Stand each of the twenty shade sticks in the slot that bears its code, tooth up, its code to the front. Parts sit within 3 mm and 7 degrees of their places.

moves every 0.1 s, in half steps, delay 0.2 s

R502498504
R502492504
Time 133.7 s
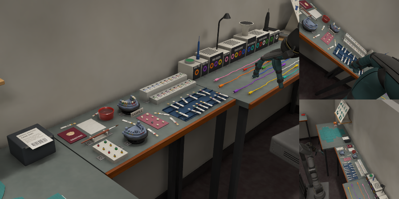C527 R591614503500600500445500583081t513490603i518589604m503590605e660597533

R502480504e500482500
R500462504e499464498
R499446503e499448498
R499440503e500442500
R501448502e501442502
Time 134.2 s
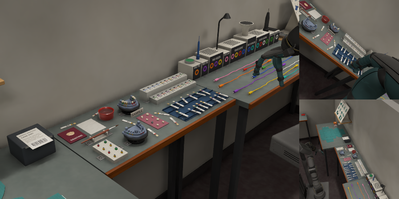C527 R591611503500600500445500583081t513490603i518589604m503590605e660596533

R502464504e502458504
hold
R500492504
hold
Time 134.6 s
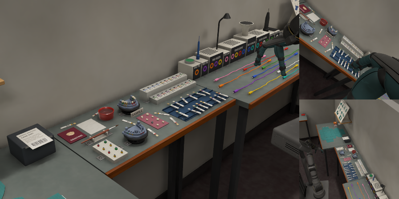C527 R591603503500600500445500583081t513490603i518589604m503590605e660587533

hold
hold
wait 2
Re493498508
hold
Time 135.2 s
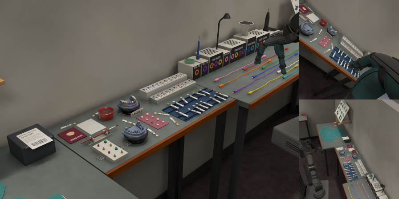C527 R591602503500600500445500583081t513490603i518589604m503590605e660586533

hold
hold
hold
hold
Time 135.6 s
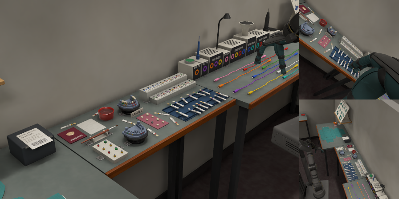C527 R591602503500600500445500583081t513490603i518589604m503590605e659586534

hold
B501504501
B503511503
B505520505
B507529507
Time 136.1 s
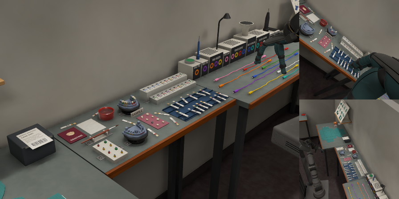C527 R591602502500600500445500583081t513490603i518589604m503590605e658586534

B510538510
B512545512
B513551513
B514557515
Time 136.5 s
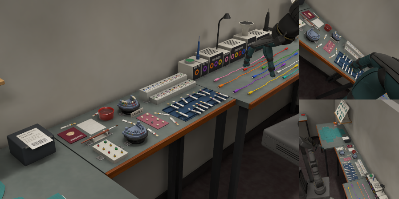C527 R579602496500600500443500582081t513490603i518589604m503590605e648586530

B515562516
B516566517
B517569518
B517571518
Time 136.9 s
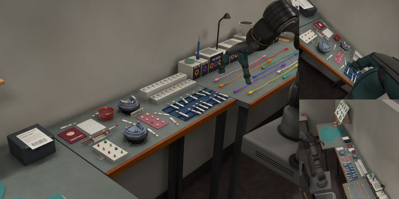C527 R557602482500600500439500579081t513490603i518589604m503590605e626586520

B517571518
B517569518
B517567518
B516564517
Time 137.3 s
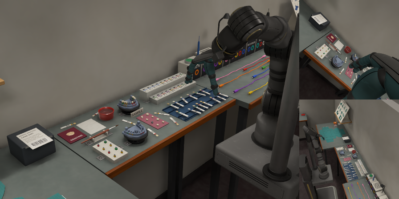C527 R532602465500600500435500576081t513490603i518589604m503590605e598586506

B515560515
B513554514
B512548512
B510541511
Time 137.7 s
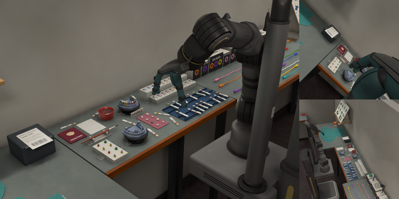C527 R510602448500600500432500573081t513490603i518589604m503590605e574586493

B509533509
B506525507
B504516504
hold
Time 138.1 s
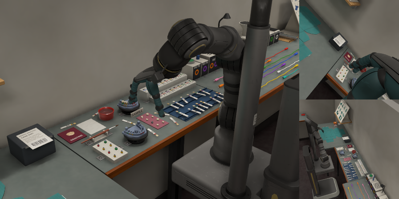C527 R497602438500600500429500571081t513490603i518589604m503590605e559586483

hold
hold
hold
hold
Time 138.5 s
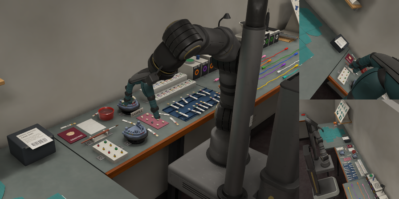C527 R495602436500600500429500570081t513490603i518589604m503590605e555586481

hold
hold
E494500
E474499
E442498
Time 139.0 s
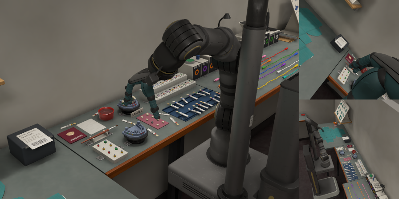C527 R495602436500600500429500570081t513490603i518589604m503590605e555586481

E408497
E379497
E363496
E361496
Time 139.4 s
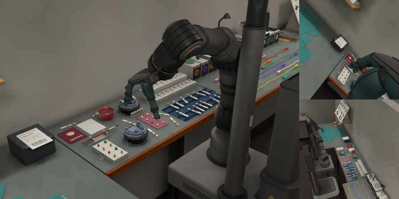C527 R495602436500600500429500570081t513490603i518589604m503590605e555586481

E373496
E399497
E435498
hold
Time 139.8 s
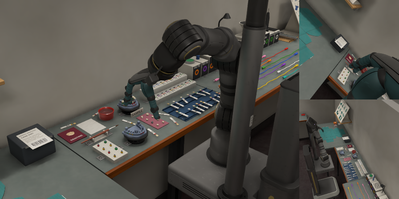C527 R495602436500600500429500570081t513490603i518589604m503590605e555586480

hold
hold
hold
hold
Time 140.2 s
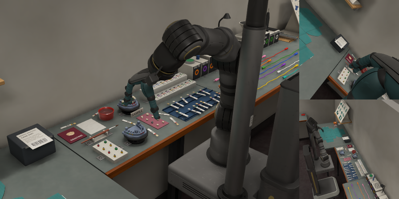C527 R495602436500600500429500570081t513490603i518589604m503590605e555586480

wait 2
Rm500497500
Ri498500500m500480498
Ri496500500m501457483
Ri495500500m502452463
Rm501468462
Rm501487475
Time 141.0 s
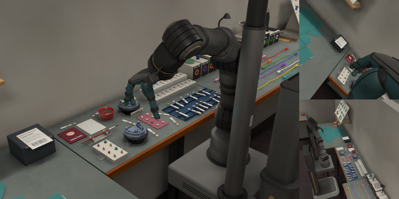C527 R495602436500600500429500570077t513490603i516589604m504569603e555586480

hold
Rm500499495
Rt500501501i500498501
R501502509501498498500t500504501i500495501
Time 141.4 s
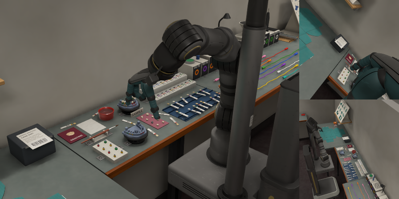C527 R495602436500600500429500570060t513490603i513587604m505537566e555586480

R502506515503494497500
R503516532507482492500t500506501i500496500
R505528552511466485500
R507544578516448476500
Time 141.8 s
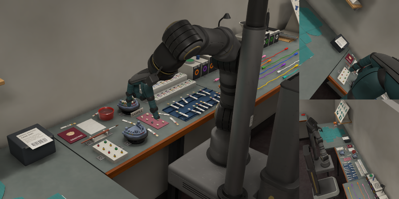C527 R495603436501600501428500570055t513492604i513583605m505536562e555585481

R510558597521434467500
R511566608521424460500t500502501i500495501
R511570612520418456500t500498499i500501500
R511570614516416455500t500498499i500499500
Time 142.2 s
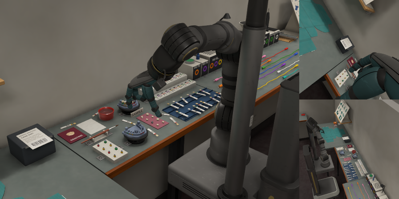C527 R496609446511599510414504551050t513496605i513581605m505536562e560581492

R510570612512414454500t500503501i500496501m500500499
R510570610508414454500t499500500i500501500m501500500
R509570607503414455500t500501500e527508567
R509568607498412458500
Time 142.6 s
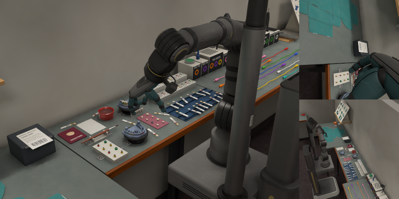C527 R499620464525593528403523510049t513496605i513579606m505536562e567580506

R509568605494410458500
R509568605489410461500m499500500
R510566604486410462500
R507566605481410467500e502514549
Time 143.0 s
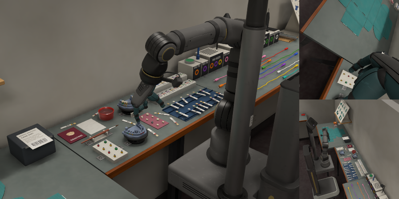C527 R500630482530586542417545467049t513497605i513581606m506536562e571581517

R507566605476408470500e495514551
R507568607470408474500e490516553
R507568607467410477500e484520554
R509568607464412482500e479526561
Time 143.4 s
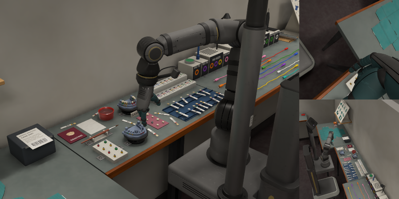C527 R501641498525584548453553430049t513497605i513581606m505536562e572583524

R506568611458412487500e473538575
R507568613453414490500e469554593
R506572617450416493500
R505580621446420498500
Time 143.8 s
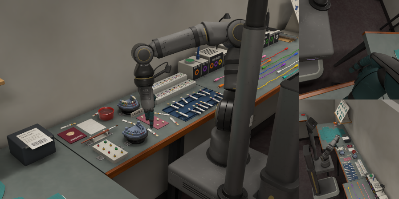C527 R502652514513591540499540408049t513497605i513581606m505536562e570587534

R504588623444424499500
R504592610453440502500
R505592587468460501500
R504576556483480501500
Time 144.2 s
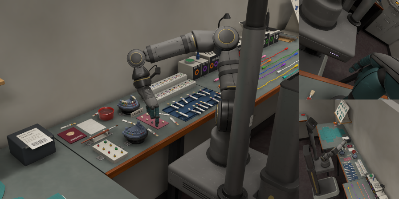C527 R502664532502599515541513410049t513497605i513581606m505536562e565600551

R501558530
R500536513
hold
hold
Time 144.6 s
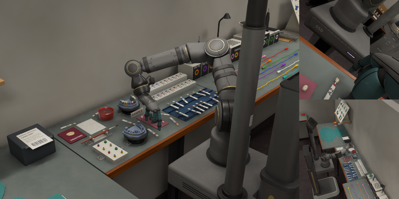C527 R503677543501600500556500417049t513497605i513581606m505536562e561612560

hold
hold
hold
hold
hold
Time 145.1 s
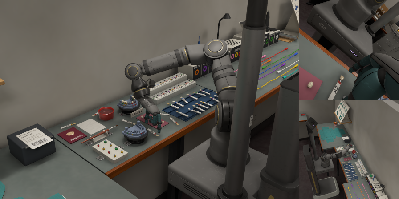C527 R503679543500600500556500417049t513497605i513581606m505536562e561613561

R501498503
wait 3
R500516500500496500500
R501532498
R501536498500496500500
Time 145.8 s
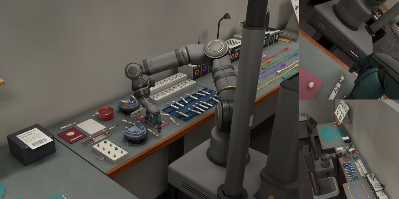C527 R503679544500600500556500417049t513497605i513581606m505536562e561613561

R501528498
R500516500
hold
hold
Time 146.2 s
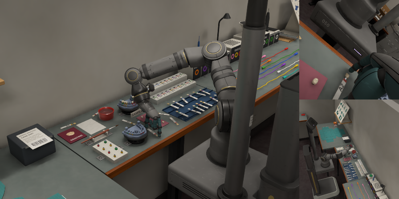C527 R503684543500600500558500418049t513497605i513581606m505536562e560615562

hold
hold
R500502500
hold
R500504500
hold
hold
R500500500
R500498500
Rt500501499
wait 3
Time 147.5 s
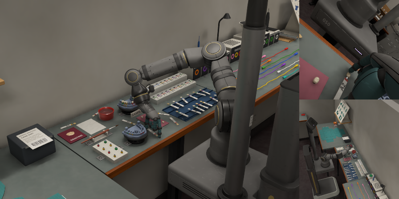C527 R503685543500600500558500418049t513497605i513581605m505536562e560616562

Rt500499501
hold
Rt500506501i500498500
Rt500505500i500496500
Ri500496500
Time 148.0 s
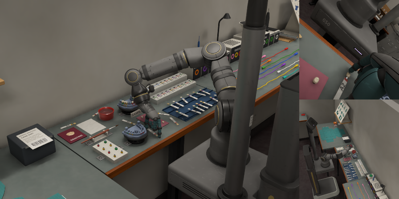C527 R503685543500600500558500418049t513497605i513581605m505536562e560616562

Rt500502500i500496500
Rt499500500i500499500
Rm500500499
Rt500501500
hold
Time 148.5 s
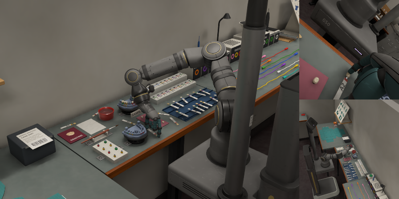C527 R503685543500600500558500418043t513501605i513577605m505536562e560616562

hold
R510500501500496500500
R518500501500490500500
R529500503500478500500i500499500
R533500502500466500500
R531500501500462500500
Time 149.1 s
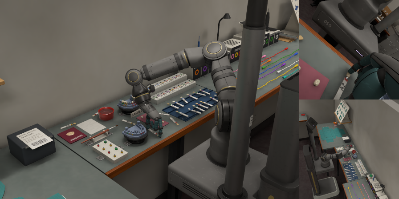C527 R504685543500600500560500420042t512502605i513577605m505536561e560615562

R527500500500466500500
R519500500500478500500
hold
hold
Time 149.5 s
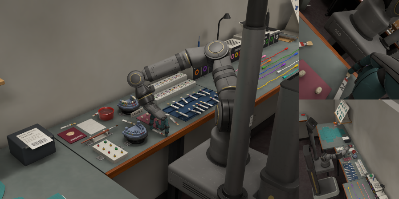C527 R509685543500600500574500433042t512502605i513577605m505536561e562615562

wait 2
R501490503
R499480504499502502500t499500500
R483466514504514508500t500499500i500501500
R465458525509528518500t500496500i500505500
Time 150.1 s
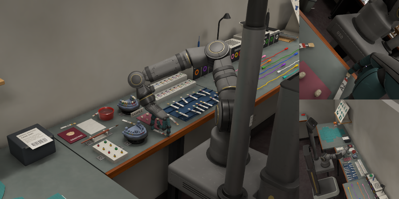C527 R510685543500600500576500435042t512502605i513576605m505536561e562614561

R441454542516546528500m500500501e520470483
R422454556524558539500t500497500
R405454565529566549500
R394456572534566554500t500499500
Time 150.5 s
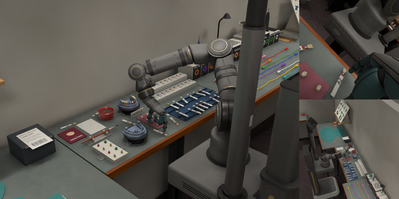C527 R506679546493600505567508427047t512499605i513580605m505536561e565612560

R385460575535560555500
R377462579537554551500
R371468579533546542500
R366474580524544530500
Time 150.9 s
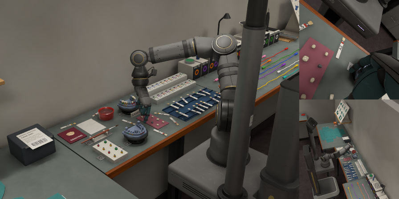C527 R489672558473592527533535412049t512497605i513581605m505536562e567607557

R367486578504550516500
R371496573479556506500
R387508560457562504500
R407518549444564504500
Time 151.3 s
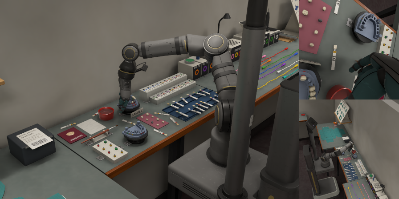C527 R469667571467582547502550414049t512497605i513581605m505536562e557608556

R427526538438566510500
R440532532439564515500
R452544525449552516500
R462552520464538514500
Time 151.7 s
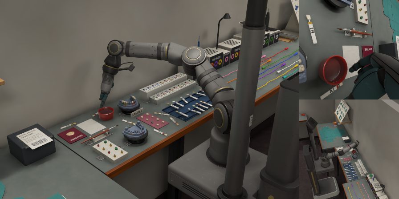C527 R453669579479592533470526408049t512497605i513581605m505536562e539621558

R477552514478524510500
R487544507
R495528503
hold
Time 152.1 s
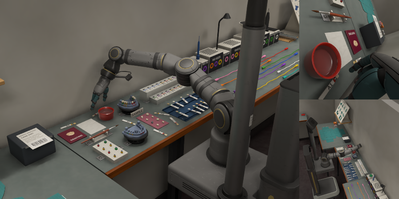C527 R446676582478596516447502415049t512497605i513581605m505536562e535631559

hold
hold
hold
R501516496500498500500
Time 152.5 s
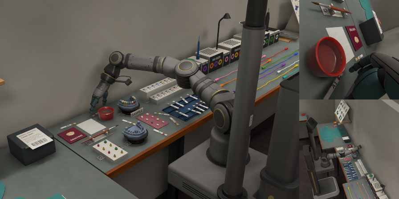C527 R445680582477596515445500416049t512497605i513581605m505536562e535633560

R502530494500496500500
R502534494
R501526498
R502514501502498501500
R502506501
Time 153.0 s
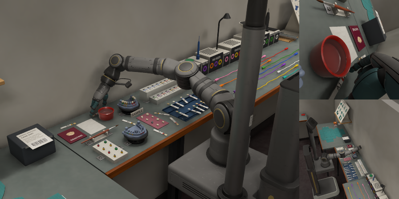C527 R445684582477596515446500416049t512497605i513581605m505536562e536635560

hold
Rt501500500
hold
hold
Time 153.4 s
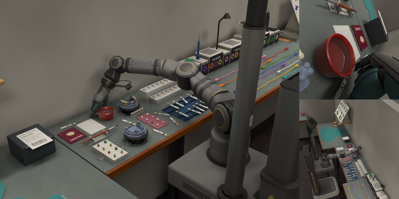C527 R445685582476596515447500415049t512497605i512582605m505536562e536635560

R500502500i501499500
R500500500
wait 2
Rt501502500i501496501
Rt500505500i500494500
hold
Rt500505500
Rt501501500
Rt501501500i501497500m500500499
Rt501501500
hold
Rt500502500i500497501
hold
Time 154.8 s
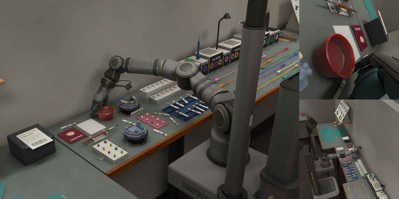C527 R445685581476596515447500415042t512502604i512576605m505536561e536635560

hold
R497502497500510500500
R490502491500520500500
R477502478500524500500i501498500
R465502464500522500500
R455502455500520500500
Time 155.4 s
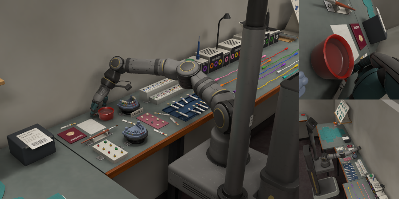C527 R444685581477596516442500418041t512502604i512574606m505536561e537634561

R455502450500518500500t501502500
R466502454500522500500e491472489
R480502462500526500500i500499500
R491502474
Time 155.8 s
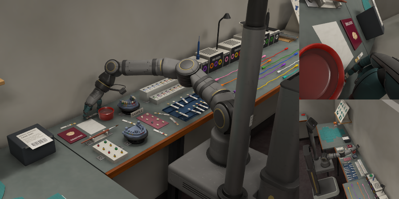C527 R438685574479596519434500425040t512502604i512573605m505536561e536632560

R498502487500514500500
hold
Rt501502500
hold
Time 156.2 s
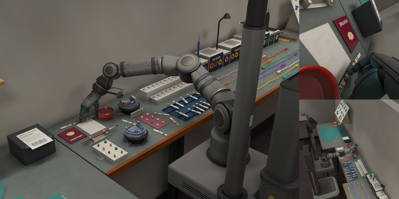C527 R437685570481596521426500433040t512502604i512573605m505536561e537627559

hold
R500492500
R501480498t500500501i500502500
R503458499501504509500t500497500i500505500m500500501
R504440499504510522500t500494500i500508500
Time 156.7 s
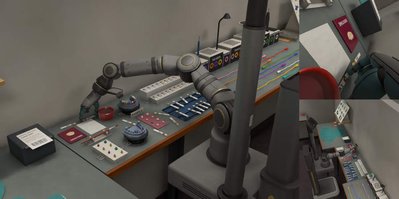C527 R437684570482596521426500433039t512503604i512573605m505536561e537626559

R507436498514512542500
R511440497527510556500
R512452495545494558500
R513462493559478547500
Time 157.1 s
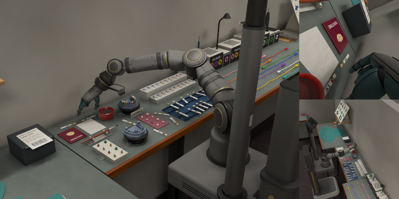C527 R437676570470592526423493437047t512498604i512580605m505536562e543622560

R508476494565464520500
R503488497563460492500
R497500501546466460500
R494510505523480438500
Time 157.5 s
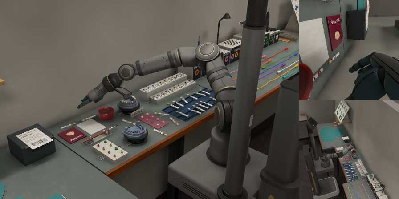C527 R438670570447572546432497426049t513497604i512581605m505536562e554616561

R492518506490498430500
R491522508466514433500
R494524506449526449500
R494524505442532463500e424582489
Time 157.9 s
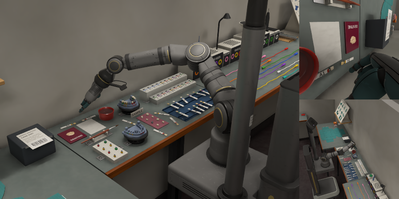C527 R437672571465580549444524421049t513497604i512581605m505536562e544615557

R498526508440534477500e447600502
R501526511443534487500e468600509
R504528514454530494500e484582512
R503524511467522498500
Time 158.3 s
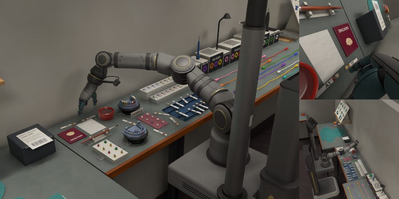C527 R436676571489596525436512424049t513497604i512581605m505536562e531627555

R502516507479514500500
R501508504489508501500
hold
hold
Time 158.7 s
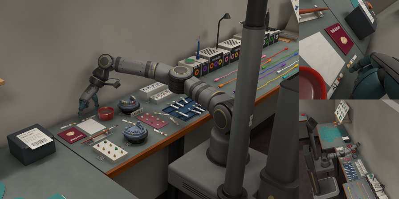C527 R437680572493599508427500432049t513497604i512581605m505536562e529637556

hold
R501514498502500501500
R502528494e508498507
R502532494e506498506
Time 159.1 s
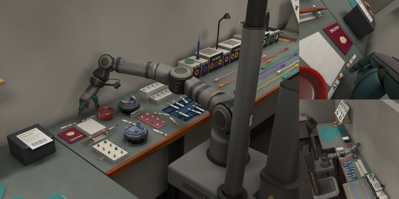C527 R437680572492599507426499432049t513497604i512581605m505536562e529638556

R501526496e501494503
hold
hold
R502502501500502500500
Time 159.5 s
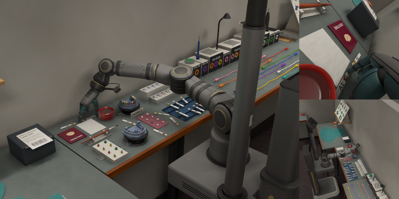C527 R437685571492599507426499432049t513497604i512581605m505536562e530638557

hold
hold
R500502500500500500500
hold
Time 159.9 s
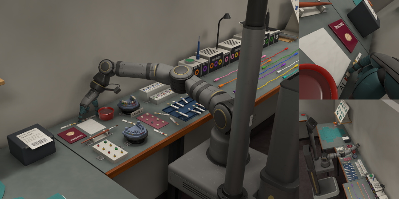C527 R437685571492599508426500433049t512497604i512581605m505536562e530637557

R500500500i501501500
Rt502501501
R501498503
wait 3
R500500500t500501500i499497500
Rt500503500i500495500
Ri500495500
Rt500503500i500495500
Rt500503500
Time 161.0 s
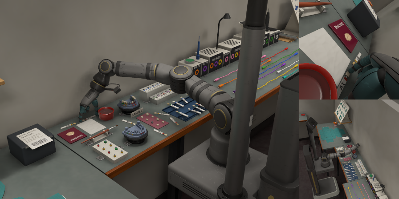C527 R437685571493599508426500433046t513499605i513578605m505536562e530637557

Rt500503500
Rt500504500
hold
Rt500499500
Rt500499500m500500499
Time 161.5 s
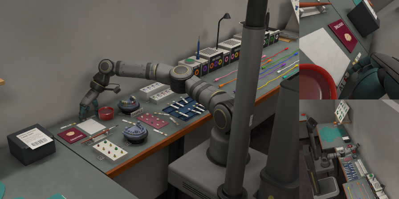C527 R437685571493599508426500433043t513501605i513575605m505536562e530637557

Rt501500500i500498500
Rt500501500
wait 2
R505500512
R509500526i500498500
R524500539
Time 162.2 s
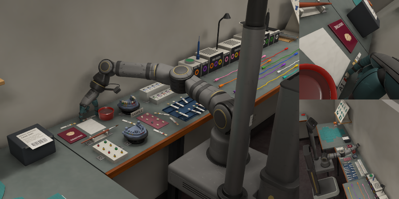C527 R437685571492599508426500433043t512500605i512575605m505536561e530637557

R538500547e521494513
R549500546500512500500e548476527
R555500544500522500500
R557500545500524500500
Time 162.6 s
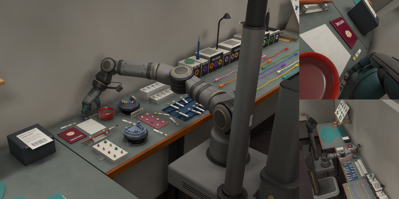C527 R440685576492599508426500433042t512501605i512574605m505536561e531638558

R559500547500518500500t500502500
R557500551
R557500553
R553500546
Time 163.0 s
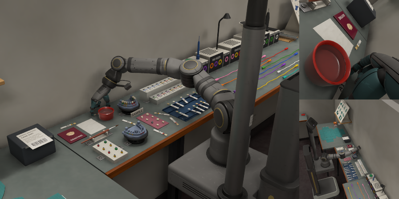C527 R448685583493599509419500441042t512501605i512574605m505536561e541633563

R546500535
R531500522
hold
hold
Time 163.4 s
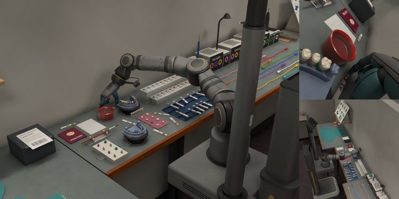C527 R456685590493599509418500442042t512501604i512574605m505536561e547633565

hold
hold
R500494500t500501500i500499500
R500482500t499500500i500499500
R500458500t500499500i500501500
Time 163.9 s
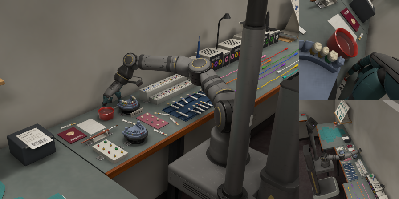C527 R459685592493599509418500442042t512501604i512574605m505536561e549633566

R500438500t500496500i500506500
R500434500t500495500i500508500m500500501
R502444501t500497500i500506500
R500464500
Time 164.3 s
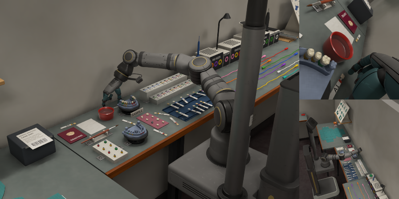C527 R459680592493599509418500442043t512500604i512576605m505536561e548631565

Rt501500500
hold
hold
hold
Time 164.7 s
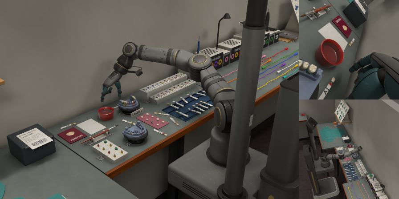C527 R459673592493599509418500442049t512497604i512582605m505536562e548628564

hold
Rt500499500i500501500
Rt500497500i501503500
Rt500494499i501506499
Rt500494499i500506499
Rt500495499i500504499
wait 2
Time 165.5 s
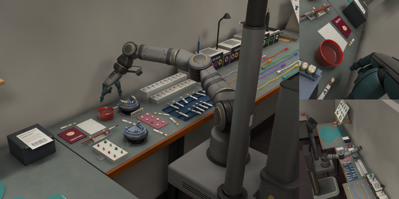C527 R458673592493599509418500442058t513491604i513588604m505536562e548628564

hold
R502498501
R505492504500502500500
R512478510497508501500
R521454519495516503500
R537424530492526504500
R553392539488536505500e552462499
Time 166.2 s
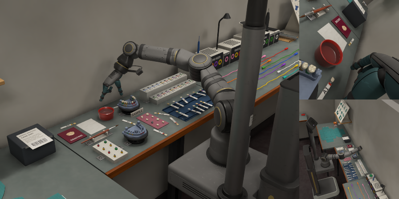C527 R459672592493599509418500443061t513489603i513589604m505536562e548628564

R571362543486546506500e568452496
R589338544483554507500e583446490
R608316537482560509500e594436479
R624298526482566511500e602428467
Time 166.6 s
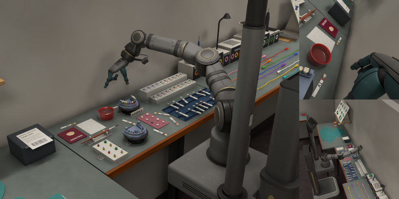C527 R466657597492600505409495458061t513489603i513589604m505536562e555622564

R634288506480572511500e606422449
R642286481481576509500e605418432
R638292453479580506500e599416415
R630304425480584504500e588416397
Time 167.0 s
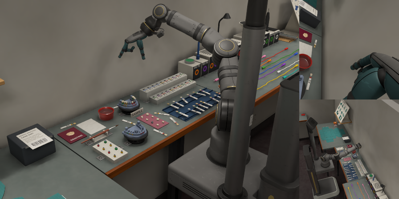C527 R484627602487599499401487493061t513489603i513589604m505536562e571611560

R610326400480588502500e571418384
R585356382480590498500e552422372
R555392370480594496500e529426366
R525430372481596492500
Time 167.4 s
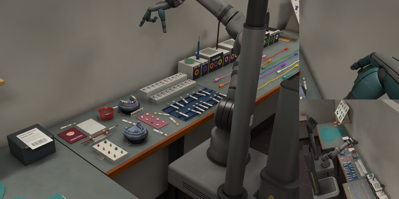C527 R505595593482598495409485538061t513489603i513589604m505536562e586598545

R497468380482600490500
R475506398483602488500e454450383
R457542422485602487500e436460396
R451572447485602487500e422468413
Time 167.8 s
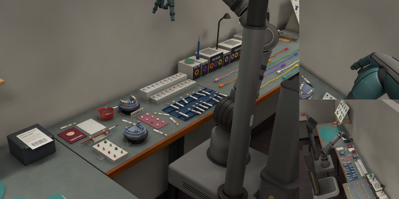C527 R512580573482598495440493580061t513489603i513589604m505536562e589587524

R451594470488600486500e415476436
R459610491490598486500e413484456
R469618507494592486500e413490475
R480620519496586486500e419496490
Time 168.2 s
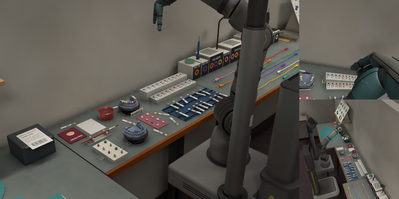C527 R506589561486599496491502600061t513489603i513589604m505536562e579581509

R490616524498578487500e426500502
R500606527500570487500
R507594525499560489500
R510580522500550492500
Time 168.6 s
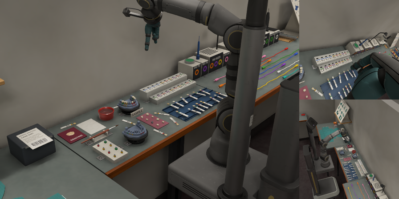C527 R501607563493600498539504592061t513489603i513589604m505536562e566580506

R511564518500540492500
R510546514500528494500
R507528511501518496500
R505514506
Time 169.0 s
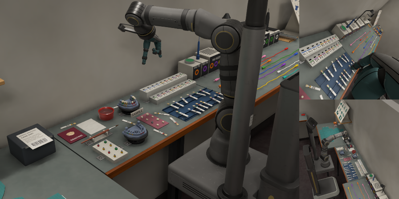C527 R503621566498600500565501576061t513489603i513589604m505536562e558581509

hold
hold
hold
R494506505498494499500t500504501i500497501
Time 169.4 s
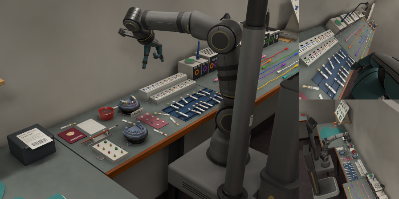C527 R504625567500600500570500571061t513489603i513589604m505536562e556581509

R486516510498488499500t500508501i500492501
R469536520499472497500t500511497i500489497
R451556531499456496500t500513491i500488492
R426582542498434493500t500512487i500488486
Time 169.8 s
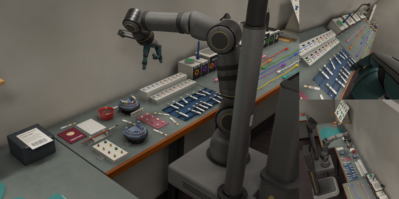C527 R503626568500600500568500573053t513495604i513583605m505536562e556581510

R408602553496416492500t500510489i500490490
R396618560495402490500t501511493i501490494
R391624563495396490500t501510497i501490498
R389626562497396491500t501507499i501495499
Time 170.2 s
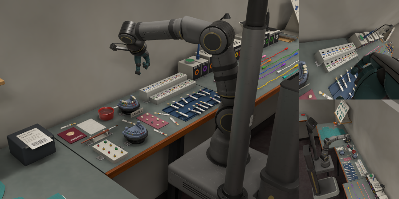C527 R491639574505600499538499592030t513510592i513568592m505536562e551583511

R389626562498398493500t500503500i500495500
R389626562501402496500i501496500
R394626559502410501500
R413618551501432503500t500502500i500498500
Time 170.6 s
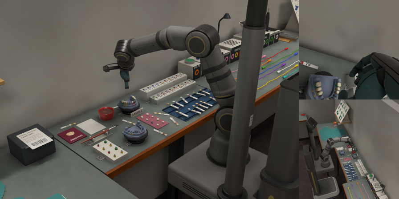C527 R474658584511599501484501599018t514518591i514560591m505536562e541587517

R436606537501454503500t501504500
R462584522t500500499i500499500
R482560511t500500499m500500499
R494536505t500500499m501500500
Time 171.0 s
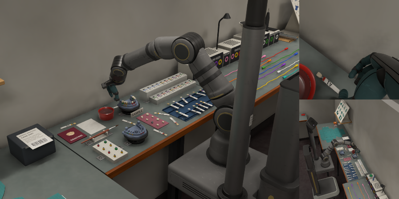C527 R461677592511599505450501587014t514520591i514557592m505536562e531596527

hold
Rm500500499
hold
hold
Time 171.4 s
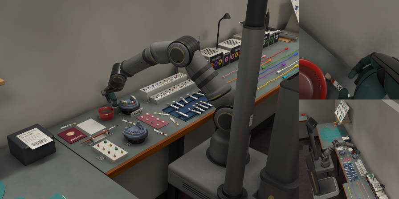C527 R459683592510599506448500585014t515520590i515556591m506536562e528600529

R499516502499498502500t499501500i500499499
R497530501t499503500i500496499m500500498
R498536499m500500497
R498528499499498502500t500503499
Rt500503499i500497499m500500497
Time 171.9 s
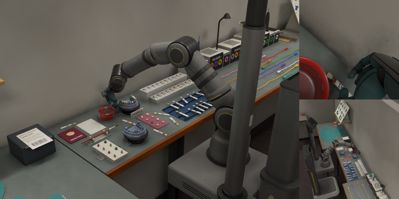C527 R459685593509599505447500585012t514521590i515555591m505536561e527600529

R500506500t500503500
Rt500503501i500497501m500500505
Rt500503502i500497502
Rt500503501i500497502
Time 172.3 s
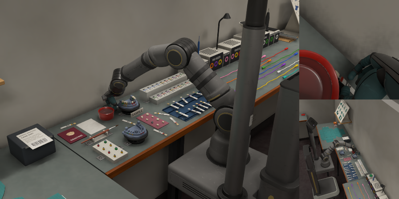C527 R459688592509599505447500585007t514525589i515552590m505536557e526602530

Rt500503500i500496501
Rt500504500i500495500
Ri501495500
Rt500499500i500499500
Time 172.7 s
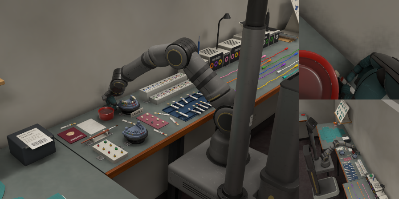C527 R459688592508600505446500584002t514528591i515548592m505536562e526602530

R502500501t501501498i501498498m500500499
R502496501t501502498m500500497
R502488501t501503499i501497499
R500482500i500498500m500500497
R500482500m500500498
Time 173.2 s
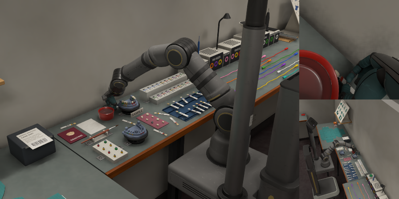C527 R459688592508600505446500584000t515528590i516546591m505536561e526602530

Rt500502499
R501494503
hold
hold
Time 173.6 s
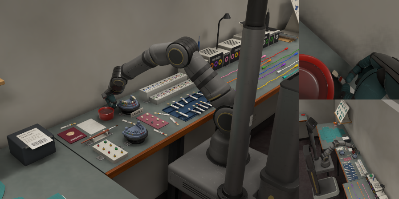C527 R459686592508600505446500584000t515529591i516546592m505536558e527601529

hold
R510472507498504506500
R522446517495512515500
R545428537489526534500
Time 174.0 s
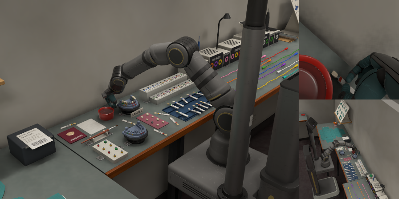C527 R459685592508600505446500584000t515529590i516546592m505536558e527601529

R567426554484538554500
R584434568479548567500
R591444570481554576500
R593452571485558577500
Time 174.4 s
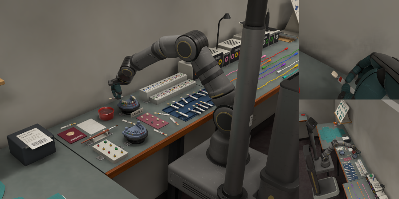C527 R465675598489599499459496591000t515529590i516546592m505536558e534595530

R594458569487560577500
R594464569491560577500
R595472567495562576500
R597478565500562575500
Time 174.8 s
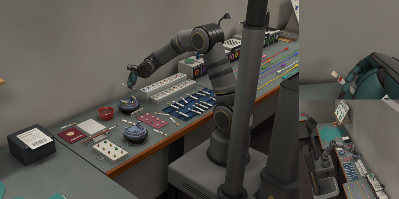C527 R478667609449586501492494599000t515529590i516546592m505536558e547589530

R597484565504562575500
R601490567511562574500
R605496568515564574500
R608502569522564572500
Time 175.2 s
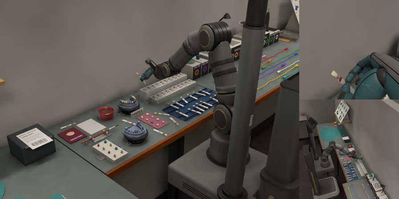C527 R492663620422559522527499596000t515529590i516546592m505536558e553588531

R610508572527564567500
R603514567531556556500
R587518563527544542500
R558522549520528525500
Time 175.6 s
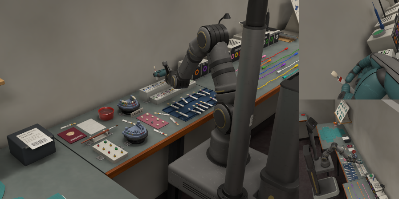C527 R509662632419523555557505582000t515529590i516546592m505536558e552591538

R529522534e485536535
R511516520
hold
hold
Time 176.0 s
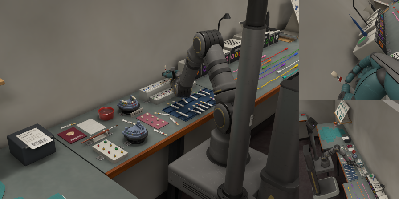C527 R518665640427505568568506573000t515529590i516546592m505536558e550599547

hold
hold
R497502501502504501500
R495502503503506499500
R493506502
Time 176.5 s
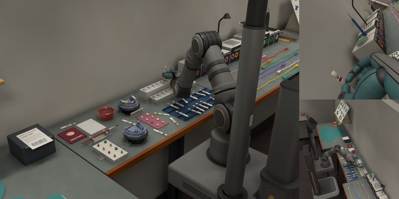C527 R518665641427505569569506572000t515529590i516546592m505536558e549600548

R495508503
R497508501
hold
hold
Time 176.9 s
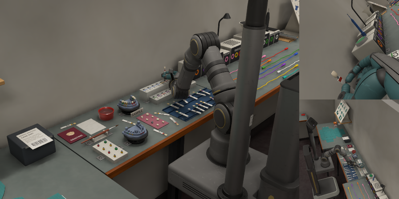C527 R517666641429505570571505571000t515529590i516546592m505536558e548601548

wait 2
R503500499
R503502499
R503504499
R500508500
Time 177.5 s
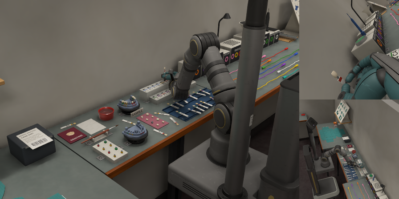C527 R517667641429505570571505571000t515529590i516546592m505536558e548602549

R500508500
hold
hold
hold
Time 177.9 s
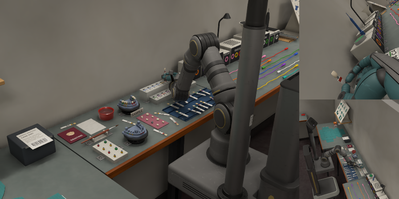C527 R518668641429505570571505571000t515529590i516546592m505536558e548602549

R500506500
R500512500501500498500
R501518498
R503518499
hold
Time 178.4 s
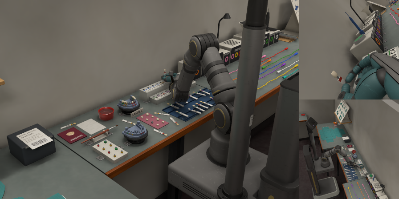C527 R518669641429505570571505571000t515529590i516546592m505536558e547603549

hold
R500502500
hold
hold
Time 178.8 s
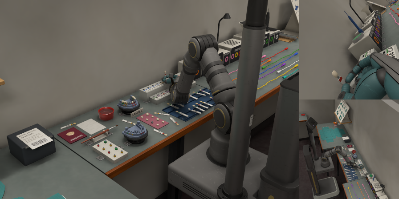C527 R518671641429505570571504571000t515529590i516546592m505536558e547604551

hold
Rt500501500
Ri500499500
Rt500499500i500501500
Rt500499500i500502500
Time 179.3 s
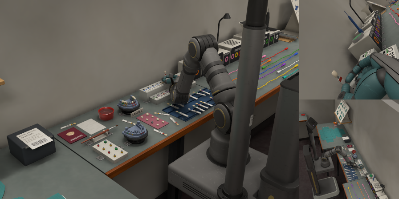C527 R518671641429505570571504571000t515529590i516546592m505536558e547604551

Rt500497500i500503500
Rt500497500i500503500
Rt500494501i499507500m500500501
Rt500494500i499508500m500500502
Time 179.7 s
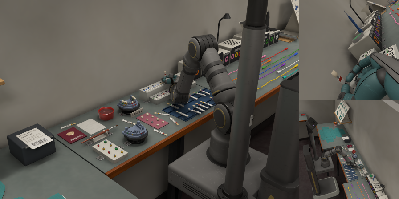C527 R518671640429505570571504571002t515528591i516548592m505536558e547604551

Rt500497500m500500503
Rm500500503
R502500501m500500503
R508498494m500501503
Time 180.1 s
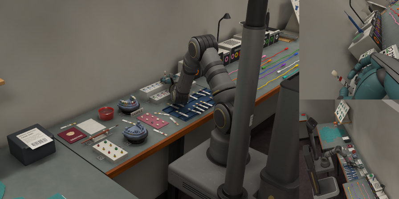C527 R518671640429505570571504571011t515522591i515555592m505536560e547604551

R513494485499500497500m500501503
R514488469492500485500
R508482454485498468500m500501501
R495480442475490446500m500500499
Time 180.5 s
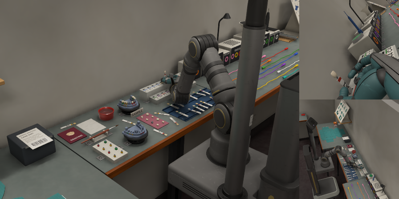C527 R519671640429506570571504571012t515522591i515557592m505536563e547603550

R484478436465482429500
R476480436460472419500
R471482437461464415500m500500499
R469484436463454417500
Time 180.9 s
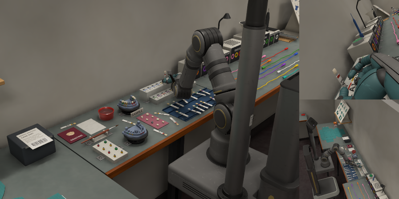C527 R519669632431530566568496573012t515522591i515557592m505537563e549594540

R468486436463444422500
R469488436466436427500
R469490436471430430500
R471494437476422436500
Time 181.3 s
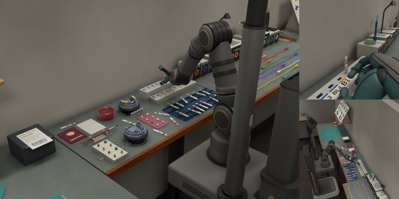C527 R515668621443571542546486588012t515522591i515557592m505537563e553586526

R472496435478418441500
R479498433481414446500
R479500431486410452500
R482502430488406457500
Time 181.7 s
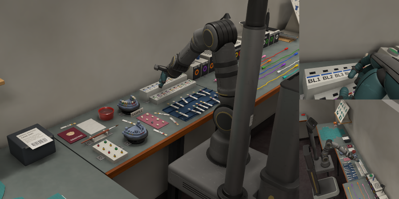C527 R511668610462592511503490599012t515522591i515557592m505537563e555583520

R483502428491404462500
R486504424495402469500
R489506421498400474500
R491508420500398479500
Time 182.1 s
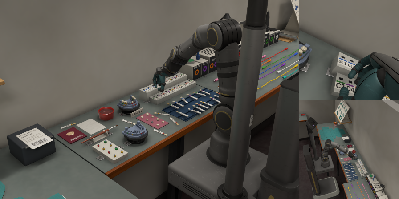C527 R508668598488599491454502589012t515522591i515557592m505537563e557582519

R492510418501398484500
R495510415503398490500
R497512413504398495500
R500514410506398500500
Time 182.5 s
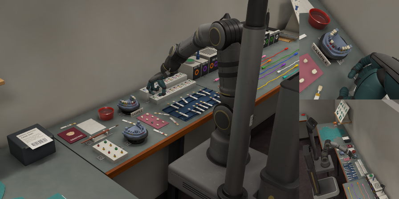C527 R507669585507599489416511552012t515522591i515557592m505537563e559582518

R502516406507398504500
R505516403507398511500
R508516400508398515500
R512522395509398519500
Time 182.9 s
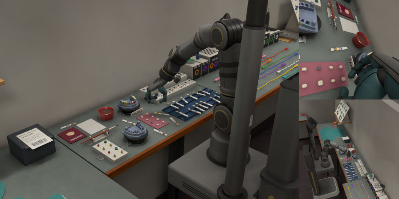C527 R507671571512599498401512500012t515522591i515557592m505537563e560582516

R512528393507402523500
R512538399504422520500
R509548415504444516500
R505548443501468509500
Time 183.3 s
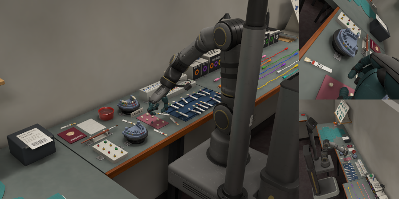C527 R508675555502600507415505448012t515522591i515557592m505537563e562581514

R505544470501484504500
R502530488
hold
R500506500
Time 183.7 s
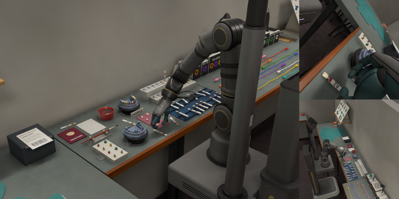C527 R509682544493599508430501429012t515522591i515557592m505537563e561581514

hold
hold
hold
R504512501t500505500i500494500
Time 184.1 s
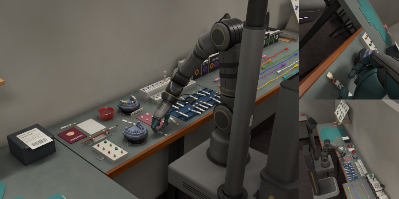C527 R509684543492599508430500428012t515522591i515557592m505537563e560581515

R506524502498498499500
R506528502
R504522501i501494500
Rt500501500i501494500
R500506500t500501500i501494500
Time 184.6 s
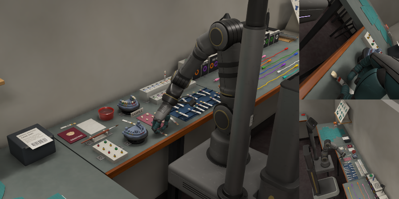C527 R510687543493599507431500428005t515526591i515552592m505537562e559582517

Rt500502500i500495500
Rt500499500i500499500
Rt500502499i500498499m500500499
Rt501503498i501497498m500500497
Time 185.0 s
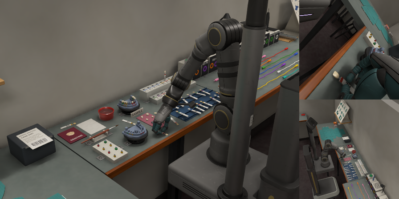C527 R510688543493599507431500428001t515527591i516546592m505537562e558582518

hold
Rt501504498i501496498m500500497
Ri500496499m500500497
R500498500t500503499i500497499
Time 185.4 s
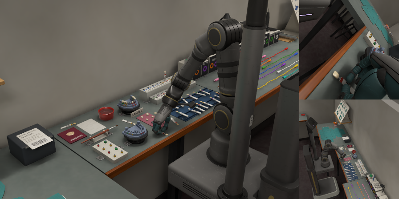C527 R510688543493599507431500428001t515528590i516545591m505537560e558582518

R499494502m500500497
R499486502t500502499
R501478504500502500500i500498499m500500499
R503462511499510496500m500500501
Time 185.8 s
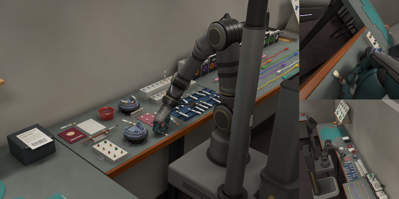C527 R510688543493599507431500428001t515528590i516545592m505537557e558582518

R504450526500522487500
R506448548501542477500
R509454567501564469500m500500501
R511466581502580465500
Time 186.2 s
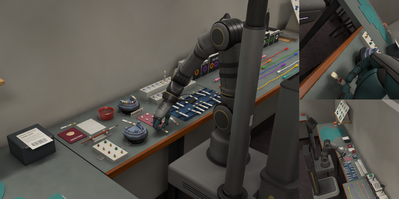C527 R510683545495600507428501431001t515527590i516545592m505537557e560581515

R513474588504590468500
R514482590504594472500m500500501
R514486590507596477500
R516488591507598483500t500502500
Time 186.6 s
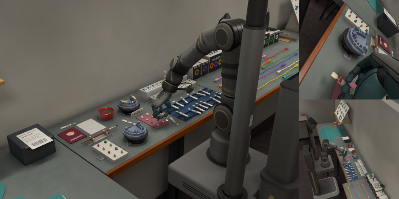C527 R513677556515599506409516462001t515527590i516545592m505537557e562581512

R518486591509598490500
R518486591511598499500
R520486592513598506500
R520486592515598513500
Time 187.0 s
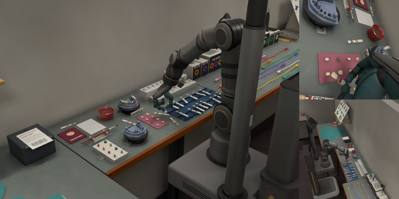C527 R516675570527596498405527513001t515527591i516545592m505537558e562581513

R522486591517596520500
R522486591519594527500
R525486589520592531500
R525486589520588538500
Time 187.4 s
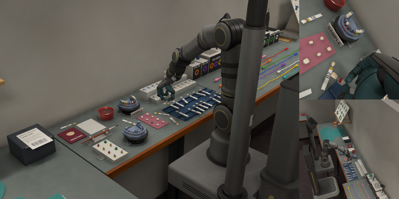C527 R519673584520598492424520562001t515528591i516545592m505537558e562581514

R525488587522586544500
R525488587522582551500
R526488585524578558500
R526490585525572562500
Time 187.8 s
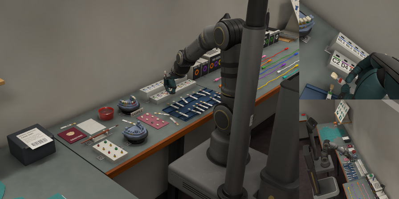C527 R522671598498600498461501592001t515528591i516545592m505537558e562581516

R528490586526568566500
R530492587524564570500
R530492587525560575500
R528494586526554579500e502524570
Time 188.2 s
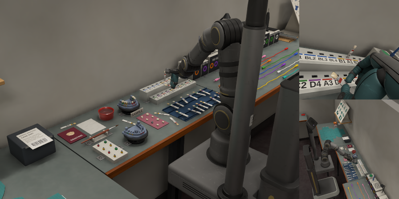C527 R525669612469594517504483598001t515528591i516545592m505537558e560582519

R525494587527550582500e503532578
R525494589528544586500
R524494591527540588500
R526496594529534590500
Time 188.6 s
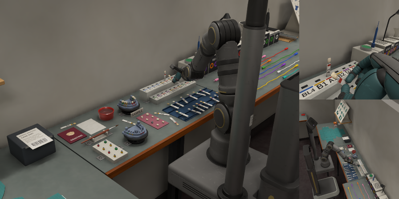C527 R528667627444571542542480589001t515528591i516545592m505537558e559586529

R524498597529528589500
R521500594526520579500
R517504589520514563500
R508508569515508540500
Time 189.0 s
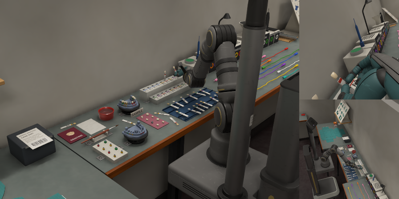C527 R531665642429531563565494576001t515528591i516545592m505537558e561594544

R500514548508504521500
R496512526
hold
hold
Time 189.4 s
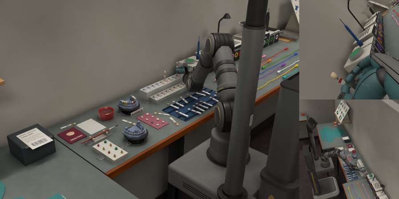C527 R533665654428505569569506572001t515528591i516545592m505537558e562604555

hold
hold
R499500502502494501500
R499502504503488503500
R499502504503486503500
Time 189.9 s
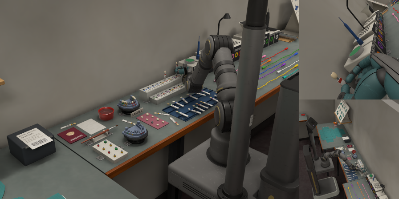C527 R533666656428504569569506572001t515528591i516545592m505537558e562606556

R499504502
hold
hold
hold
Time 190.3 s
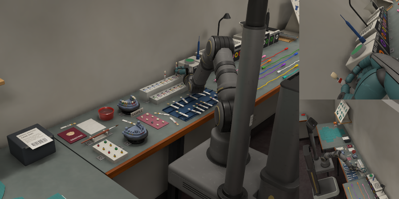C527 R532666656424502565565506576001t515528591i516545592m505537558e563607557

hold
R500500500
R500502500
R500504500
R500508500
hold
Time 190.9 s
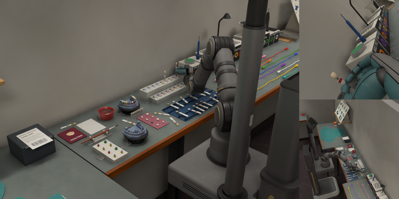C527 R532667656424502564564506576001t515528591i516545592m505537558e564607557

hold
hold
hold
R500508500501500503500
R501516498501498503500
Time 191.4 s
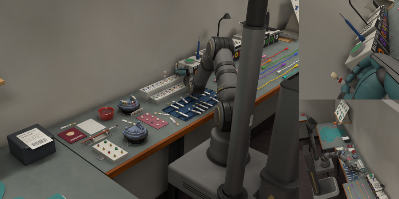C527 R532668656424502564564506576001t515528591i516545592m505537558e563608558

R501520498
R501518498
R500512500
R500508500
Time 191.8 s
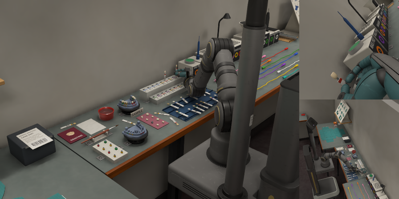C527 R532670656423500564564506577001t515528591i516545592m505537558e564609559

hold
hold
Ri500499500
Rt500501500
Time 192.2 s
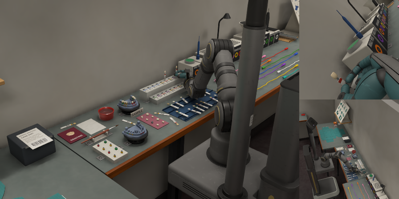C527 R532671656423500564564506577001t515528591i516545592m505537558e564610559

Rt500499500i500501500
Rt500498500
Rt500497500i500503500
Rt500497500i500503500
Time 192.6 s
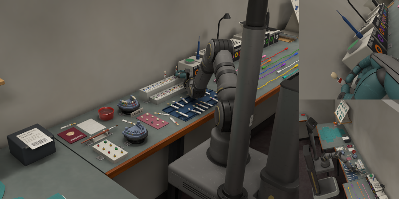C527 R532671656423501564564506577001t515527591i516545592m505537558e564610559

Rt500494500i499508500m500500501
Ri499509500m500500502
Rt500498500m500500503
Ri499504500m500500503
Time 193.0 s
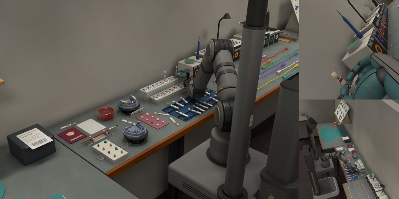C527 R532671656423501564564506577008t515523591i515551592m505537558e564610559

R503500499m500500504
R508498494m500501504
R514494483498500499500
R508488461487494494500m500501502
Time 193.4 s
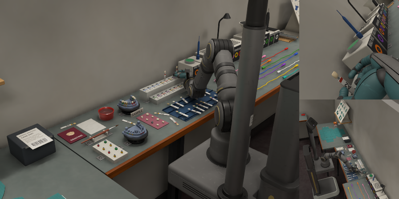C527 R532671656423501564564506577012t515522591i514556592m505536562e564610559

R492480437471486485500
R466474412453478471500m500500499
R441472392438470458500
R424474378429468445500m500500498
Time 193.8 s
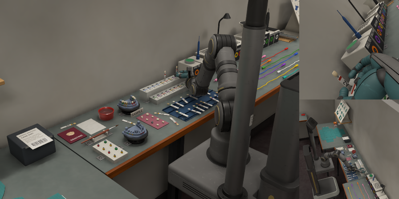C527 R533669649421509560561510579012t515522591i514557592m505537564e565605555

R414478371428468436500
R408482365432470429500
R405486360438474424500e455460400
R400490356446478423500
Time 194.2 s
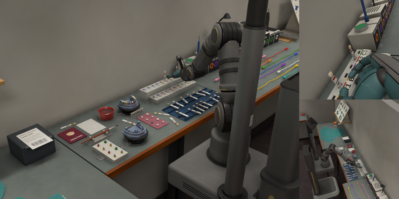C527 R521667630421550536553524582012t515522591i514557592m505537562e563589537

R400496356455484421500
R402502357464490420500
R402510357472492420500
R402518357479496425500
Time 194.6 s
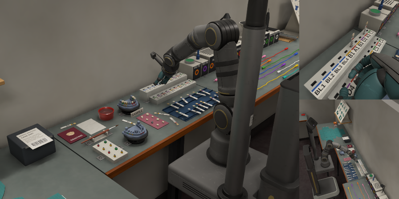C527 R507667607447585508553526581012t515522591i514557592m505537562e556584523

R401526354484498430500
R403534353488500436500
R408542357492500445500
R424552378496502459500
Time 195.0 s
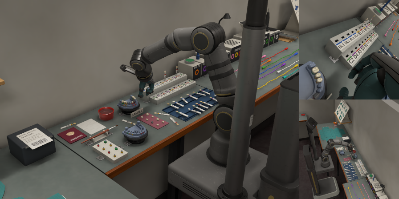C527 R493671584485599496560513579012t515522591i514557592m505537562e546586522

R443558407498502474500
R466556441
R484546472
R495530490499500497500
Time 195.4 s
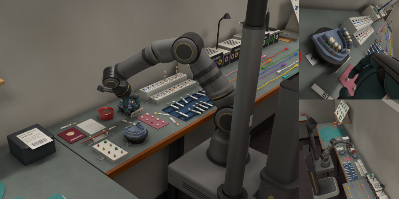C527 R481679565507600494562501579012t515522591i514557592m505537562e531594522

hold
hold
hold
hold
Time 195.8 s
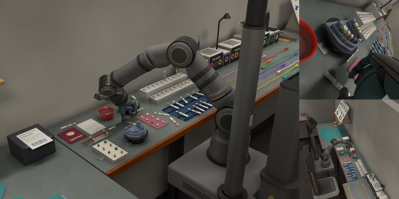C527 R480684562509599493562500579012t515522591i514557592m505537562e527598522

R502512501502498501500t500503500i500497500
R502524501t500505500i501495500
R502528501i501495500
R502522501i501495500
Ri500495500
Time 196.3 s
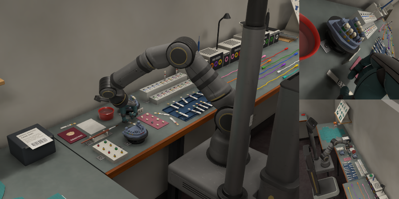C527 R480686562509599494561500579008t515525591i515554592m505537562e526598522

Rt500501500i500495500
Rt500502500i500495500
Rt500503500i501495500
Rt500504500i501495500
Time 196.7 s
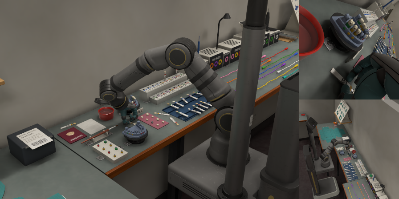C527 R480688562509599494561499579003t515527591i515548592m505537562e525599522

Rt500501499i500499499
Rt500503498i500497498m500500499
Rt500503497m500500497
Rt501504498i501496498
R500498500m500500497
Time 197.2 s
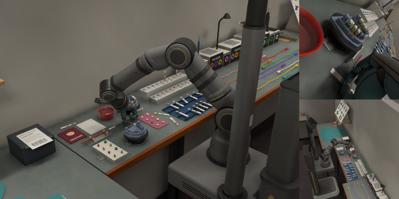C527 R480688562508599494561500579001t515528591i516546592m505537562e525599522

R500494500t501503499i501497499m500500497
R499486502i500497499
R503476503497498501500t500502499
R511458504492492498500
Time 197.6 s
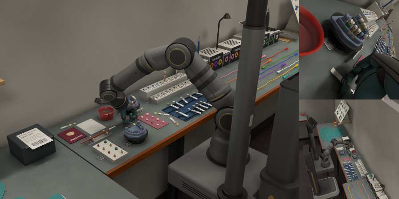C527 R480688562509599494561500579000t515528590i516546592m505537558e525599522

R524444505483484493500
R541442510466466487500m500500501
R557450513451448483500i500498499
R566462516440434486500
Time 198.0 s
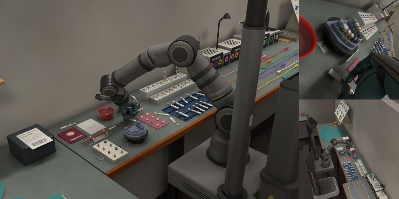C527 R482683562510599491558502581000t515528590i516546592m505537557e528596522

R571474515438426489500
R569480515440420496500
R567486514443416503500
R565488514447414509500
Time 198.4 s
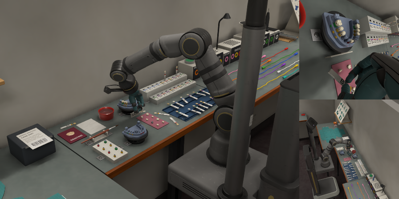C527 R491676564524592469532523592000t515528590i516546592m505537558e538590523

R563490513450412514500
R559492512455410517500
R559492514460410521500
R555494513463408526500
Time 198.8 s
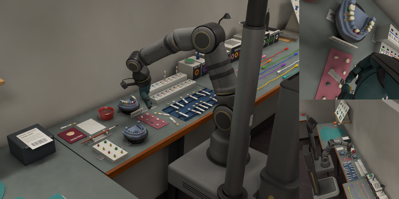C527 R502673565539581457489551586000t515528590i516546592m505537558e547586524

R554496515468410528500
R552498514472410531500
R554500515475412534500
R554500515478412537500
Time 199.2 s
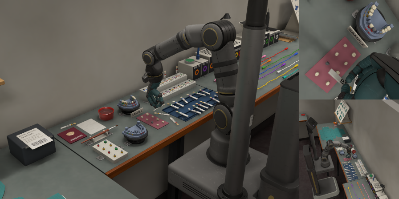C527 R511672567549578462446562557000t515528590i516546592m505537558e555584523

R554502515481412540500
R554504516485412543500e533502516
R555506519488412546500
R558510522493412550500
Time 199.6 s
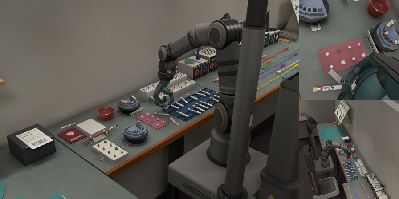C527 R520673569549584475417553516000t515528590i516546592m505537558e559583523

R562512523498414554500
R566514524503416557500
R569520528507420559500
R565532528509434551500
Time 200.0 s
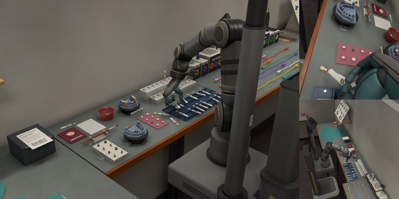C527 R528674573533594490409529471000t515528590i516546592m505537558e565584527

R557542526510450541500
R540546519509470526500
R522542511
R507532504
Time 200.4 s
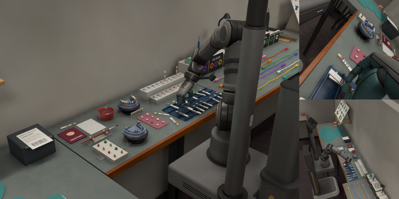C527 R538679577507600502421506439000t515528590i516546592m505537558e570587533

R501522503
hold
hold
hold
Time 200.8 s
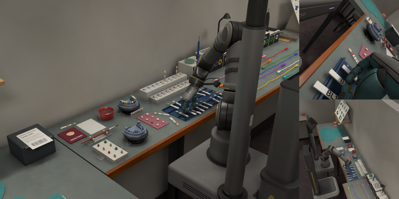C527 R540685579500600504425503434000t515528590i516546592m505537558e572589537

hold
Rt500501500i500499499
Rt501500500i500499500
Rt500499500i500501500
Rt500498500i500502500
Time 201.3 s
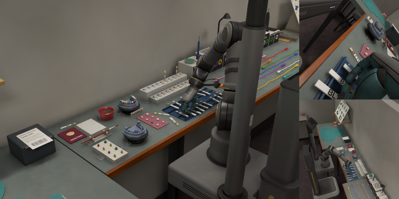C527 R540685579501600505425503434001t515528591i516546592m505537558e572589537

Rt500497500i500504500
Rt499492501i499510500m500500502
Rt499494500
Rt500497500i499507500m500500503
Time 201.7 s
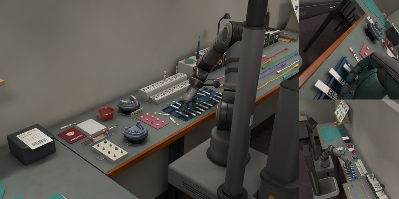C527 R540685579501600505425503434004t515526591i516548592m505537558e572589537

Rm500500503
Rt500501500
R500496500
R500488500
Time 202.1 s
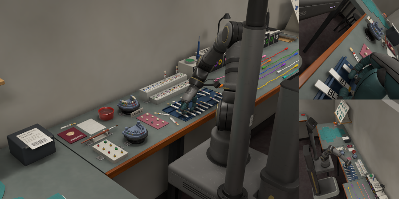C527 R540685579501600505425503434012t515522591i515556592m505537561e572589537

R496474501500496500500
R487456500499492502500
R462452501501478504500
R427462500500458508500
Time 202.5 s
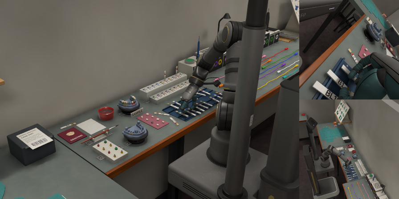C527 R540683579500600505426503433012t514522591i514557592m505537562e572589536

R395478501501440511500
R376488502502430513500
R387504501503436511500
R414524501504454508500
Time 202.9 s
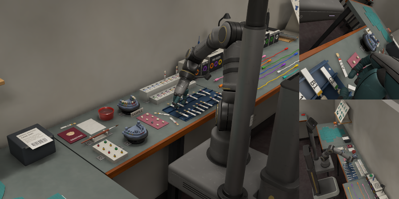C527 R529677579495600504442501418012t514522591i514557592m505537562e570589537

R446538500503474505500
R473540500501488503500
R489530501
R496518501
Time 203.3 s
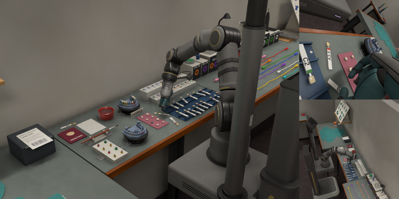C527 R515681579490599504465500407012t514522591i514557592m505537562e564595546

R500508500
hold
hold
hold
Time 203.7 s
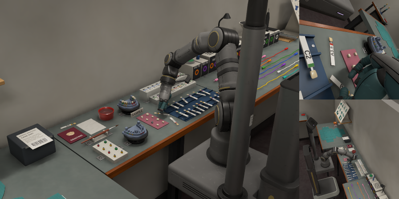C527 R514684579490599504466500406012t514522591i514557592m505537562e563597548

R497512501500498500500t500503500i500497500
R497524501t500505500i500495500
R497528501498496499500i500494500
R499522502i501494500
Ri501494500
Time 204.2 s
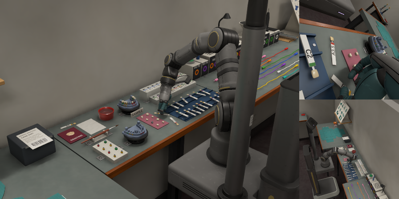C527 R514685579490599504466500406009t514524591i514555592m505537562e563598549

Rt500501500i501494500
Rt500502500i501494500
R500502500t500502500i500495500
Rt500499499i500499499
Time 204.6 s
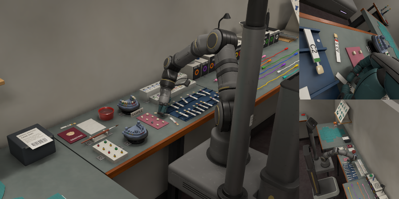C527 R514688579490599503467500405002t515527591i516547592m505537562e563599550

Rt500502498i500498498m500500499
Rt501504497i501497497m500500497
Rt501504498
Rm500500497
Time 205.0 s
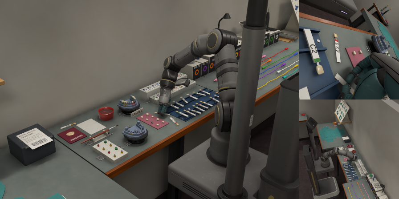C527 R514688579490599503467500405001t514527590i516545592m505537562e563599550

R499496502t500503500i500497499m500500497
R500492500t500502500
R500486500m500500498
R500482500
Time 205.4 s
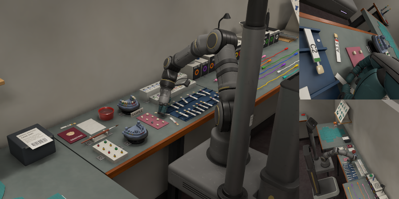C527 R514688579490599503467500405001t515528590i516545592m505537558e563599550

R500484500i500498499
Rm500500501
Rt500502499
hold
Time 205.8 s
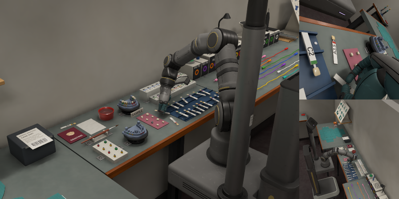C527 R514686579490599503467500405001t515527591i516545592m506537557e563598549

hold
R509476505501502498500m500500501
R526456512499506497500i500499499
R562452530497514495500
R597464545494522494500
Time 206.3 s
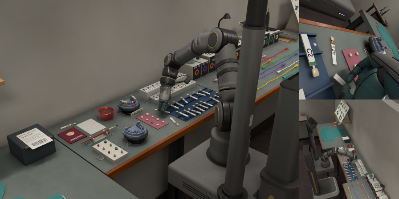C527 R515684579490599503467500406001t515527591i516545592m506537558e563598549

R625480557494530492500
R637490563494534492500
R644496563496538492500
R644498563500542494500
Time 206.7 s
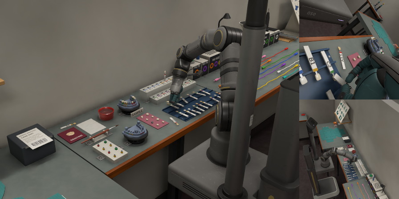C527 R529678586494600502456499410001t515527591i516545591m506537558e568596547

R644500563502544492500
R641502560504544493500
R622514552504538495500
R596526542504528495500
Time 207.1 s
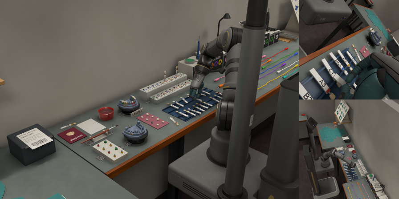C527 R552678596498600502437500423001t515527591i516545591m506537558e575597548

R559534526503516497500
R529534513
R511528504
R502520501
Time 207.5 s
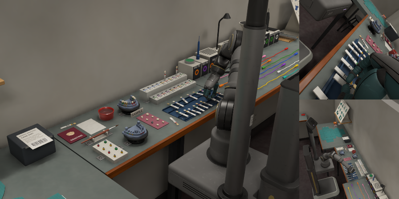C527 R567682603500600504426503433001t515527591i516545591m506537558e581601550

hold
hold
R498502499
hold
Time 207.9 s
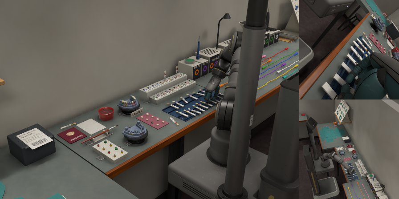C527 R568685603501600504426503433001t515527590i516545591m506537558e582602551

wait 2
Ri500498500
Rt500501500i500499500
Rt500499500i500501500
Rt500498500i500502499
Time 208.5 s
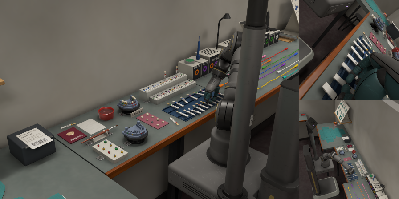C527 R568685603501600504426503433001t515527590i516545592m506537558e582602551

Rt500497500i500503500
Rt500494500i499509500m500500502
Rt500496500
Rt500499500m500500503
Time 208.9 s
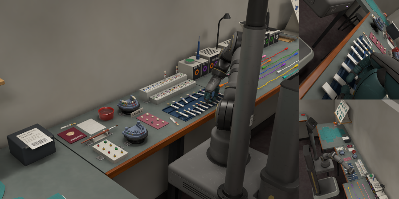C527 R568685603501600504426503433004t515526590i516547591m506537558e582602551

hold
R499494502m500500502
R499484502
R500466500
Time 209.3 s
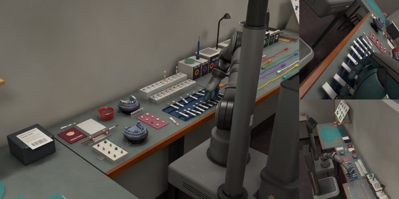C527 R568685603501600504426503433010t515523591i515555592m506537561e582602551

R500448500
R500444500
R498450499
R498468499
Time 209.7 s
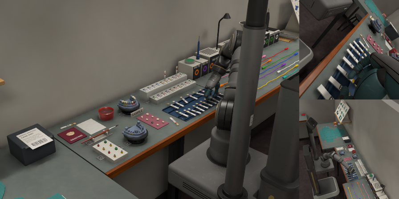C527 R568680603501600504426503433010t514524590i515555592m506537562e582601550

hold
hold
hold
hold
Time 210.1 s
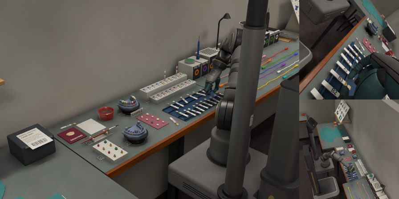C527 R568675603501600504426503433010t514524590i515555592m506537562e581599548

hold
Rt500498504i499504505
Rt500489511i498514512
Rt501479514i498526513
Rt500472510i499527508
Rt499476503i500520500
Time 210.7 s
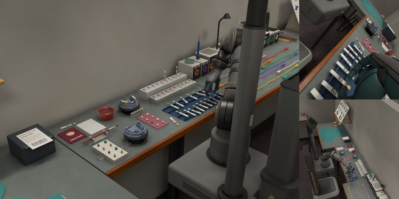C527 R568675603501600504426503433019t515518598i513563601m506537562e581599548

Rt498486499
Rt498493498
hold
hold
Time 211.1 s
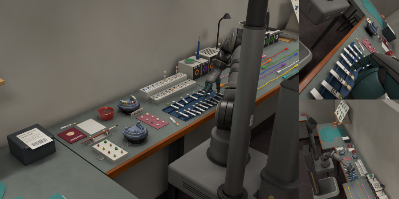C527 R568675603501600504426503433058t514492604i512588604m506537562e581599548

hold
R497500501499506497500t500510501i500488502
R494498500500512494500t500515501i500483502
R488498498498524487500t500516501i500483501
R482498497496536478500t500513500i500487500
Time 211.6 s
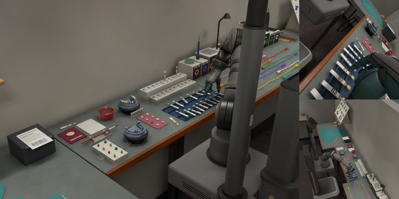C527 R568675603501600504425503434058t513491603i513586604m506537562e581599548

R476498495495554469500t500513500i500488500
R471498493493568460500t500513500i500487500
R467498492495578456500t500512500i500488500
R465498491497582455500t500509500i500495500
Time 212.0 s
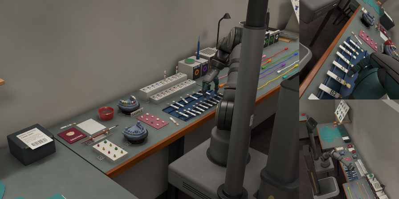C527 R566675602511599501416510447030t513509604i512567605m506537562e578596546

R467498492501586456500t500508500i500495500
R469498492505588458500t500501500
R469500491506588460500t500500499i501495499m500500498
R472500489509588463500t500502500i500499500m499500500
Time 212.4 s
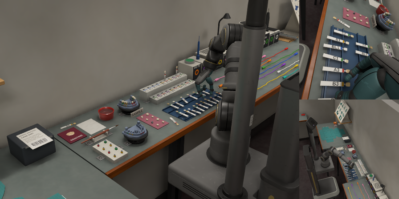C527 R561674600533594489406532486013t513521605i513557605m506537562e572591541

R474500490513588464500t500503500i500498500
R474500488516590467500t500501500i500501500m500500501
R477500487520590469500t500501500i500499500
R478500485523590472500i500501500
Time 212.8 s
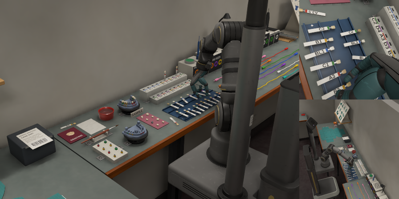C527 R557674598544586474419550531009t513523604i513554605m505537562e566588535

R482500484527588475500
R483500482530586478500
R485500481531584480500
R486500479533582481500
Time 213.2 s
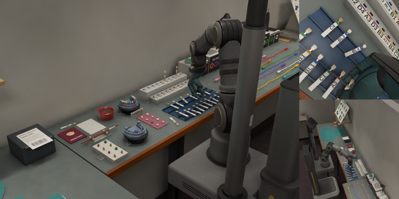C527 R554674596542582462453555569009t513524604i513554605m505537562e562585529

R488502477534580483500
R489502476538580485500
R489502474540580487500
R490502472543580488500
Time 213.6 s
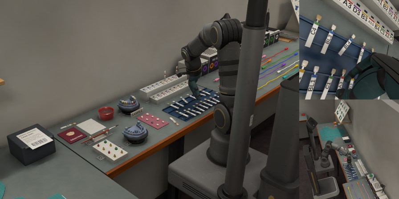C527 R551674592534585460495544590009t513524604i513554605m505537562e560583523

R490502470545580489500
R491504468547578489500
R491506468543572490500
R490510470538560493500
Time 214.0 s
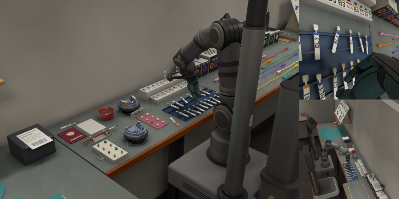C527 R550675588524591467537523590009t513524604i513554605m505537562e559582519

R493516477525540495500
R495522484514522496500
R498518493507510498500
hold
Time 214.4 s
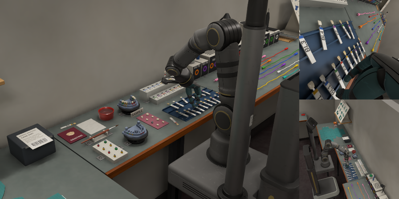C527 R548677583519596480567503575009t513524604i513554605m505537562e557582518

hold
hold
R500500500
hold
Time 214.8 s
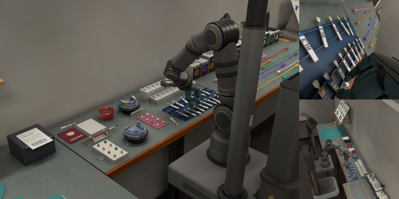C527 R548679582519597482570500572009t513524604i513554605m505537562e555583519

R500502500
R497512501
R497524503497498501500
R497528503
R499524504
hold
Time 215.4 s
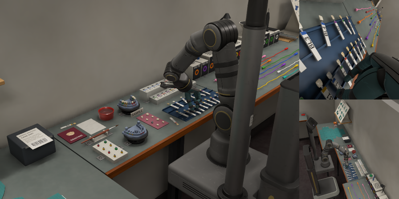C527 R547681582519596482570500572009t513524604i513554605m505537562e555583520

hold
hold
hold
R500500500t500502500i500498500
Rt499504500i500496500
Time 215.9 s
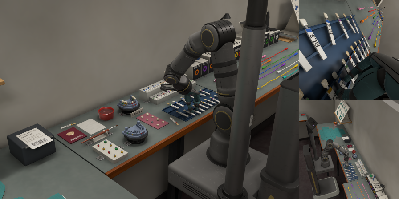C527 R547684582518596481569501572009t513524604i513554605m505537562e553584522

hold
Rt499504500i500496500
Rt500504500i500496500
Rt500504500i500496500
Rt500504500i500495500
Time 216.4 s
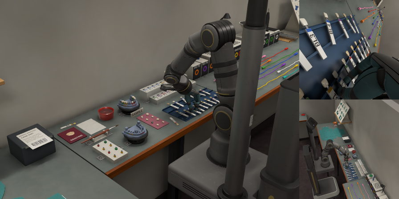C527 R547684582518596481569501572003t512528604i513551605m505537562e553584522

Rt500501499i500498499
R499498502m500500499
R499490502
R497478503499500502500m500500498
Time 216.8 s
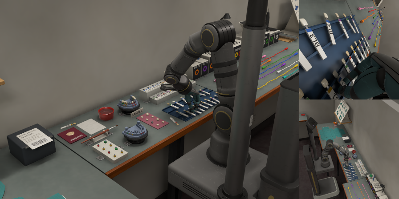C527 R547684582518596481569501572000t512530605i513548606m505537562e553584522

R481464515498496514500
R461452532495490530500
R434446553494484553500
R409442570495482572500
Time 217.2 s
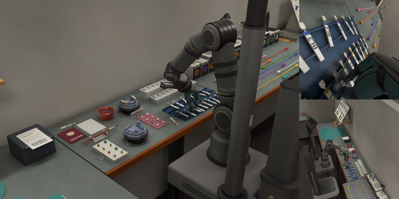C527 R547681583517597481569502572001t512529604i513548605m505537560e554583520

R396444581505482585500
R391446583516486591500
R396450579531494591500
R403458571542506588500
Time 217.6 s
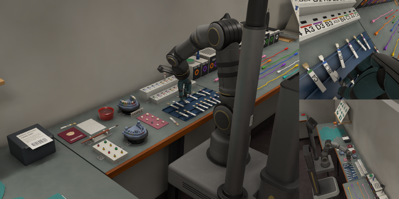C527 R533673592486597478558526577001t512529604i513548605m506537560e558582519

R413468559552518583500
R421476547558528576500
R431486535563536566500
R437492527566544556500
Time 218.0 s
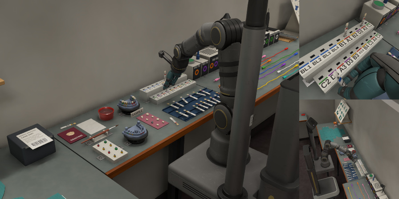C527 R515666603443582495542535584001t512529604i513548605m506537560e560582519

R442500520567552548500
R447504515567556540500
R452508512560554529500
R457512510550548520500
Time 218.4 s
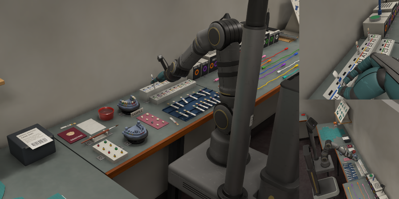C527 R503663610422553533550520584001t512529604i513548605m506537560e557583520

R465518510534534511500
R474522511
R484516510
hold
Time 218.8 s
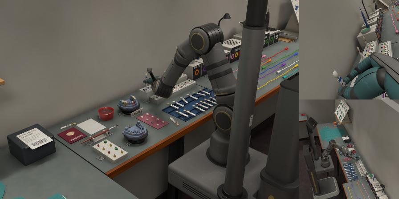C527 R496664613430529565569506572001t512529604i513548605m506537560e544589528

R497504503
hold
Rt501502500i500499500
hold
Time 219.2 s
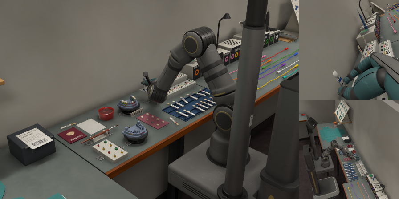C527 R495666614432526569572504569001t512529604i513548605m506537560e540592531

hold
R497500501
R496500501
R496502501
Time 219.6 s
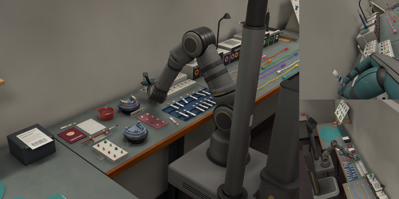C527 R494666614432526569572504569001t513529604i513549605m506537560e540592531

R497504501
R499506502
R499508502
R502512501
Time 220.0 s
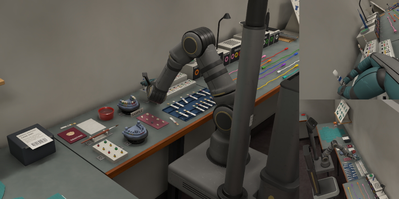C527 R494666614432526569572504569001t513529604i513549605m506537560e540593531

R502518501e487508502
R502520501
R502520501
R501514503
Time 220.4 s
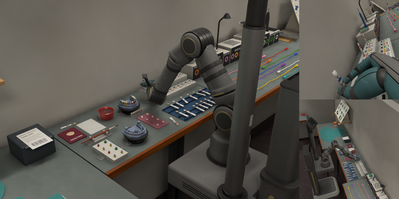C527 R494668614432526569572504569001t513529604i513549605m506537560e539594532

hold
hold
hold
R500500500
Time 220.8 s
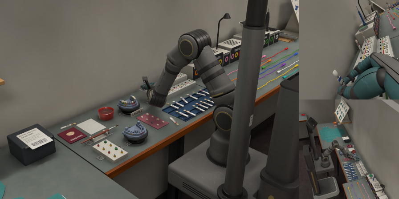C527 R494671614432526569572504569001t513529604i513549605m506537560e537595532

hold
R503500499t500501500
R508498494i500499500
R518494489498498499500t500499500i500501500
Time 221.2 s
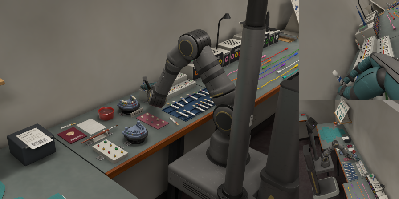C527 R494671614432526569572504569001t513529604i513549605m506537560e537595532

R540488491492490498500t500499500i500502500
R565482499484480491500t500498500i500502500
R589478517470468480500t500496500i499505500m500500501
R610478532456460467500
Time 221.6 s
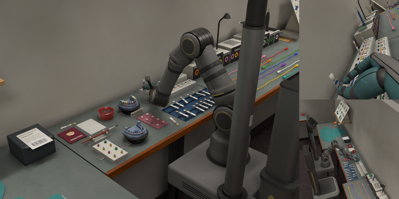C527 R497670613431528566570505571002t513529604i513550605m506537560e539593531

R624482538447458454500m500500502
R633486537442462442500i500501500
R641492531441474434500
R647498524441484425500
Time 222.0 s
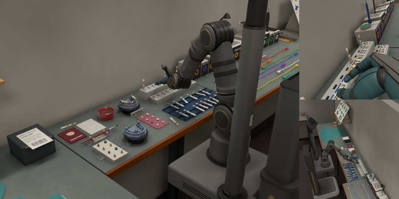C527 R513667617426552542555512583008t513525604i513554605m506537562e553586526

R648504514443494422500
R647510506444502418500
R645516497448512419500
R647520491452520418500e481518542
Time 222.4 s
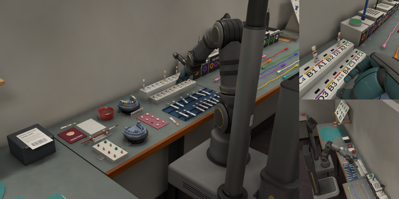C527 R536668620450586514553517583008t513525604i513554605m506537562e562584525

R647526485456526419500
R646530482461530423500
R629532483470528434500
R605532484479522452500
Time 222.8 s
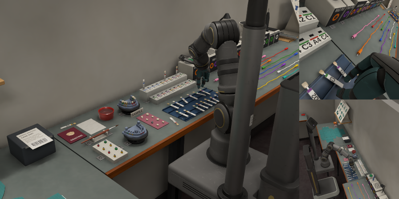C527 R561672617491599492567512573008t513525604i513554605m506537562e559586530

R571532488489514469500
R542530492
R520522496
hold
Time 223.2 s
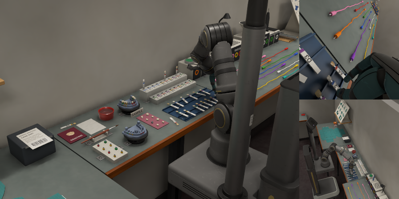C527 R578677615515597480577501564008t513525604i513554605m506537562e556590537

hold
hold
hold
R498512499500498500500
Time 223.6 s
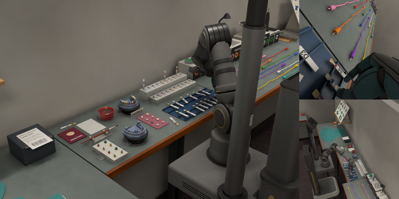C527 R580679614517596480578500563008t513525604i513554605m506537562e556591539

R498524499500496500500
R498528499
R499524502
hold
R500508500
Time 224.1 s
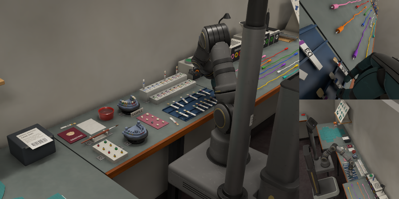C527 R580682614517597480577500564008t513525604i513554605m506537562e555592540

hold
hold
hold
hold
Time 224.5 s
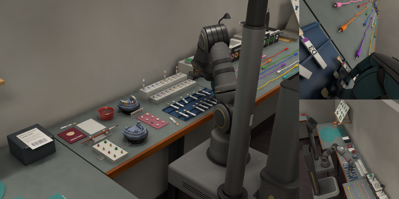C527 R580684614517596480576500565008t513525604i513554605m506537562e555592540

hold
Rt500505500i500495500
hold
Rt500505500i501494500
Rt500505500i501493500
Rt500504500i501494500
Rt500502499i500496498
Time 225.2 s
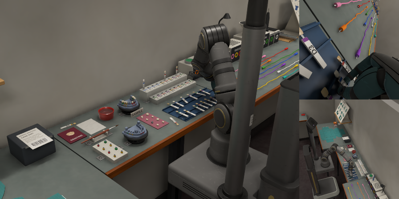C527 R580684614517597480576500564002t513529604i513550606m506537562e555592540

R499496502m500500499
R499486502
R489474501501498509500i500498499m500500498
R470464501508492521500
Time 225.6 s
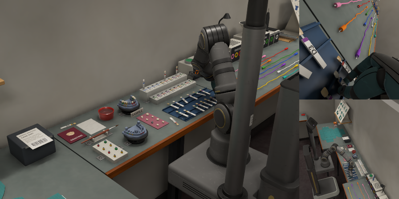C527 R580684614517596480576500565000t512529605i513548606m506537562e555592540

R443462501515488540500
R418464502522484557500
R399468502531484570500
R386470503537486576500
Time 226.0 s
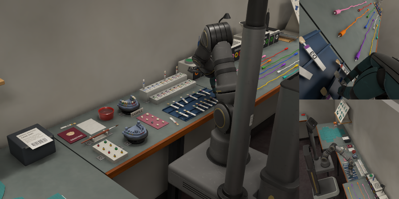C527 R576679614509598483574505567000t513529604i513548605m506537560e557589536

R380472503543490578500
R374472503547494577500
R372474502552502575500
R367474503558510570500
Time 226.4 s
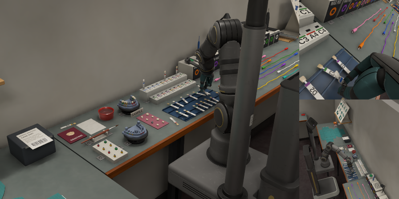C527 R557675615471596500563519575000t513529604i513548605m506537560e563584527

R363474502562516565500
R358476500563522561500
R354476499565528554500
R353478501565534547500
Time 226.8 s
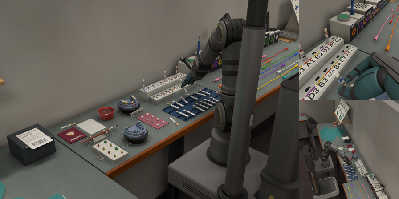C527 R536670617438573527558519579000t513529604i513548605m506537560e564583522

R363480502558534537500
R382488503547530525500
R409498503531522516500
R437508508
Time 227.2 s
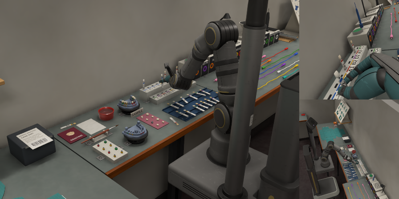C527 R512665618429540558566509575000t513529604i513548605m506537560e555586529

R464512508
R483508507504502501500
hold
hold
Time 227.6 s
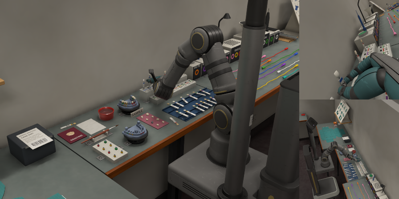C527 R500665619432527569572504569000t513529604i513548605m506537560e546592535

hold
hold
R502500501500492500500
R502500501500484500500
R502500501500484500500
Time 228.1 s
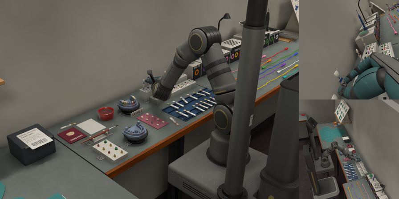C527 R499666619432526569572504569000t512529604i513548605m506537560e546593536

hold
hold
hold
hold
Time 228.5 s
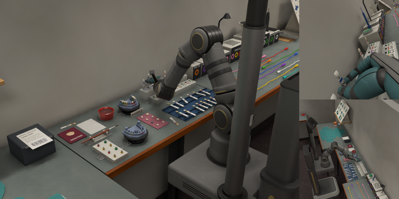C527 R499666619428526564567504574000t512529604i513548605m506537560e547592536

R499502502
R499504502
R499508502500498500500
R500510500
R500514500
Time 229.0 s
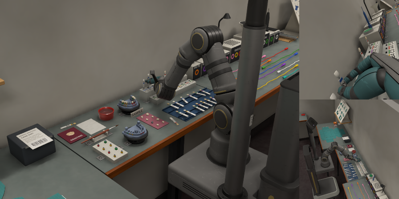C527 R499666619427526564567504574000t513529604i513548605m506537560e547592536

R500518500
R499520502
R499520502e499512516
R499514502
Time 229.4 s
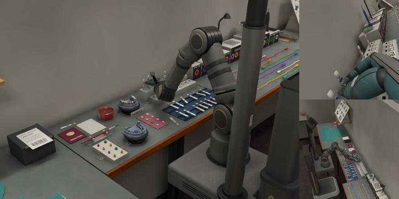C527 R499668619427526563566504575000t512529604i513548605m506537560e547593537

hold
hold
hold
hold
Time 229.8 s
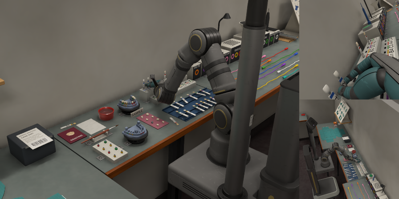C527 R499671619427526563566504575000t512529604i513548605m506537560e546595540

R508498494t501501500i500499500
R516496488498498499500t499500500i500499500
R530492478489490496500t500499500i500501500
R542492471477480493500t500498500i500502500
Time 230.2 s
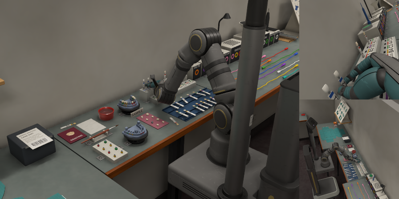C527 R499671619427526563566504575001t513529604i513549606m506537560e546595540

R549494471461468484500t500496500i499505500m500500501
R553500472447458475500i499505500
R552502474438456464500m500500502
R554504475435460453500i500502500
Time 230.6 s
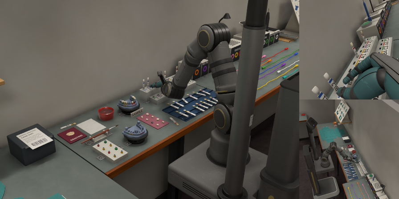C527 R505670615422537550557511581005t512527604i513551606m506537561e552589534

R555506477437468441500
R555506477439476433500
R551506476441484425500
R546506474446492423500e481506513
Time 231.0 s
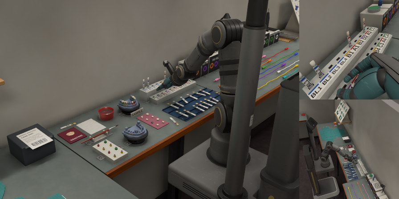C527 R513672610428567516544528585007t512525604i513553606m506537562e562584526

R544508474453502416500e471514527
R546508474462512413500e461520538
R544508474471520411500
R542508473479526412500
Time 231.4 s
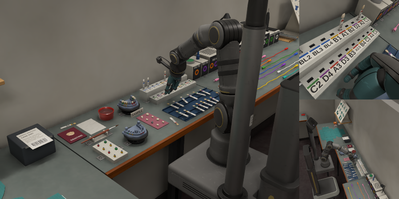C527 R521674605461592489553532579007t512525604i513554606m506537562e560584526

R537512474489528421500
R533516475493526435500
R525522480497518455500
R517524486
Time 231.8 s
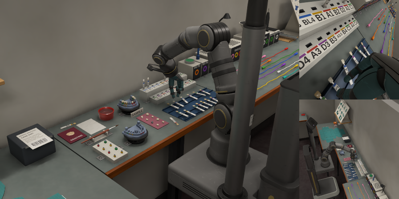C527 R529675600503598481573511567007t512525604i513554606m506537562e552588532

R511520493
R505512497
hold
hold
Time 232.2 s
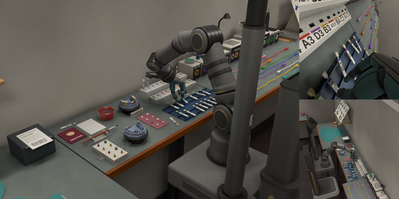C527 R532679598516597479578500563007t512525604i513554606m506537562e547592536

hold
R498514499
R496526499
R496530499503500499500
R496524499
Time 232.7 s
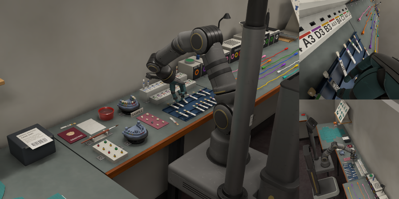C527 R532679598516597479578500563007t512525604i513554606m506537562e547592536

R498514499
R500508500500500500500
hold
hold
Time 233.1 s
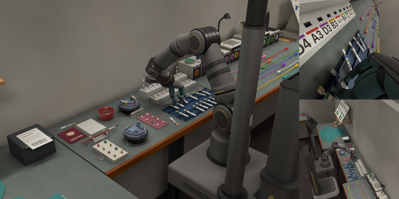C527 R532683598517597480578499563007t512525604i513554606m506537562e545593537

Rt500503500i500497500
Rt500505500i500495500
hold
Rt500505500i501493500
Rt500504500i501493500
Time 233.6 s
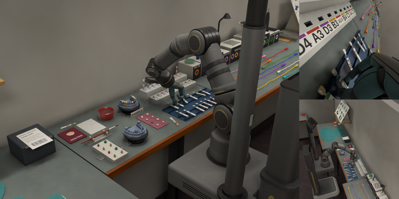C527 R532684598517597480578499563005t512527604i513552606m506537562e545594537

Rt500504500i501492499
Rt501502499i501495498
R500502500m500500499
R500500500m500500498
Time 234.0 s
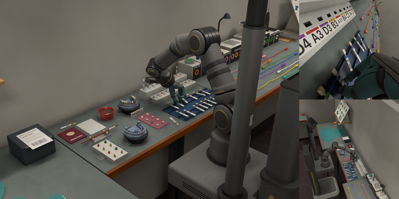C527 R532684598517597480578499563000t512530605i513549607m506537562e545594537

R500492500t500502499
R497480501499500504500
R493466508499496516500
R488456517498492535500
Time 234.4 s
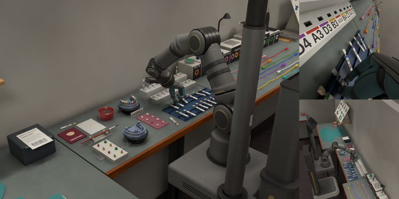C527 R532684598517597480578499563000t513529604i513548606m506537561e545594537

R479454527501488557500
R472456535506486575500
R469460539516488584500
R466462542527490588500
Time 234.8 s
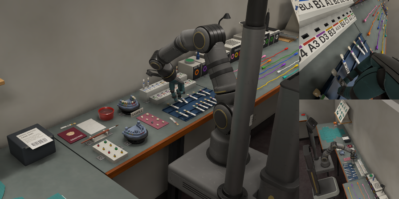C527 R530678600503598480575511565001t513529604i513548606m506537560e550590534

R466466542539496585500
R464470541547502584500
R465474539556510576500
R465480537560518569500
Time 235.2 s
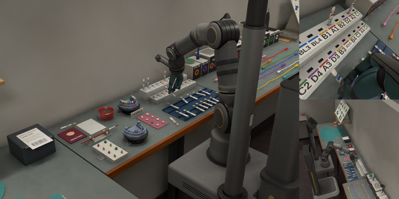C527 R523672606460591489559535572001t513529604i513548606m506537560e559585528

R467484532560522556500
R468488528555524544500
R465490527556526536500
R461490530563534532500
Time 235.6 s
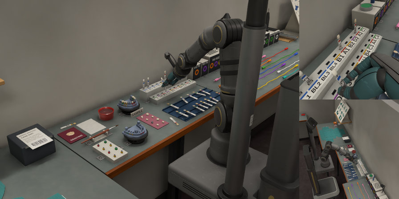C527 R516668613429568518551533580001t513529604i513548606m506537560e562583524

R460494534565542526500
R460496536562544517500
R465504533548536508500
R470512529530524505500
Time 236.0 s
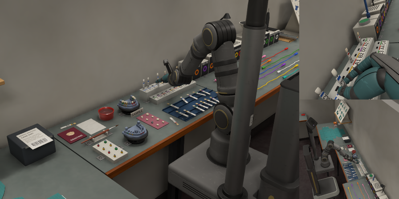C527 R509666618423542548559518579001t513529604i513548606m506537560e553586527

R479514521
R488512513
R494506505
hold
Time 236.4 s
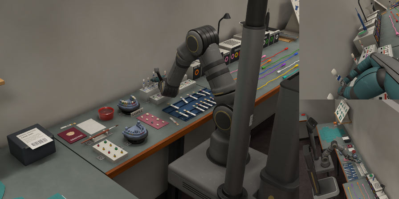C527 R505666624431527567570505571001t513529604i513548606m506537560e543592533

hold
hold
R499500502500494500500
R499500502500490500500
R501500503500490500500
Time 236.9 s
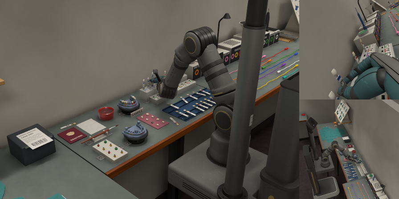C527 R504667624431527567571505571001t513529604i513548606m506537560e542593534

R501500503
hold
hold
hold
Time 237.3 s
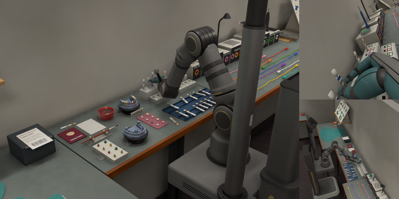C527 R504667624428527564567505574001t513529604i513548606m506537560e542593534

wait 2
R499504502
R499508502
R499514502
R502518501
R502520501
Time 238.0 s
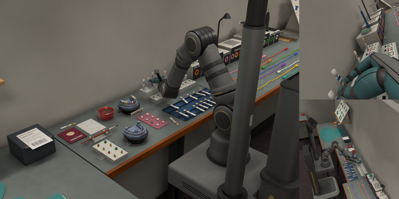C527 R504668624428527564567505574001t513529604i513548606m506537560e542593535

R502520501
R501516503
hold
hold
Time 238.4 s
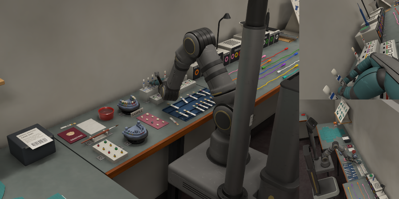C527 R504671624428527564567505574001t513529604i513548606m506537560e541595536

R500500500
R500500500
hold
R501500498i500498500
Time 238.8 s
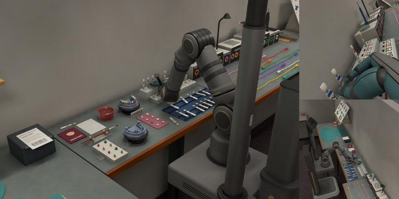C527 R504672625428527564567505574001t513529604i513548606m506537560e541596537

R508498494t500501500i500499500
R517494486498498499500t500499500i500501500
R532490478487492496500t500498500
R544486472471486493500t500498500i500502500
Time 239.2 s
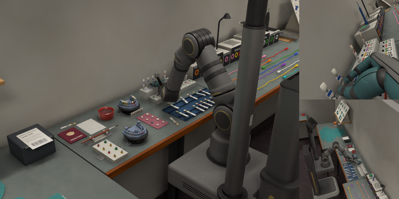C527 R504672624428527564567505574001t513529604i513548606m506537560e541595537

R553488472450480487500t500495500i499506500m500500501
R554490475433476479500t500497500
R553494479425474471500
R554494481421476463500m500500501
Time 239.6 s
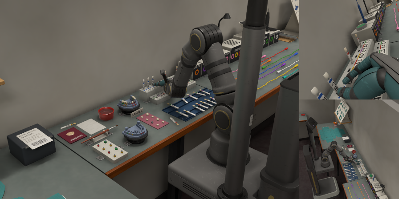C527 R510671620425536556563512577004t512527605i513550606m506537560e548590532

R554496481420480454500
R554498481420486446500
R552500480423492438500
R552504480427500431500
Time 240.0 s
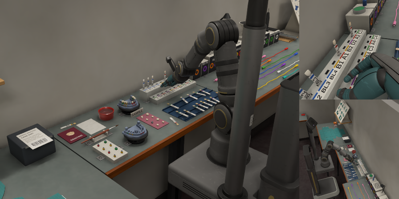C527 R518671616429566525557533575008t512525604i513554606m506537562e557584526

R551506482434508423500
R550510482442514417500
R545512483451522414500
R543516482459528414500
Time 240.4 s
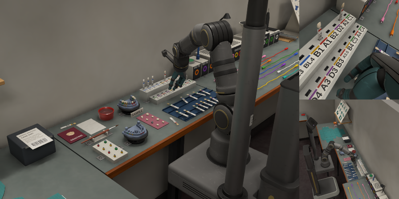C527 R527672612456589491568540561008t512525604i513554606m506537562e552587530

R539520483470530422500
R534522485480528435500
R527526487489520455500
R518528491
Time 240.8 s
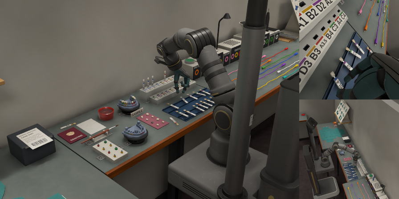C527 R535674609496596471588517544008t512525604i513554606m506537562e541597539

R510522495497506489500
R505514497
hold
hold
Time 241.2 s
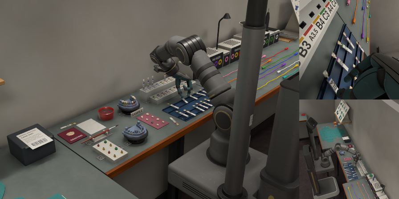C527 R539678607512593466594501535008t512525604i513554606m506537562e535604543

hold
hold
R500512500
R498524499
R498528499
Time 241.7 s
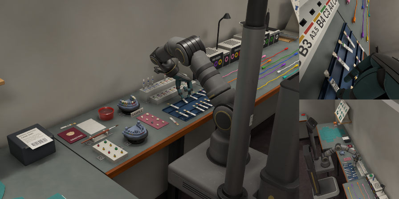C527 R539679607512593466594500534008t512525604i513554606m506537562e535604543

R498524499
R500514500
hold
hold
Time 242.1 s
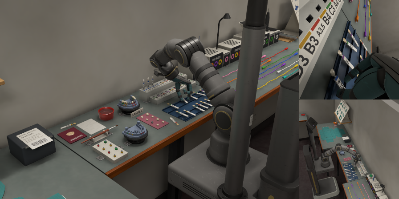C527 R539683607512593466594500534008t512525604i513554606m506537562e534606544

hold
Rt500503500i500495500
Rt500505500i501493500
Rt500505500i501493500
Rt500505500i501492499
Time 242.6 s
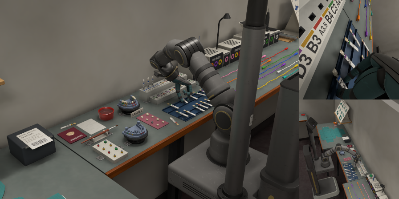C527 R539684607512593466594500535007t512526604i513553606m506537562e534606544

Rt500505500i501493499
Rt501502499i501495498
R500500500m500500499
R500490500i501497499
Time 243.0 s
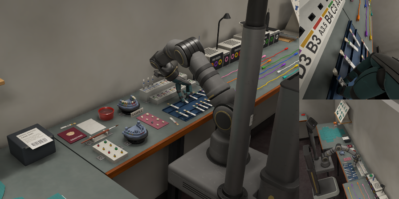C527 R539684607512593466594500535000t512529605i513548606m506537562e534606544

R499480502502498501500m500500498
R494466506505492512500
R488460511510484528500
R480458517517476547500
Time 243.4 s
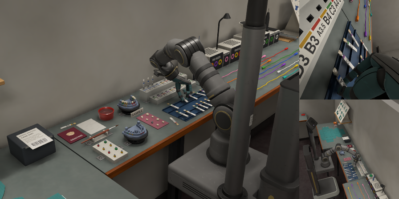C527 R539682607512593466594501535001t513529604i514547606m506537561e534605544

R475462521525470562500
R469464526535468571500
R465468527540468575500
R464470529548474575500
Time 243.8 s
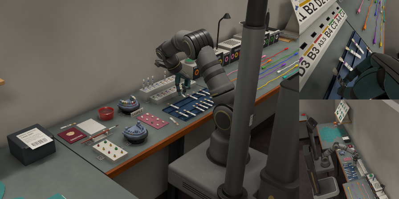C527 R535676610492597476586519548001t513529604i514547606m506537560e540597539

R460472527552480575500
R460472529560488571500
R457474531565496566500
R456478533570506559500
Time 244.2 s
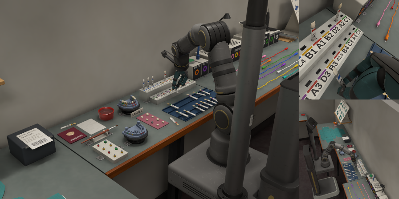C527 R528672615455589495566536566001t513529604i514547606m506537560e552588531

R455482532574516552500
R450484533577524543500
R448486532577530534500
R446490532570532524500
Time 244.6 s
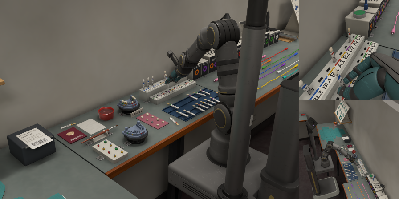C527 R520668621430566527557529577001t513529604i514547606m506537560e558585526

R453496531558532516500
R462506528539524508500
R472512523
R483512514
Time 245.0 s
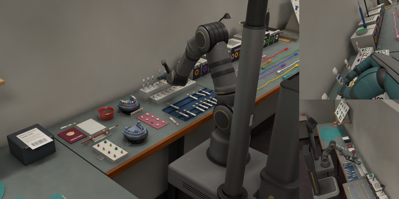C527 R512666627430541558567509574001t513529604i514547606m506537560e550588530

hold
hold
hold
hold
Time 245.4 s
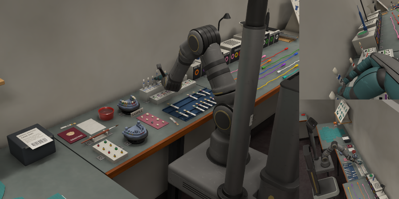C527 R509667629432537564570505572001t513529604i514547606m506537560e545592534

R499500502500506500500
R499502502500510500500
R499502502500510500500
hold
hold
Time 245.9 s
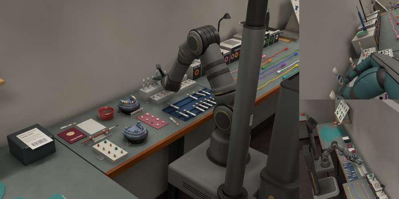C527 R509667629433536565571505570001t513529604i514547606m506537560e544592534

R500500500
hold
hold
hold
R502500501
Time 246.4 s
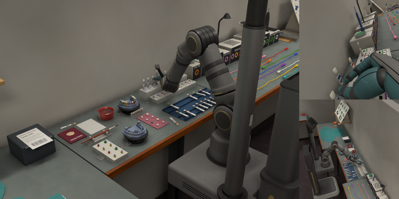C527 R509668629435536567573505568001t513529604i514547606m506537560e543592534

R503502499500502500500
R504504499
R503508499
R502512501
R500518500
R499520502
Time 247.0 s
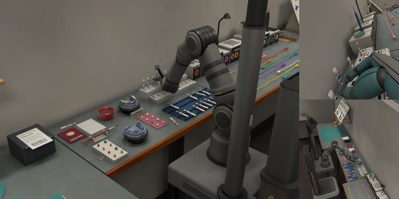C527 R509668629436536567574505568001t513529604i514547606m506537560e543593534

R498522499
hold
hold
hold
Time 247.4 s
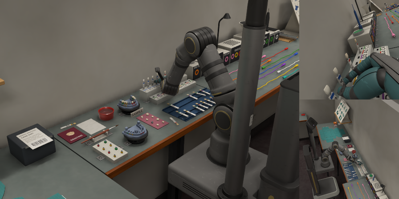C527 R509671629436536567574505567001t513529604i514547606m506537560e542594536

hold
R508498494t501502500i500498499
R517494484498498499500t500501500i500499500
R531492468489488496500t500499500i500501500
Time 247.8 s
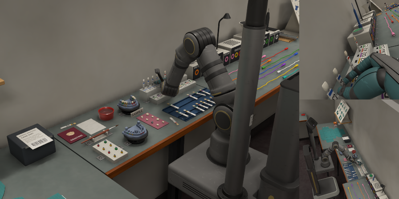C527 R509672629436536567574505568001t513529604i514547606m506537560e541595536

R544492453478476491500t500499500i500501500
R552494439461462484500t499494500i499508500m500500501
R556498427446452473500t500495500m500500502
R558502422435452461500t500498500i499505499
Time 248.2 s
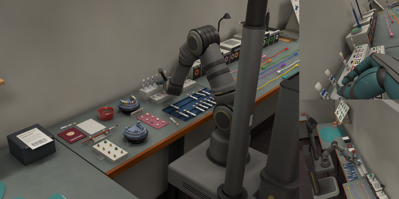C527 R513671625433540562570507571002t513528604i514547606m506537560e546591533

R559504418428456449500
R558504415429466438500
R556504415434476429500
R554504414441488421500
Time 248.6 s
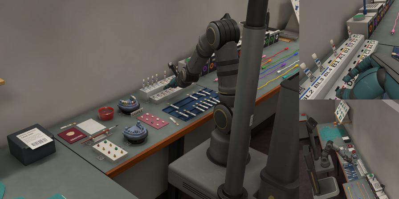C527 R521672612431567528553521582008t513524605i513553605m506537562e559583523

R556504415449500415500
R554504412459510408500
R552504412468516406500e474506509
R547506416479518412500
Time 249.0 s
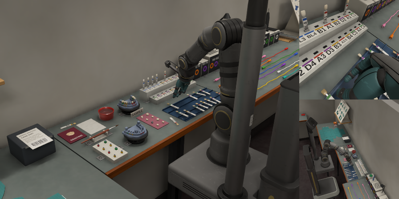C527 R530675597461592494555528579008t513525605i513554605m506537562e560581517

R542510425488518425500
R530516444495514448500
R519522464
R510520482
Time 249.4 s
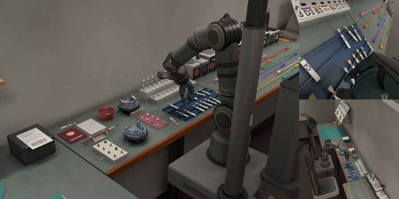C527 R540676583506598482570509570008t513525605i513554605m506537562e556582518

hold
hold
hold
hold
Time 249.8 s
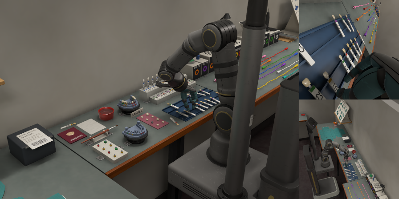C527 R543679578518597481574500568008t513525605i513554605m506537562e554583519

R498512499500504500500
R499524497500508500500
R499528497
R500524500
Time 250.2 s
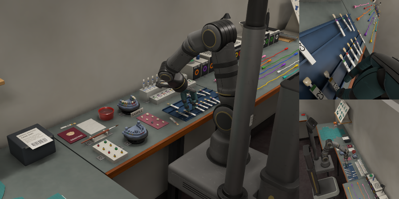C527 R543679578517597481574500568008t513525605i513554605m506537562e553583519

R500514500
hold
hold
hold
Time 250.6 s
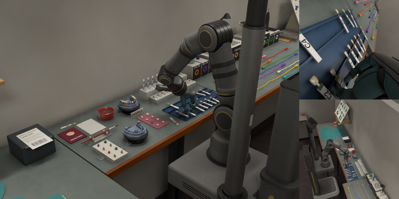C527 R543683578517597480576500565008t513525605i513554605m506537562e551584521

Rt500503500i500498500
Rt499505500i500496500
hold
Rt500505500i501496500
Rt500505500i500496500
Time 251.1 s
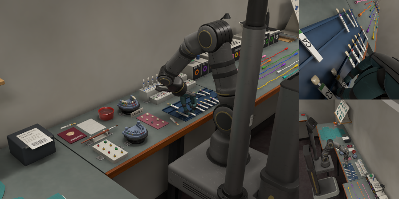C527 R542684578517597480576500565005t513527605i513552605m506537562e551584521

Rt500505500i500496500
Rt500502499i500499499
Rm500500499
R499498502
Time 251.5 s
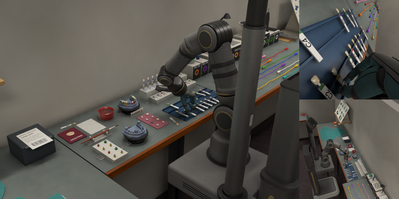C527 R542684578517597480576500565000t512531605i513549606m506537562e551584521

R499490502m500500498
R499480504499500502500
R492470520500502515500
R484464539501502532500
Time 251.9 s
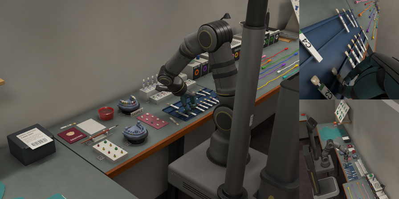C527 R542683578517597480576500565000t512531604i513550605m506537561e551584521

R472464563504504556500
R463466579509504572500
R458470590519506581500
R456472595528508584500
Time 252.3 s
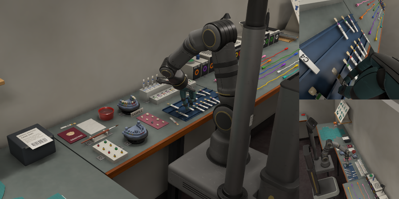C527 R540679582503598480576510564000t512531604i513550605m506537560e555583519

R457474598537510583500
R457476598547512579500
R458478596555516571500
R459478592564520564500
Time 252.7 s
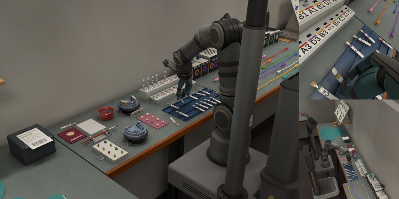C527 R531674596460591492568535565000t512531604i513550605m506537560e559582519

R462480589571522555500
R463480587576526546500
R464482583581528535500e467526561
R463484581582528525500
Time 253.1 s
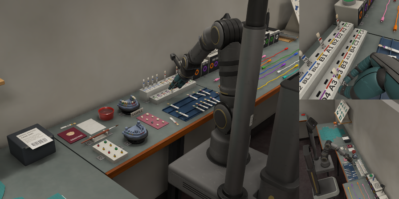C527 R523670612431568523560537571000t512531604i513550605m506537560e560583522

R467488574575528515500
R469494566560524508500
R475506549541516504500
R479514533
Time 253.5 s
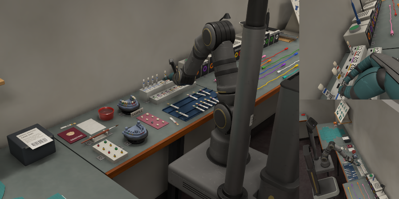C527 R518666627427539556566516574000t512531604i513550605m506537560e554588532

R486514519
hold
hold
hold
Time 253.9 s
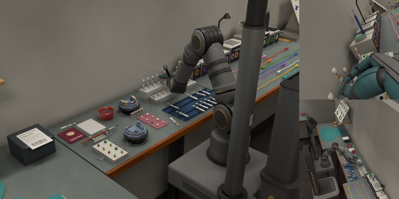C527 R514667634431527567570505571000t512531604i513550605m506537560e548594539

hold
R497500501
R496502501
hold
hold
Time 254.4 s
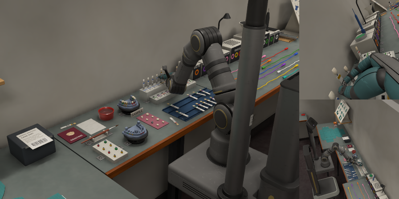C527 R514667634431527567571505571000t512531604i513550605m506537560e547594540

R498504499
R500508500
R500514500
R499518502
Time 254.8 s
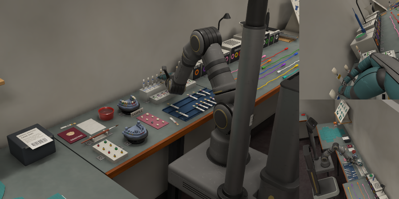C527 R513668634431527567571505571000t512531604i513550605m506537560e547595540

R499520502
R500520500
R500514500
hold
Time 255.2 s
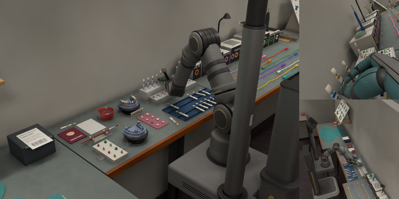C527 R513671634431527567570505571000t512531604i513550605m506537560e546596542

hold
hold
hold
R508498494t500501500i500499500
R517496486499500497500t500499500i500499500
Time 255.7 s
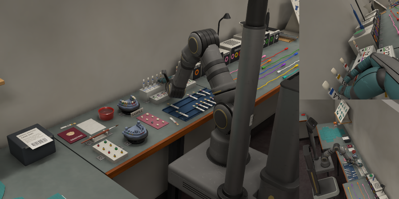C527 R513672634431527567570505571000t512531604i513550605m506537560e546597543

R537492474490492493500i500501500
R557490463478482483500t500498500i500502500
R578492457461472469500t500495500i500504500m500500501
R589496454448464457500
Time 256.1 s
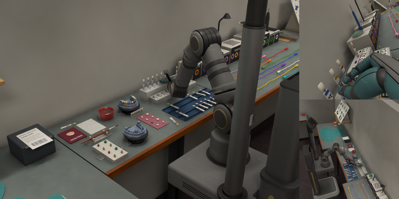C527 R516671632430530565569505572001t512530604i513550605m506537560e547595541

R594500452440464444500
R598502453435470434500m500500501
R598504453435478426500
R598504455436486422500
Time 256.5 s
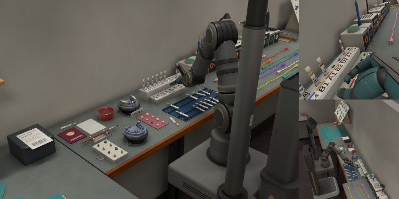C527 R529672624431560540557511582007t512525604i513553605m506537561e558587532

R594504454439496419500m499500501e498494480
R592506453444504416500
R592506453449512413500
R591508455454518412500
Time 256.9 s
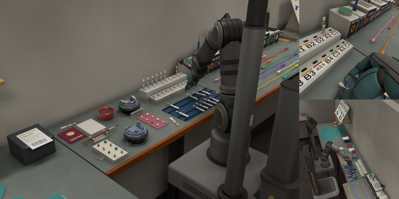C527 R545674615461592509556516581008t512525604i513554605m505537562e562583525

R584510457463522422500
R574514462472520435500
R553518472482514457500
R533524483489508476500
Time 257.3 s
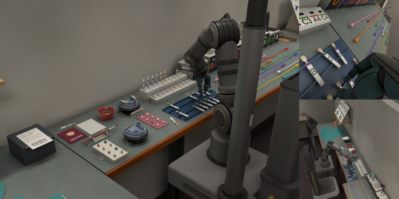C527 R561676607504599487569506572008t512525604i513554605m505537562e559585527

R516520490
hold
hold
hold
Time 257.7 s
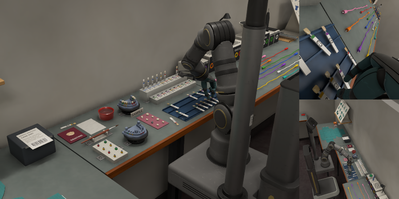C527 R567679604518597481573501569008t512525604i513554605m505537562e556587531

hold
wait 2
R500512500502500501500
R501524498
R501528496
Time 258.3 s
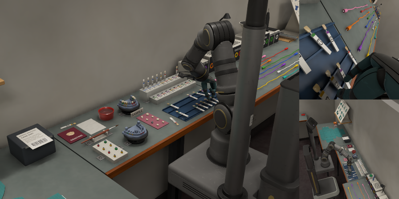C527 R567679604518596480573501569008t512525604i513554605m505537562e556587531

R501524498
hold
R500508500
hold
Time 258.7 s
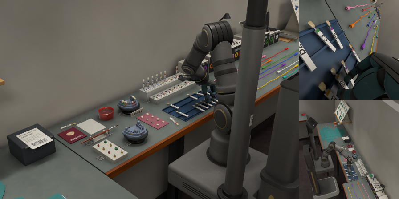C527 R568683603518597481573500569008t512525604i513554605m505537562e555588532

hold
R499500502
hold
Rt501503500i500499500
Rt501505500i500497500
hold
Rt500504500i500497500
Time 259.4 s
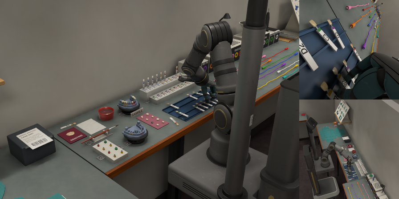C527 R567684603518597481573500569007t512526604i513554605m505537562e554588533

Rt500504500i500496500
Rt500504500
Rt500500499i499500500
Rt500501499i500499499m500500499
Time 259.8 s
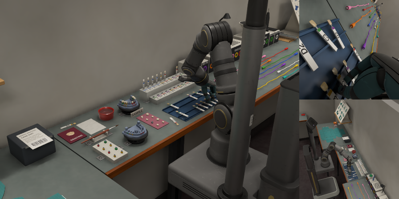C527 R567684603518597481573500569001t513530604i513551605m505537562e554588533

R500498500
R500490500t500503500i500497500m500499498
R497478503501500503500i500498500
R487468515505500516500
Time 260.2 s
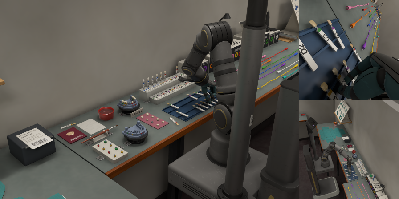C527 R567684603518597481573500569000t513530604i513550605m505537562e554588533

R473460527511498533500
R457462545521498555500
R442466558530498572500
R433468567540500581500
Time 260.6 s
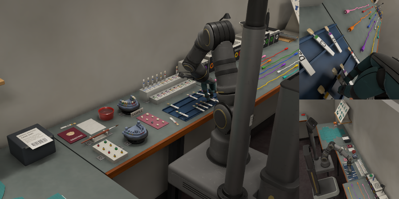C527 R566680605511598484572503569000t513531605i513550606m505536560e556586530

R430470572548504582500
R428470572557508580500
R426472571562512576500
R425474573568514571500
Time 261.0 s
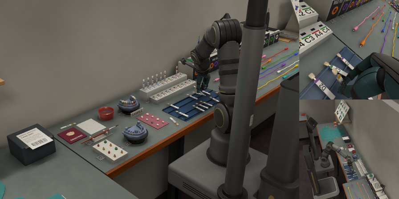C527 R554675615472596501567519571000t513531605i513550606m505536560e561585527

R421478572572518566500
R417478573576520559500
R415480572578522553500
R421484568571522543500e435550570
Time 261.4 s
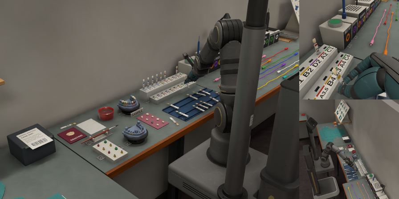C527 R541670628439571534564520574000t513531605i513550606m505536560e563585529

R429492562558518530500
R444502547538512518500
R461512532
R480512519
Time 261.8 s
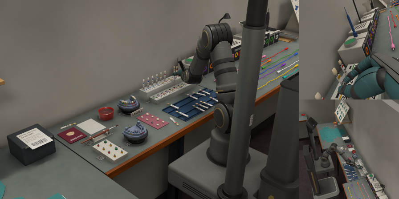C527 R528666640430536562569508572000t513531605i513550606m505536560e555592539

hold
hold
hold
hold
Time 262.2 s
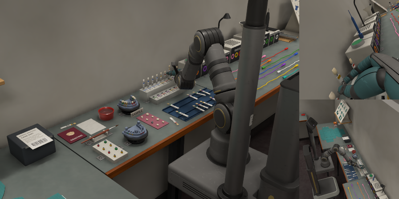C527 R524667644431527567571504571000t513531605i513550606m505536560e550597544

R498502499
hold
R497506501
R497510501
R500514500
R500518500
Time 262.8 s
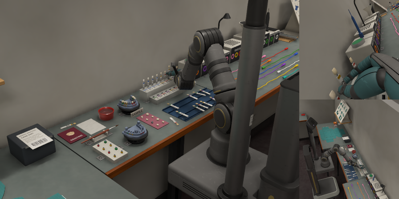C527 R523667644431527567571504571000t513531605i513550606m505536560e550597544

R501520498
R500520500
R500514500
R500508500
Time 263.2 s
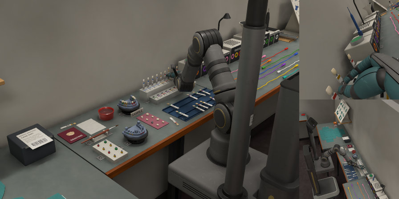C527 R523670644431527567571504571000t513531605i513550606m505536560e550598546

hold
hold
hold
hold
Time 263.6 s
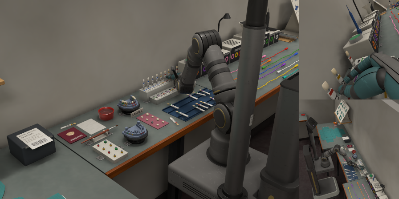C527 R523672644431527567570504571000t513531605i513550605m505536560e549599547

R506498494t500501500i500499500
R515494486498500499500t500499500i500499500
R527492473487494494500i500501500
R538492464473488485500t500498500i500502500
R544492459456480472500t500495500i499505500
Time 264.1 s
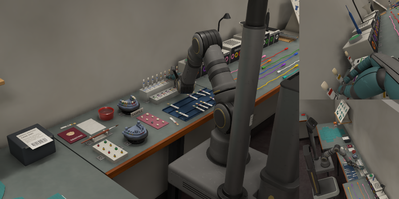C527 R524672643431527567570504571000t513531605i513550606m505536560e550599546

R545496457441474459500t500494500m500500501
R545500457433474446500i500503500
R545502457429478438500i500501500m500500502
R540502458431484433500
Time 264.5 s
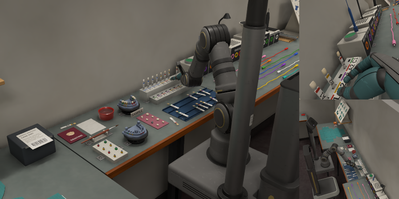C527 R530671637430547554565511575005t513527605i513553606m505536561e556591539

R538502457431490431500e470498482
R536504457435496426500e457510497
R538506457438504422500
R536506457443512420500
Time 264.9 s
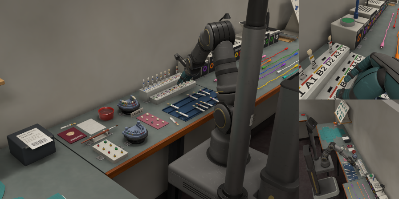C527 R536673629448583522562518577008t513524605i513554606m505536562e556588533

R536508457449518420500
R534510458460520425500
R529514461469520436500
R521520471480514456500
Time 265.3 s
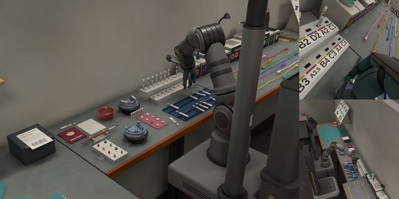C527 R544675621487599493571514569008t513524605i513554606m505536562e548591535

R515524479
R507520490495504490500
R504514495
hold
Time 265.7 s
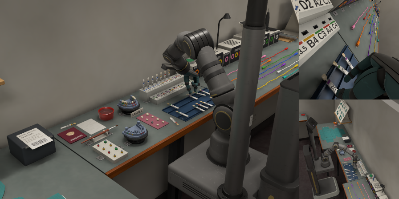C527 R549677616514597480579501561008t513524605i513554606m505536562e540597538

hold
hold
hold
R498512499501498498500
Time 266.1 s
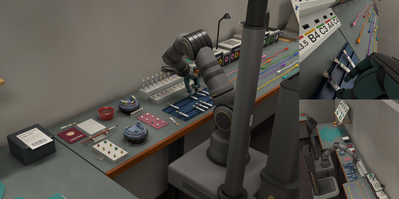C527 R549679615515597479579501561008t513524605i513554606m505536562e540598539

R496524499
R496528499
R498524499
hold
hold
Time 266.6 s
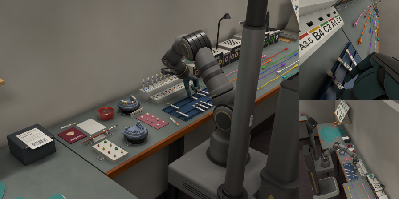C527 R549682615516596479579500561008t513524605i513554606m505536562e539599539

hold
hold
Rt500504500i500496500
Rt500507500i500494500
Ri501494500
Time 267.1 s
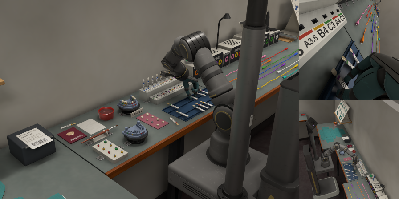C527 R549684615516596479579500561008t513524605i513554606m505536562e538599540

Rt500506500i501493500
Rt500504500
Rt500503499i500497499m500500499
hold
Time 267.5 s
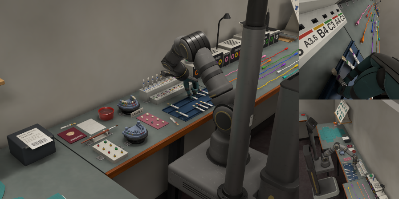C527 R549684615516596479579500561000t513530605i513549606m505536562e538599540

R499490502m500500498
R499478502501500503500
R496458511508496515500
R491444522518494529500
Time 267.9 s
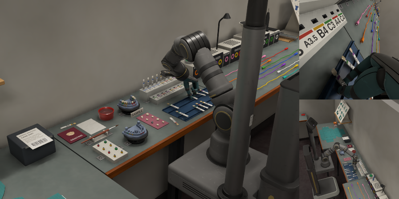C527 R549683615517596479579500561000t512530605i513548606m505536561e538599540

R485434535530490547500
R478432545541490563500
R473436552549492572500
R473442554556494576500
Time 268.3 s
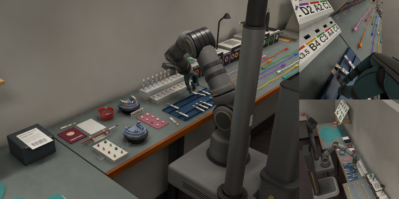C527 R547676618505599487577505564000t512530605i513549606m505536561e543594536

R472452556561498573500
R472462556566502573500
R470476556569506569500
R470486558570510565500
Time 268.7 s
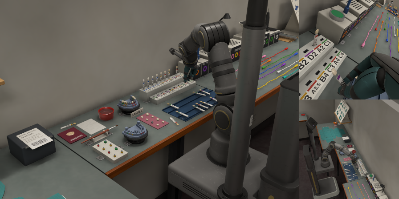C527 R542667627466593514570515570000t512530605i513549606m505536561e553587530

R467498559573512562500
R465508560575514557500
R465516558567514548500
R467522553558512537500
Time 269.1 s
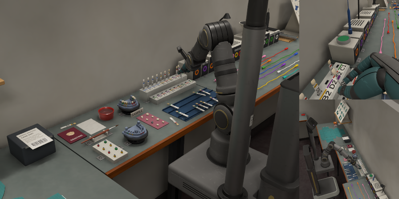C527 R536663637438564546568513572000t512530605i513549606m505536561e554587531

R472526542539510523500
R478526531
R486518519
hold
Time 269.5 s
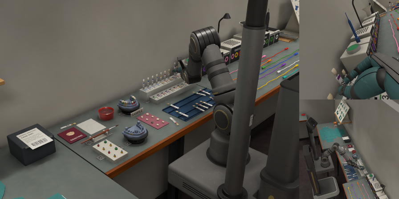C527 R530665647431530566570505571000t512530605i513549606m505536561e546596541

hold
hold
hold
R500502500
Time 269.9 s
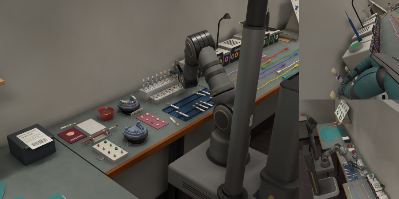C527 R528667649432526568571504570000t512530605i513549606m505536561e543600544

R502504501
R502508501
R500510500
R500514500
R500518500
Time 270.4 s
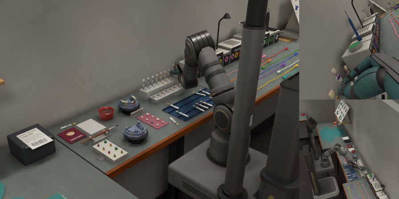C527 R528668649432527568571504570000t512530605i513549606m505536561e543600544

R500520500
R500520500
R500514500
hold
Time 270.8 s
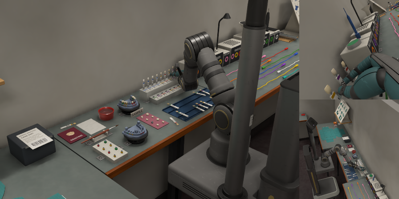C527 R528671649432527568571504570000t512530605i513549606m505536561e543601546

hold
hold
R506498494t501502499
R515496484498498499500t500501500i500499500
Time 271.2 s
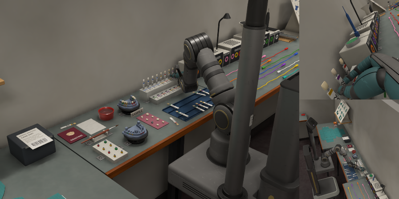C527 R528672649432526568571504570000t512530605i513549606m505536561e542602546

R528492465487494494500t500499500i500501500
R536490444473490487500t500499500i500501500
R540492424453484475500t500496500i500504500m500500501
R540496410436480464500t500494500i499506500
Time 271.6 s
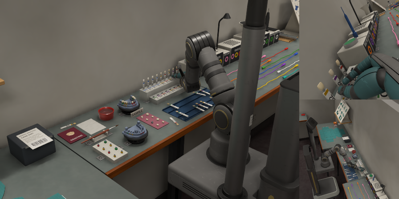C527 R531671646431530566570505571000t513530605i513548606m505536561e544601545

R539500401427480452500t500495500
R538502397423482443500t500497500m500500501
R539502395426488435500
R537500394428492430500
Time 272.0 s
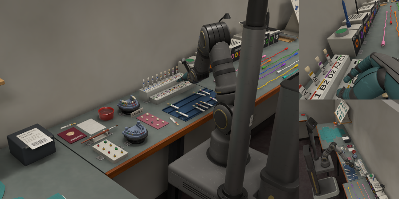C527 R537672631434561544565517574008t512525605i513554606m505536562e554589534

R534502391431496426500e510484459
R534504389436500424500
R535506387441506419500i500500499
R533508387448508419500
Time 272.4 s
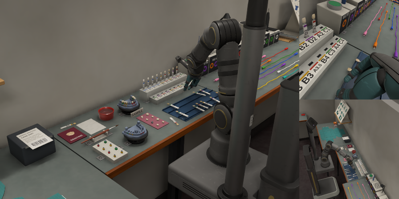C527 R543674613462592512569520570008t512524605i513554606m505536562e559584524

R530508394457510424500
R527512406467510437500
R521518433479508458500
R513522458
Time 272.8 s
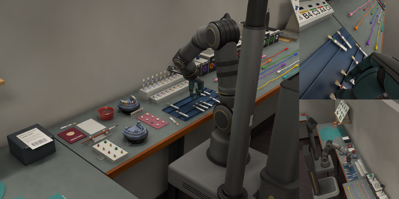C527 R550676595502599486578507563008t513524605i513554605m505536562e557584523

R506520479495502490500
hold
hold
hold
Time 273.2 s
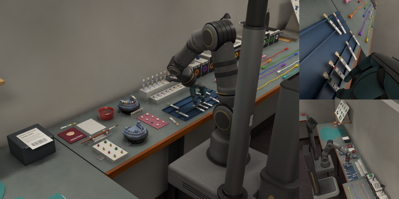C527 R553679587515597479580500560008t513524605i513554605m505536562e554584523

hold
R497512501
R497524501
R497528501500498500500
R499524502
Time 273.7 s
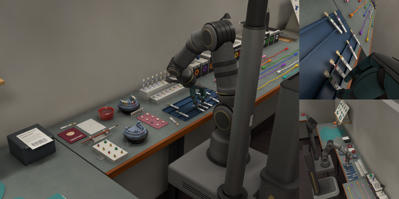C527 R553679587516597479580500560008t513524605i513554605m505536562e554585524

hold
hold
R500502500
hold
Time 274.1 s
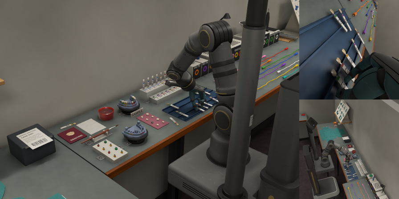C527 R553683587516597479579500561008t513524605i513554605m505536562e552586526

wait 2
Rt500504500i500499501
Rt500506500i500497501
Ri500496500
Rt500506500i501493500
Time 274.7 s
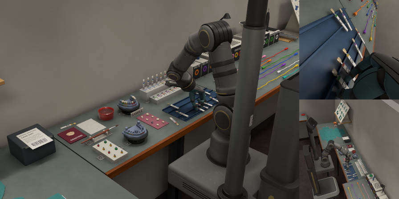C527 R553684587516597479579500561007t513526605i513554606m505536562e552586526

Rt500506500i501493500
Rt500506500i501494500
Rt500503499i500497499
Rm500500499
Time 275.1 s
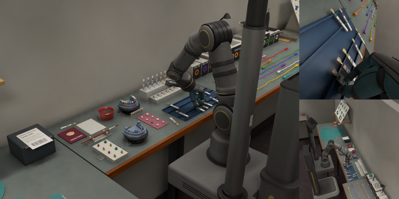C527 R553683587516597479579500561000t512531605i513549607m505536562e552586526

Rm500500498
R500490500
R500480506501500503500
R498466527505502516500
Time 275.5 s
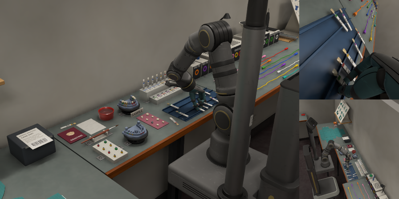C527 R553684587516597479579500561000t512531605i513549606m505537561e552586526

R494460553511502533500
R491460583521504555500
R487464609532504573500
R486468626544506581500
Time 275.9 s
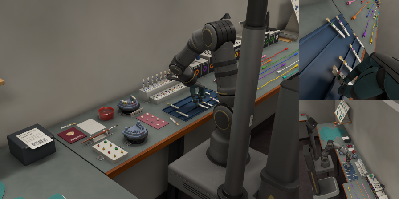C527 R552679592506598482579506560000t512531605i513549606m505536560e554585524

R487468632554506582500
R484470633566508577500
R484470633572510570500
R483472635579512564500
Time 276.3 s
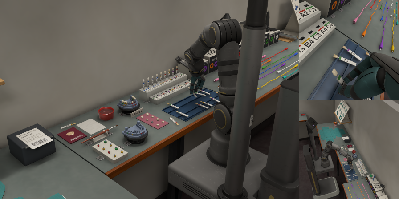C527 R548674611464593504574526562000t512531605i513549606m505536560e559584525

R483474635583514557500
R483476637589514550500
R479478636589514544500e486562600
R476484625579512535500
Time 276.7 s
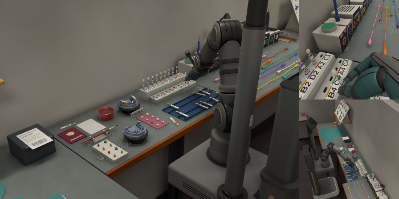C527 R544669634437566541569523568000t512531605i513549606m505536560e563586531

R473492607564510524500
R476502578541506515500
R478512552
R485512527t501503499
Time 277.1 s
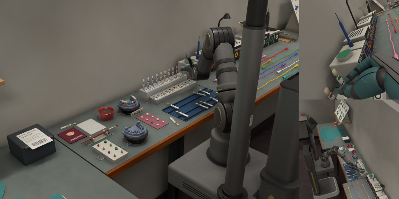C527 R540665654432532566571507570000t512531605i513549606m505536560e560596546

hold
hold
hold
hold
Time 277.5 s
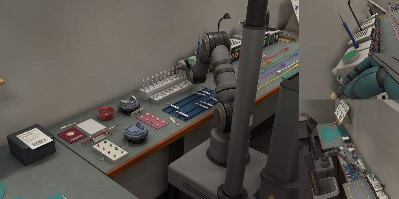C527 R538666659432526568571504570000t513531605i513549606m505536560e558602552

hold
R500502500500502500500
R502504501501504498500
R502508501
R500510500
R500514500
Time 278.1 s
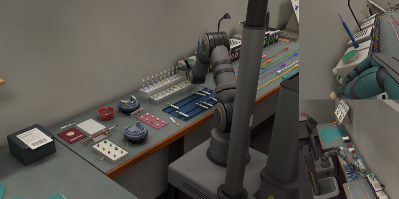C527 R538667659432526569572504569000t513531605i513549606m505536560e558602552

R498518499
R498520499
R498520499
R498516499
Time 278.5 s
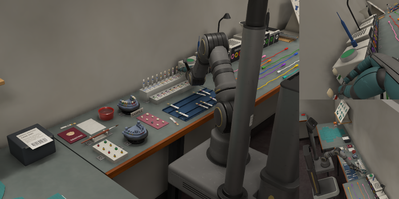C527 R538669659433527569573503569000t513531605i513549606m505536560e557603553

R500508500
hold
hold
hold
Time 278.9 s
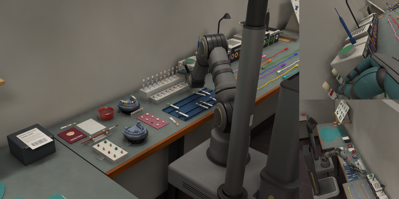C527 R538672659433527569573504569000t513531605i513549606m505536560e557604554

hold
R503498497t500501499i500499499
R507498492t499500500i500501500
R518494483t500499500
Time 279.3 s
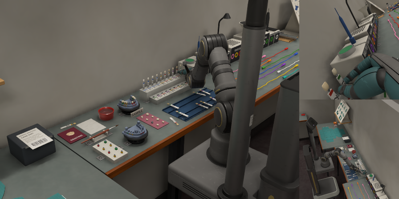C527 R538672659433527569573504569000t513531605i513549606m505536560e557605554

R527478473t500498500i500502500
R542416459t500498500i499502500
R551360451t500495500i499505500m500500501
R542366459
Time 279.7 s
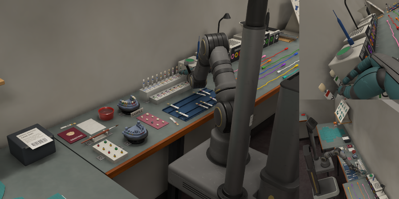C527 R540671657433527569573504569001t513530605i513550606m505536560e558603553

R525414474m500500502
Ri500501500
hold
hold
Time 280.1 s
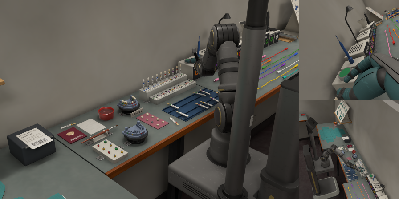C527 R547652650433527569573504569008t512525605i513554606m505537562e563591540

hold
hold
Rt500497500i500504500
Rt500487501i499515501
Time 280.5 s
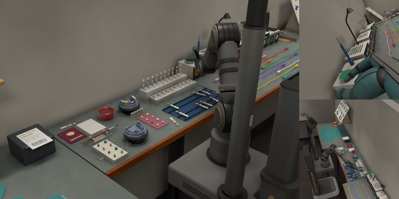C527 R547651650433527569573504569008t513525605i513554606m505537563e563590539

Rt500475501i500527500
Rt500471499i500529498
Rt501475497i501521496
Ri501511497
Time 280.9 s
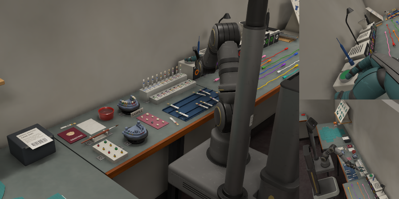C527 R547651650433527569573504569025t512514606i512568607m505537563e563590539

Rt500493498
hold
hold
hold
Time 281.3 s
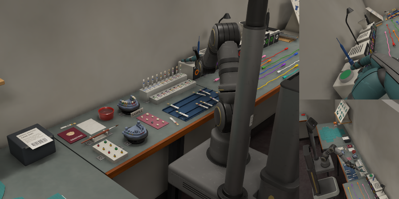C527 R547651650433527569573504569060t513490603i513589604m505537563e563590539

R498502493496500501500t500509500i499490499
R495504482488498498500t500513496i499483491
R490508464475494494500t500516489i500483488
R484512443457492489500t500513488i501488489
R480518416439490481500t500511490i501490494
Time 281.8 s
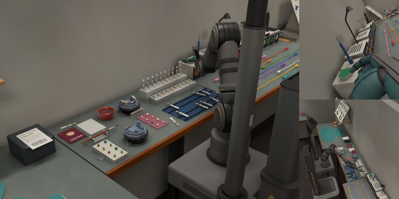C527 R547652648433529568572506569043t513500602i512575600m505537563e563590538

R472524393422490474500t501511495i501490498
R464530372413490463500t501510498
R459532360409494455500t501505499i501495500
R458536351414500446500i500496500
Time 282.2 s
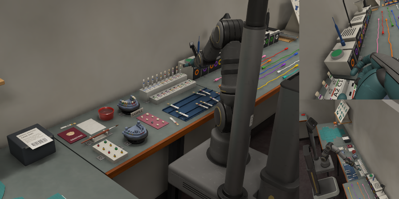C527 R544656635434555551570521568023t513514591i514562591m505537563e564585528

R459536347422506440500i500497500
R460538345434510436500t500501500
R460538343445512435500t500503500
R458540343454516438500
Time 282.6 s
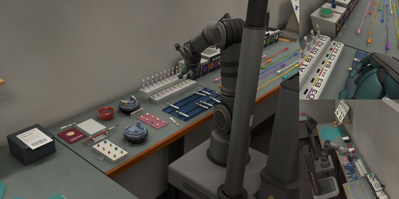C527 R537663610454587517577530556017t514518590i514558591m505537562e562582518

R457542342464518441500t500500501i500498500m500500499
R457546340472518447500t500501500i500499500m501500500
R458550345481518454500m500500499e461510511
R465556368487514467500i500499500m500500499
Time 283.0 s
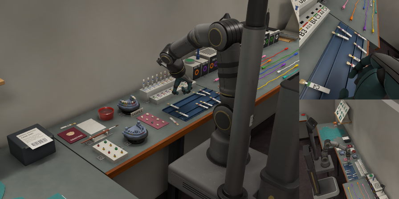C527 R532670585485599497589515543014t514520591i514557591m505536562e558582517

R475562398492510479500t500501500i500501500m499500500
R484560436m500500501
R491550468i500501500
R497532489
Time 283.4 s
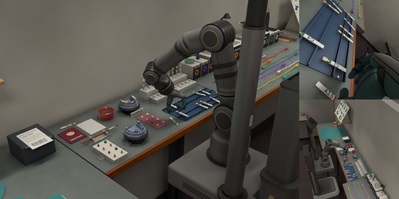C527 R527679564503600491593501536013t514521590i514556591m505536562e552583518

hold
R500506500
hold
hold
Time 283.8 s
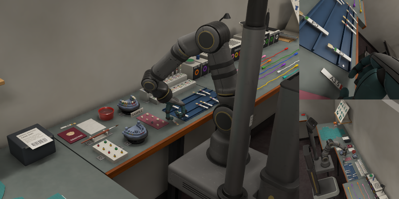C527 R526684562503599490593500535013t514522590i514557591m505536562e549585520

hold
R499514502501498498500t501505500i501495500
R497526503
R497528503i500495500
R499522502500498500500i500495500
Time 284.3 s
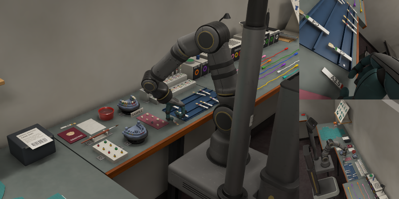C527 R526685562504599490593500536010t514523590i515555592m505536562e549585521

Ri500495500
R502506501t500501500i501495500
Rt500502500i501495500
Rt500503500i501496500
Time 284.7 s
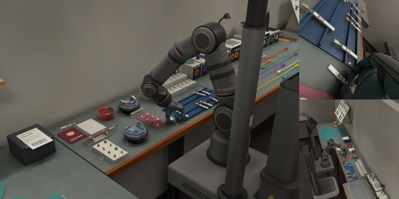C527 R526688562504599490593500537003t515527590i515549591m505536562e547586522

Rt499504500i500496500
Rt500501499i500499499
Rt500503498i500497498m500500498
Rm500500497
Rt501504499
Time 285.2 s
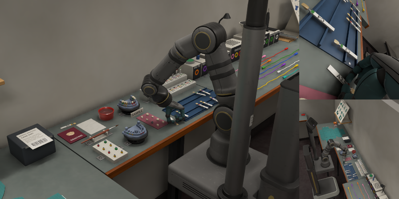C527 R526688562504599490593500537000t514528591i516546592m505536562e547586522

R499498502t501503499m500500497
R499492502i500497499m500500497
R499486502t500502499
R500478500i500498499
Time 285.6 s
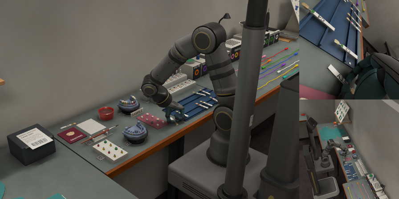C527 R526688562504599490593500537001t515528590i516546591m505537559e547586522

R503462503491494501500
R506450508480484504500
R509450518464466510500
R514460523447452517500m500500501
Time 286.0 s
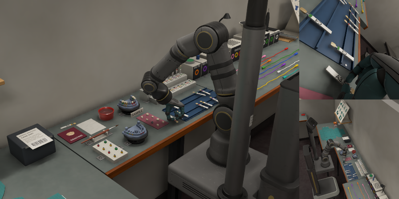C527 R526684562504599488592501538001t515528590i516546591m506537557e548585521

R515474526440438524500
R517484526439430529500
R515492526444424533500
R515494526449420537500
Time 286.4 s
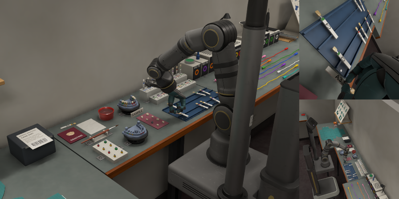C527 R528678564502593463579522557000t515528590i516546591m506537558e554583519

R514496523454418540500
R514498523460416542500
R512498521466416544500
R512498521469414545500
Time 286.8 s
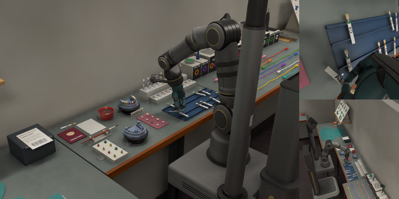C527 R531677567506579439543553573000t515528590i516546591m506537558e557583521

R511498518475412547500
R511498518481412549500
R511498518487412550500
R511498518491412550500
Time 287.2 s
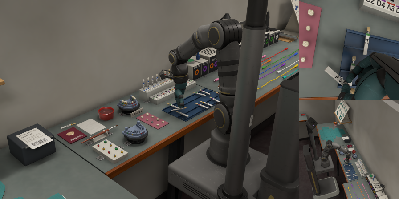C527 R533676570518571432493570571000t515528590i516546591m506537558e559584523

R511498518495410551500
R512498516499410550500
R514498517505412552500
R514500515509412551500
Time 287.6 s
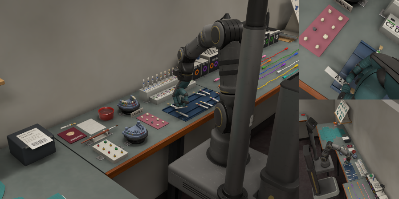C527 R535676573529574440444564552000t515528590i516546591m506537558e561584526

R514500515513414552500
R514500517518414551500
R516502517523416553500
R517502518528416553500
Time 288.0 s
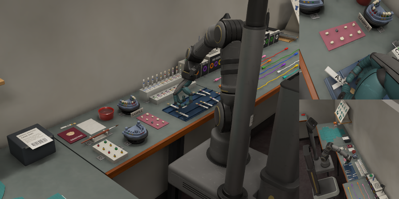C527 R537676575531585458411542519000t515528590i516546591m506537558e564585529

R519504519534418552500
R521508519539422550500
R519520519537436543500
R517530518532450533500
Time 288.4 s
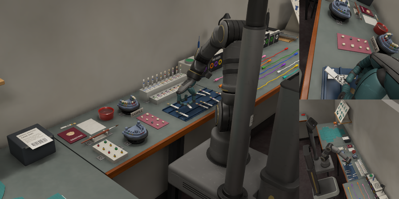C527 R539677579518597484403515480000t515528590i516546591m506537558e567586530

R510538514521468519500e522512524
R506536508
R501530504
R499522502
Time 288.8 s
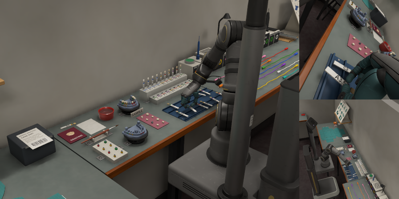C527 R541682582503600503410504457000t515528590i516546591m506537558e571587533

hold
hold
hold
hold
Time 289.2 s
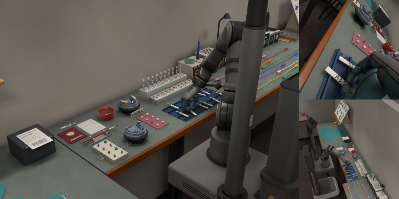C527 R542685583502600504411504455000t515528590i516546591m506537558e572588535

Rt500501500i500499500
hold
Rt500499500i500501500
Rt500498500i500502500
Rt500497500i500503500
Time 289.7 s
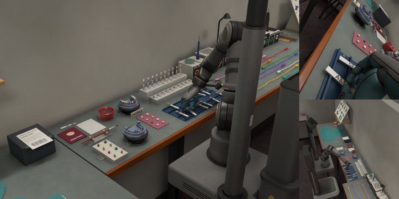C527 R542685582502600504411504455000t515528591i516546592m506537558e572588535

Rt500494500i499508500m500500502
Rt500496500m500500503
Rt500498500i499506500m500500503
Rm500500502
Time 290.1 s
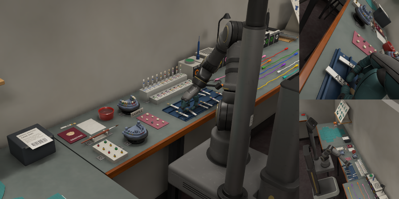C527 R542685582502600504411504455005t515525590i516549592m506537558e572588535

R500494500t500501500m500500502
R500486500
R500466500
R500448500
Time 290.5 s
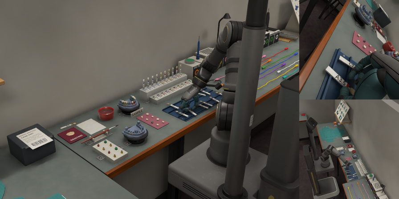C527 R542685582502600504411504455010t514523590i515555592m506536562e572588535

R499444502
R499450502
R499468502
R500484500
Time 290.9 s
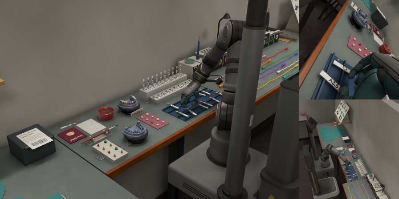C527 R542679582502600505411504455009t514524590i515555592m506536562e572586531

hold
hold
hold
hold
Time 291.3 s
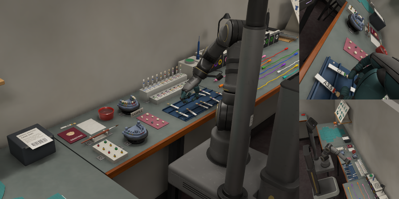C527 R542675582502600504411504455009t514524590i515555592m506536562e571585529

Rt500498504i499504505
Rt500489511i498514512
Rt501475514i498526513
Rt499472510i499526508
Rt499476503i500520500
Rt498487499
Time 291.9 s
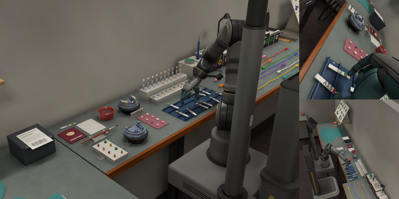C527 R542675582502600504411504455035t515508603i512575605m506536562e571585529

Rt499494498i501504499
hold
hold
hold
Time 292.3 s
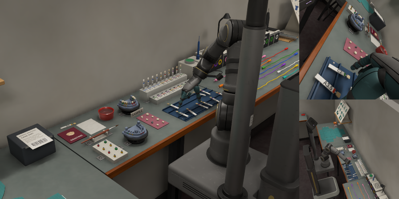C527 R542675582502600504411504455060t513491604i513589604m506536562e571585530

R499500502498504499500t500509501i500490501
R499500502497510497500t500515501i500485501
R497500503495524490500t500516501i500485501
R497498503491538482500t500514500i500487500
R494498505489556476500t500514500i500487500
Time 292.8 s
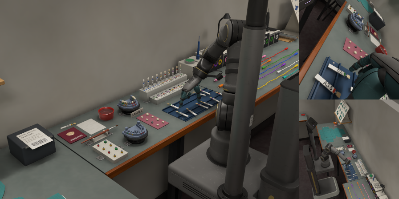C527 R542675582503600504410504457049t513497604i513580605m506536562e571585530

R494498506487570469500t500514500i500488500
R494498506486580464500t500512500i500488500
R494500506486584464500t500509500i500490500
R494500506490588465500t500507500i500495500
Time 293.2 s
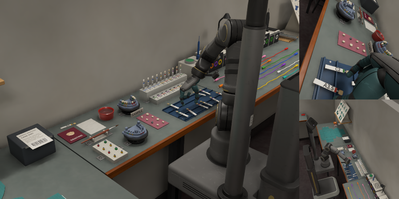C527 R542675583514599496403513481024t513514604i513564605m506536562e569584527

R496500507492588466500t500502500i500496500
R496500505494588465500t500503500
R499500504498590466500t500501499i500497499m500500499
R499500504500590466500t499501500i499499500m499500500
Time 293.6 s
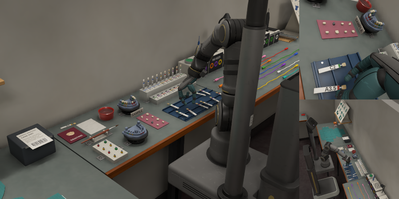C527 R541675583528594479408532524011t513523604i513556605m506536562e567583523

R501500504503588470500t500501500i500497500
R501500503507588471500t500501500i500498500m500500499
R501502503511586472500t500501500i500501500m500500501
R504500501513586473500
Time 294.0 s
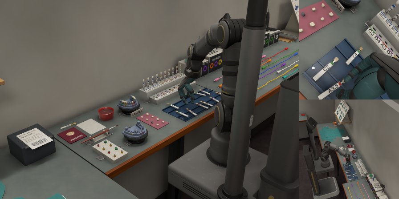C527 R541675583531588464437547562008t513524604i513553605m505536562e565582521

R504502499515586473500m500500501
R506500500518588474500
R505502497521588473500
R506500495525590474500
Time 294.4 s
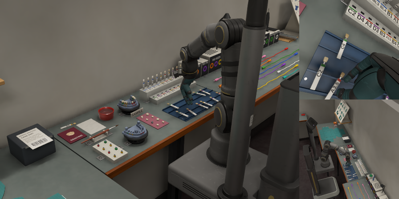C527 R542675583525586455480550584008t513525604i513554605m505536563e563582519

R506502495527588475500
R508500494531588474500
R508502494534586473500
R509502492535586473500
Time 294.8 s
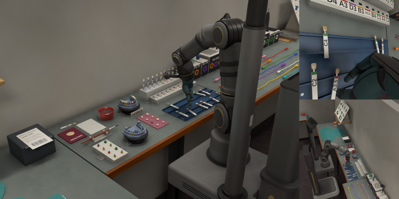C527 R542675582516588456528539588008t513525604i513554605m505536563e561582519

R509502490535584473500
R507504490535574475500
R507508492530560478500
R504516493521540486500
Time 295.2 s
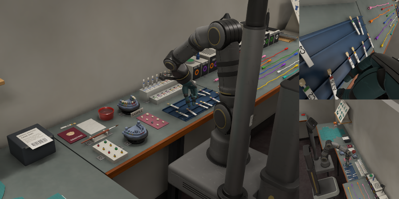C527 R543676581510594467570517569008t513525604i513554605m505536563e558583522

R503520497511524491500
R503518499
hold
hold
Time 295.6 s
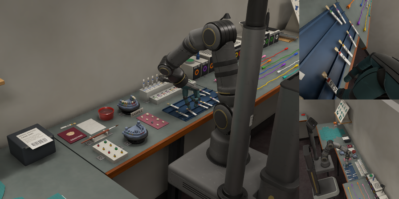C527 R544678580512596476587501549008t513525604i513554605m505536563e554585525

hold
R500500500
hold
R500502500
R498512499
R496524499502500501500
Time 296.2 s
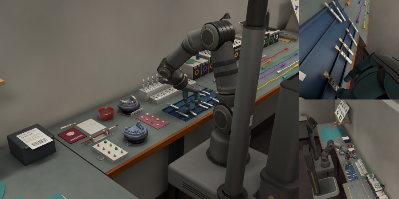C527 R545679580512596477588500547008t513525604i513554605m505536563e554585526

R496528499
R498524499
hold
hold
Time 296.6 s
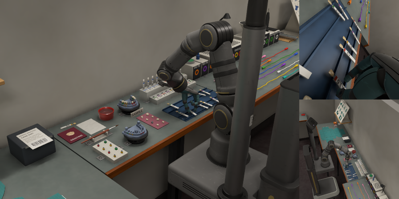C527 R544682580512597477588500547008t513525604i513554605m505536563e553586527

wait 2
Rt500502500i500498500
Rt499504500i500495500
hold
Rt500504500i501495500
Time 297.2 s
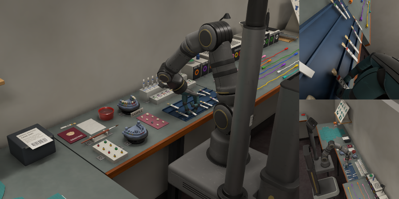C527 R544684579512597477588500547007t513526604i513553605m505536563e552586528

Rt500504500i500495500
Rt500504500i500495500
Rt500501499i500498499m500500499
Rm500500498
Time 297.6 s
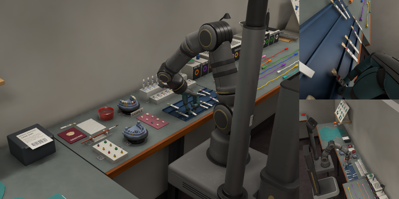C527 R544684579512597477588500547001t512529605i513548606m505536563e552586528

hold
R500492500m500500498
R501480504499500502500t501502500
R498468520499500516500
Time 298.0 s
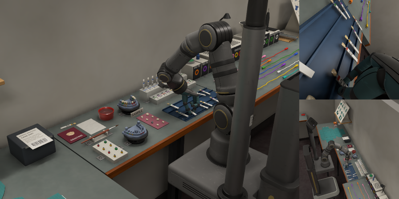C527 R544684579512597477588500547001t512529604i513548605m505537561e552586528

R495462538500500534500
R490464560506500556500
R487468577515500574500
R485474590527502582500
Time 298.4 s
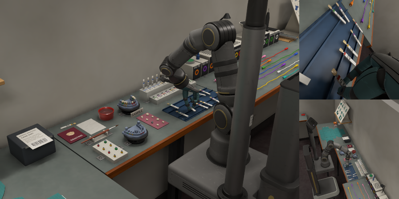C527 R543679583502597477588509547001t513529604i513548605m505537560e555585526

R486476594539504583500
R484478593552506577500
R485482590562508569500
R484484587572512560500
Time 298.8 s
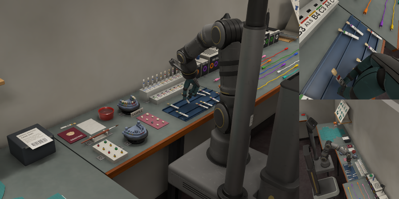C527 R539675596461591490577539550001t513529604i513548605m505537560e561583522

R485488583578514551500
R483492581583516542500
R485496577584516534500
R484498572587516525500
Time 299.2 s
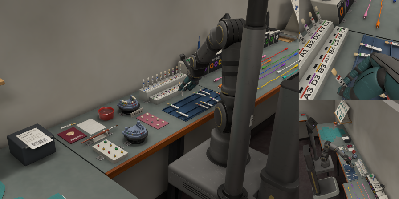C527 R535672611434571524567541562001t513529604i513548605m505537560e564582520

R483500570585518516500
R481506567577516509500
R481510563564514503500
R483516549544510501500
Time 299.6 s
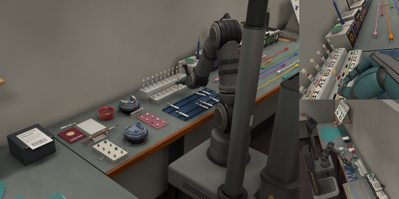C527 R533671624429542557568520570001t513529604i513548605m505537560e561586529

R483520535
R488516519
hold
hold
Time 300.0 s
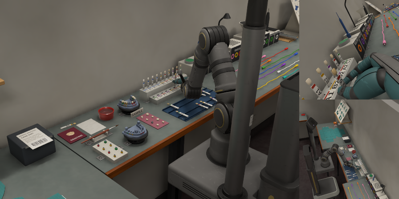C527 R530672632433527569572504569001t513529604i513548605m505537560e554594542

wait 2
R499502502
R501504503500498500500
R501508503
R501510503
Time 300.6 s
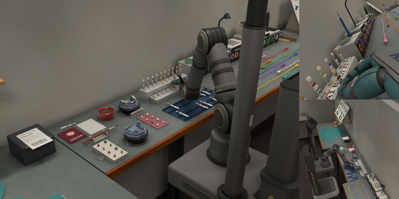C527 R530673633433527569572503569001t513529604i513548605m505537560e553596544

R500514500
R498518499
R498520499
R500520500
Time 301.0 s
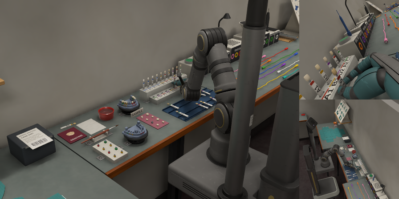C527 R530675633432527568571503570001t513529604i513548605m505537560e553597545

R500516500
hold
hold
hold
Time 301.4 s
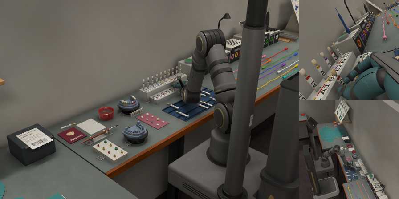C527 R530678633432527568571503570001t513529604i513548605m505537560e553598547

hold
R506496494t499501500i500499500
R514494483498498499500t501500500i500499500
R521488467487492496500t500499500i500501500
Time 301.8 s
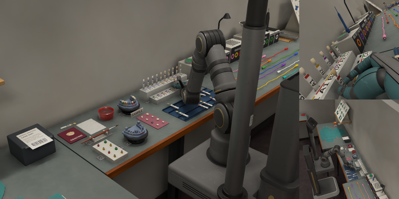C527 R530678633432526568571503570001t513529604i513548605m505537560e552599547

R524486449470482489500t501498500i500502500
R518486434450472478500t500496500i500505500m500500501
R511488424435466467500
R504488420426464456500i499504500m500500502
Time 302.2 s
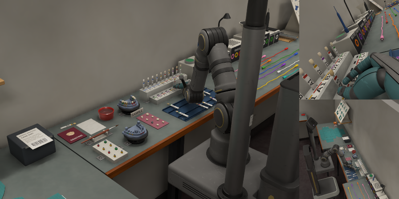C527 R532677629430532564569506572002t513528604i513549605m505537560e555595543

R501488415422468447500
R501490415423474437500
R498490411428480428500
R493492408434486421500
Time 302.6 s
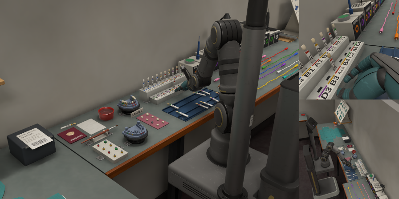C527 R533677616430564533558522579007t513525604i513553605m505537562e562585528

R488492402440492415500e481498488
R488492398450500409500
R486494397462504407500
R484498401474508415500
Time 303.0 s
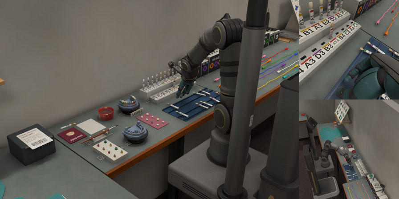C527 R533677600461592498560527575008t513525604i513554605m505537562e561582520

R483502411487510427500
R487512433494508450500
R490518457
R496518478498502487500
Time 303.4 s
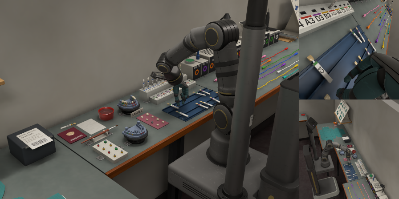C527 R533676584506598482572509569008t513525604i513554605m505537562e555584522

hold
hold
hold
hold
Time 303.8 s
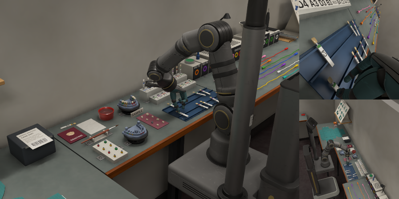C527 R532679578518597481574500567008t513525604i513554605m505537562e551585524

R497512501
R497524501501500503500
R497528501
R500524500
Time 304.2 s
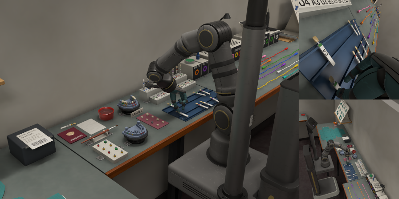C527 R532680578518596480574500567008t513525604i513554605m505537562e551586525

R500514500
hold
hold
hold
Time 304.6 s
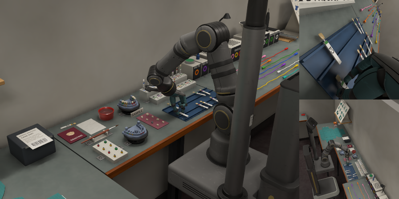C527 R532683578517597481574500567008t513525604i513554605m505537562e550586526

Rt500503500i501497500
Rt500505500i501495500
hold
Rt499504500i500495500
Rt499504500i500495500
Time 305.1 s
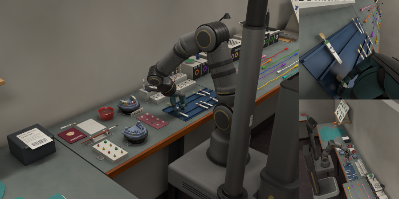C527 R532684578517597481574500567003t513528604i513551605m505537562e550586526

Rt500501500i500499500
R500498500t501501499i501498499m500500499
R500490500i500499499m500500498
R499478502499498502500t500504499i500496499
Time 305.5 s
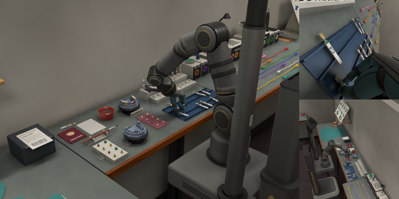C527 R532684578517597481574500567001t512529605i513549606m505537562e550586526

R495464511493498515500
R489452522488498532500
R484446533484498554500
R477446541484498572500
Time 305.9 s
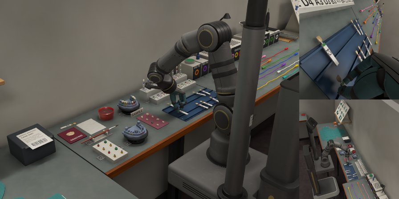C527 R531680578514597480573504568000t513530604i513548606m505537560e551586525

R473448546491502585500
R470450549503506591500
R468456551520512590500
R466462548535518584500
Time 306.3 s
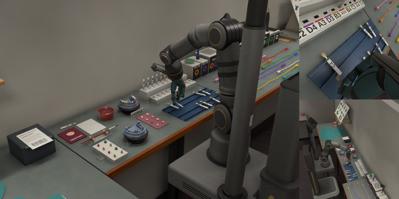C527 R526672584477593472565536566000t512530605i513548606m505537560e558583520

R465472546550524576500
R466480544559530566500
R469490541567534554500
R470498537571536543500
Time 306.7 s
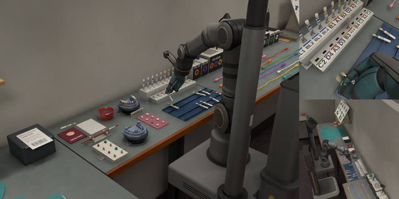C527 R519666592436576492551551570000t512530605i513548606m505537560e564581513

R469504532572536533500
R470508530570536524500
R470512530571536515500
R470516530568536510500
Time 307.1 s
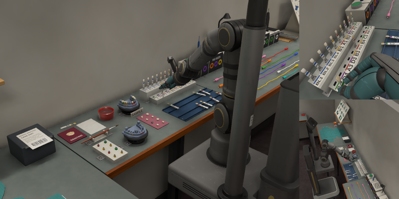C527 R513665599422554530554535577000t512530605i513548606m505537560e564580511

R468518530561534504500e419542599
R468520528552528501500
R471522525535520500500
R479522521
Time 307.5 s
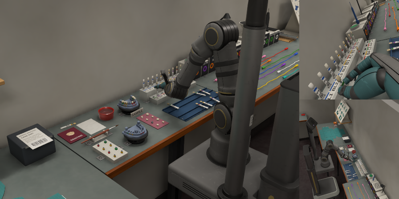C527 R508667605428534560567512574000t512530605i513548606m505537560e556584523

R487516515
Rt501503499m500500499
hold
hold
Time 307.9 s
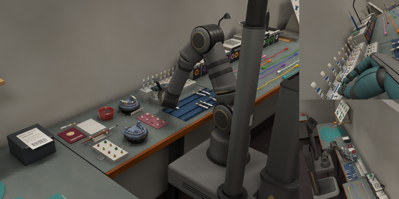C527 R505670608432527568571503570000t512530605i513548606m505537560e547590533

hold
R497502501
R495504503500502500500
R495508503
R497510501
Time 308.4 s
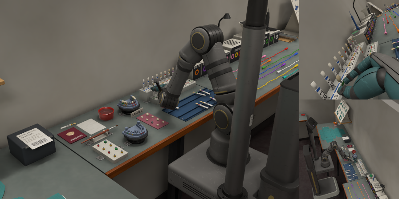C527 R505670608432527568571503570000t513530604i513548606m505537560e547591533

R501514503
R502518501
R504520501
R502520501
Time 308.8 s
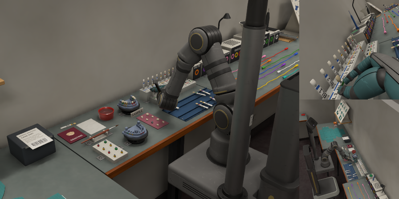C527 R504671609433526569572503569000t513530604i513548606m505537560e545592535

R502514501
hold
hold
hold
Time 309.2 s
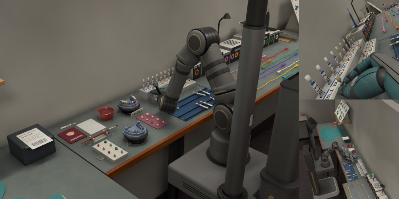C527 R505674609433527569572503569000t513530604i513548606m505537560e544594537

R508498494t500502499i500498499
R516494490498498499500t500501500i500499500
R531490495490490497500t500499500i500501500
R544486505478480491500t500499500i500501500
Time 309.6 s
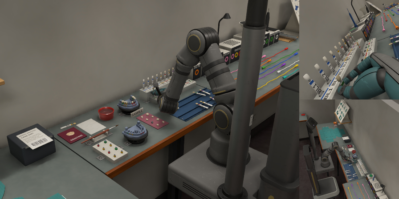C527 R505675608433527569572503569000t513529604i513548606m505537560e544594537

R556486523463468484500t500498500i500502500
R561486540451458475500t500495500i499506500m500500501
R567488548442456463500t500496500m500500502
R575488548439458452500
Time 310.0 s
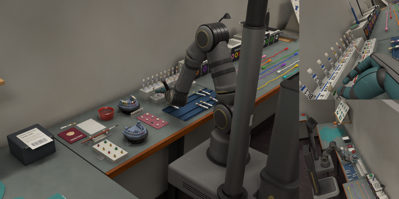C527 R511673609427538557564509576003t513528605i513549606m505537560e551589532

R588492542437468441500
R601494533438476431500m500500501
R611496520440488423500
R619500507443498420500
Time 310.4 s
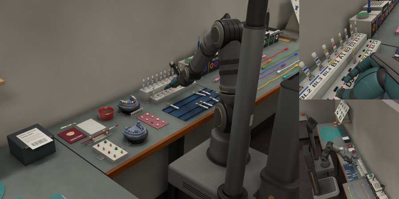C527 R522673615431568523550522584008t513525604i513554606m505537562e561584527

R625502495448510417500
R632504484453522414500
R640508474459532414500e475518532
R642510468467538417500e476522537
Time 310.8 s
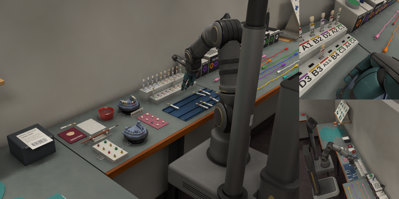C527 R542674616466594497559523578008t513525604i513554606m505537562e562585529

R630514467476536430500
R608518468481530446500
R574522477489520467500
R545524484
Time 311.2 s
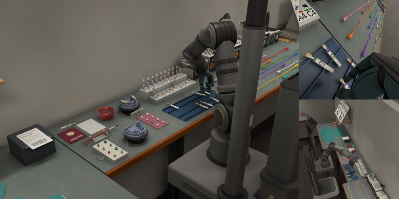C527 R565675611505598483579507561008t513525604i513554606m505537562e558588533

R521520492
R509512497499502497500
hold
hold
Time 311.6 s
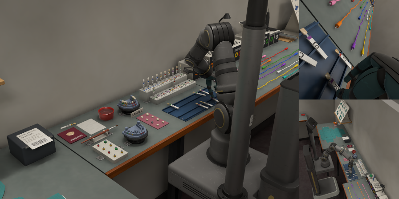C527 R573679608514597478583500556008t513525604i513554606m505537562e557589536

hold
hold
hold
hold
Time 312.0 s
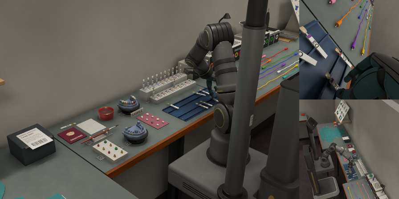C527 R573679608514597478583500556008t513525604i513554606m505537562e557590537

hold
R500512500
R497524501
R497528501
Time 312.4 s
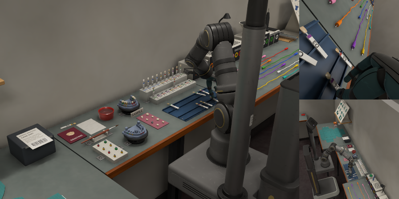C527 R573679608514597478583500556008t513525604i513554606m505537562e557590537

R497524501
R500514500
hold
hold
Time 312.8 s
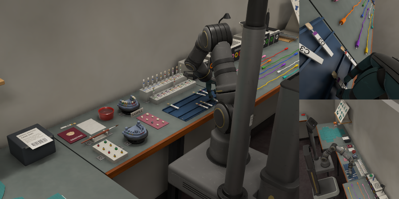C527 R573683608514596478583500556008t513525604i513554606m505537562e556591538

hold
hold
hold
Rt500505500i501494500
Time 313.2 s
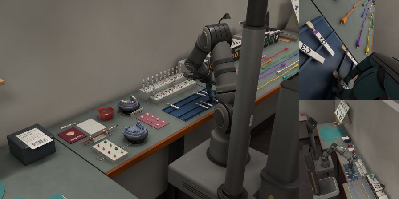C527 R573684608514597478583500556008t513525604i513554606m505537562e556591539

hold
Rt500505500i501493500
Rt500505500i501493500
Rt500503500
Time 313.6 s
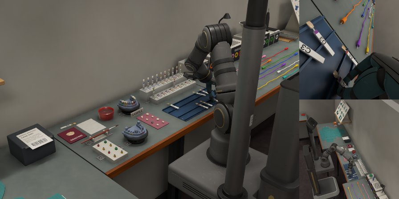C527 R573684608514597478583500556002t513528605i513549606m505537562e556591539

Rt500502499i500497498m500500499
R500496500i500497498
R500486500m500500498
R488474505502498507500t500502499i500498499
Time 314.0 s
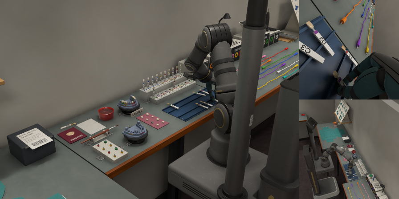C527 R573683608514597478583500556001t513529605i513547606m505537562e556591539

R467462511506494521500
R442456520512490541500
R414456528519486562500
R396458533527486575500
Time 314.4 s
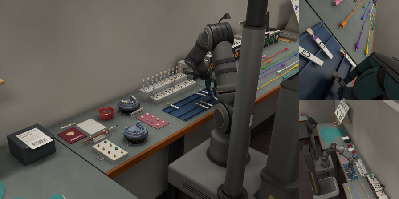C527 R570680609509598480582504557001t513528604i513547605m505537560e557590537

R385462534535488582500
R382466531544492583500
R381470526551498580500
R385476519558504576500
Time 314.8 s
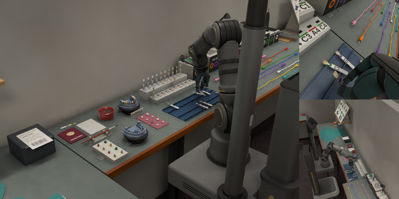C527 R553674614472596493571526565001t513528604i513547605m505537560e561586531

R390482510564512570500
R398488500567516562500
R405496490568520552500
R412500479569524542500
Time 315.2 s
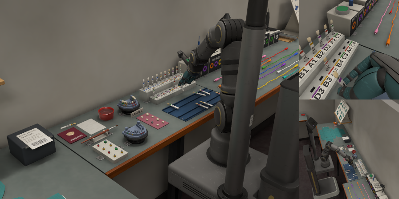C527 R534669618436574521561531573001t513528604i513547605m505537560e564583525

R420506473570528532500
R432512471566530523500
R440516471559528514500
R449520476544522507500
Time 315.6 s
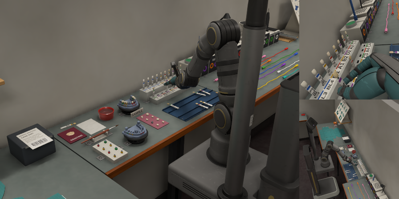C527 R519669616427544552564518575001t513528604i513547605m505537560e558584525

R460522488528514504500
R473520498
hold
R492506504
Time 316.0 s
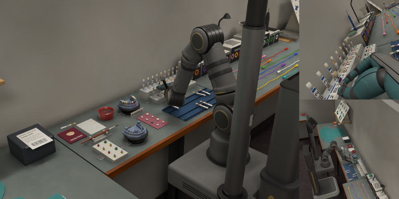C527 R511671613432527568572504570001t513528604i513547605m505537560e547590533

hold
hold
hold
R500500500
R502502501
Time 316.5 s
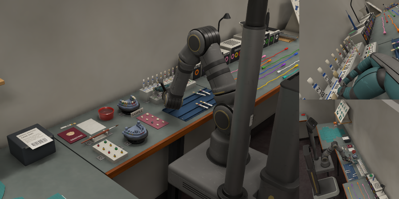C527 R510673613432526569572504569001t513528604i513547605m505537560e544593535

R503506499
R502510501
R500514500
R499516502
R499520502
R499520502
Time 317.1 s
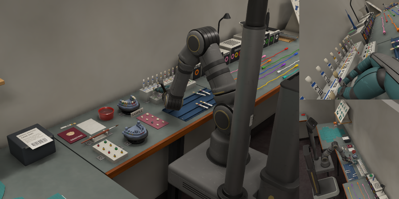C527 R510674613432526569572504569001t513528604i513547605m505537560e544593536

hold
R500508500
hold
hold
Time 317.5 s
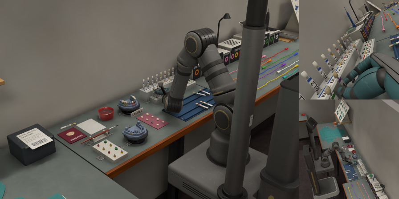C527 R510677613432526569572504569001t513528604i513547605m505537560e542595538

hold
R508498494t500501500i500499500
R516494488498498499500t500499500i500499500
R528486485489490495500i500501500
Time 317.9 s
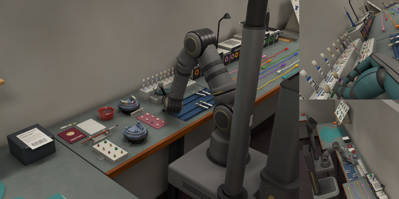C527 R510677613432526569572504569001t513528604i513547605m505537560e542595538

R538478486478480491500t500498500i500502500
R542472494464466482500t500496500i499507500m500500501
R546470501452460473500t500497500
R547472504445458462500m500500502
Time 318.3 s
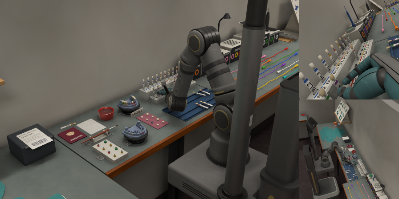C527 R513676611430530565569506572002t513527604i513548605m505537560e546592535

R549476503441460453500
R555480498440466442500
R563484492443474434500
R570488484445482427500
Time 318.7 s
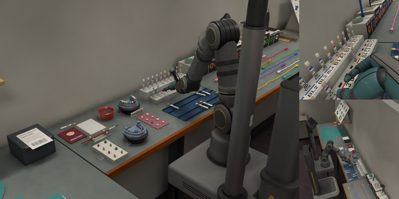C527 R519672611426556537553517583008t512525604i513554606m505537562e559584524

R574494477446490423500
R579500468452500418500
R585506461457508416500
R592512453464516414500
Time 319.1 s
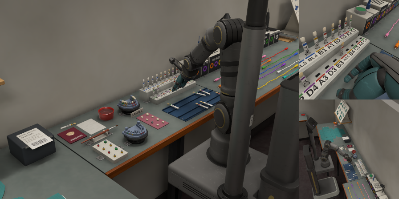C527 R530671608450586507550523583008t513524604i513554606m505537562e562582520

R596518446470522415500
R592524447477522424500
R580528451485520439500
R557530465491514462500
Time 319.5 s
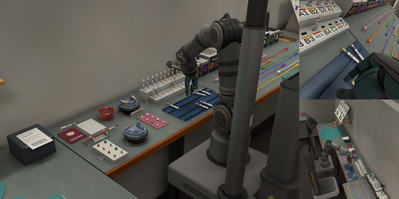C527 R545673600492599488564514575008t513524604i513554606m505537562e559583521

R534530477496508480500
R516522488
hold
hold
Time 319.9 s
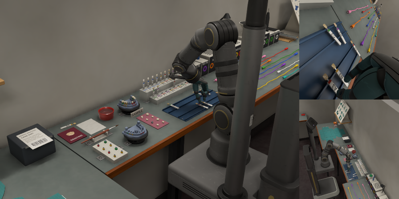C527 R557677594516597481573501569008t513524604i513554606m505537562e556584524

hold
hold
R499512502
R499524502
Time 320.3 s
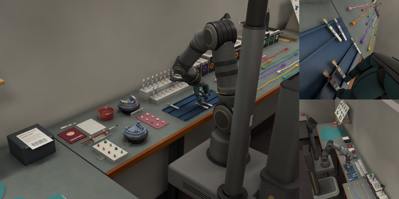C527 R558679593518597481573500568008t513524604i513554606m505537562e555585525

R499528502
R498524499
R498516499
hold
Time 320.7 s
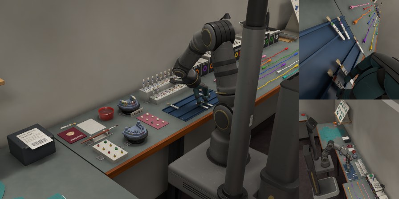C527 R558682593518597481573500568008t513524604i513554606m505537562e554585526

hold
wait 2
Rt500505500i501494500
hold
Ri501494500
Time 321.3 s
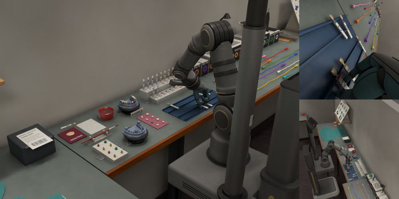C527 R557684593518597481573500568008t513524604i513554606m505537562e553586527

Rt500504500i501493500
Rt500504500i501494499
Rt500501500i500496499
Rm500500499
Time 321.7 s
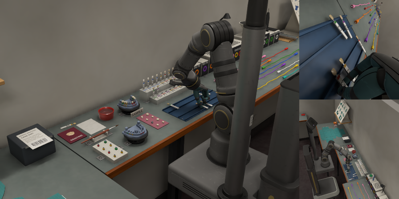C527 R557684593518597481573500568001t513529604i513549606m505537562e553586527

hold
R499496502t501502499m500500498
R499486502
R491472510500498508500
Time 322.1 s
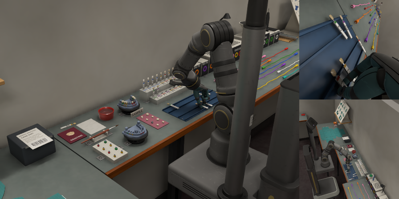C527 R557684593518597481573500568001t512528605i513547606m505537562e553586527

R476460522499498523500
R455456538501496544500
R434456553505496566500
R420458563515498580500
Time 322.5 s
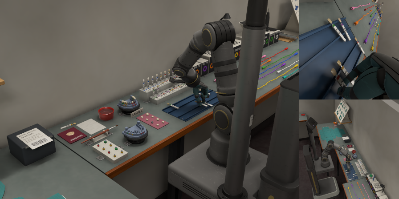C527 R556680594514597481573503569001t513528605i513547606m505537560e555585526

R412462567523500587500
R413466565534506588500
R417472560543512584500
R423478552554518577500
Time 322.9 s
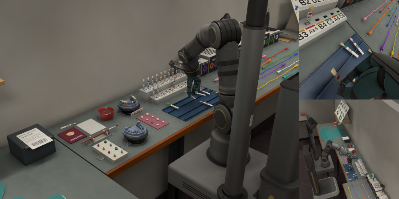C527 R543674603477596486566526570001t513528605i513547606m505537560e559584524

R430486543562524569500
R438494531567528560500
R447502521570530551500
R455506511571532541500
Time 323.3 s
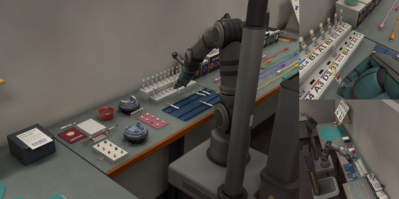C527 R529670612438578511557535574001t513528605i513547606m505537560e562583522

R458510506572532533500
R463514503568532523500
R468518503560528516500
R472520504545522510500
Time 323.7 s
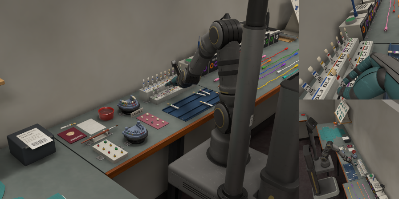C527 R520670616427549547562521575001t513528605i513547606m505537560e559584526

R477522507528514504500
R482520509
hold
R495506503502500501500
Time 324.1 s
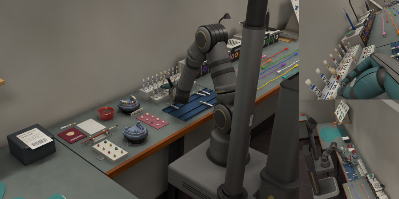C527 R516672618431528567571506570001t513528605i513547606m505537560e550591536

hold
hold
hold
R503502503
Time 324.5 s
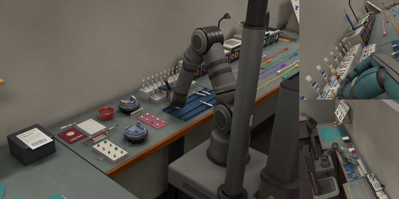C527 R515674618432526569572504570001t513528605i513547606m505537560e548593539

R505502504t499502499
hold
R504502501
R502504501
R500508500
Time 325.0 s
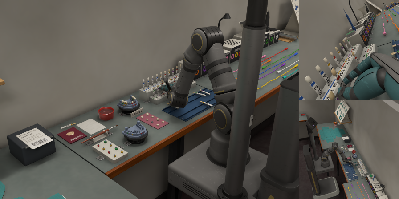C527 R515674619432526568572504570001t512528604i513547606m505537560e548594539

R499514502
R500518500
R500520500e484512510
R500520500
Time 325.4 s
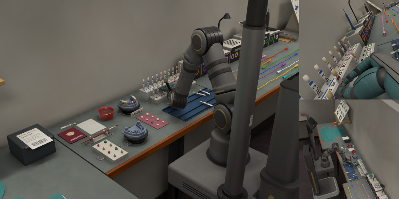C527 R515675619432526568572504570001t512528604i513547606m505537560e548594540

R498514499
hold
hold
hold
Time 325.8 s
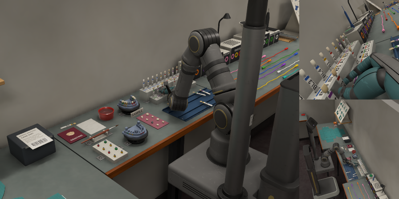C527 R515678618432526568572504570001t512528604i513547606m505537560e546596541

R506498495i500498499
R516494490498498499500t500501500i500499500
R533484487491494495500t500499500i500501500
R552474489480488492500t500498500i500501500
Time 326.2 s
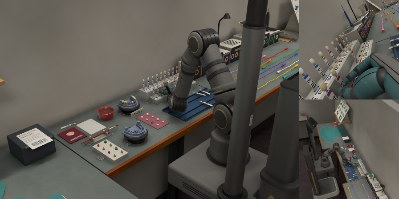C527 R515678618432526568572504570001t512528604i513547606m505537560e546596541

R565464501465480483500t500495500i499507500m500500501
R571460514454474473500
R575460523447470463500t501498500
R576462525445472456500i500503499m500500501
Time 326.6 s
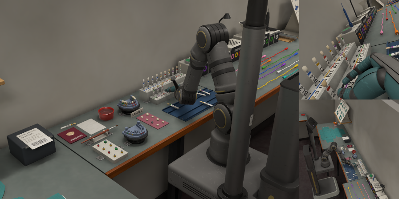C527 R523675617429537560567509574005t512525604i513550606m505537561e552590536

R579468529443476447500
R580474531442480438500
R580482531442486432500
R577490530443492426500
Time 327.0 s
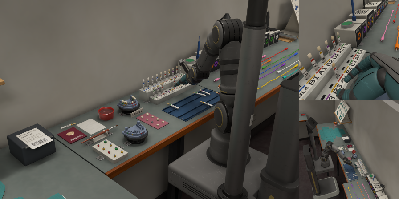C527 R534670620434568533558517580009t513524604i513554605m505537562e562584526

R573500529446498425500e480526557
R570508530449506421500
R570518530453514421500
R568524529460520421500
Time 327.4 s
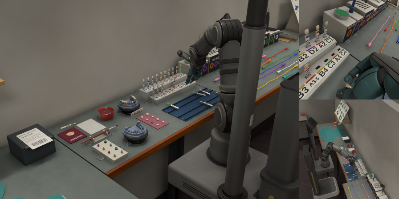C527 R547670624465594505561518577009t513524604i513554605m506537562e562585530

R565532526467522429500
R556536523474520442500
R539536516485514462500
R525534508492508479500
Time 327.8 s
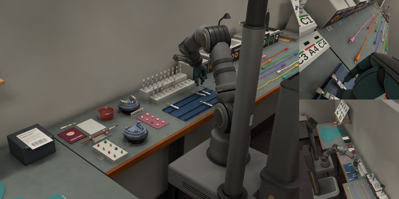C527 R559674628505599485573507568009t513524604i513554605m505537562e556594543

R511524504
hold
R502504501
hold
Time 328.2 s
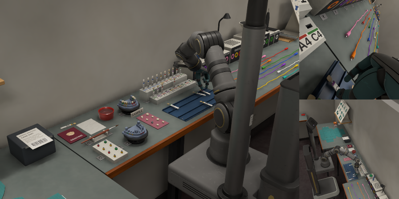C527 R564679629516597480577500564009t513524604i513554605m505537562e552601550

hold
hold
R498512499
R499524497
R499528497
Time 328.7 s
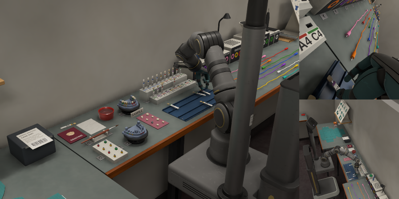C527 R564679629517597480577500564009t513524604i513554605m505537562e552601550

R501524498
R500514500
hold
hold
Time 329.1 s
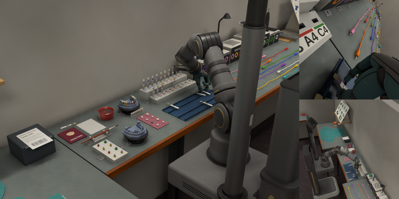C527 R564683629517597480577500564009t513524604i513554605m506537562e551602551

hold
Rt500502500i500499500
Rt500504500i500497500
hold
Rt500504500i500497500
Rt500503500i500496500
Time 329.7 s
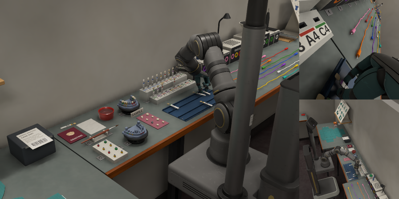C527 R564684629516597480577500564006t513527604i513553605m505537562e551603551

Rt500503500
Rt500503500i501496500
Rt500502500i500499500
R500498500t500501500
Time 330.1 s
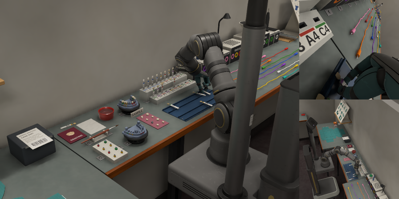C527 R564684629516597480577500564001t513530604i513549605m505537562e551603551

R500490500i500499499m500500499
R498478499501498503500t500502499i500497499
R489464496508494515500m500500498
R477456493517490533500
R464454489528486551500
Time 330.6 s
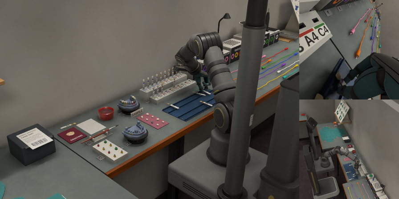C527 R564682629516597480577500564001t513530605i513549605m506537561e551602550

R452456485538484566500
R445462483548486575500i500498500
R439466481553488579500
R437470481559492579500
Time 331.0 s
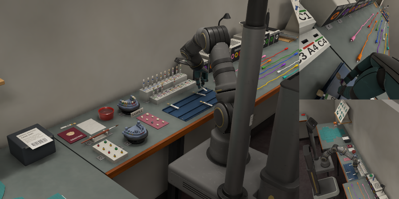C527 R558676628495600492572509569000t513530604i513549605m506537560e557593542

R433474481562498578500
R427480480564504576500
R420486480565510574500
R410492479569518569500
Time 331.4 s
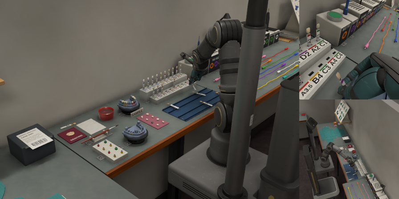C527 R547671626454587520562515577000t513530604i513549606m506537560e563585530

R406498479569526561500
R412506481563530547500
R421512486551530530500
R439518494533522516500
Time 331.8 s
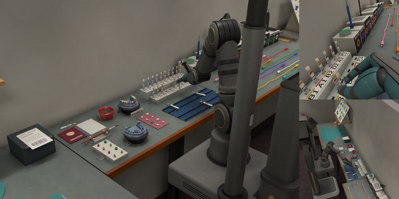C527 R532668624429550550562512577000t513530604i513549606m506537560e558585529

R458522502
R475518505
R488510505
R495504503502500501500
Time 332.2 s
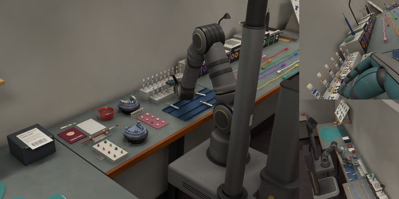C527 R521670623432528568571504570000t513530604i513549606m506537560e548591535

hold
hold
hold
R502498501500506500500
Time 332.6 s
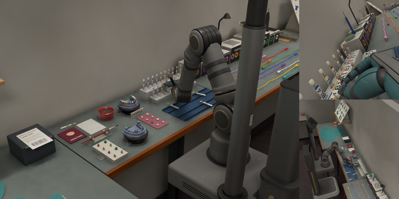C527 R520671623432527568572504570000t513530604i513549606m506537560e546593536

R503496499501510498500
hold
R500498500
hold
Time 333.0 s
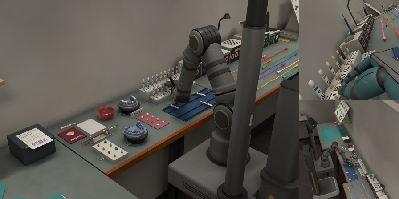C527 R520671623434527570574503568000t513530604i513549606m506537560e546593536

hold
hold
R500502500500502500500
R502504501
R500506500
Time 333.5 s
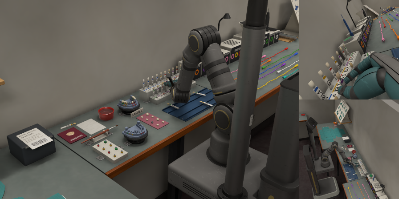C527 R520671623435527571575503567000t513530604i513549606m506537560e545593536

R500510500
R500514500
R500518500
R498520499
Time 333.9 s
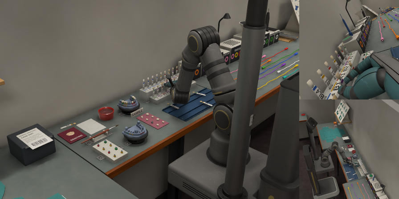C527 R520672623436527572575503566000t513530604i513549606m506537560e545593536

R498520499
R498516499
hold
hold
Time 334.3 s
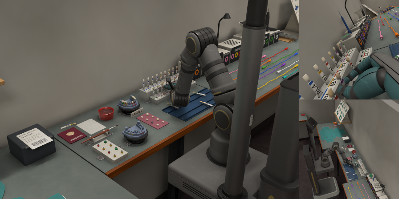C527 R520675623436527572575503566000t513530604i513549606m506537560e543595538

hold
R508498494t500501500
R517494486498498499500i500499500
R535490475489490495500t500499500i500501500
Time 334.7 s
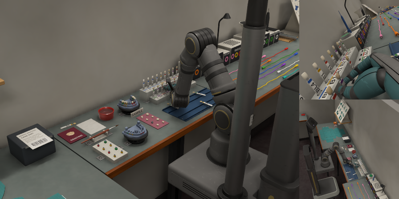C527 R520676623436527572575503566000t513530604i513549606m506537560e543596539

R552488468476480489500t500499500i500502500
R566488464456468478500t500495500i499506500m500500501
R572492464442460465500
R576494463433460452500m500500502
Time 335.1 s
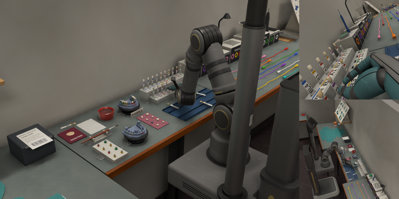C527 R525675619433534566571505570002t513529604i513550606m506537560e547592536

R578496463430464441500
R580496464431472431500
R580496466433480425500
R578496465437490418500e513496485
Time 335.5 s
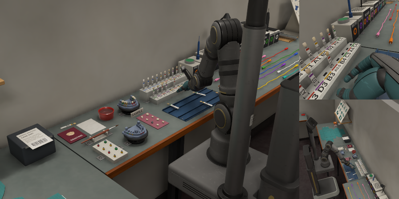C527 R536675612434568533557516580008t513525604i513554606m506537562e560583524

R572498464440498415500
R569498465448508411500
R569500467454514411500
R562502469464518420500
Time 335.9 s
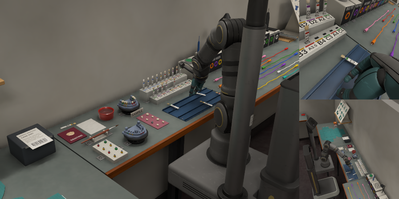C527 R549676605469595502560518578008t513525604i513554606m506537562e564582520

R555506471473518431500
R539514476483514453500
R526522485
R513520491
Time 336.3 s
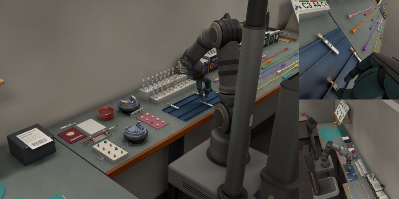C527 R561676600510598483572504570008t513525604i513554606m506537562e560584525

hold
hold
hold
hold
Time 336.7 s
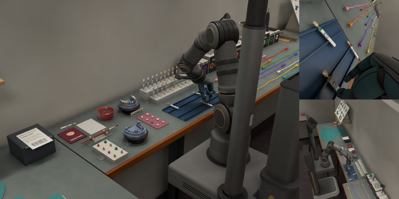C527 R563679598517597481574500568008t513525604i513554606m506537562e558585528

hold
hold
R497512501501500498500
R495524503501498498500
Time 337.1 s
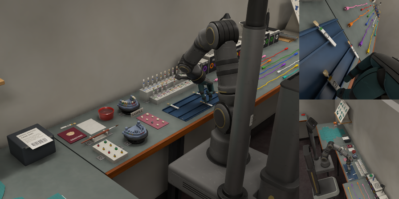C527 R563679598517597481573501568008t513525604i513554606m506537562e558585528

R495528503
R496524501
R498514499
R500508500
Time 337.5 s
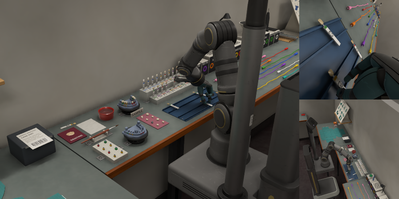C527 R563682598518596481573500568008t513525604i513554606m506537562e557586530

hold
hold
hold
hold
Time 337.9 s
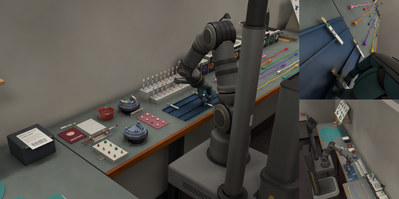C527 R562684598518596481573500568008t513525604i513554606m506537562e556587531

Rt500501500i501497499
Rt500504500i501494500
hold
Rt500504500
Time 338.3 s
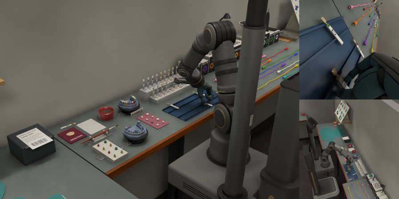C527 R563684598518596481573500568007t513526604i513553605m506537562e556587531

Rt500504500i501494500
Rt500504500i501493499
Rt500501500i500496499
Rm500500499
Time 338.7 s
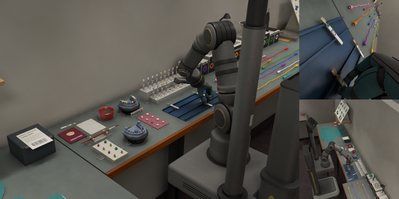C527 R563684598518597481573500568001t513529605i513549606m506537562e556587531

hold
R500492500m500500498
R497482501499500502500t500502499
R491470510502500515500
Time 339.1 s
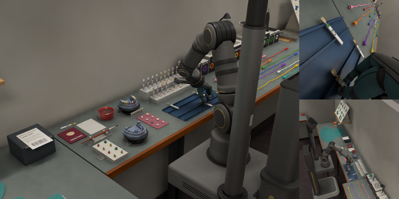C527 R563684598518596481573500568001t513529605i513548606m506537561e556587531

R480464519502500534500
R465468533509500559500
R453474544516502578500
R444480552529508589500
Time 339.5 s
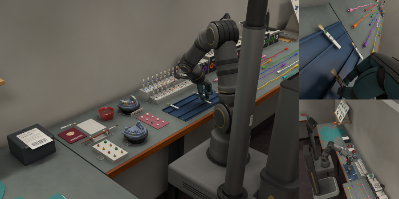C527 R560680600508598482573507568001t513529604i513547606m506537560e558585529

R439480555539512590500
R437482556553518585500
R437484554564522578500
R436486551573526569500
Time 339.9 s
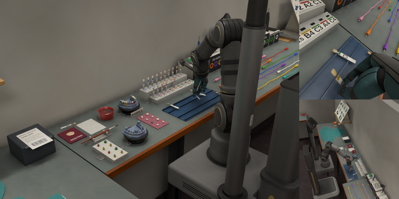C527 R550677608463593496566529569001t513529604i513547606m506537560e563583525

R437490550580528560500
R433492548583528549500
R433492546586528541500
R436496543581526529500e437546581
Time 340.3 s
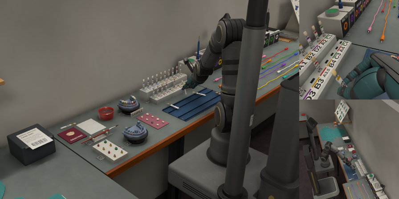C527 R539674617434567535565526572001t513529604i513547606m506537560e565583524

R442500539571522522500
R450508533551514511500
R463514526529508507500
R478514516
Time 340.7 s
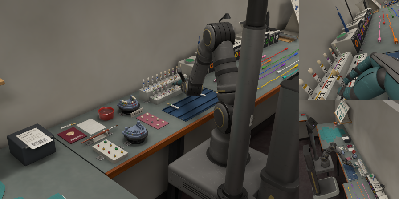C527 R529672626432534565571507570001t513529604i513547606m506537560e557589536

R487510509
hold
hold
hold
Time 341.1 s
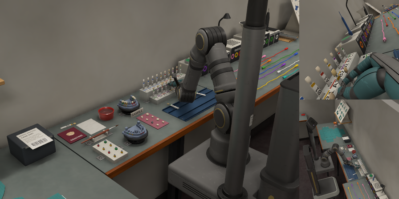C527 R525674628433527570573503569001t513529604i513547606m506537560e552595542

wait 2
R502502501
R502506501
R502510501
R500514500
R500516500
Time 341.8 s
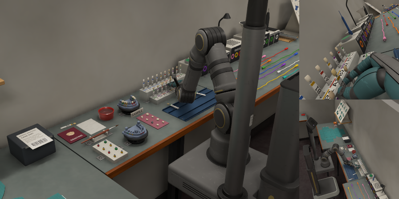C527 R525674628433527570573503569001t513529604i513547606m506537560e552595543

R500520500
R500520500
R499514502
hold
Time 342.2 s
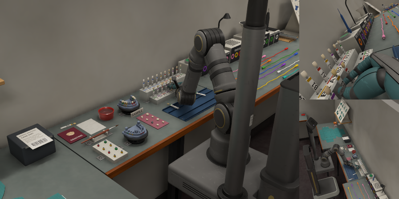C527 R525677628433527569573503569001t513529604i513547606m506537560e551596544

hold
hold
hold
R508498494t500501500i500499500
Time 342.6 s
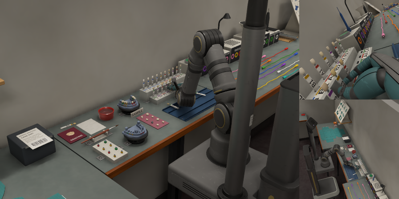C527 R525678628433527570573503569001t513529604i513547606m506537560e550598545

R517494486499498497500t501500500i500499500
R533482481490492491500t500499500i500501500
R544470480479484481500t500498500i500502500
R552458487464474468500t499495500i499507500m500500501
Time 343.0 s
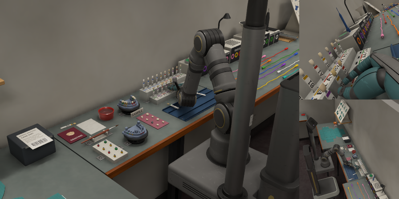C527 R526678627433528569572503569002t513528605i513548606m506537560e551597545

R554456494451466454500t500496500
R557456499445464441500t500498500m500500502
R558460501442466432500i500502499
R558470501441472425500
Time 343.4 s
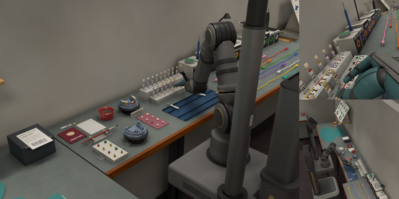C527 R533673625431551552563505578008t512524605i513553606m506537561e558589535

R556480503443476422500
R551492503446484418500
R549502503449490415500
R549514503452498412500
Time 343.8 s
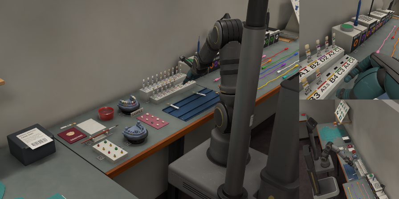C527 R543669624453586521552508585009t513524605i513554605m506537562e562584527

R549522503456504413500
R547530502463508422500e444544558
R541536502472510435500e449546556
R531538501483508455500e464538543
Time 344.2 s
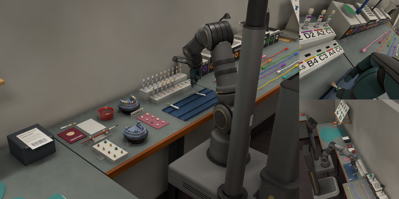C527 R552672624497600495553506584009t513524605i513554605m506537562e555588532

R519538500
R511526499
hold
hold
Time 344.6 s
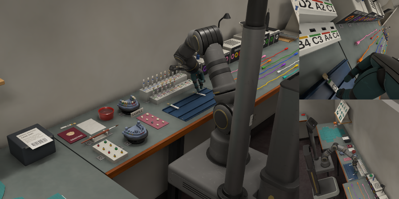C527 R557678624520597485558501582009t513524605i513554605m506537562e549594540

R500502500
hold
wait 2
R498512499
R498524499
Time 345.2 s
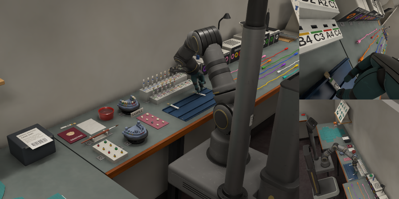C527 R558679623521597485558500582009t513524605i513554605m506537562e548595540

R498528499500498500500
R497524501
hold
hold
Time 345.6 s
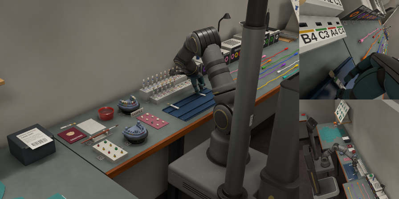C527 R558682623521597485557500582009t513524605i513554605m506537562e547595541

R500502500
hold
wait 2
Rt500505500i500496500
hold
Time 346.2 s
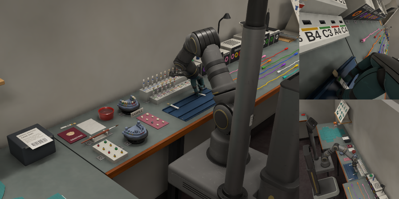C527 R557684623521597485557500582009t513524605i513554605m506537562e547596542

Rt500505500
Rt500505500i500496500
Rt500505500i500496500
Rt500505500
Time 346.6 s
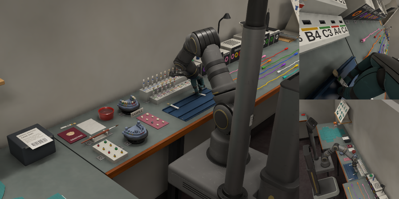C527 R557684623521597485557500582002t512529605i513550605m506537562e547596542

Rt500502499i500499499
Ri500499499m500500499
R500494500
R499484502m500500498
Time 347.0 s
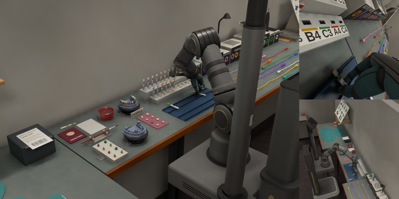C527 R557684623521597485557500582000t512531605i513550605m506537562e547596542

R493470508504500508500
R483458520510500522500
R470452537519500541500
R457452550528502559500
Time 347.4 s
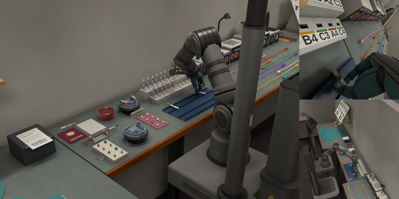C527 R557681624519597486557501582000t512530604i513550605m506537560e547595541

R451454558536506572500
R451460558545510579500
R456464554549514580500
R463474545553516579500
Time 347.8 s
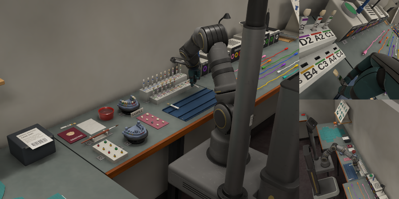C527 R549674632489599501557506582000t512530604i513550605m506537560e553592539

R472482535556520578500
R479490527559522575500
R486498517562524571500
R493506508565526566500
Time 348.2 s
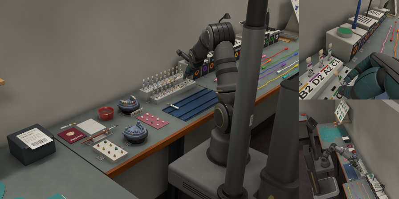C527 R542670640450582530561509579000t512530604i513550605m506537560e558590538

R502512501564526557500
R505516497557524547500
R503520499544518533500
R496522505528510519500
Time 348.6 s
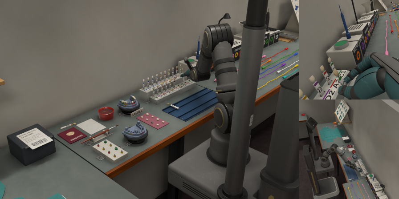C527 R540670642433545560569506572000t512530604i513550605m506537560e558592540

R492520506
R494514506505502504500
hold
hold
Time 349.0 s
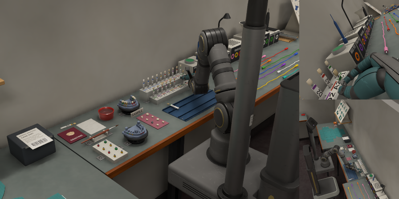C527 R540672643433528569573503569000t512530604i513550605m506537560e555597547

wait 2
R498500499
R496502499
R496506499
R496510499
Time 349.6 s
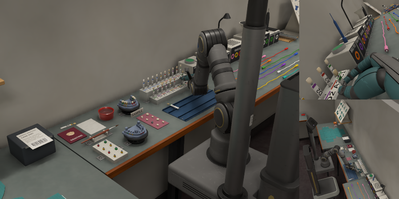C527 R540673643433527570573503568000t512530604i513550605m506537560e554598547

R498514499
R500518500
R500520500
R500520500
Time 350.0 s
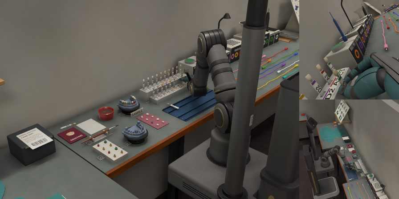C527 R539674643433527570573503568000t512530604i513550605m506537560e554599548

R500514500
hold
hold
hold
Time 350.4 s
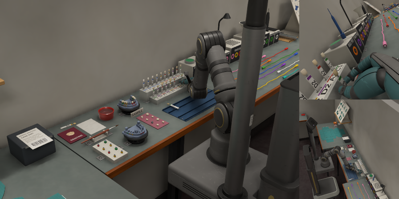C527 R539677643433527570573503568000t512530604i513550605m506537560e553601550

R506498494t501501500
R517494486498498499500i500499500
R535490475490496491500t500499500i500501500
R552488468479492481500t500499500i500502500
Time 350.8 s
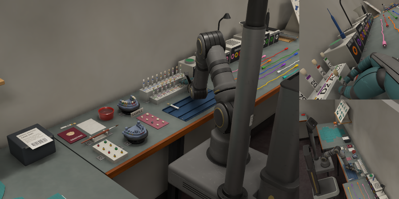C527 R539677643433527569573503569001t512530604i513550605m506537560e554601550

R563486465463486464500t500495500i500505500m500500501
R571488465450482451500t500495500i500504500
R575488467441480440500
R577492467437482432500m500500501
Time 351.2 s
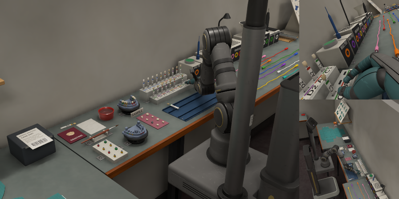C527 R547676638434543562570503572004t513528605i513552605m506537561e557595545

R578490470436486428500
R578492470437490426500
R576492471439496427500
R575494469439500427500e496502505
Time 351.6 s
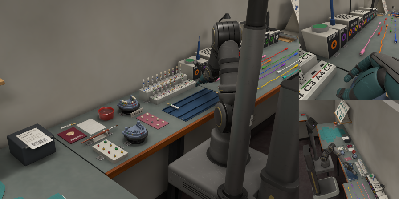C527 R559676632452580535564505577008t513525604i513554605m506537562e563588536

R575496469439504425500e485512521
R575498469441510425500e479520533
R570500471449512434500
R562504475458514445500m500499501
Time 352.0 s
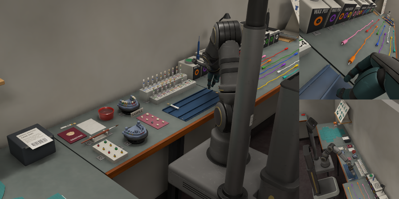C527 R573676626488599505565504576008t513525604i513554605m506537562e563588535

R546514481472510462500
R529520486
R515518492
hold
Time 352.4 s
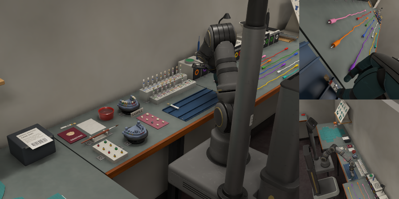C527 R583677621516597483570501571007t513525604i513554605m506536563e560591540

hold
hold
hold
R497514501
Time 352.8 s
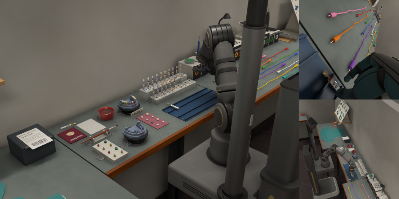C527 R584679621518597481571500571007t513525604i513554605m506536563e559592542

R497524501
R497530501
R498524499
R498514499
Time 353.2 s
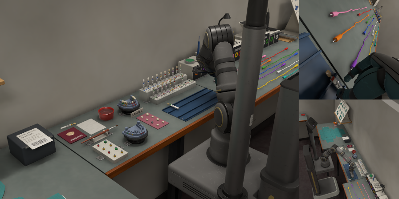C527 R584681621518597482571500571007t513525604i513554605m506536563e559593542

hold
R499502502
hold
hold
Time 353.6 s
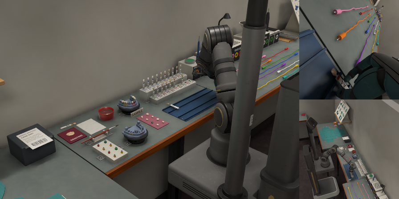C527 R584684621518597481571500571007t513525604i513554605m506536563e558594544

hold
Rt500503500i500498500
Rt500505500i500496500
hold
Rt500505500i500496500
Rt500505500i500496500
Rt500505500i500496500
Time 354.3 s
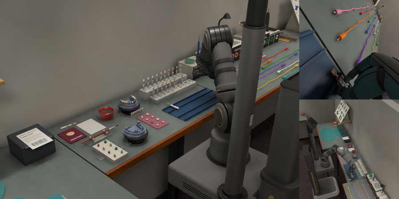C527 R584684621518597482571500571002t513529605i513551605m506536563e558594544

Rt500502499i500498499
Rm500500498
R500500500
R498490499
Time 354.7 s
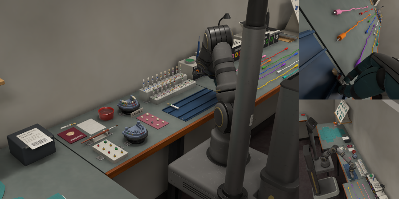C527 R584684621518597482571500571000t512531605i513550606m506536563e558594544

R495480503501500503500
R481464513509498513500
R464456529517496526500
R441452549530496545500
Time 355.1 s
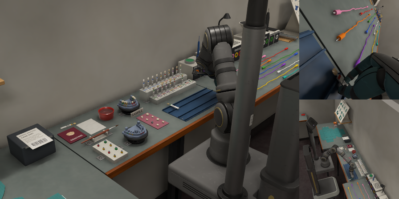C527 R584683621518597482571500571000t512531604i513550605m506536561e558594543

R422452564540498560500
R411458571550500570500
R411462571555502573500
R417470565561506575500
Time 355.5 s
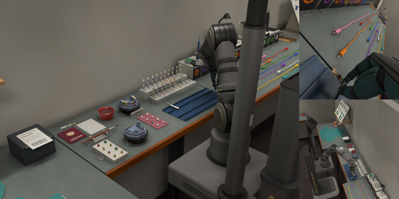C527 R576676627499600494569505572000t512531604i513550605m506536561e561591540

R424476556563510574500
R431486546564512570500
R436496537567514569500
R444504527570514565500
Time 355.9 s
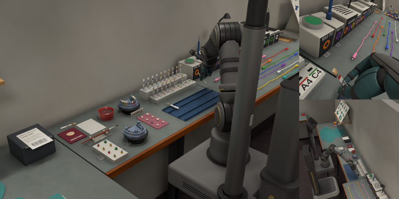C527 R561671639461589525568510573000t512531604i513550605m506536561e565589538

R452512521571516562500
R460516515566514552500
R467520513555512540500
R474524511537508524500
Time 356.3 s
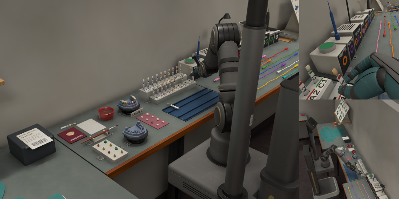C527 R550670645437555555570508571000t512531604i513550605m506536561e563592541

R478524510521504513500
R485518508
hold
hold
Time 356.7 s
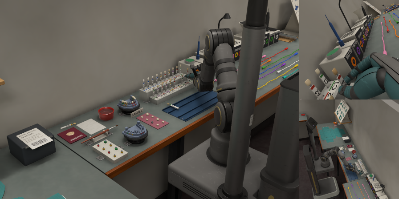C527 R545672647433528569572504569000t512531604i513550605m506536561e560599549

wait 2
R498500499
R496502499
R496506499
R498510499
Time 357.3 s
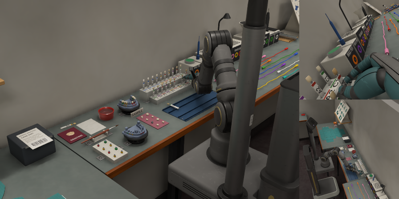C527 R544674648433527569573503569000t512531604i513550605m506536561e560600551

R499514502
R499516502
R499520502
R500520500
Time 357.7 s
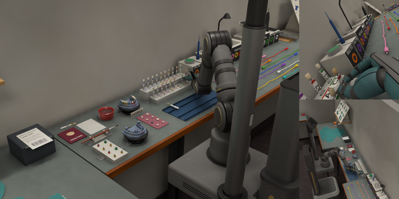C527 R544675648433527569572503569000t512531604i513550605m506536561e559601551

hold
R500508500
hold
hold
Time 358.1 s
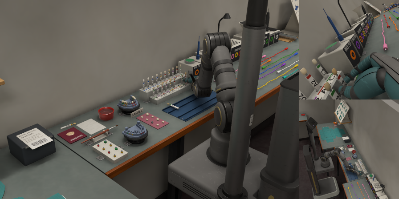C527 R544678648433527569572503569000t512531604i513550605m506536561e559603553

hold
R508496494t501501500i500499500m500500499
R514494483498500499500t500501500
R516488467485494493500t500499500i500501500m500500501
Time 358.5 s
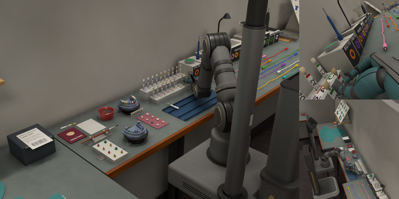C527 R544678648433527569572503569000t512531604i513550605m506536561e559603553

R511484449471488485500t500499500i500501500m500500501
R499480435452480473500t500495500i500504500
R485480426436476462500t500495500
R476480421427474452500m500500501
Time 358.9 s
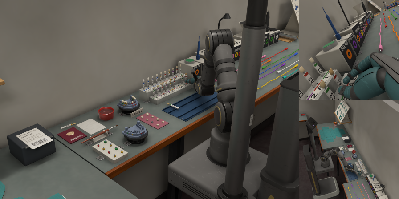C527 R546677643432535564570506571001t513530604i513550605m506536561e561599550

R469482417423476445500
R466486414425478439500e488466429
R461488410426480433500t500499500e477480451
R454490406433484427500e468492469
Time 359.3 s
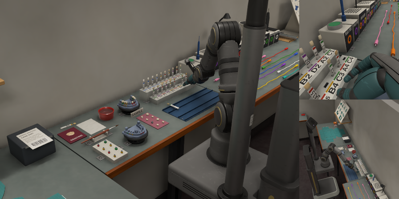C527 R542676629439571535563518575007t513525604i513553605m506536562e562588535

R450492403439490420500
R442496396447496415500
R437500393456502413500
R438504397468506419500
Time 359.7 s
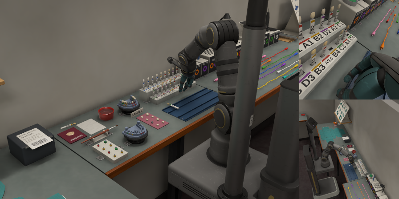C527 R536675613471596499565520574008t512525604i513554605m506536562e558586529

R443510407479508433500
R458518433489506455500
R474524456
hold
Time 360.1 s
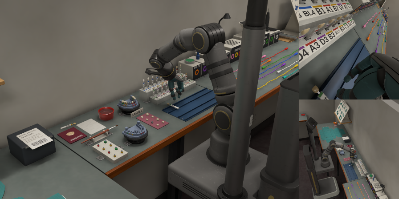C527 R528676597511598482572504569008t512525604i513554605m506536562e547589530

R496512492
hold
hold
hold
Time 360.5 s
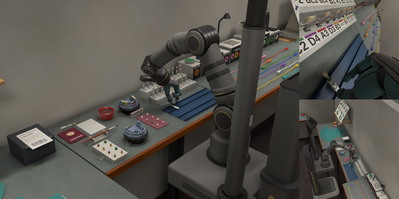C527 R526679593518597481573500569008t512525604i513554605m506536562e543591530

hold
R498512499
R496524499500502500500
R496528499
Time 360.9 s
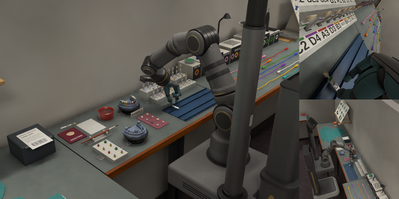C527 R526679593518597481573500569008t512525604i513554605m506536562e543591531

R497524501
hold
hold
hold
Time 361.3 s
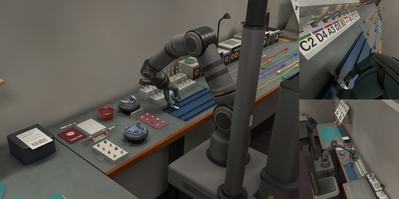C527 R526683593518597481573500568008t512525604i513554605m506536562e541592532

hold
Rt500503500i500498500m499500500
Rt500505500i500496500
Ri500496500
Rt500504500i500495500
Rt500504500i500495500
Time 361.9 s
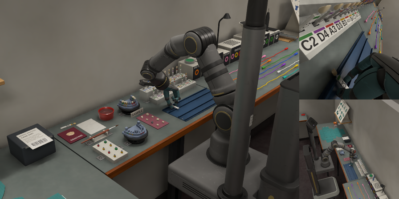C527 R526684593518597481573500568005t513527604i513552605m505536562e541593532

Rt500504500i500495500
Rt500502499i500498499
Rm500500499
Rm500500498
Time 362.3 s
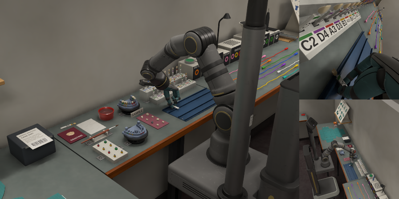C527 R526684593518597481573500568000t512530605i513549606m505536562e541593532

R502490501
R502478501
R505454506501500504500
R508434515503500511500
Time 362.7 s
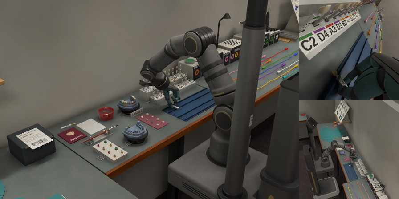C527 R526683593518597481573500568000t512530604i513549605m505536561e541593532

R524432543508504534500
R541442571516508557500
R553462592528510573500
R559478600538514581500
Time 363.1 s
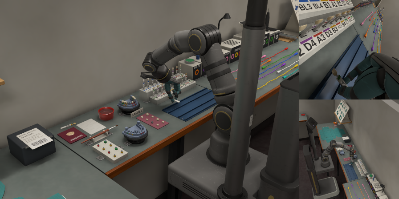C527 R527675595512598482573504568000t512530604i513549605m505536560e545589529

R559488602547516579500
R559492600554518575500
R559496600562518569500
R557496599568518565500
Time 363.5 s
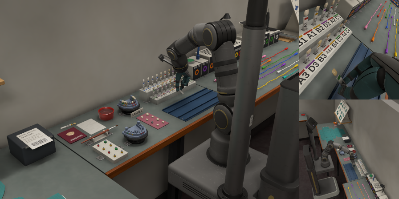C527 R534671610471596499572523565000t512530604i513549605m505536560e556585526

R557498599575518557500
R555500601580518552500
R554502603585518543500e489544584
R552506604585516537500e480564605
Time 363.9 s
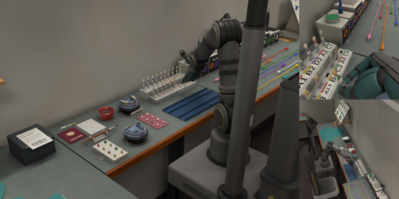C527 R541669627441573533569526567000t512530604i513549605m505536560e561585528

R539516598571512526500
R522528586552508516500
R504534562531504508500
R492532539
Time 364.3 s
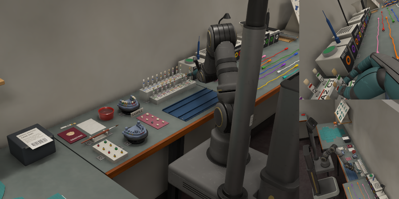C527 R549669644433538563571510569000t512530604i513549605m505536560e560593543

R490522520
hold
hold
R497502501
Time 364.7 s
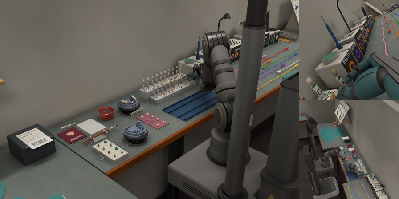C527 R550673653433527569572503569000t512530604i513549605m505536560e558602552

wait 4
R500500500
R500502500
R500504500
R500508500
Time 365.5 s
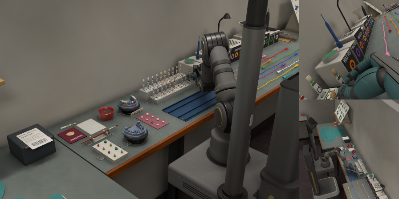C527 R549674653433527569572503569000t512530604i513549605m505536560e558603553

R500514500
R500518500
R502522501
R502520501
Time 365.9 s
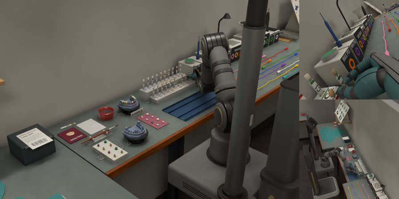C527 R549675653433527569572503569000t512530604i513549605m505536560e557603553

hold
R500508500
Rt501501500
hold
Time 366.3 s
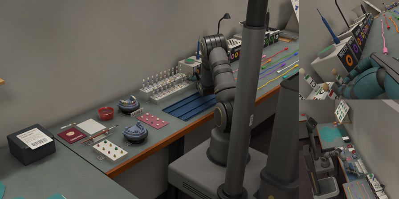C527 R549678653433527569572503569000t512530604i513549605m505536560e557605555

hold
R503498499i500499500
R506496494t500501500i500499500
R518492483t500499500i500501500
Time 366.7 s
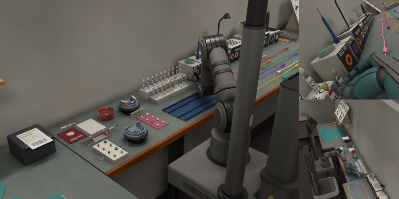C527 R549678653433527569572503569001t513529604i513548605m505536560e557605555

R530486471i500501500
R543464457t500498500i500502500
R549444450t500496500i500505500m500500501
R540450460i499505500
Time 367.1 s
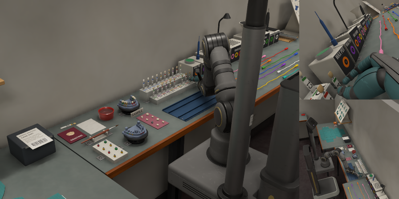C527 R552677650433527569572503569002t513528604i513549605m505536560e558604554

R524468476m500500502
hold
hold
hold
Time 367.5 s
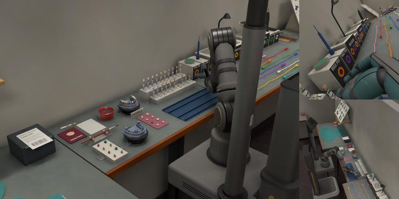C527 R558670644433527569572503569008t513525604i513553605m505536562e562597548

hold
R493498496499500497500t500495500i500505500
R484494491499496491500t500489500i500511500
R463486476496490478500t500484500i500516500
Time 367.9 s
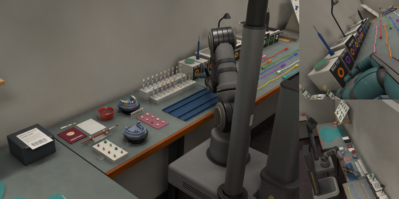C527 R558670644433527569572503569008t513525604i513554605m505536562e562596547

R442478463495482463500t500482500i500518500
R414468446492470443500t500481500i500518500
R393462433491460428500
R379458425491452420500
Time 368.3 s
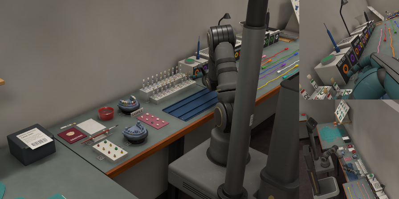C527 R552668640433537564568496573033t513508605i513572606m505536562e561594544

R372460421492448418500
R372462421492444418500
R368466420491440420500
R368468420493436422500
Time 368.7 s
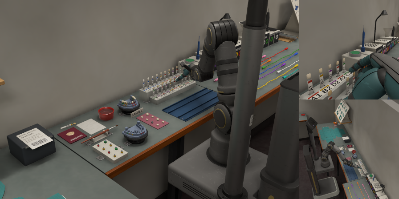C527 R534663628442567546542476588049t513497605i513581606m505536562e558586529

R366472419492432424500
R364478418493428429500
R362482418493424433500
R361488415494420439500
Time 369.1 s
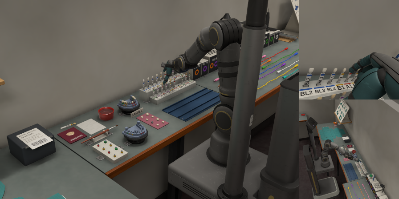C527 R514659615463589527498471596049t513497605i513581606m505536562e559582518

R361492415494416444500
R361498415495414448500
R361504415495410455500
R361510415497408461500
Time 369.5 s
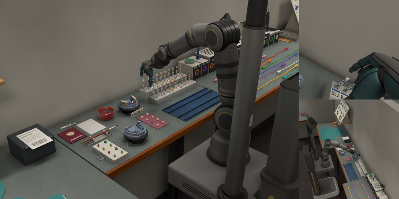C527 R493657602487598513450483585049t513497605i513581606m505536562e555582516

R363516416497406468500
R365520416499404475500
R365524416500402481500
R367528417502400488500
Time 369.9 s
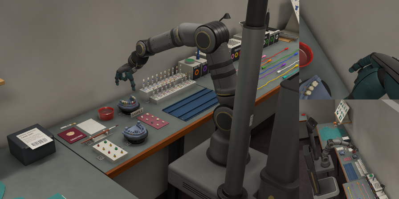C527 R472659588505599509413499550049t513497605i513581606m505536562e548585521

R367532417502400494500
R367536417504400501500
R367540417505400506500
R367546417505406512500
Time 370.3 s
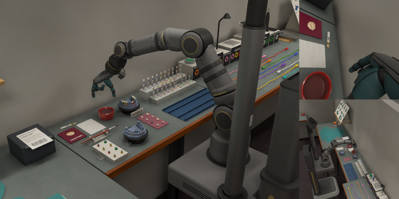C527 R450663575507599513400507498049t513497605i513581606m505536562e538593530

R372552421504414514500
R391558433504436514500
R415562449503458511500
R449556470
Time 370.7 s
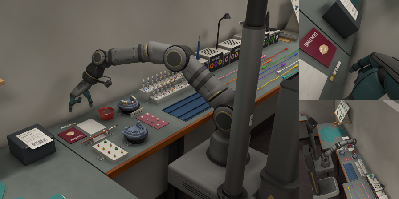C527 R429671562494599516414503449049t513497605i513581606m505536562e525609538

R474546484
R491528495
hold
hold
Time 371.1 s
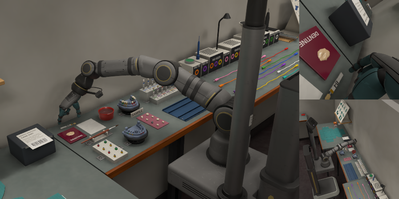C527 R420680556489598516421501438049t513497605i513581606m505536562e516623538

hold
hold
R497512501
R496524501498500499500
R496528501
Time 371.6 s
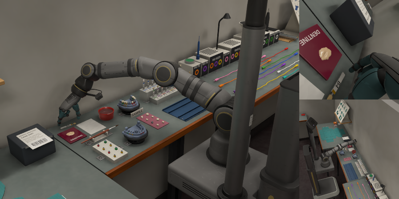C527 R420681556488598516421501438049t513497605i513581606m505536562e516623538

R497522501
R500514500
R500506500
hold
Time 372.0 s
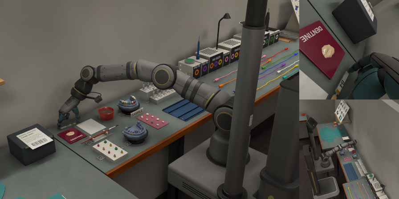C527 R419684556489598515421500438049t513497605i513581606m505536562e515626538

hold
R500500500500500500500
hold
R500498500t500501500
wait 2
Rt500505500i500496500
hold
Rt500505500i500496500
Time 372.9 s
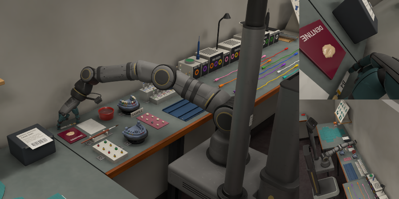C527 R419685556488598515421500438046t513499605i513579606m505536562e515627538

Rt500504500i500496500
Rt500501500i500499500
Rt500501500m500500499
Ri500499500
hold
Rm500500499
hold
Rt500501500
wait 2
R507500513
R515500526
R529500540
R545500550t500501500
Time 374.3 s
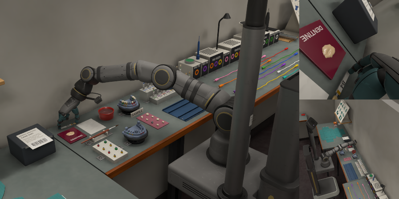C527 R419685556488598515421500438041t512503604i512577605m505537561e515627538

R554500556
R560500558
R560500558
R560500558500498500500
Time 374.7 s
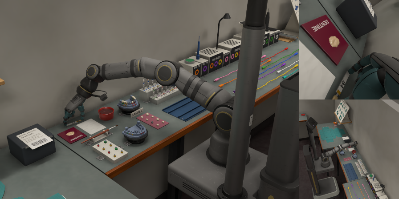C527 R425685563488598515421500438041t512503604i512577605m505537561e519624542

R560500558
R559500560
R559500560
R557500559t501501500
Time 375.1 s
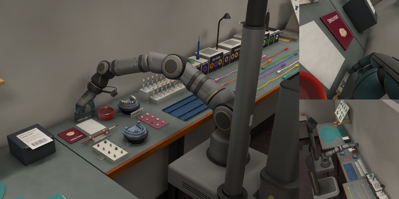C527 R434685572488598515422500438041t512503604i512577605m505537561e525620547

R558500558
R558500558i501498500
R560500556i500498500
R561500552
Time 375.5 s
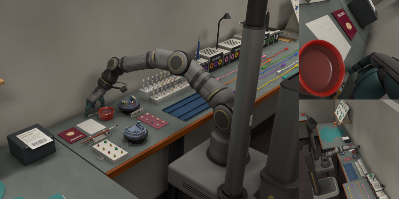C527 R443685581488598515422500438041t512504604i512577605m505537561e530619551

R557500539
R551500524
R536500511
Rt500501500
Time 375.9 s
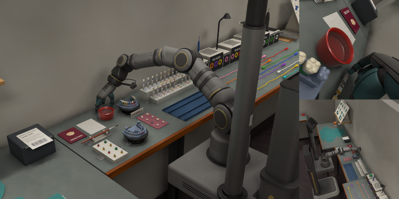C527 R452685589488598515422500438040t513503604i512576605m505537561e536618554

hold
hold
hold
R500496500
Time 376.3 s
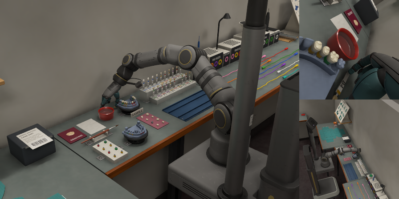C527 R457685591488598515422500438040t513503604i512576605m505537561e539616555

R500490500t500501500i500499500
R500476500t500499500i500501500
R502464501t500497500i500503500
R502458501t500494500i500506500m500500501
R502460501
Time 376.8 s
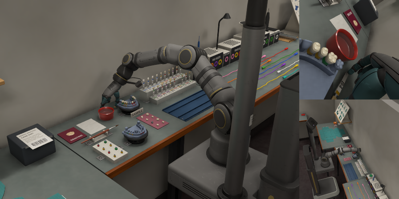C527 R456684591488598515422500438040t513504604i512575605m505537561e539615555

R500472500t500496500
hold
hold
hold
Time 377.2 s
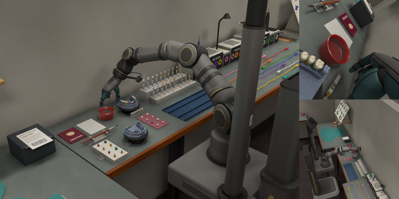C527 R457678591488598515422500438048t513498604i512581605m505536562e539613554

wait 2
Rt500499500i501501500
Rt500497500i501504500
Rt500494499i500506499
Rt500493499i500506499
hold
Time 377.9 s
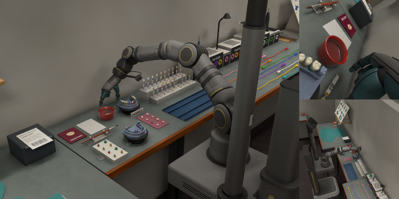C527 R457677591488598515422500438051t513496604i513583605m505537562e539613553

hold
hold
hold
R502496501501504498500t500503501i500493502
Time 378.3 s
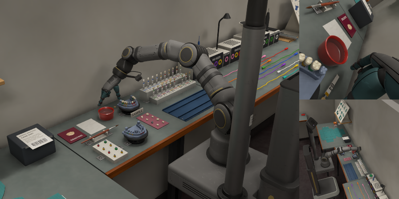C527 R457677591488598515422500438061t513489603i513589604m505537562e539613553

R502496501499510496500t500508501i500488496
R503492499500522487500t500511498i500485491
R501490496500536481500t500511493i500488486
R502486494502554473500t500512488i500491490
R502484492505570470500t500510488i501490495
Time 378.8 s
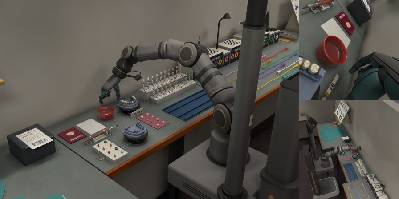C527 R457676591493599515418503443044t513499604i513574599m505537562e539612553

R504480493507580471500t501512492i501489499
R506480494508586473500t501511496
R506482495508590480500t501510499i501495500
R505484497511592485500t500504500i500497500
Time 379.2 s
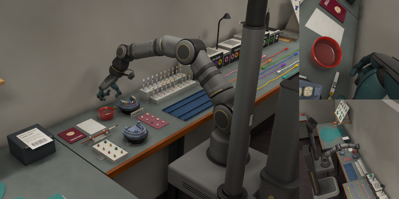C527 R458674589515598516404518477025t513512591i514562592m505537562e536606545

R503486499514592490500t500501500
R502488501516592495500
R501494503518590503500t500503500
R500502506521588515500t500501499i500499499
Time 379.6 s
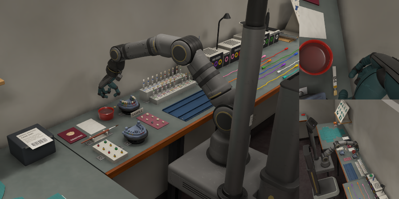C527 R459672589530595510407527526016t514518591i514558592m505536562e531601535

R498512512518584529500i500498499
R495524517517576541500t500501500i500499500
R494542519512558541500t500501500
R493558517506538533500
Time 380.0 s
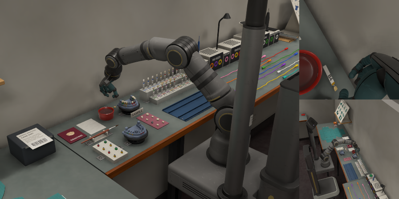C527 R459673590526596506428515568015t514519590i514557591m505536562e526599525

R496560513502520521500t500502500
R498550508
hold
R500516500
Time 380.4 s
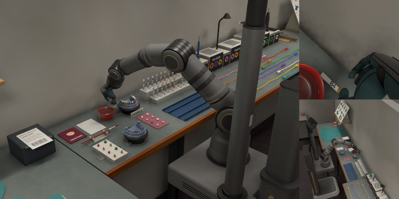C527 R457681592510599506443501582013t514521590i514557592m505536562e523601522

hold
R502502501
hold
hold
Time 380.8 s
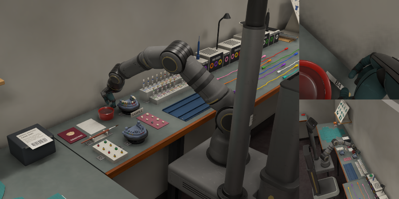C527 R457684592509599506443501582012t514522591i514557592m505536562e522602522

hold
R502510501502498501500t501502500i501497500
R504522501501496503500t501504500i501495500
R504526501i501495500
R504520501t500503500i500495500
R502512501t500502500i500495500
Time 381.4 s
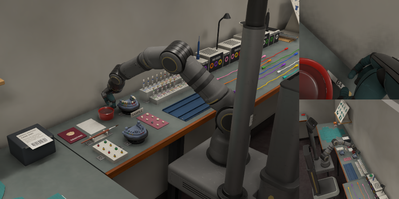C527 R457685592509599506443500582010t514523591i515555592m505536562e522602522

Rt500502500i500495500
Rt500502500i501494500
Rt500503500i501495500
Rt500503500i501495500m500500501
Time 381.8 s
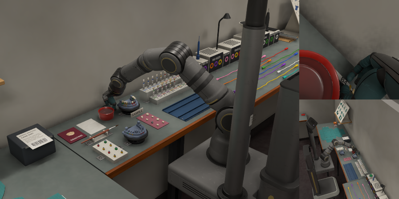C527 R458688592508599506442500581003t515527591i515549592m505536562e521603522

Rt500500499i500499499
Rt500502498i500497498m500500499
Rt500503498i500496497m500500497
Rt501504498
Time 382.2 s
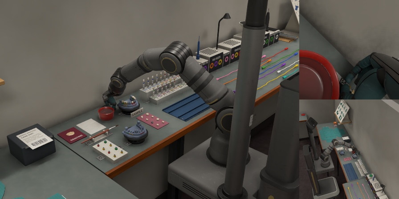C527 R458688592508599506442500581001t515528591i516545592m505536562e521603522

Rm500500497
Rm500500497
hold
R502502501
Rm500500497
hold
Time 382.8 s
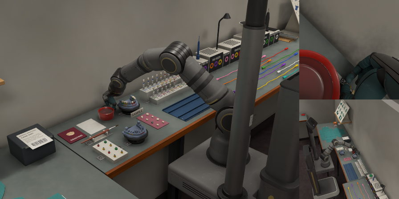C527 R458688592508599506442500581001t515528590i516545592m505536557e521603522

hold
R502498501t501503499m500501499
R502492501m500501500
R499486502i500497499m500500501
R499476502m500500502
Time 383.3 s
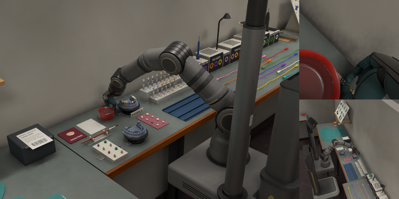C527 R458688592508599506442500581001t515528590i516545592m505537555e521603522

R502452501t500502499
R508428500499496496500m500500502
R531408501493484481500
R561404500486470464500
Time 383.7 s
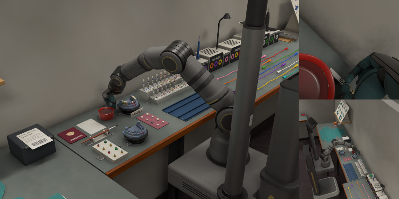C527 R458685592508599506442500581001t515528590i516545592m505537556e522602522

R587422502476450455500m500500501
R603446498468432455500
R607470498463418464500t500502500e561482546
R607482498461410476500m500500501e560486544
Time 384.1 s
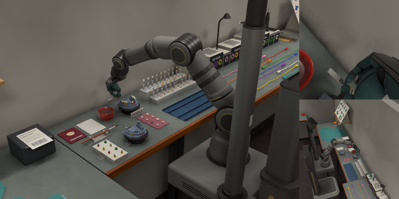C527 R465671592522598503433513573001t515527590i516545592m505537557e530596524

R604490494461406490500
R602496494464404501500
R602500494467404513500
R602504494472404523500
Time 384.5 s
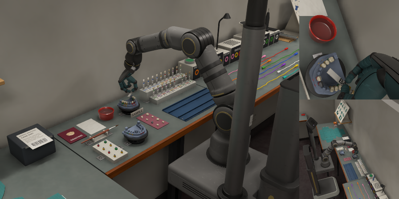C527 R483667591538592498413537532001t515527591i516545592m505537558e540593531

R605508493478404531500
R605514491482406538500
R610528490488412545500
R610544490492420548500
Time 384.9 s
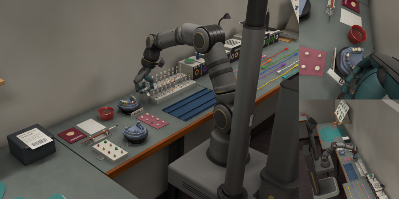C527 R499667590530595502407530478001t515527591i516545592m505537558e550591537

R586566493495444538500
R556580494497466522500
R526576498
R511560499
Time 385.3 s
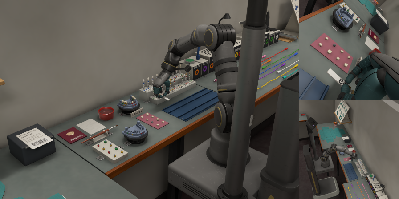C527 R514673589505600504421507438001t515527591i516545592m505537558e559592541

R504540499
R502524501
hold
hold
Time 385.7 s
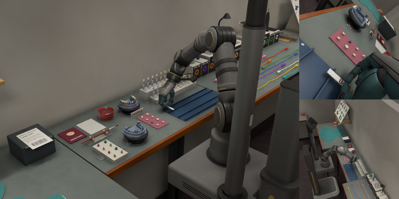C527 R518684588501600504425503433001t515527591i516545592m505537558e560595545

R500502500
hold
hold
Rt500501499i500499499
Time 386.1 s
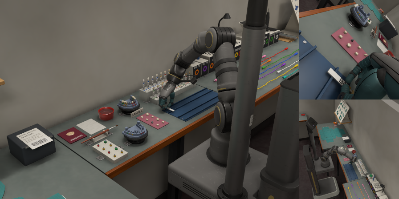C527 R518685588501600504425504433001t515527591i516545592m505537558e560595546

Rt501500500i500499500
Rt500499500i500501500
Rt500498500i500502500
Rt500497500i500503500
Rt500496500i500504500
Rt499495500i498509500m500500502
Rt500498500i499508500m500500503
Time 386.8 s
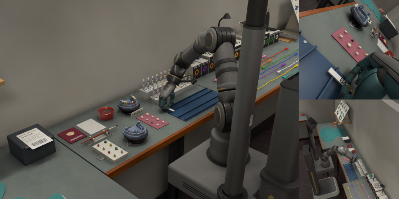C527 R518686588501600504425504433003t515526591i516546592m505537558e560595546

Rt499500500m500500502
Rm500500502
R500496500t500501500
R500490500
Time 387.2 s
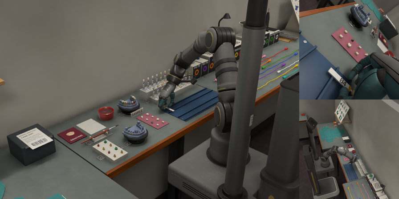C527 R518686588501600504425504433011t515522591i515555592m505537561e560595546

R500476500m500500501
R499456502
R499444502
R500446500
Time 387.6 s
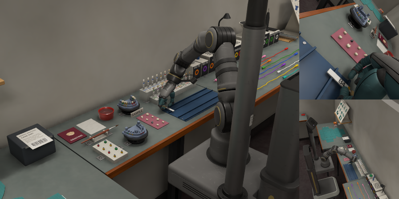C527 R518684588501600504425504433010t515523591i515555592m505537562e560595545

R500460500
R500476500
hold
hold
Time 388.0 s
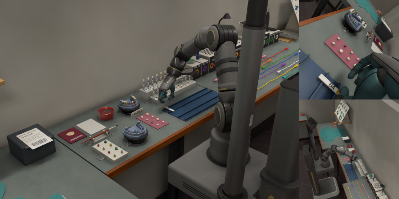C527 R518676588501600504425504434010t515523591i515555592m505537562e561592542

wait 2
Rt500500501i499501502
Rt500495506i498508508
Rt500482513i498520513
Rt500474513i499527510
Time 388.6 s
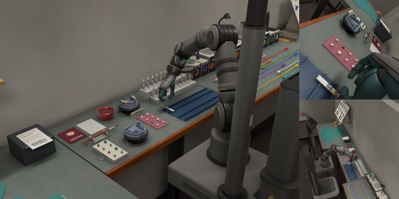C527 R518675588501600504425504433011t515523591i514556593m505537562e561592541

Rt499473507i500524504
Rt498481501i501513500
Rt498490498i500506499
hold
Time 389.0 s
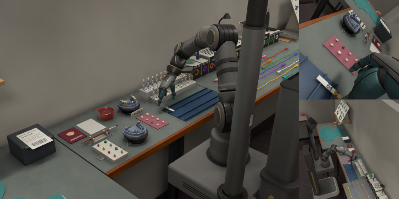C527 R518675588501600504425504433052t514496605i512586605m505537562e561592542

hold
R500500500499504497500t500506501i500495501
R500500500498510493500t500512501i500489501
R500498500495522484500t500515501i500488501
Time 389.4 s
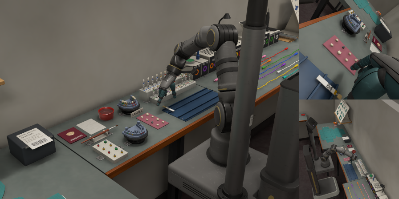C527 R518675588501600504425504433060t512490603i513588604m505537562e561592542

R499496502494534473500t500512500i500491499
R497496501491550462500t500511500i500491499
R496496501491564453500t500513500i500489500
R497496501493576450500t500513500i500487500
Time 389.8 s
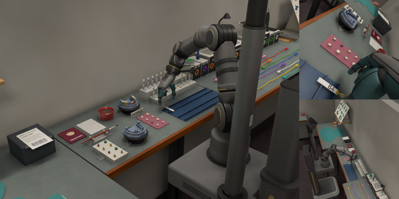C527 R518675588511599501418509443038t513505605i513574605m505537562e560592541

R497496501494580450500t500510500i500488500
R499496504498584451500t500508500i500488500
R499498504500586454500t500507500i500495500
R501498504503588455500t500503500i500495500
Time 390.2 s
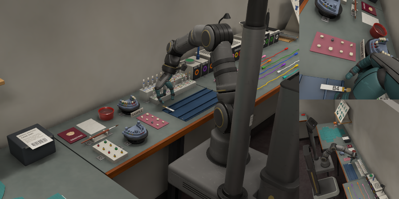C527 R519674588535593487408531477018t513518605i513560605m505537562e556591538

R501498503507588456500t500500499i500499500
R503498503510590459500t500502499i500496499m500500499
R503498503512590460500t500502500i500499500m500500501
R503500503516590463500t500502500i500497500m500500499
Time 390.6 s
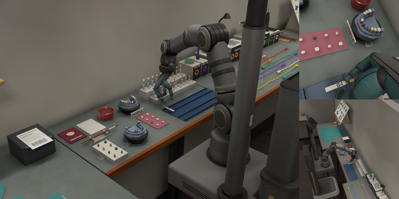C527 R519674588546583469418553521011t513522604i513555605m505537562e552590536

R503500503519590464500i500498500m500500499
R505500504523590465500i500501500m499500500
R506500502525590466500i500501500m500500501
R506502502528588469500
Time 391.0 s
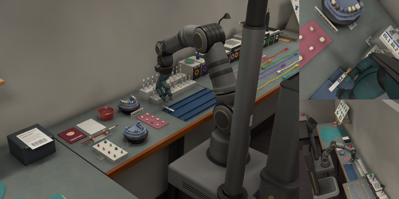C527 R520673588543577453450564559008t513524604i513552605m505537561e548590533

R504502501532588470500
R504502501537586469500
R504502499540586471500
R504502499546584472500
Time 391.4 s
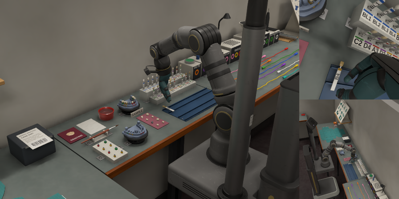C527 R520674587532578446496558582008t513524604i513554605m505537562e544590530

R504504499550580474500
R503504497555578477500
R503506497559574478500
R503508497557564484500
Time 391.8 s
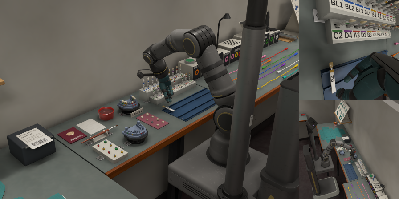C527 R520674587522586454542534584008t513524604i513554605m505537562e540590526

R503512497552550489500
R503520499536532492500
R500524500522518496500
R502520501
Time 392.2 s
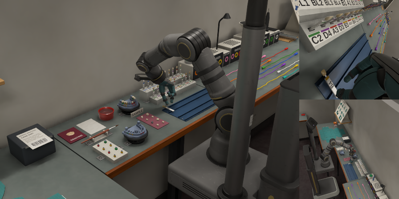C527 R521676587517595475570506571008t513524604i513554605m505537562e535592522

hold
hold
hold
hold
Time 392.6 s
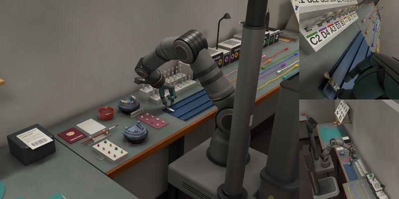C527 R521679588517597481574500567008t513524604i513554605m505537562e532593521

R499512497500502500500
R497522497
R497526497
R499522497
hold
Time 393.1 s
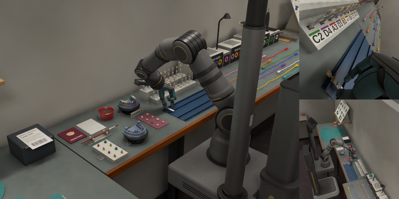C527 R520681587517597481575500567008t513524604i513554605m505537562e532594521

R502508501
hold
hold
hold
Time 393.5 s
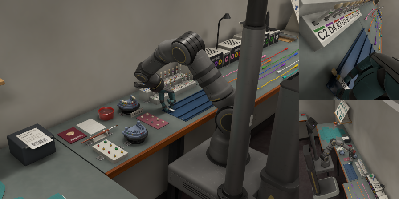C527 R520684587517597480575500567008t513524604i513554605m505537562e530595522

Rt500502500i500498500
Rt500504500i501496500
hold
Rt500504500i501495500
R500500500t499503500i500495500
Rt499503500i500495500
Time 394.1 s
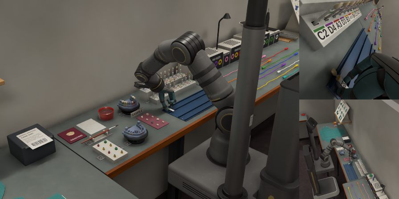C527 R521684587517597481575500567004t513527604i513551605m505537562e530595522

Rt500504500i501494499
Rt500501500i500497499m500500499
R500498500
R499490502t501501499m500500498
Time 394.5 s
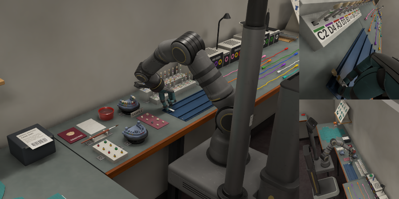C527 R520684587517597481575500567000t512529605i513548606m505537562e530595522

R501478504501500503500
R507460517502498513500
R515448532506498529500
R527452554515498553500
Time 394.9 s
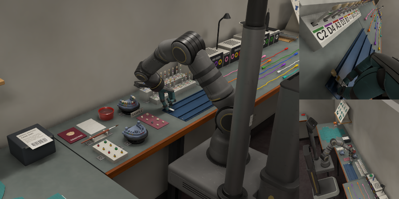C527 R520682587517597481575500567001t513528604i513547606m505537561e531594521

R536464574526498573500
R542476586537500583500
R543484591547504586500
R541488592556508584500
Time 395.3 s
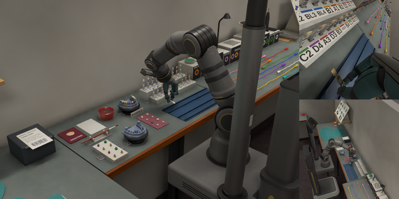C527 R523676594495599487572513568001t513528604i513547606m505537561e541588520

R539490591563512580500
R541490592572518572500
R541492592578522566500
R540494594583526557500e467532565
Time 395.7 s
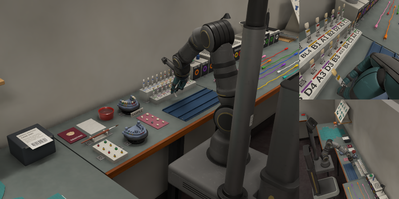C527 R527673609451586513565526571001t513528604i513547606m505537561e553584520

R536498593585526549500e444552587
R531504589577526536500
R521510582564522524500
R508518563542514513500
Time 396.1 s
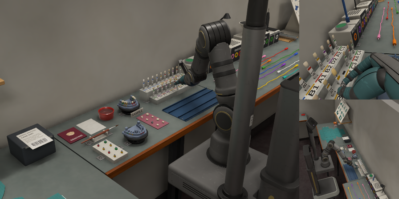C527 R533671625431552551566517573001t513528604i513547606m505537561e550587528

R495524542
R493520523
hold
hold
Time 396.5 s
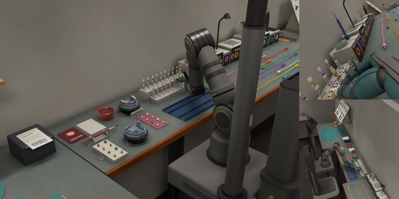C527 R535672637433528568572504569001t513528604i513547606m505537561e542598540

hold
hold
R502502501
R504502501
R503506503
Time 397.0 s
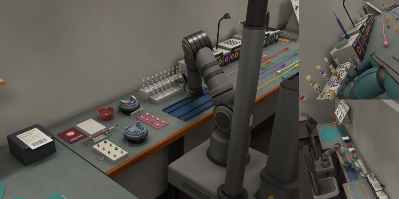C527 R534674638433527569572503569001t513528604i513547606m505537561e541600542

R501508503
R500514500
R500518500
R500520500
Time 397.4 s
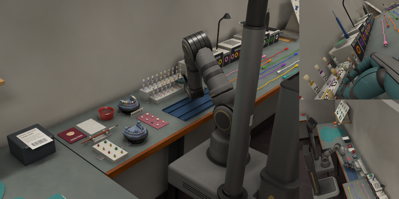C527 R535675638433527569572503569001t513528604i513547606m505537561e540600543

R500520500
R500514500
R500508500
hold
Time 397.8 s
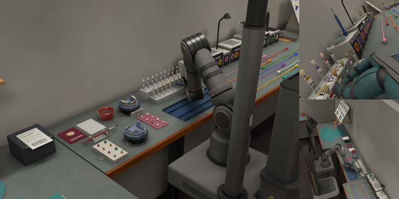C527 R535678638433527569572503569001t513528604i513547606m505537561e540602544

hold
hold
R503498497t499501500i500499500
R507498492t499500500i500501500
R518494483t500499500
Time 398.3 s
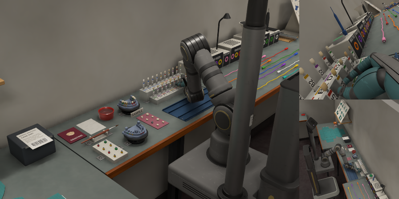C527 R535678638433527569572503569001t513528604i513547606m505537561e539603545

R530486471t501498500i500502500
R542462459t501497500i500503500
R551444451t500496500i499506500m500500501
R540450460t499498500
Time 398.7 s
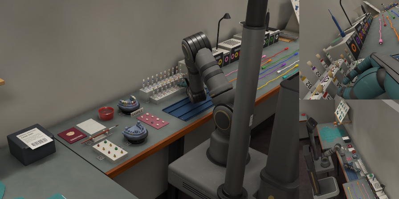C527 R538677635433527569572503569003t513527604i513549606m505537561e540601544

R524468476
R509488490m500500501
hold
hold
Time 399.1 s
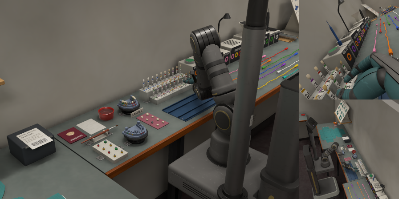C527 R543670629433527569572503569008t513524604i513554606m505537561e546594538

hold
hold
hold
R505492497t500499500i500501500
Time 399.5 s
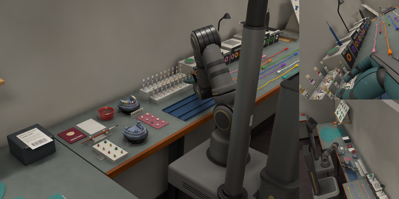C527 R544670629433527569572503569008t512524604i513554606m505537562e547593538

R509482490t500493500i500507500
R517468484t500488500i500512500
R522460477t500484500i500517500
R524456476t500485500i500515500
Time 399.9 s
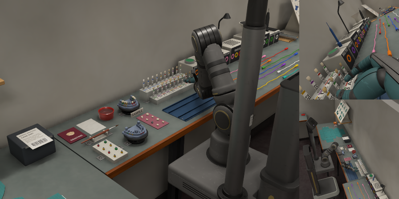C527 R545669628433527569572503569013t512521604i513557606m505537562e547593537

R524456476
R520462481
R515472486
R509482492
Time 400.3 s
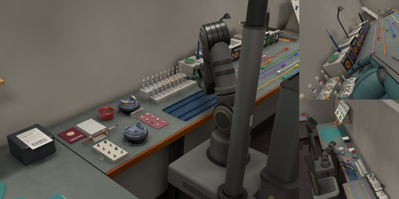C527 R548662625433527569572503569037t512506605i513574606m505537562e553588531

hold
hold
hold
hold
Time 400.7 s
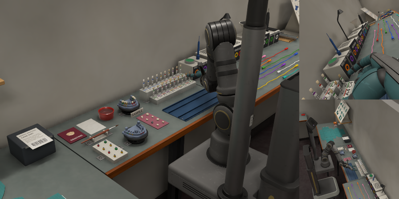C527 R550659623433527569572504569039t512504605i513574606m505537562e556585527

R500500500
hold
hold
hold
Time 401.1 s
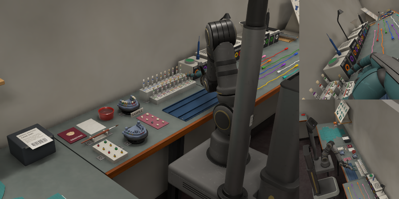C527 R550659623433527569572503569039t512504605i513574606m505537562e556585526

hold
hold
hold
hold
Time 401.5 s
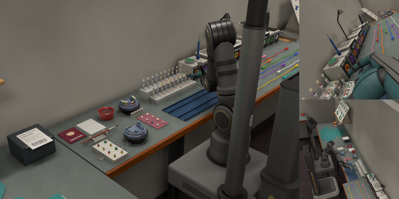C527 R550659623433527569572503569039t512504605i513574606m505537562e556585526

done
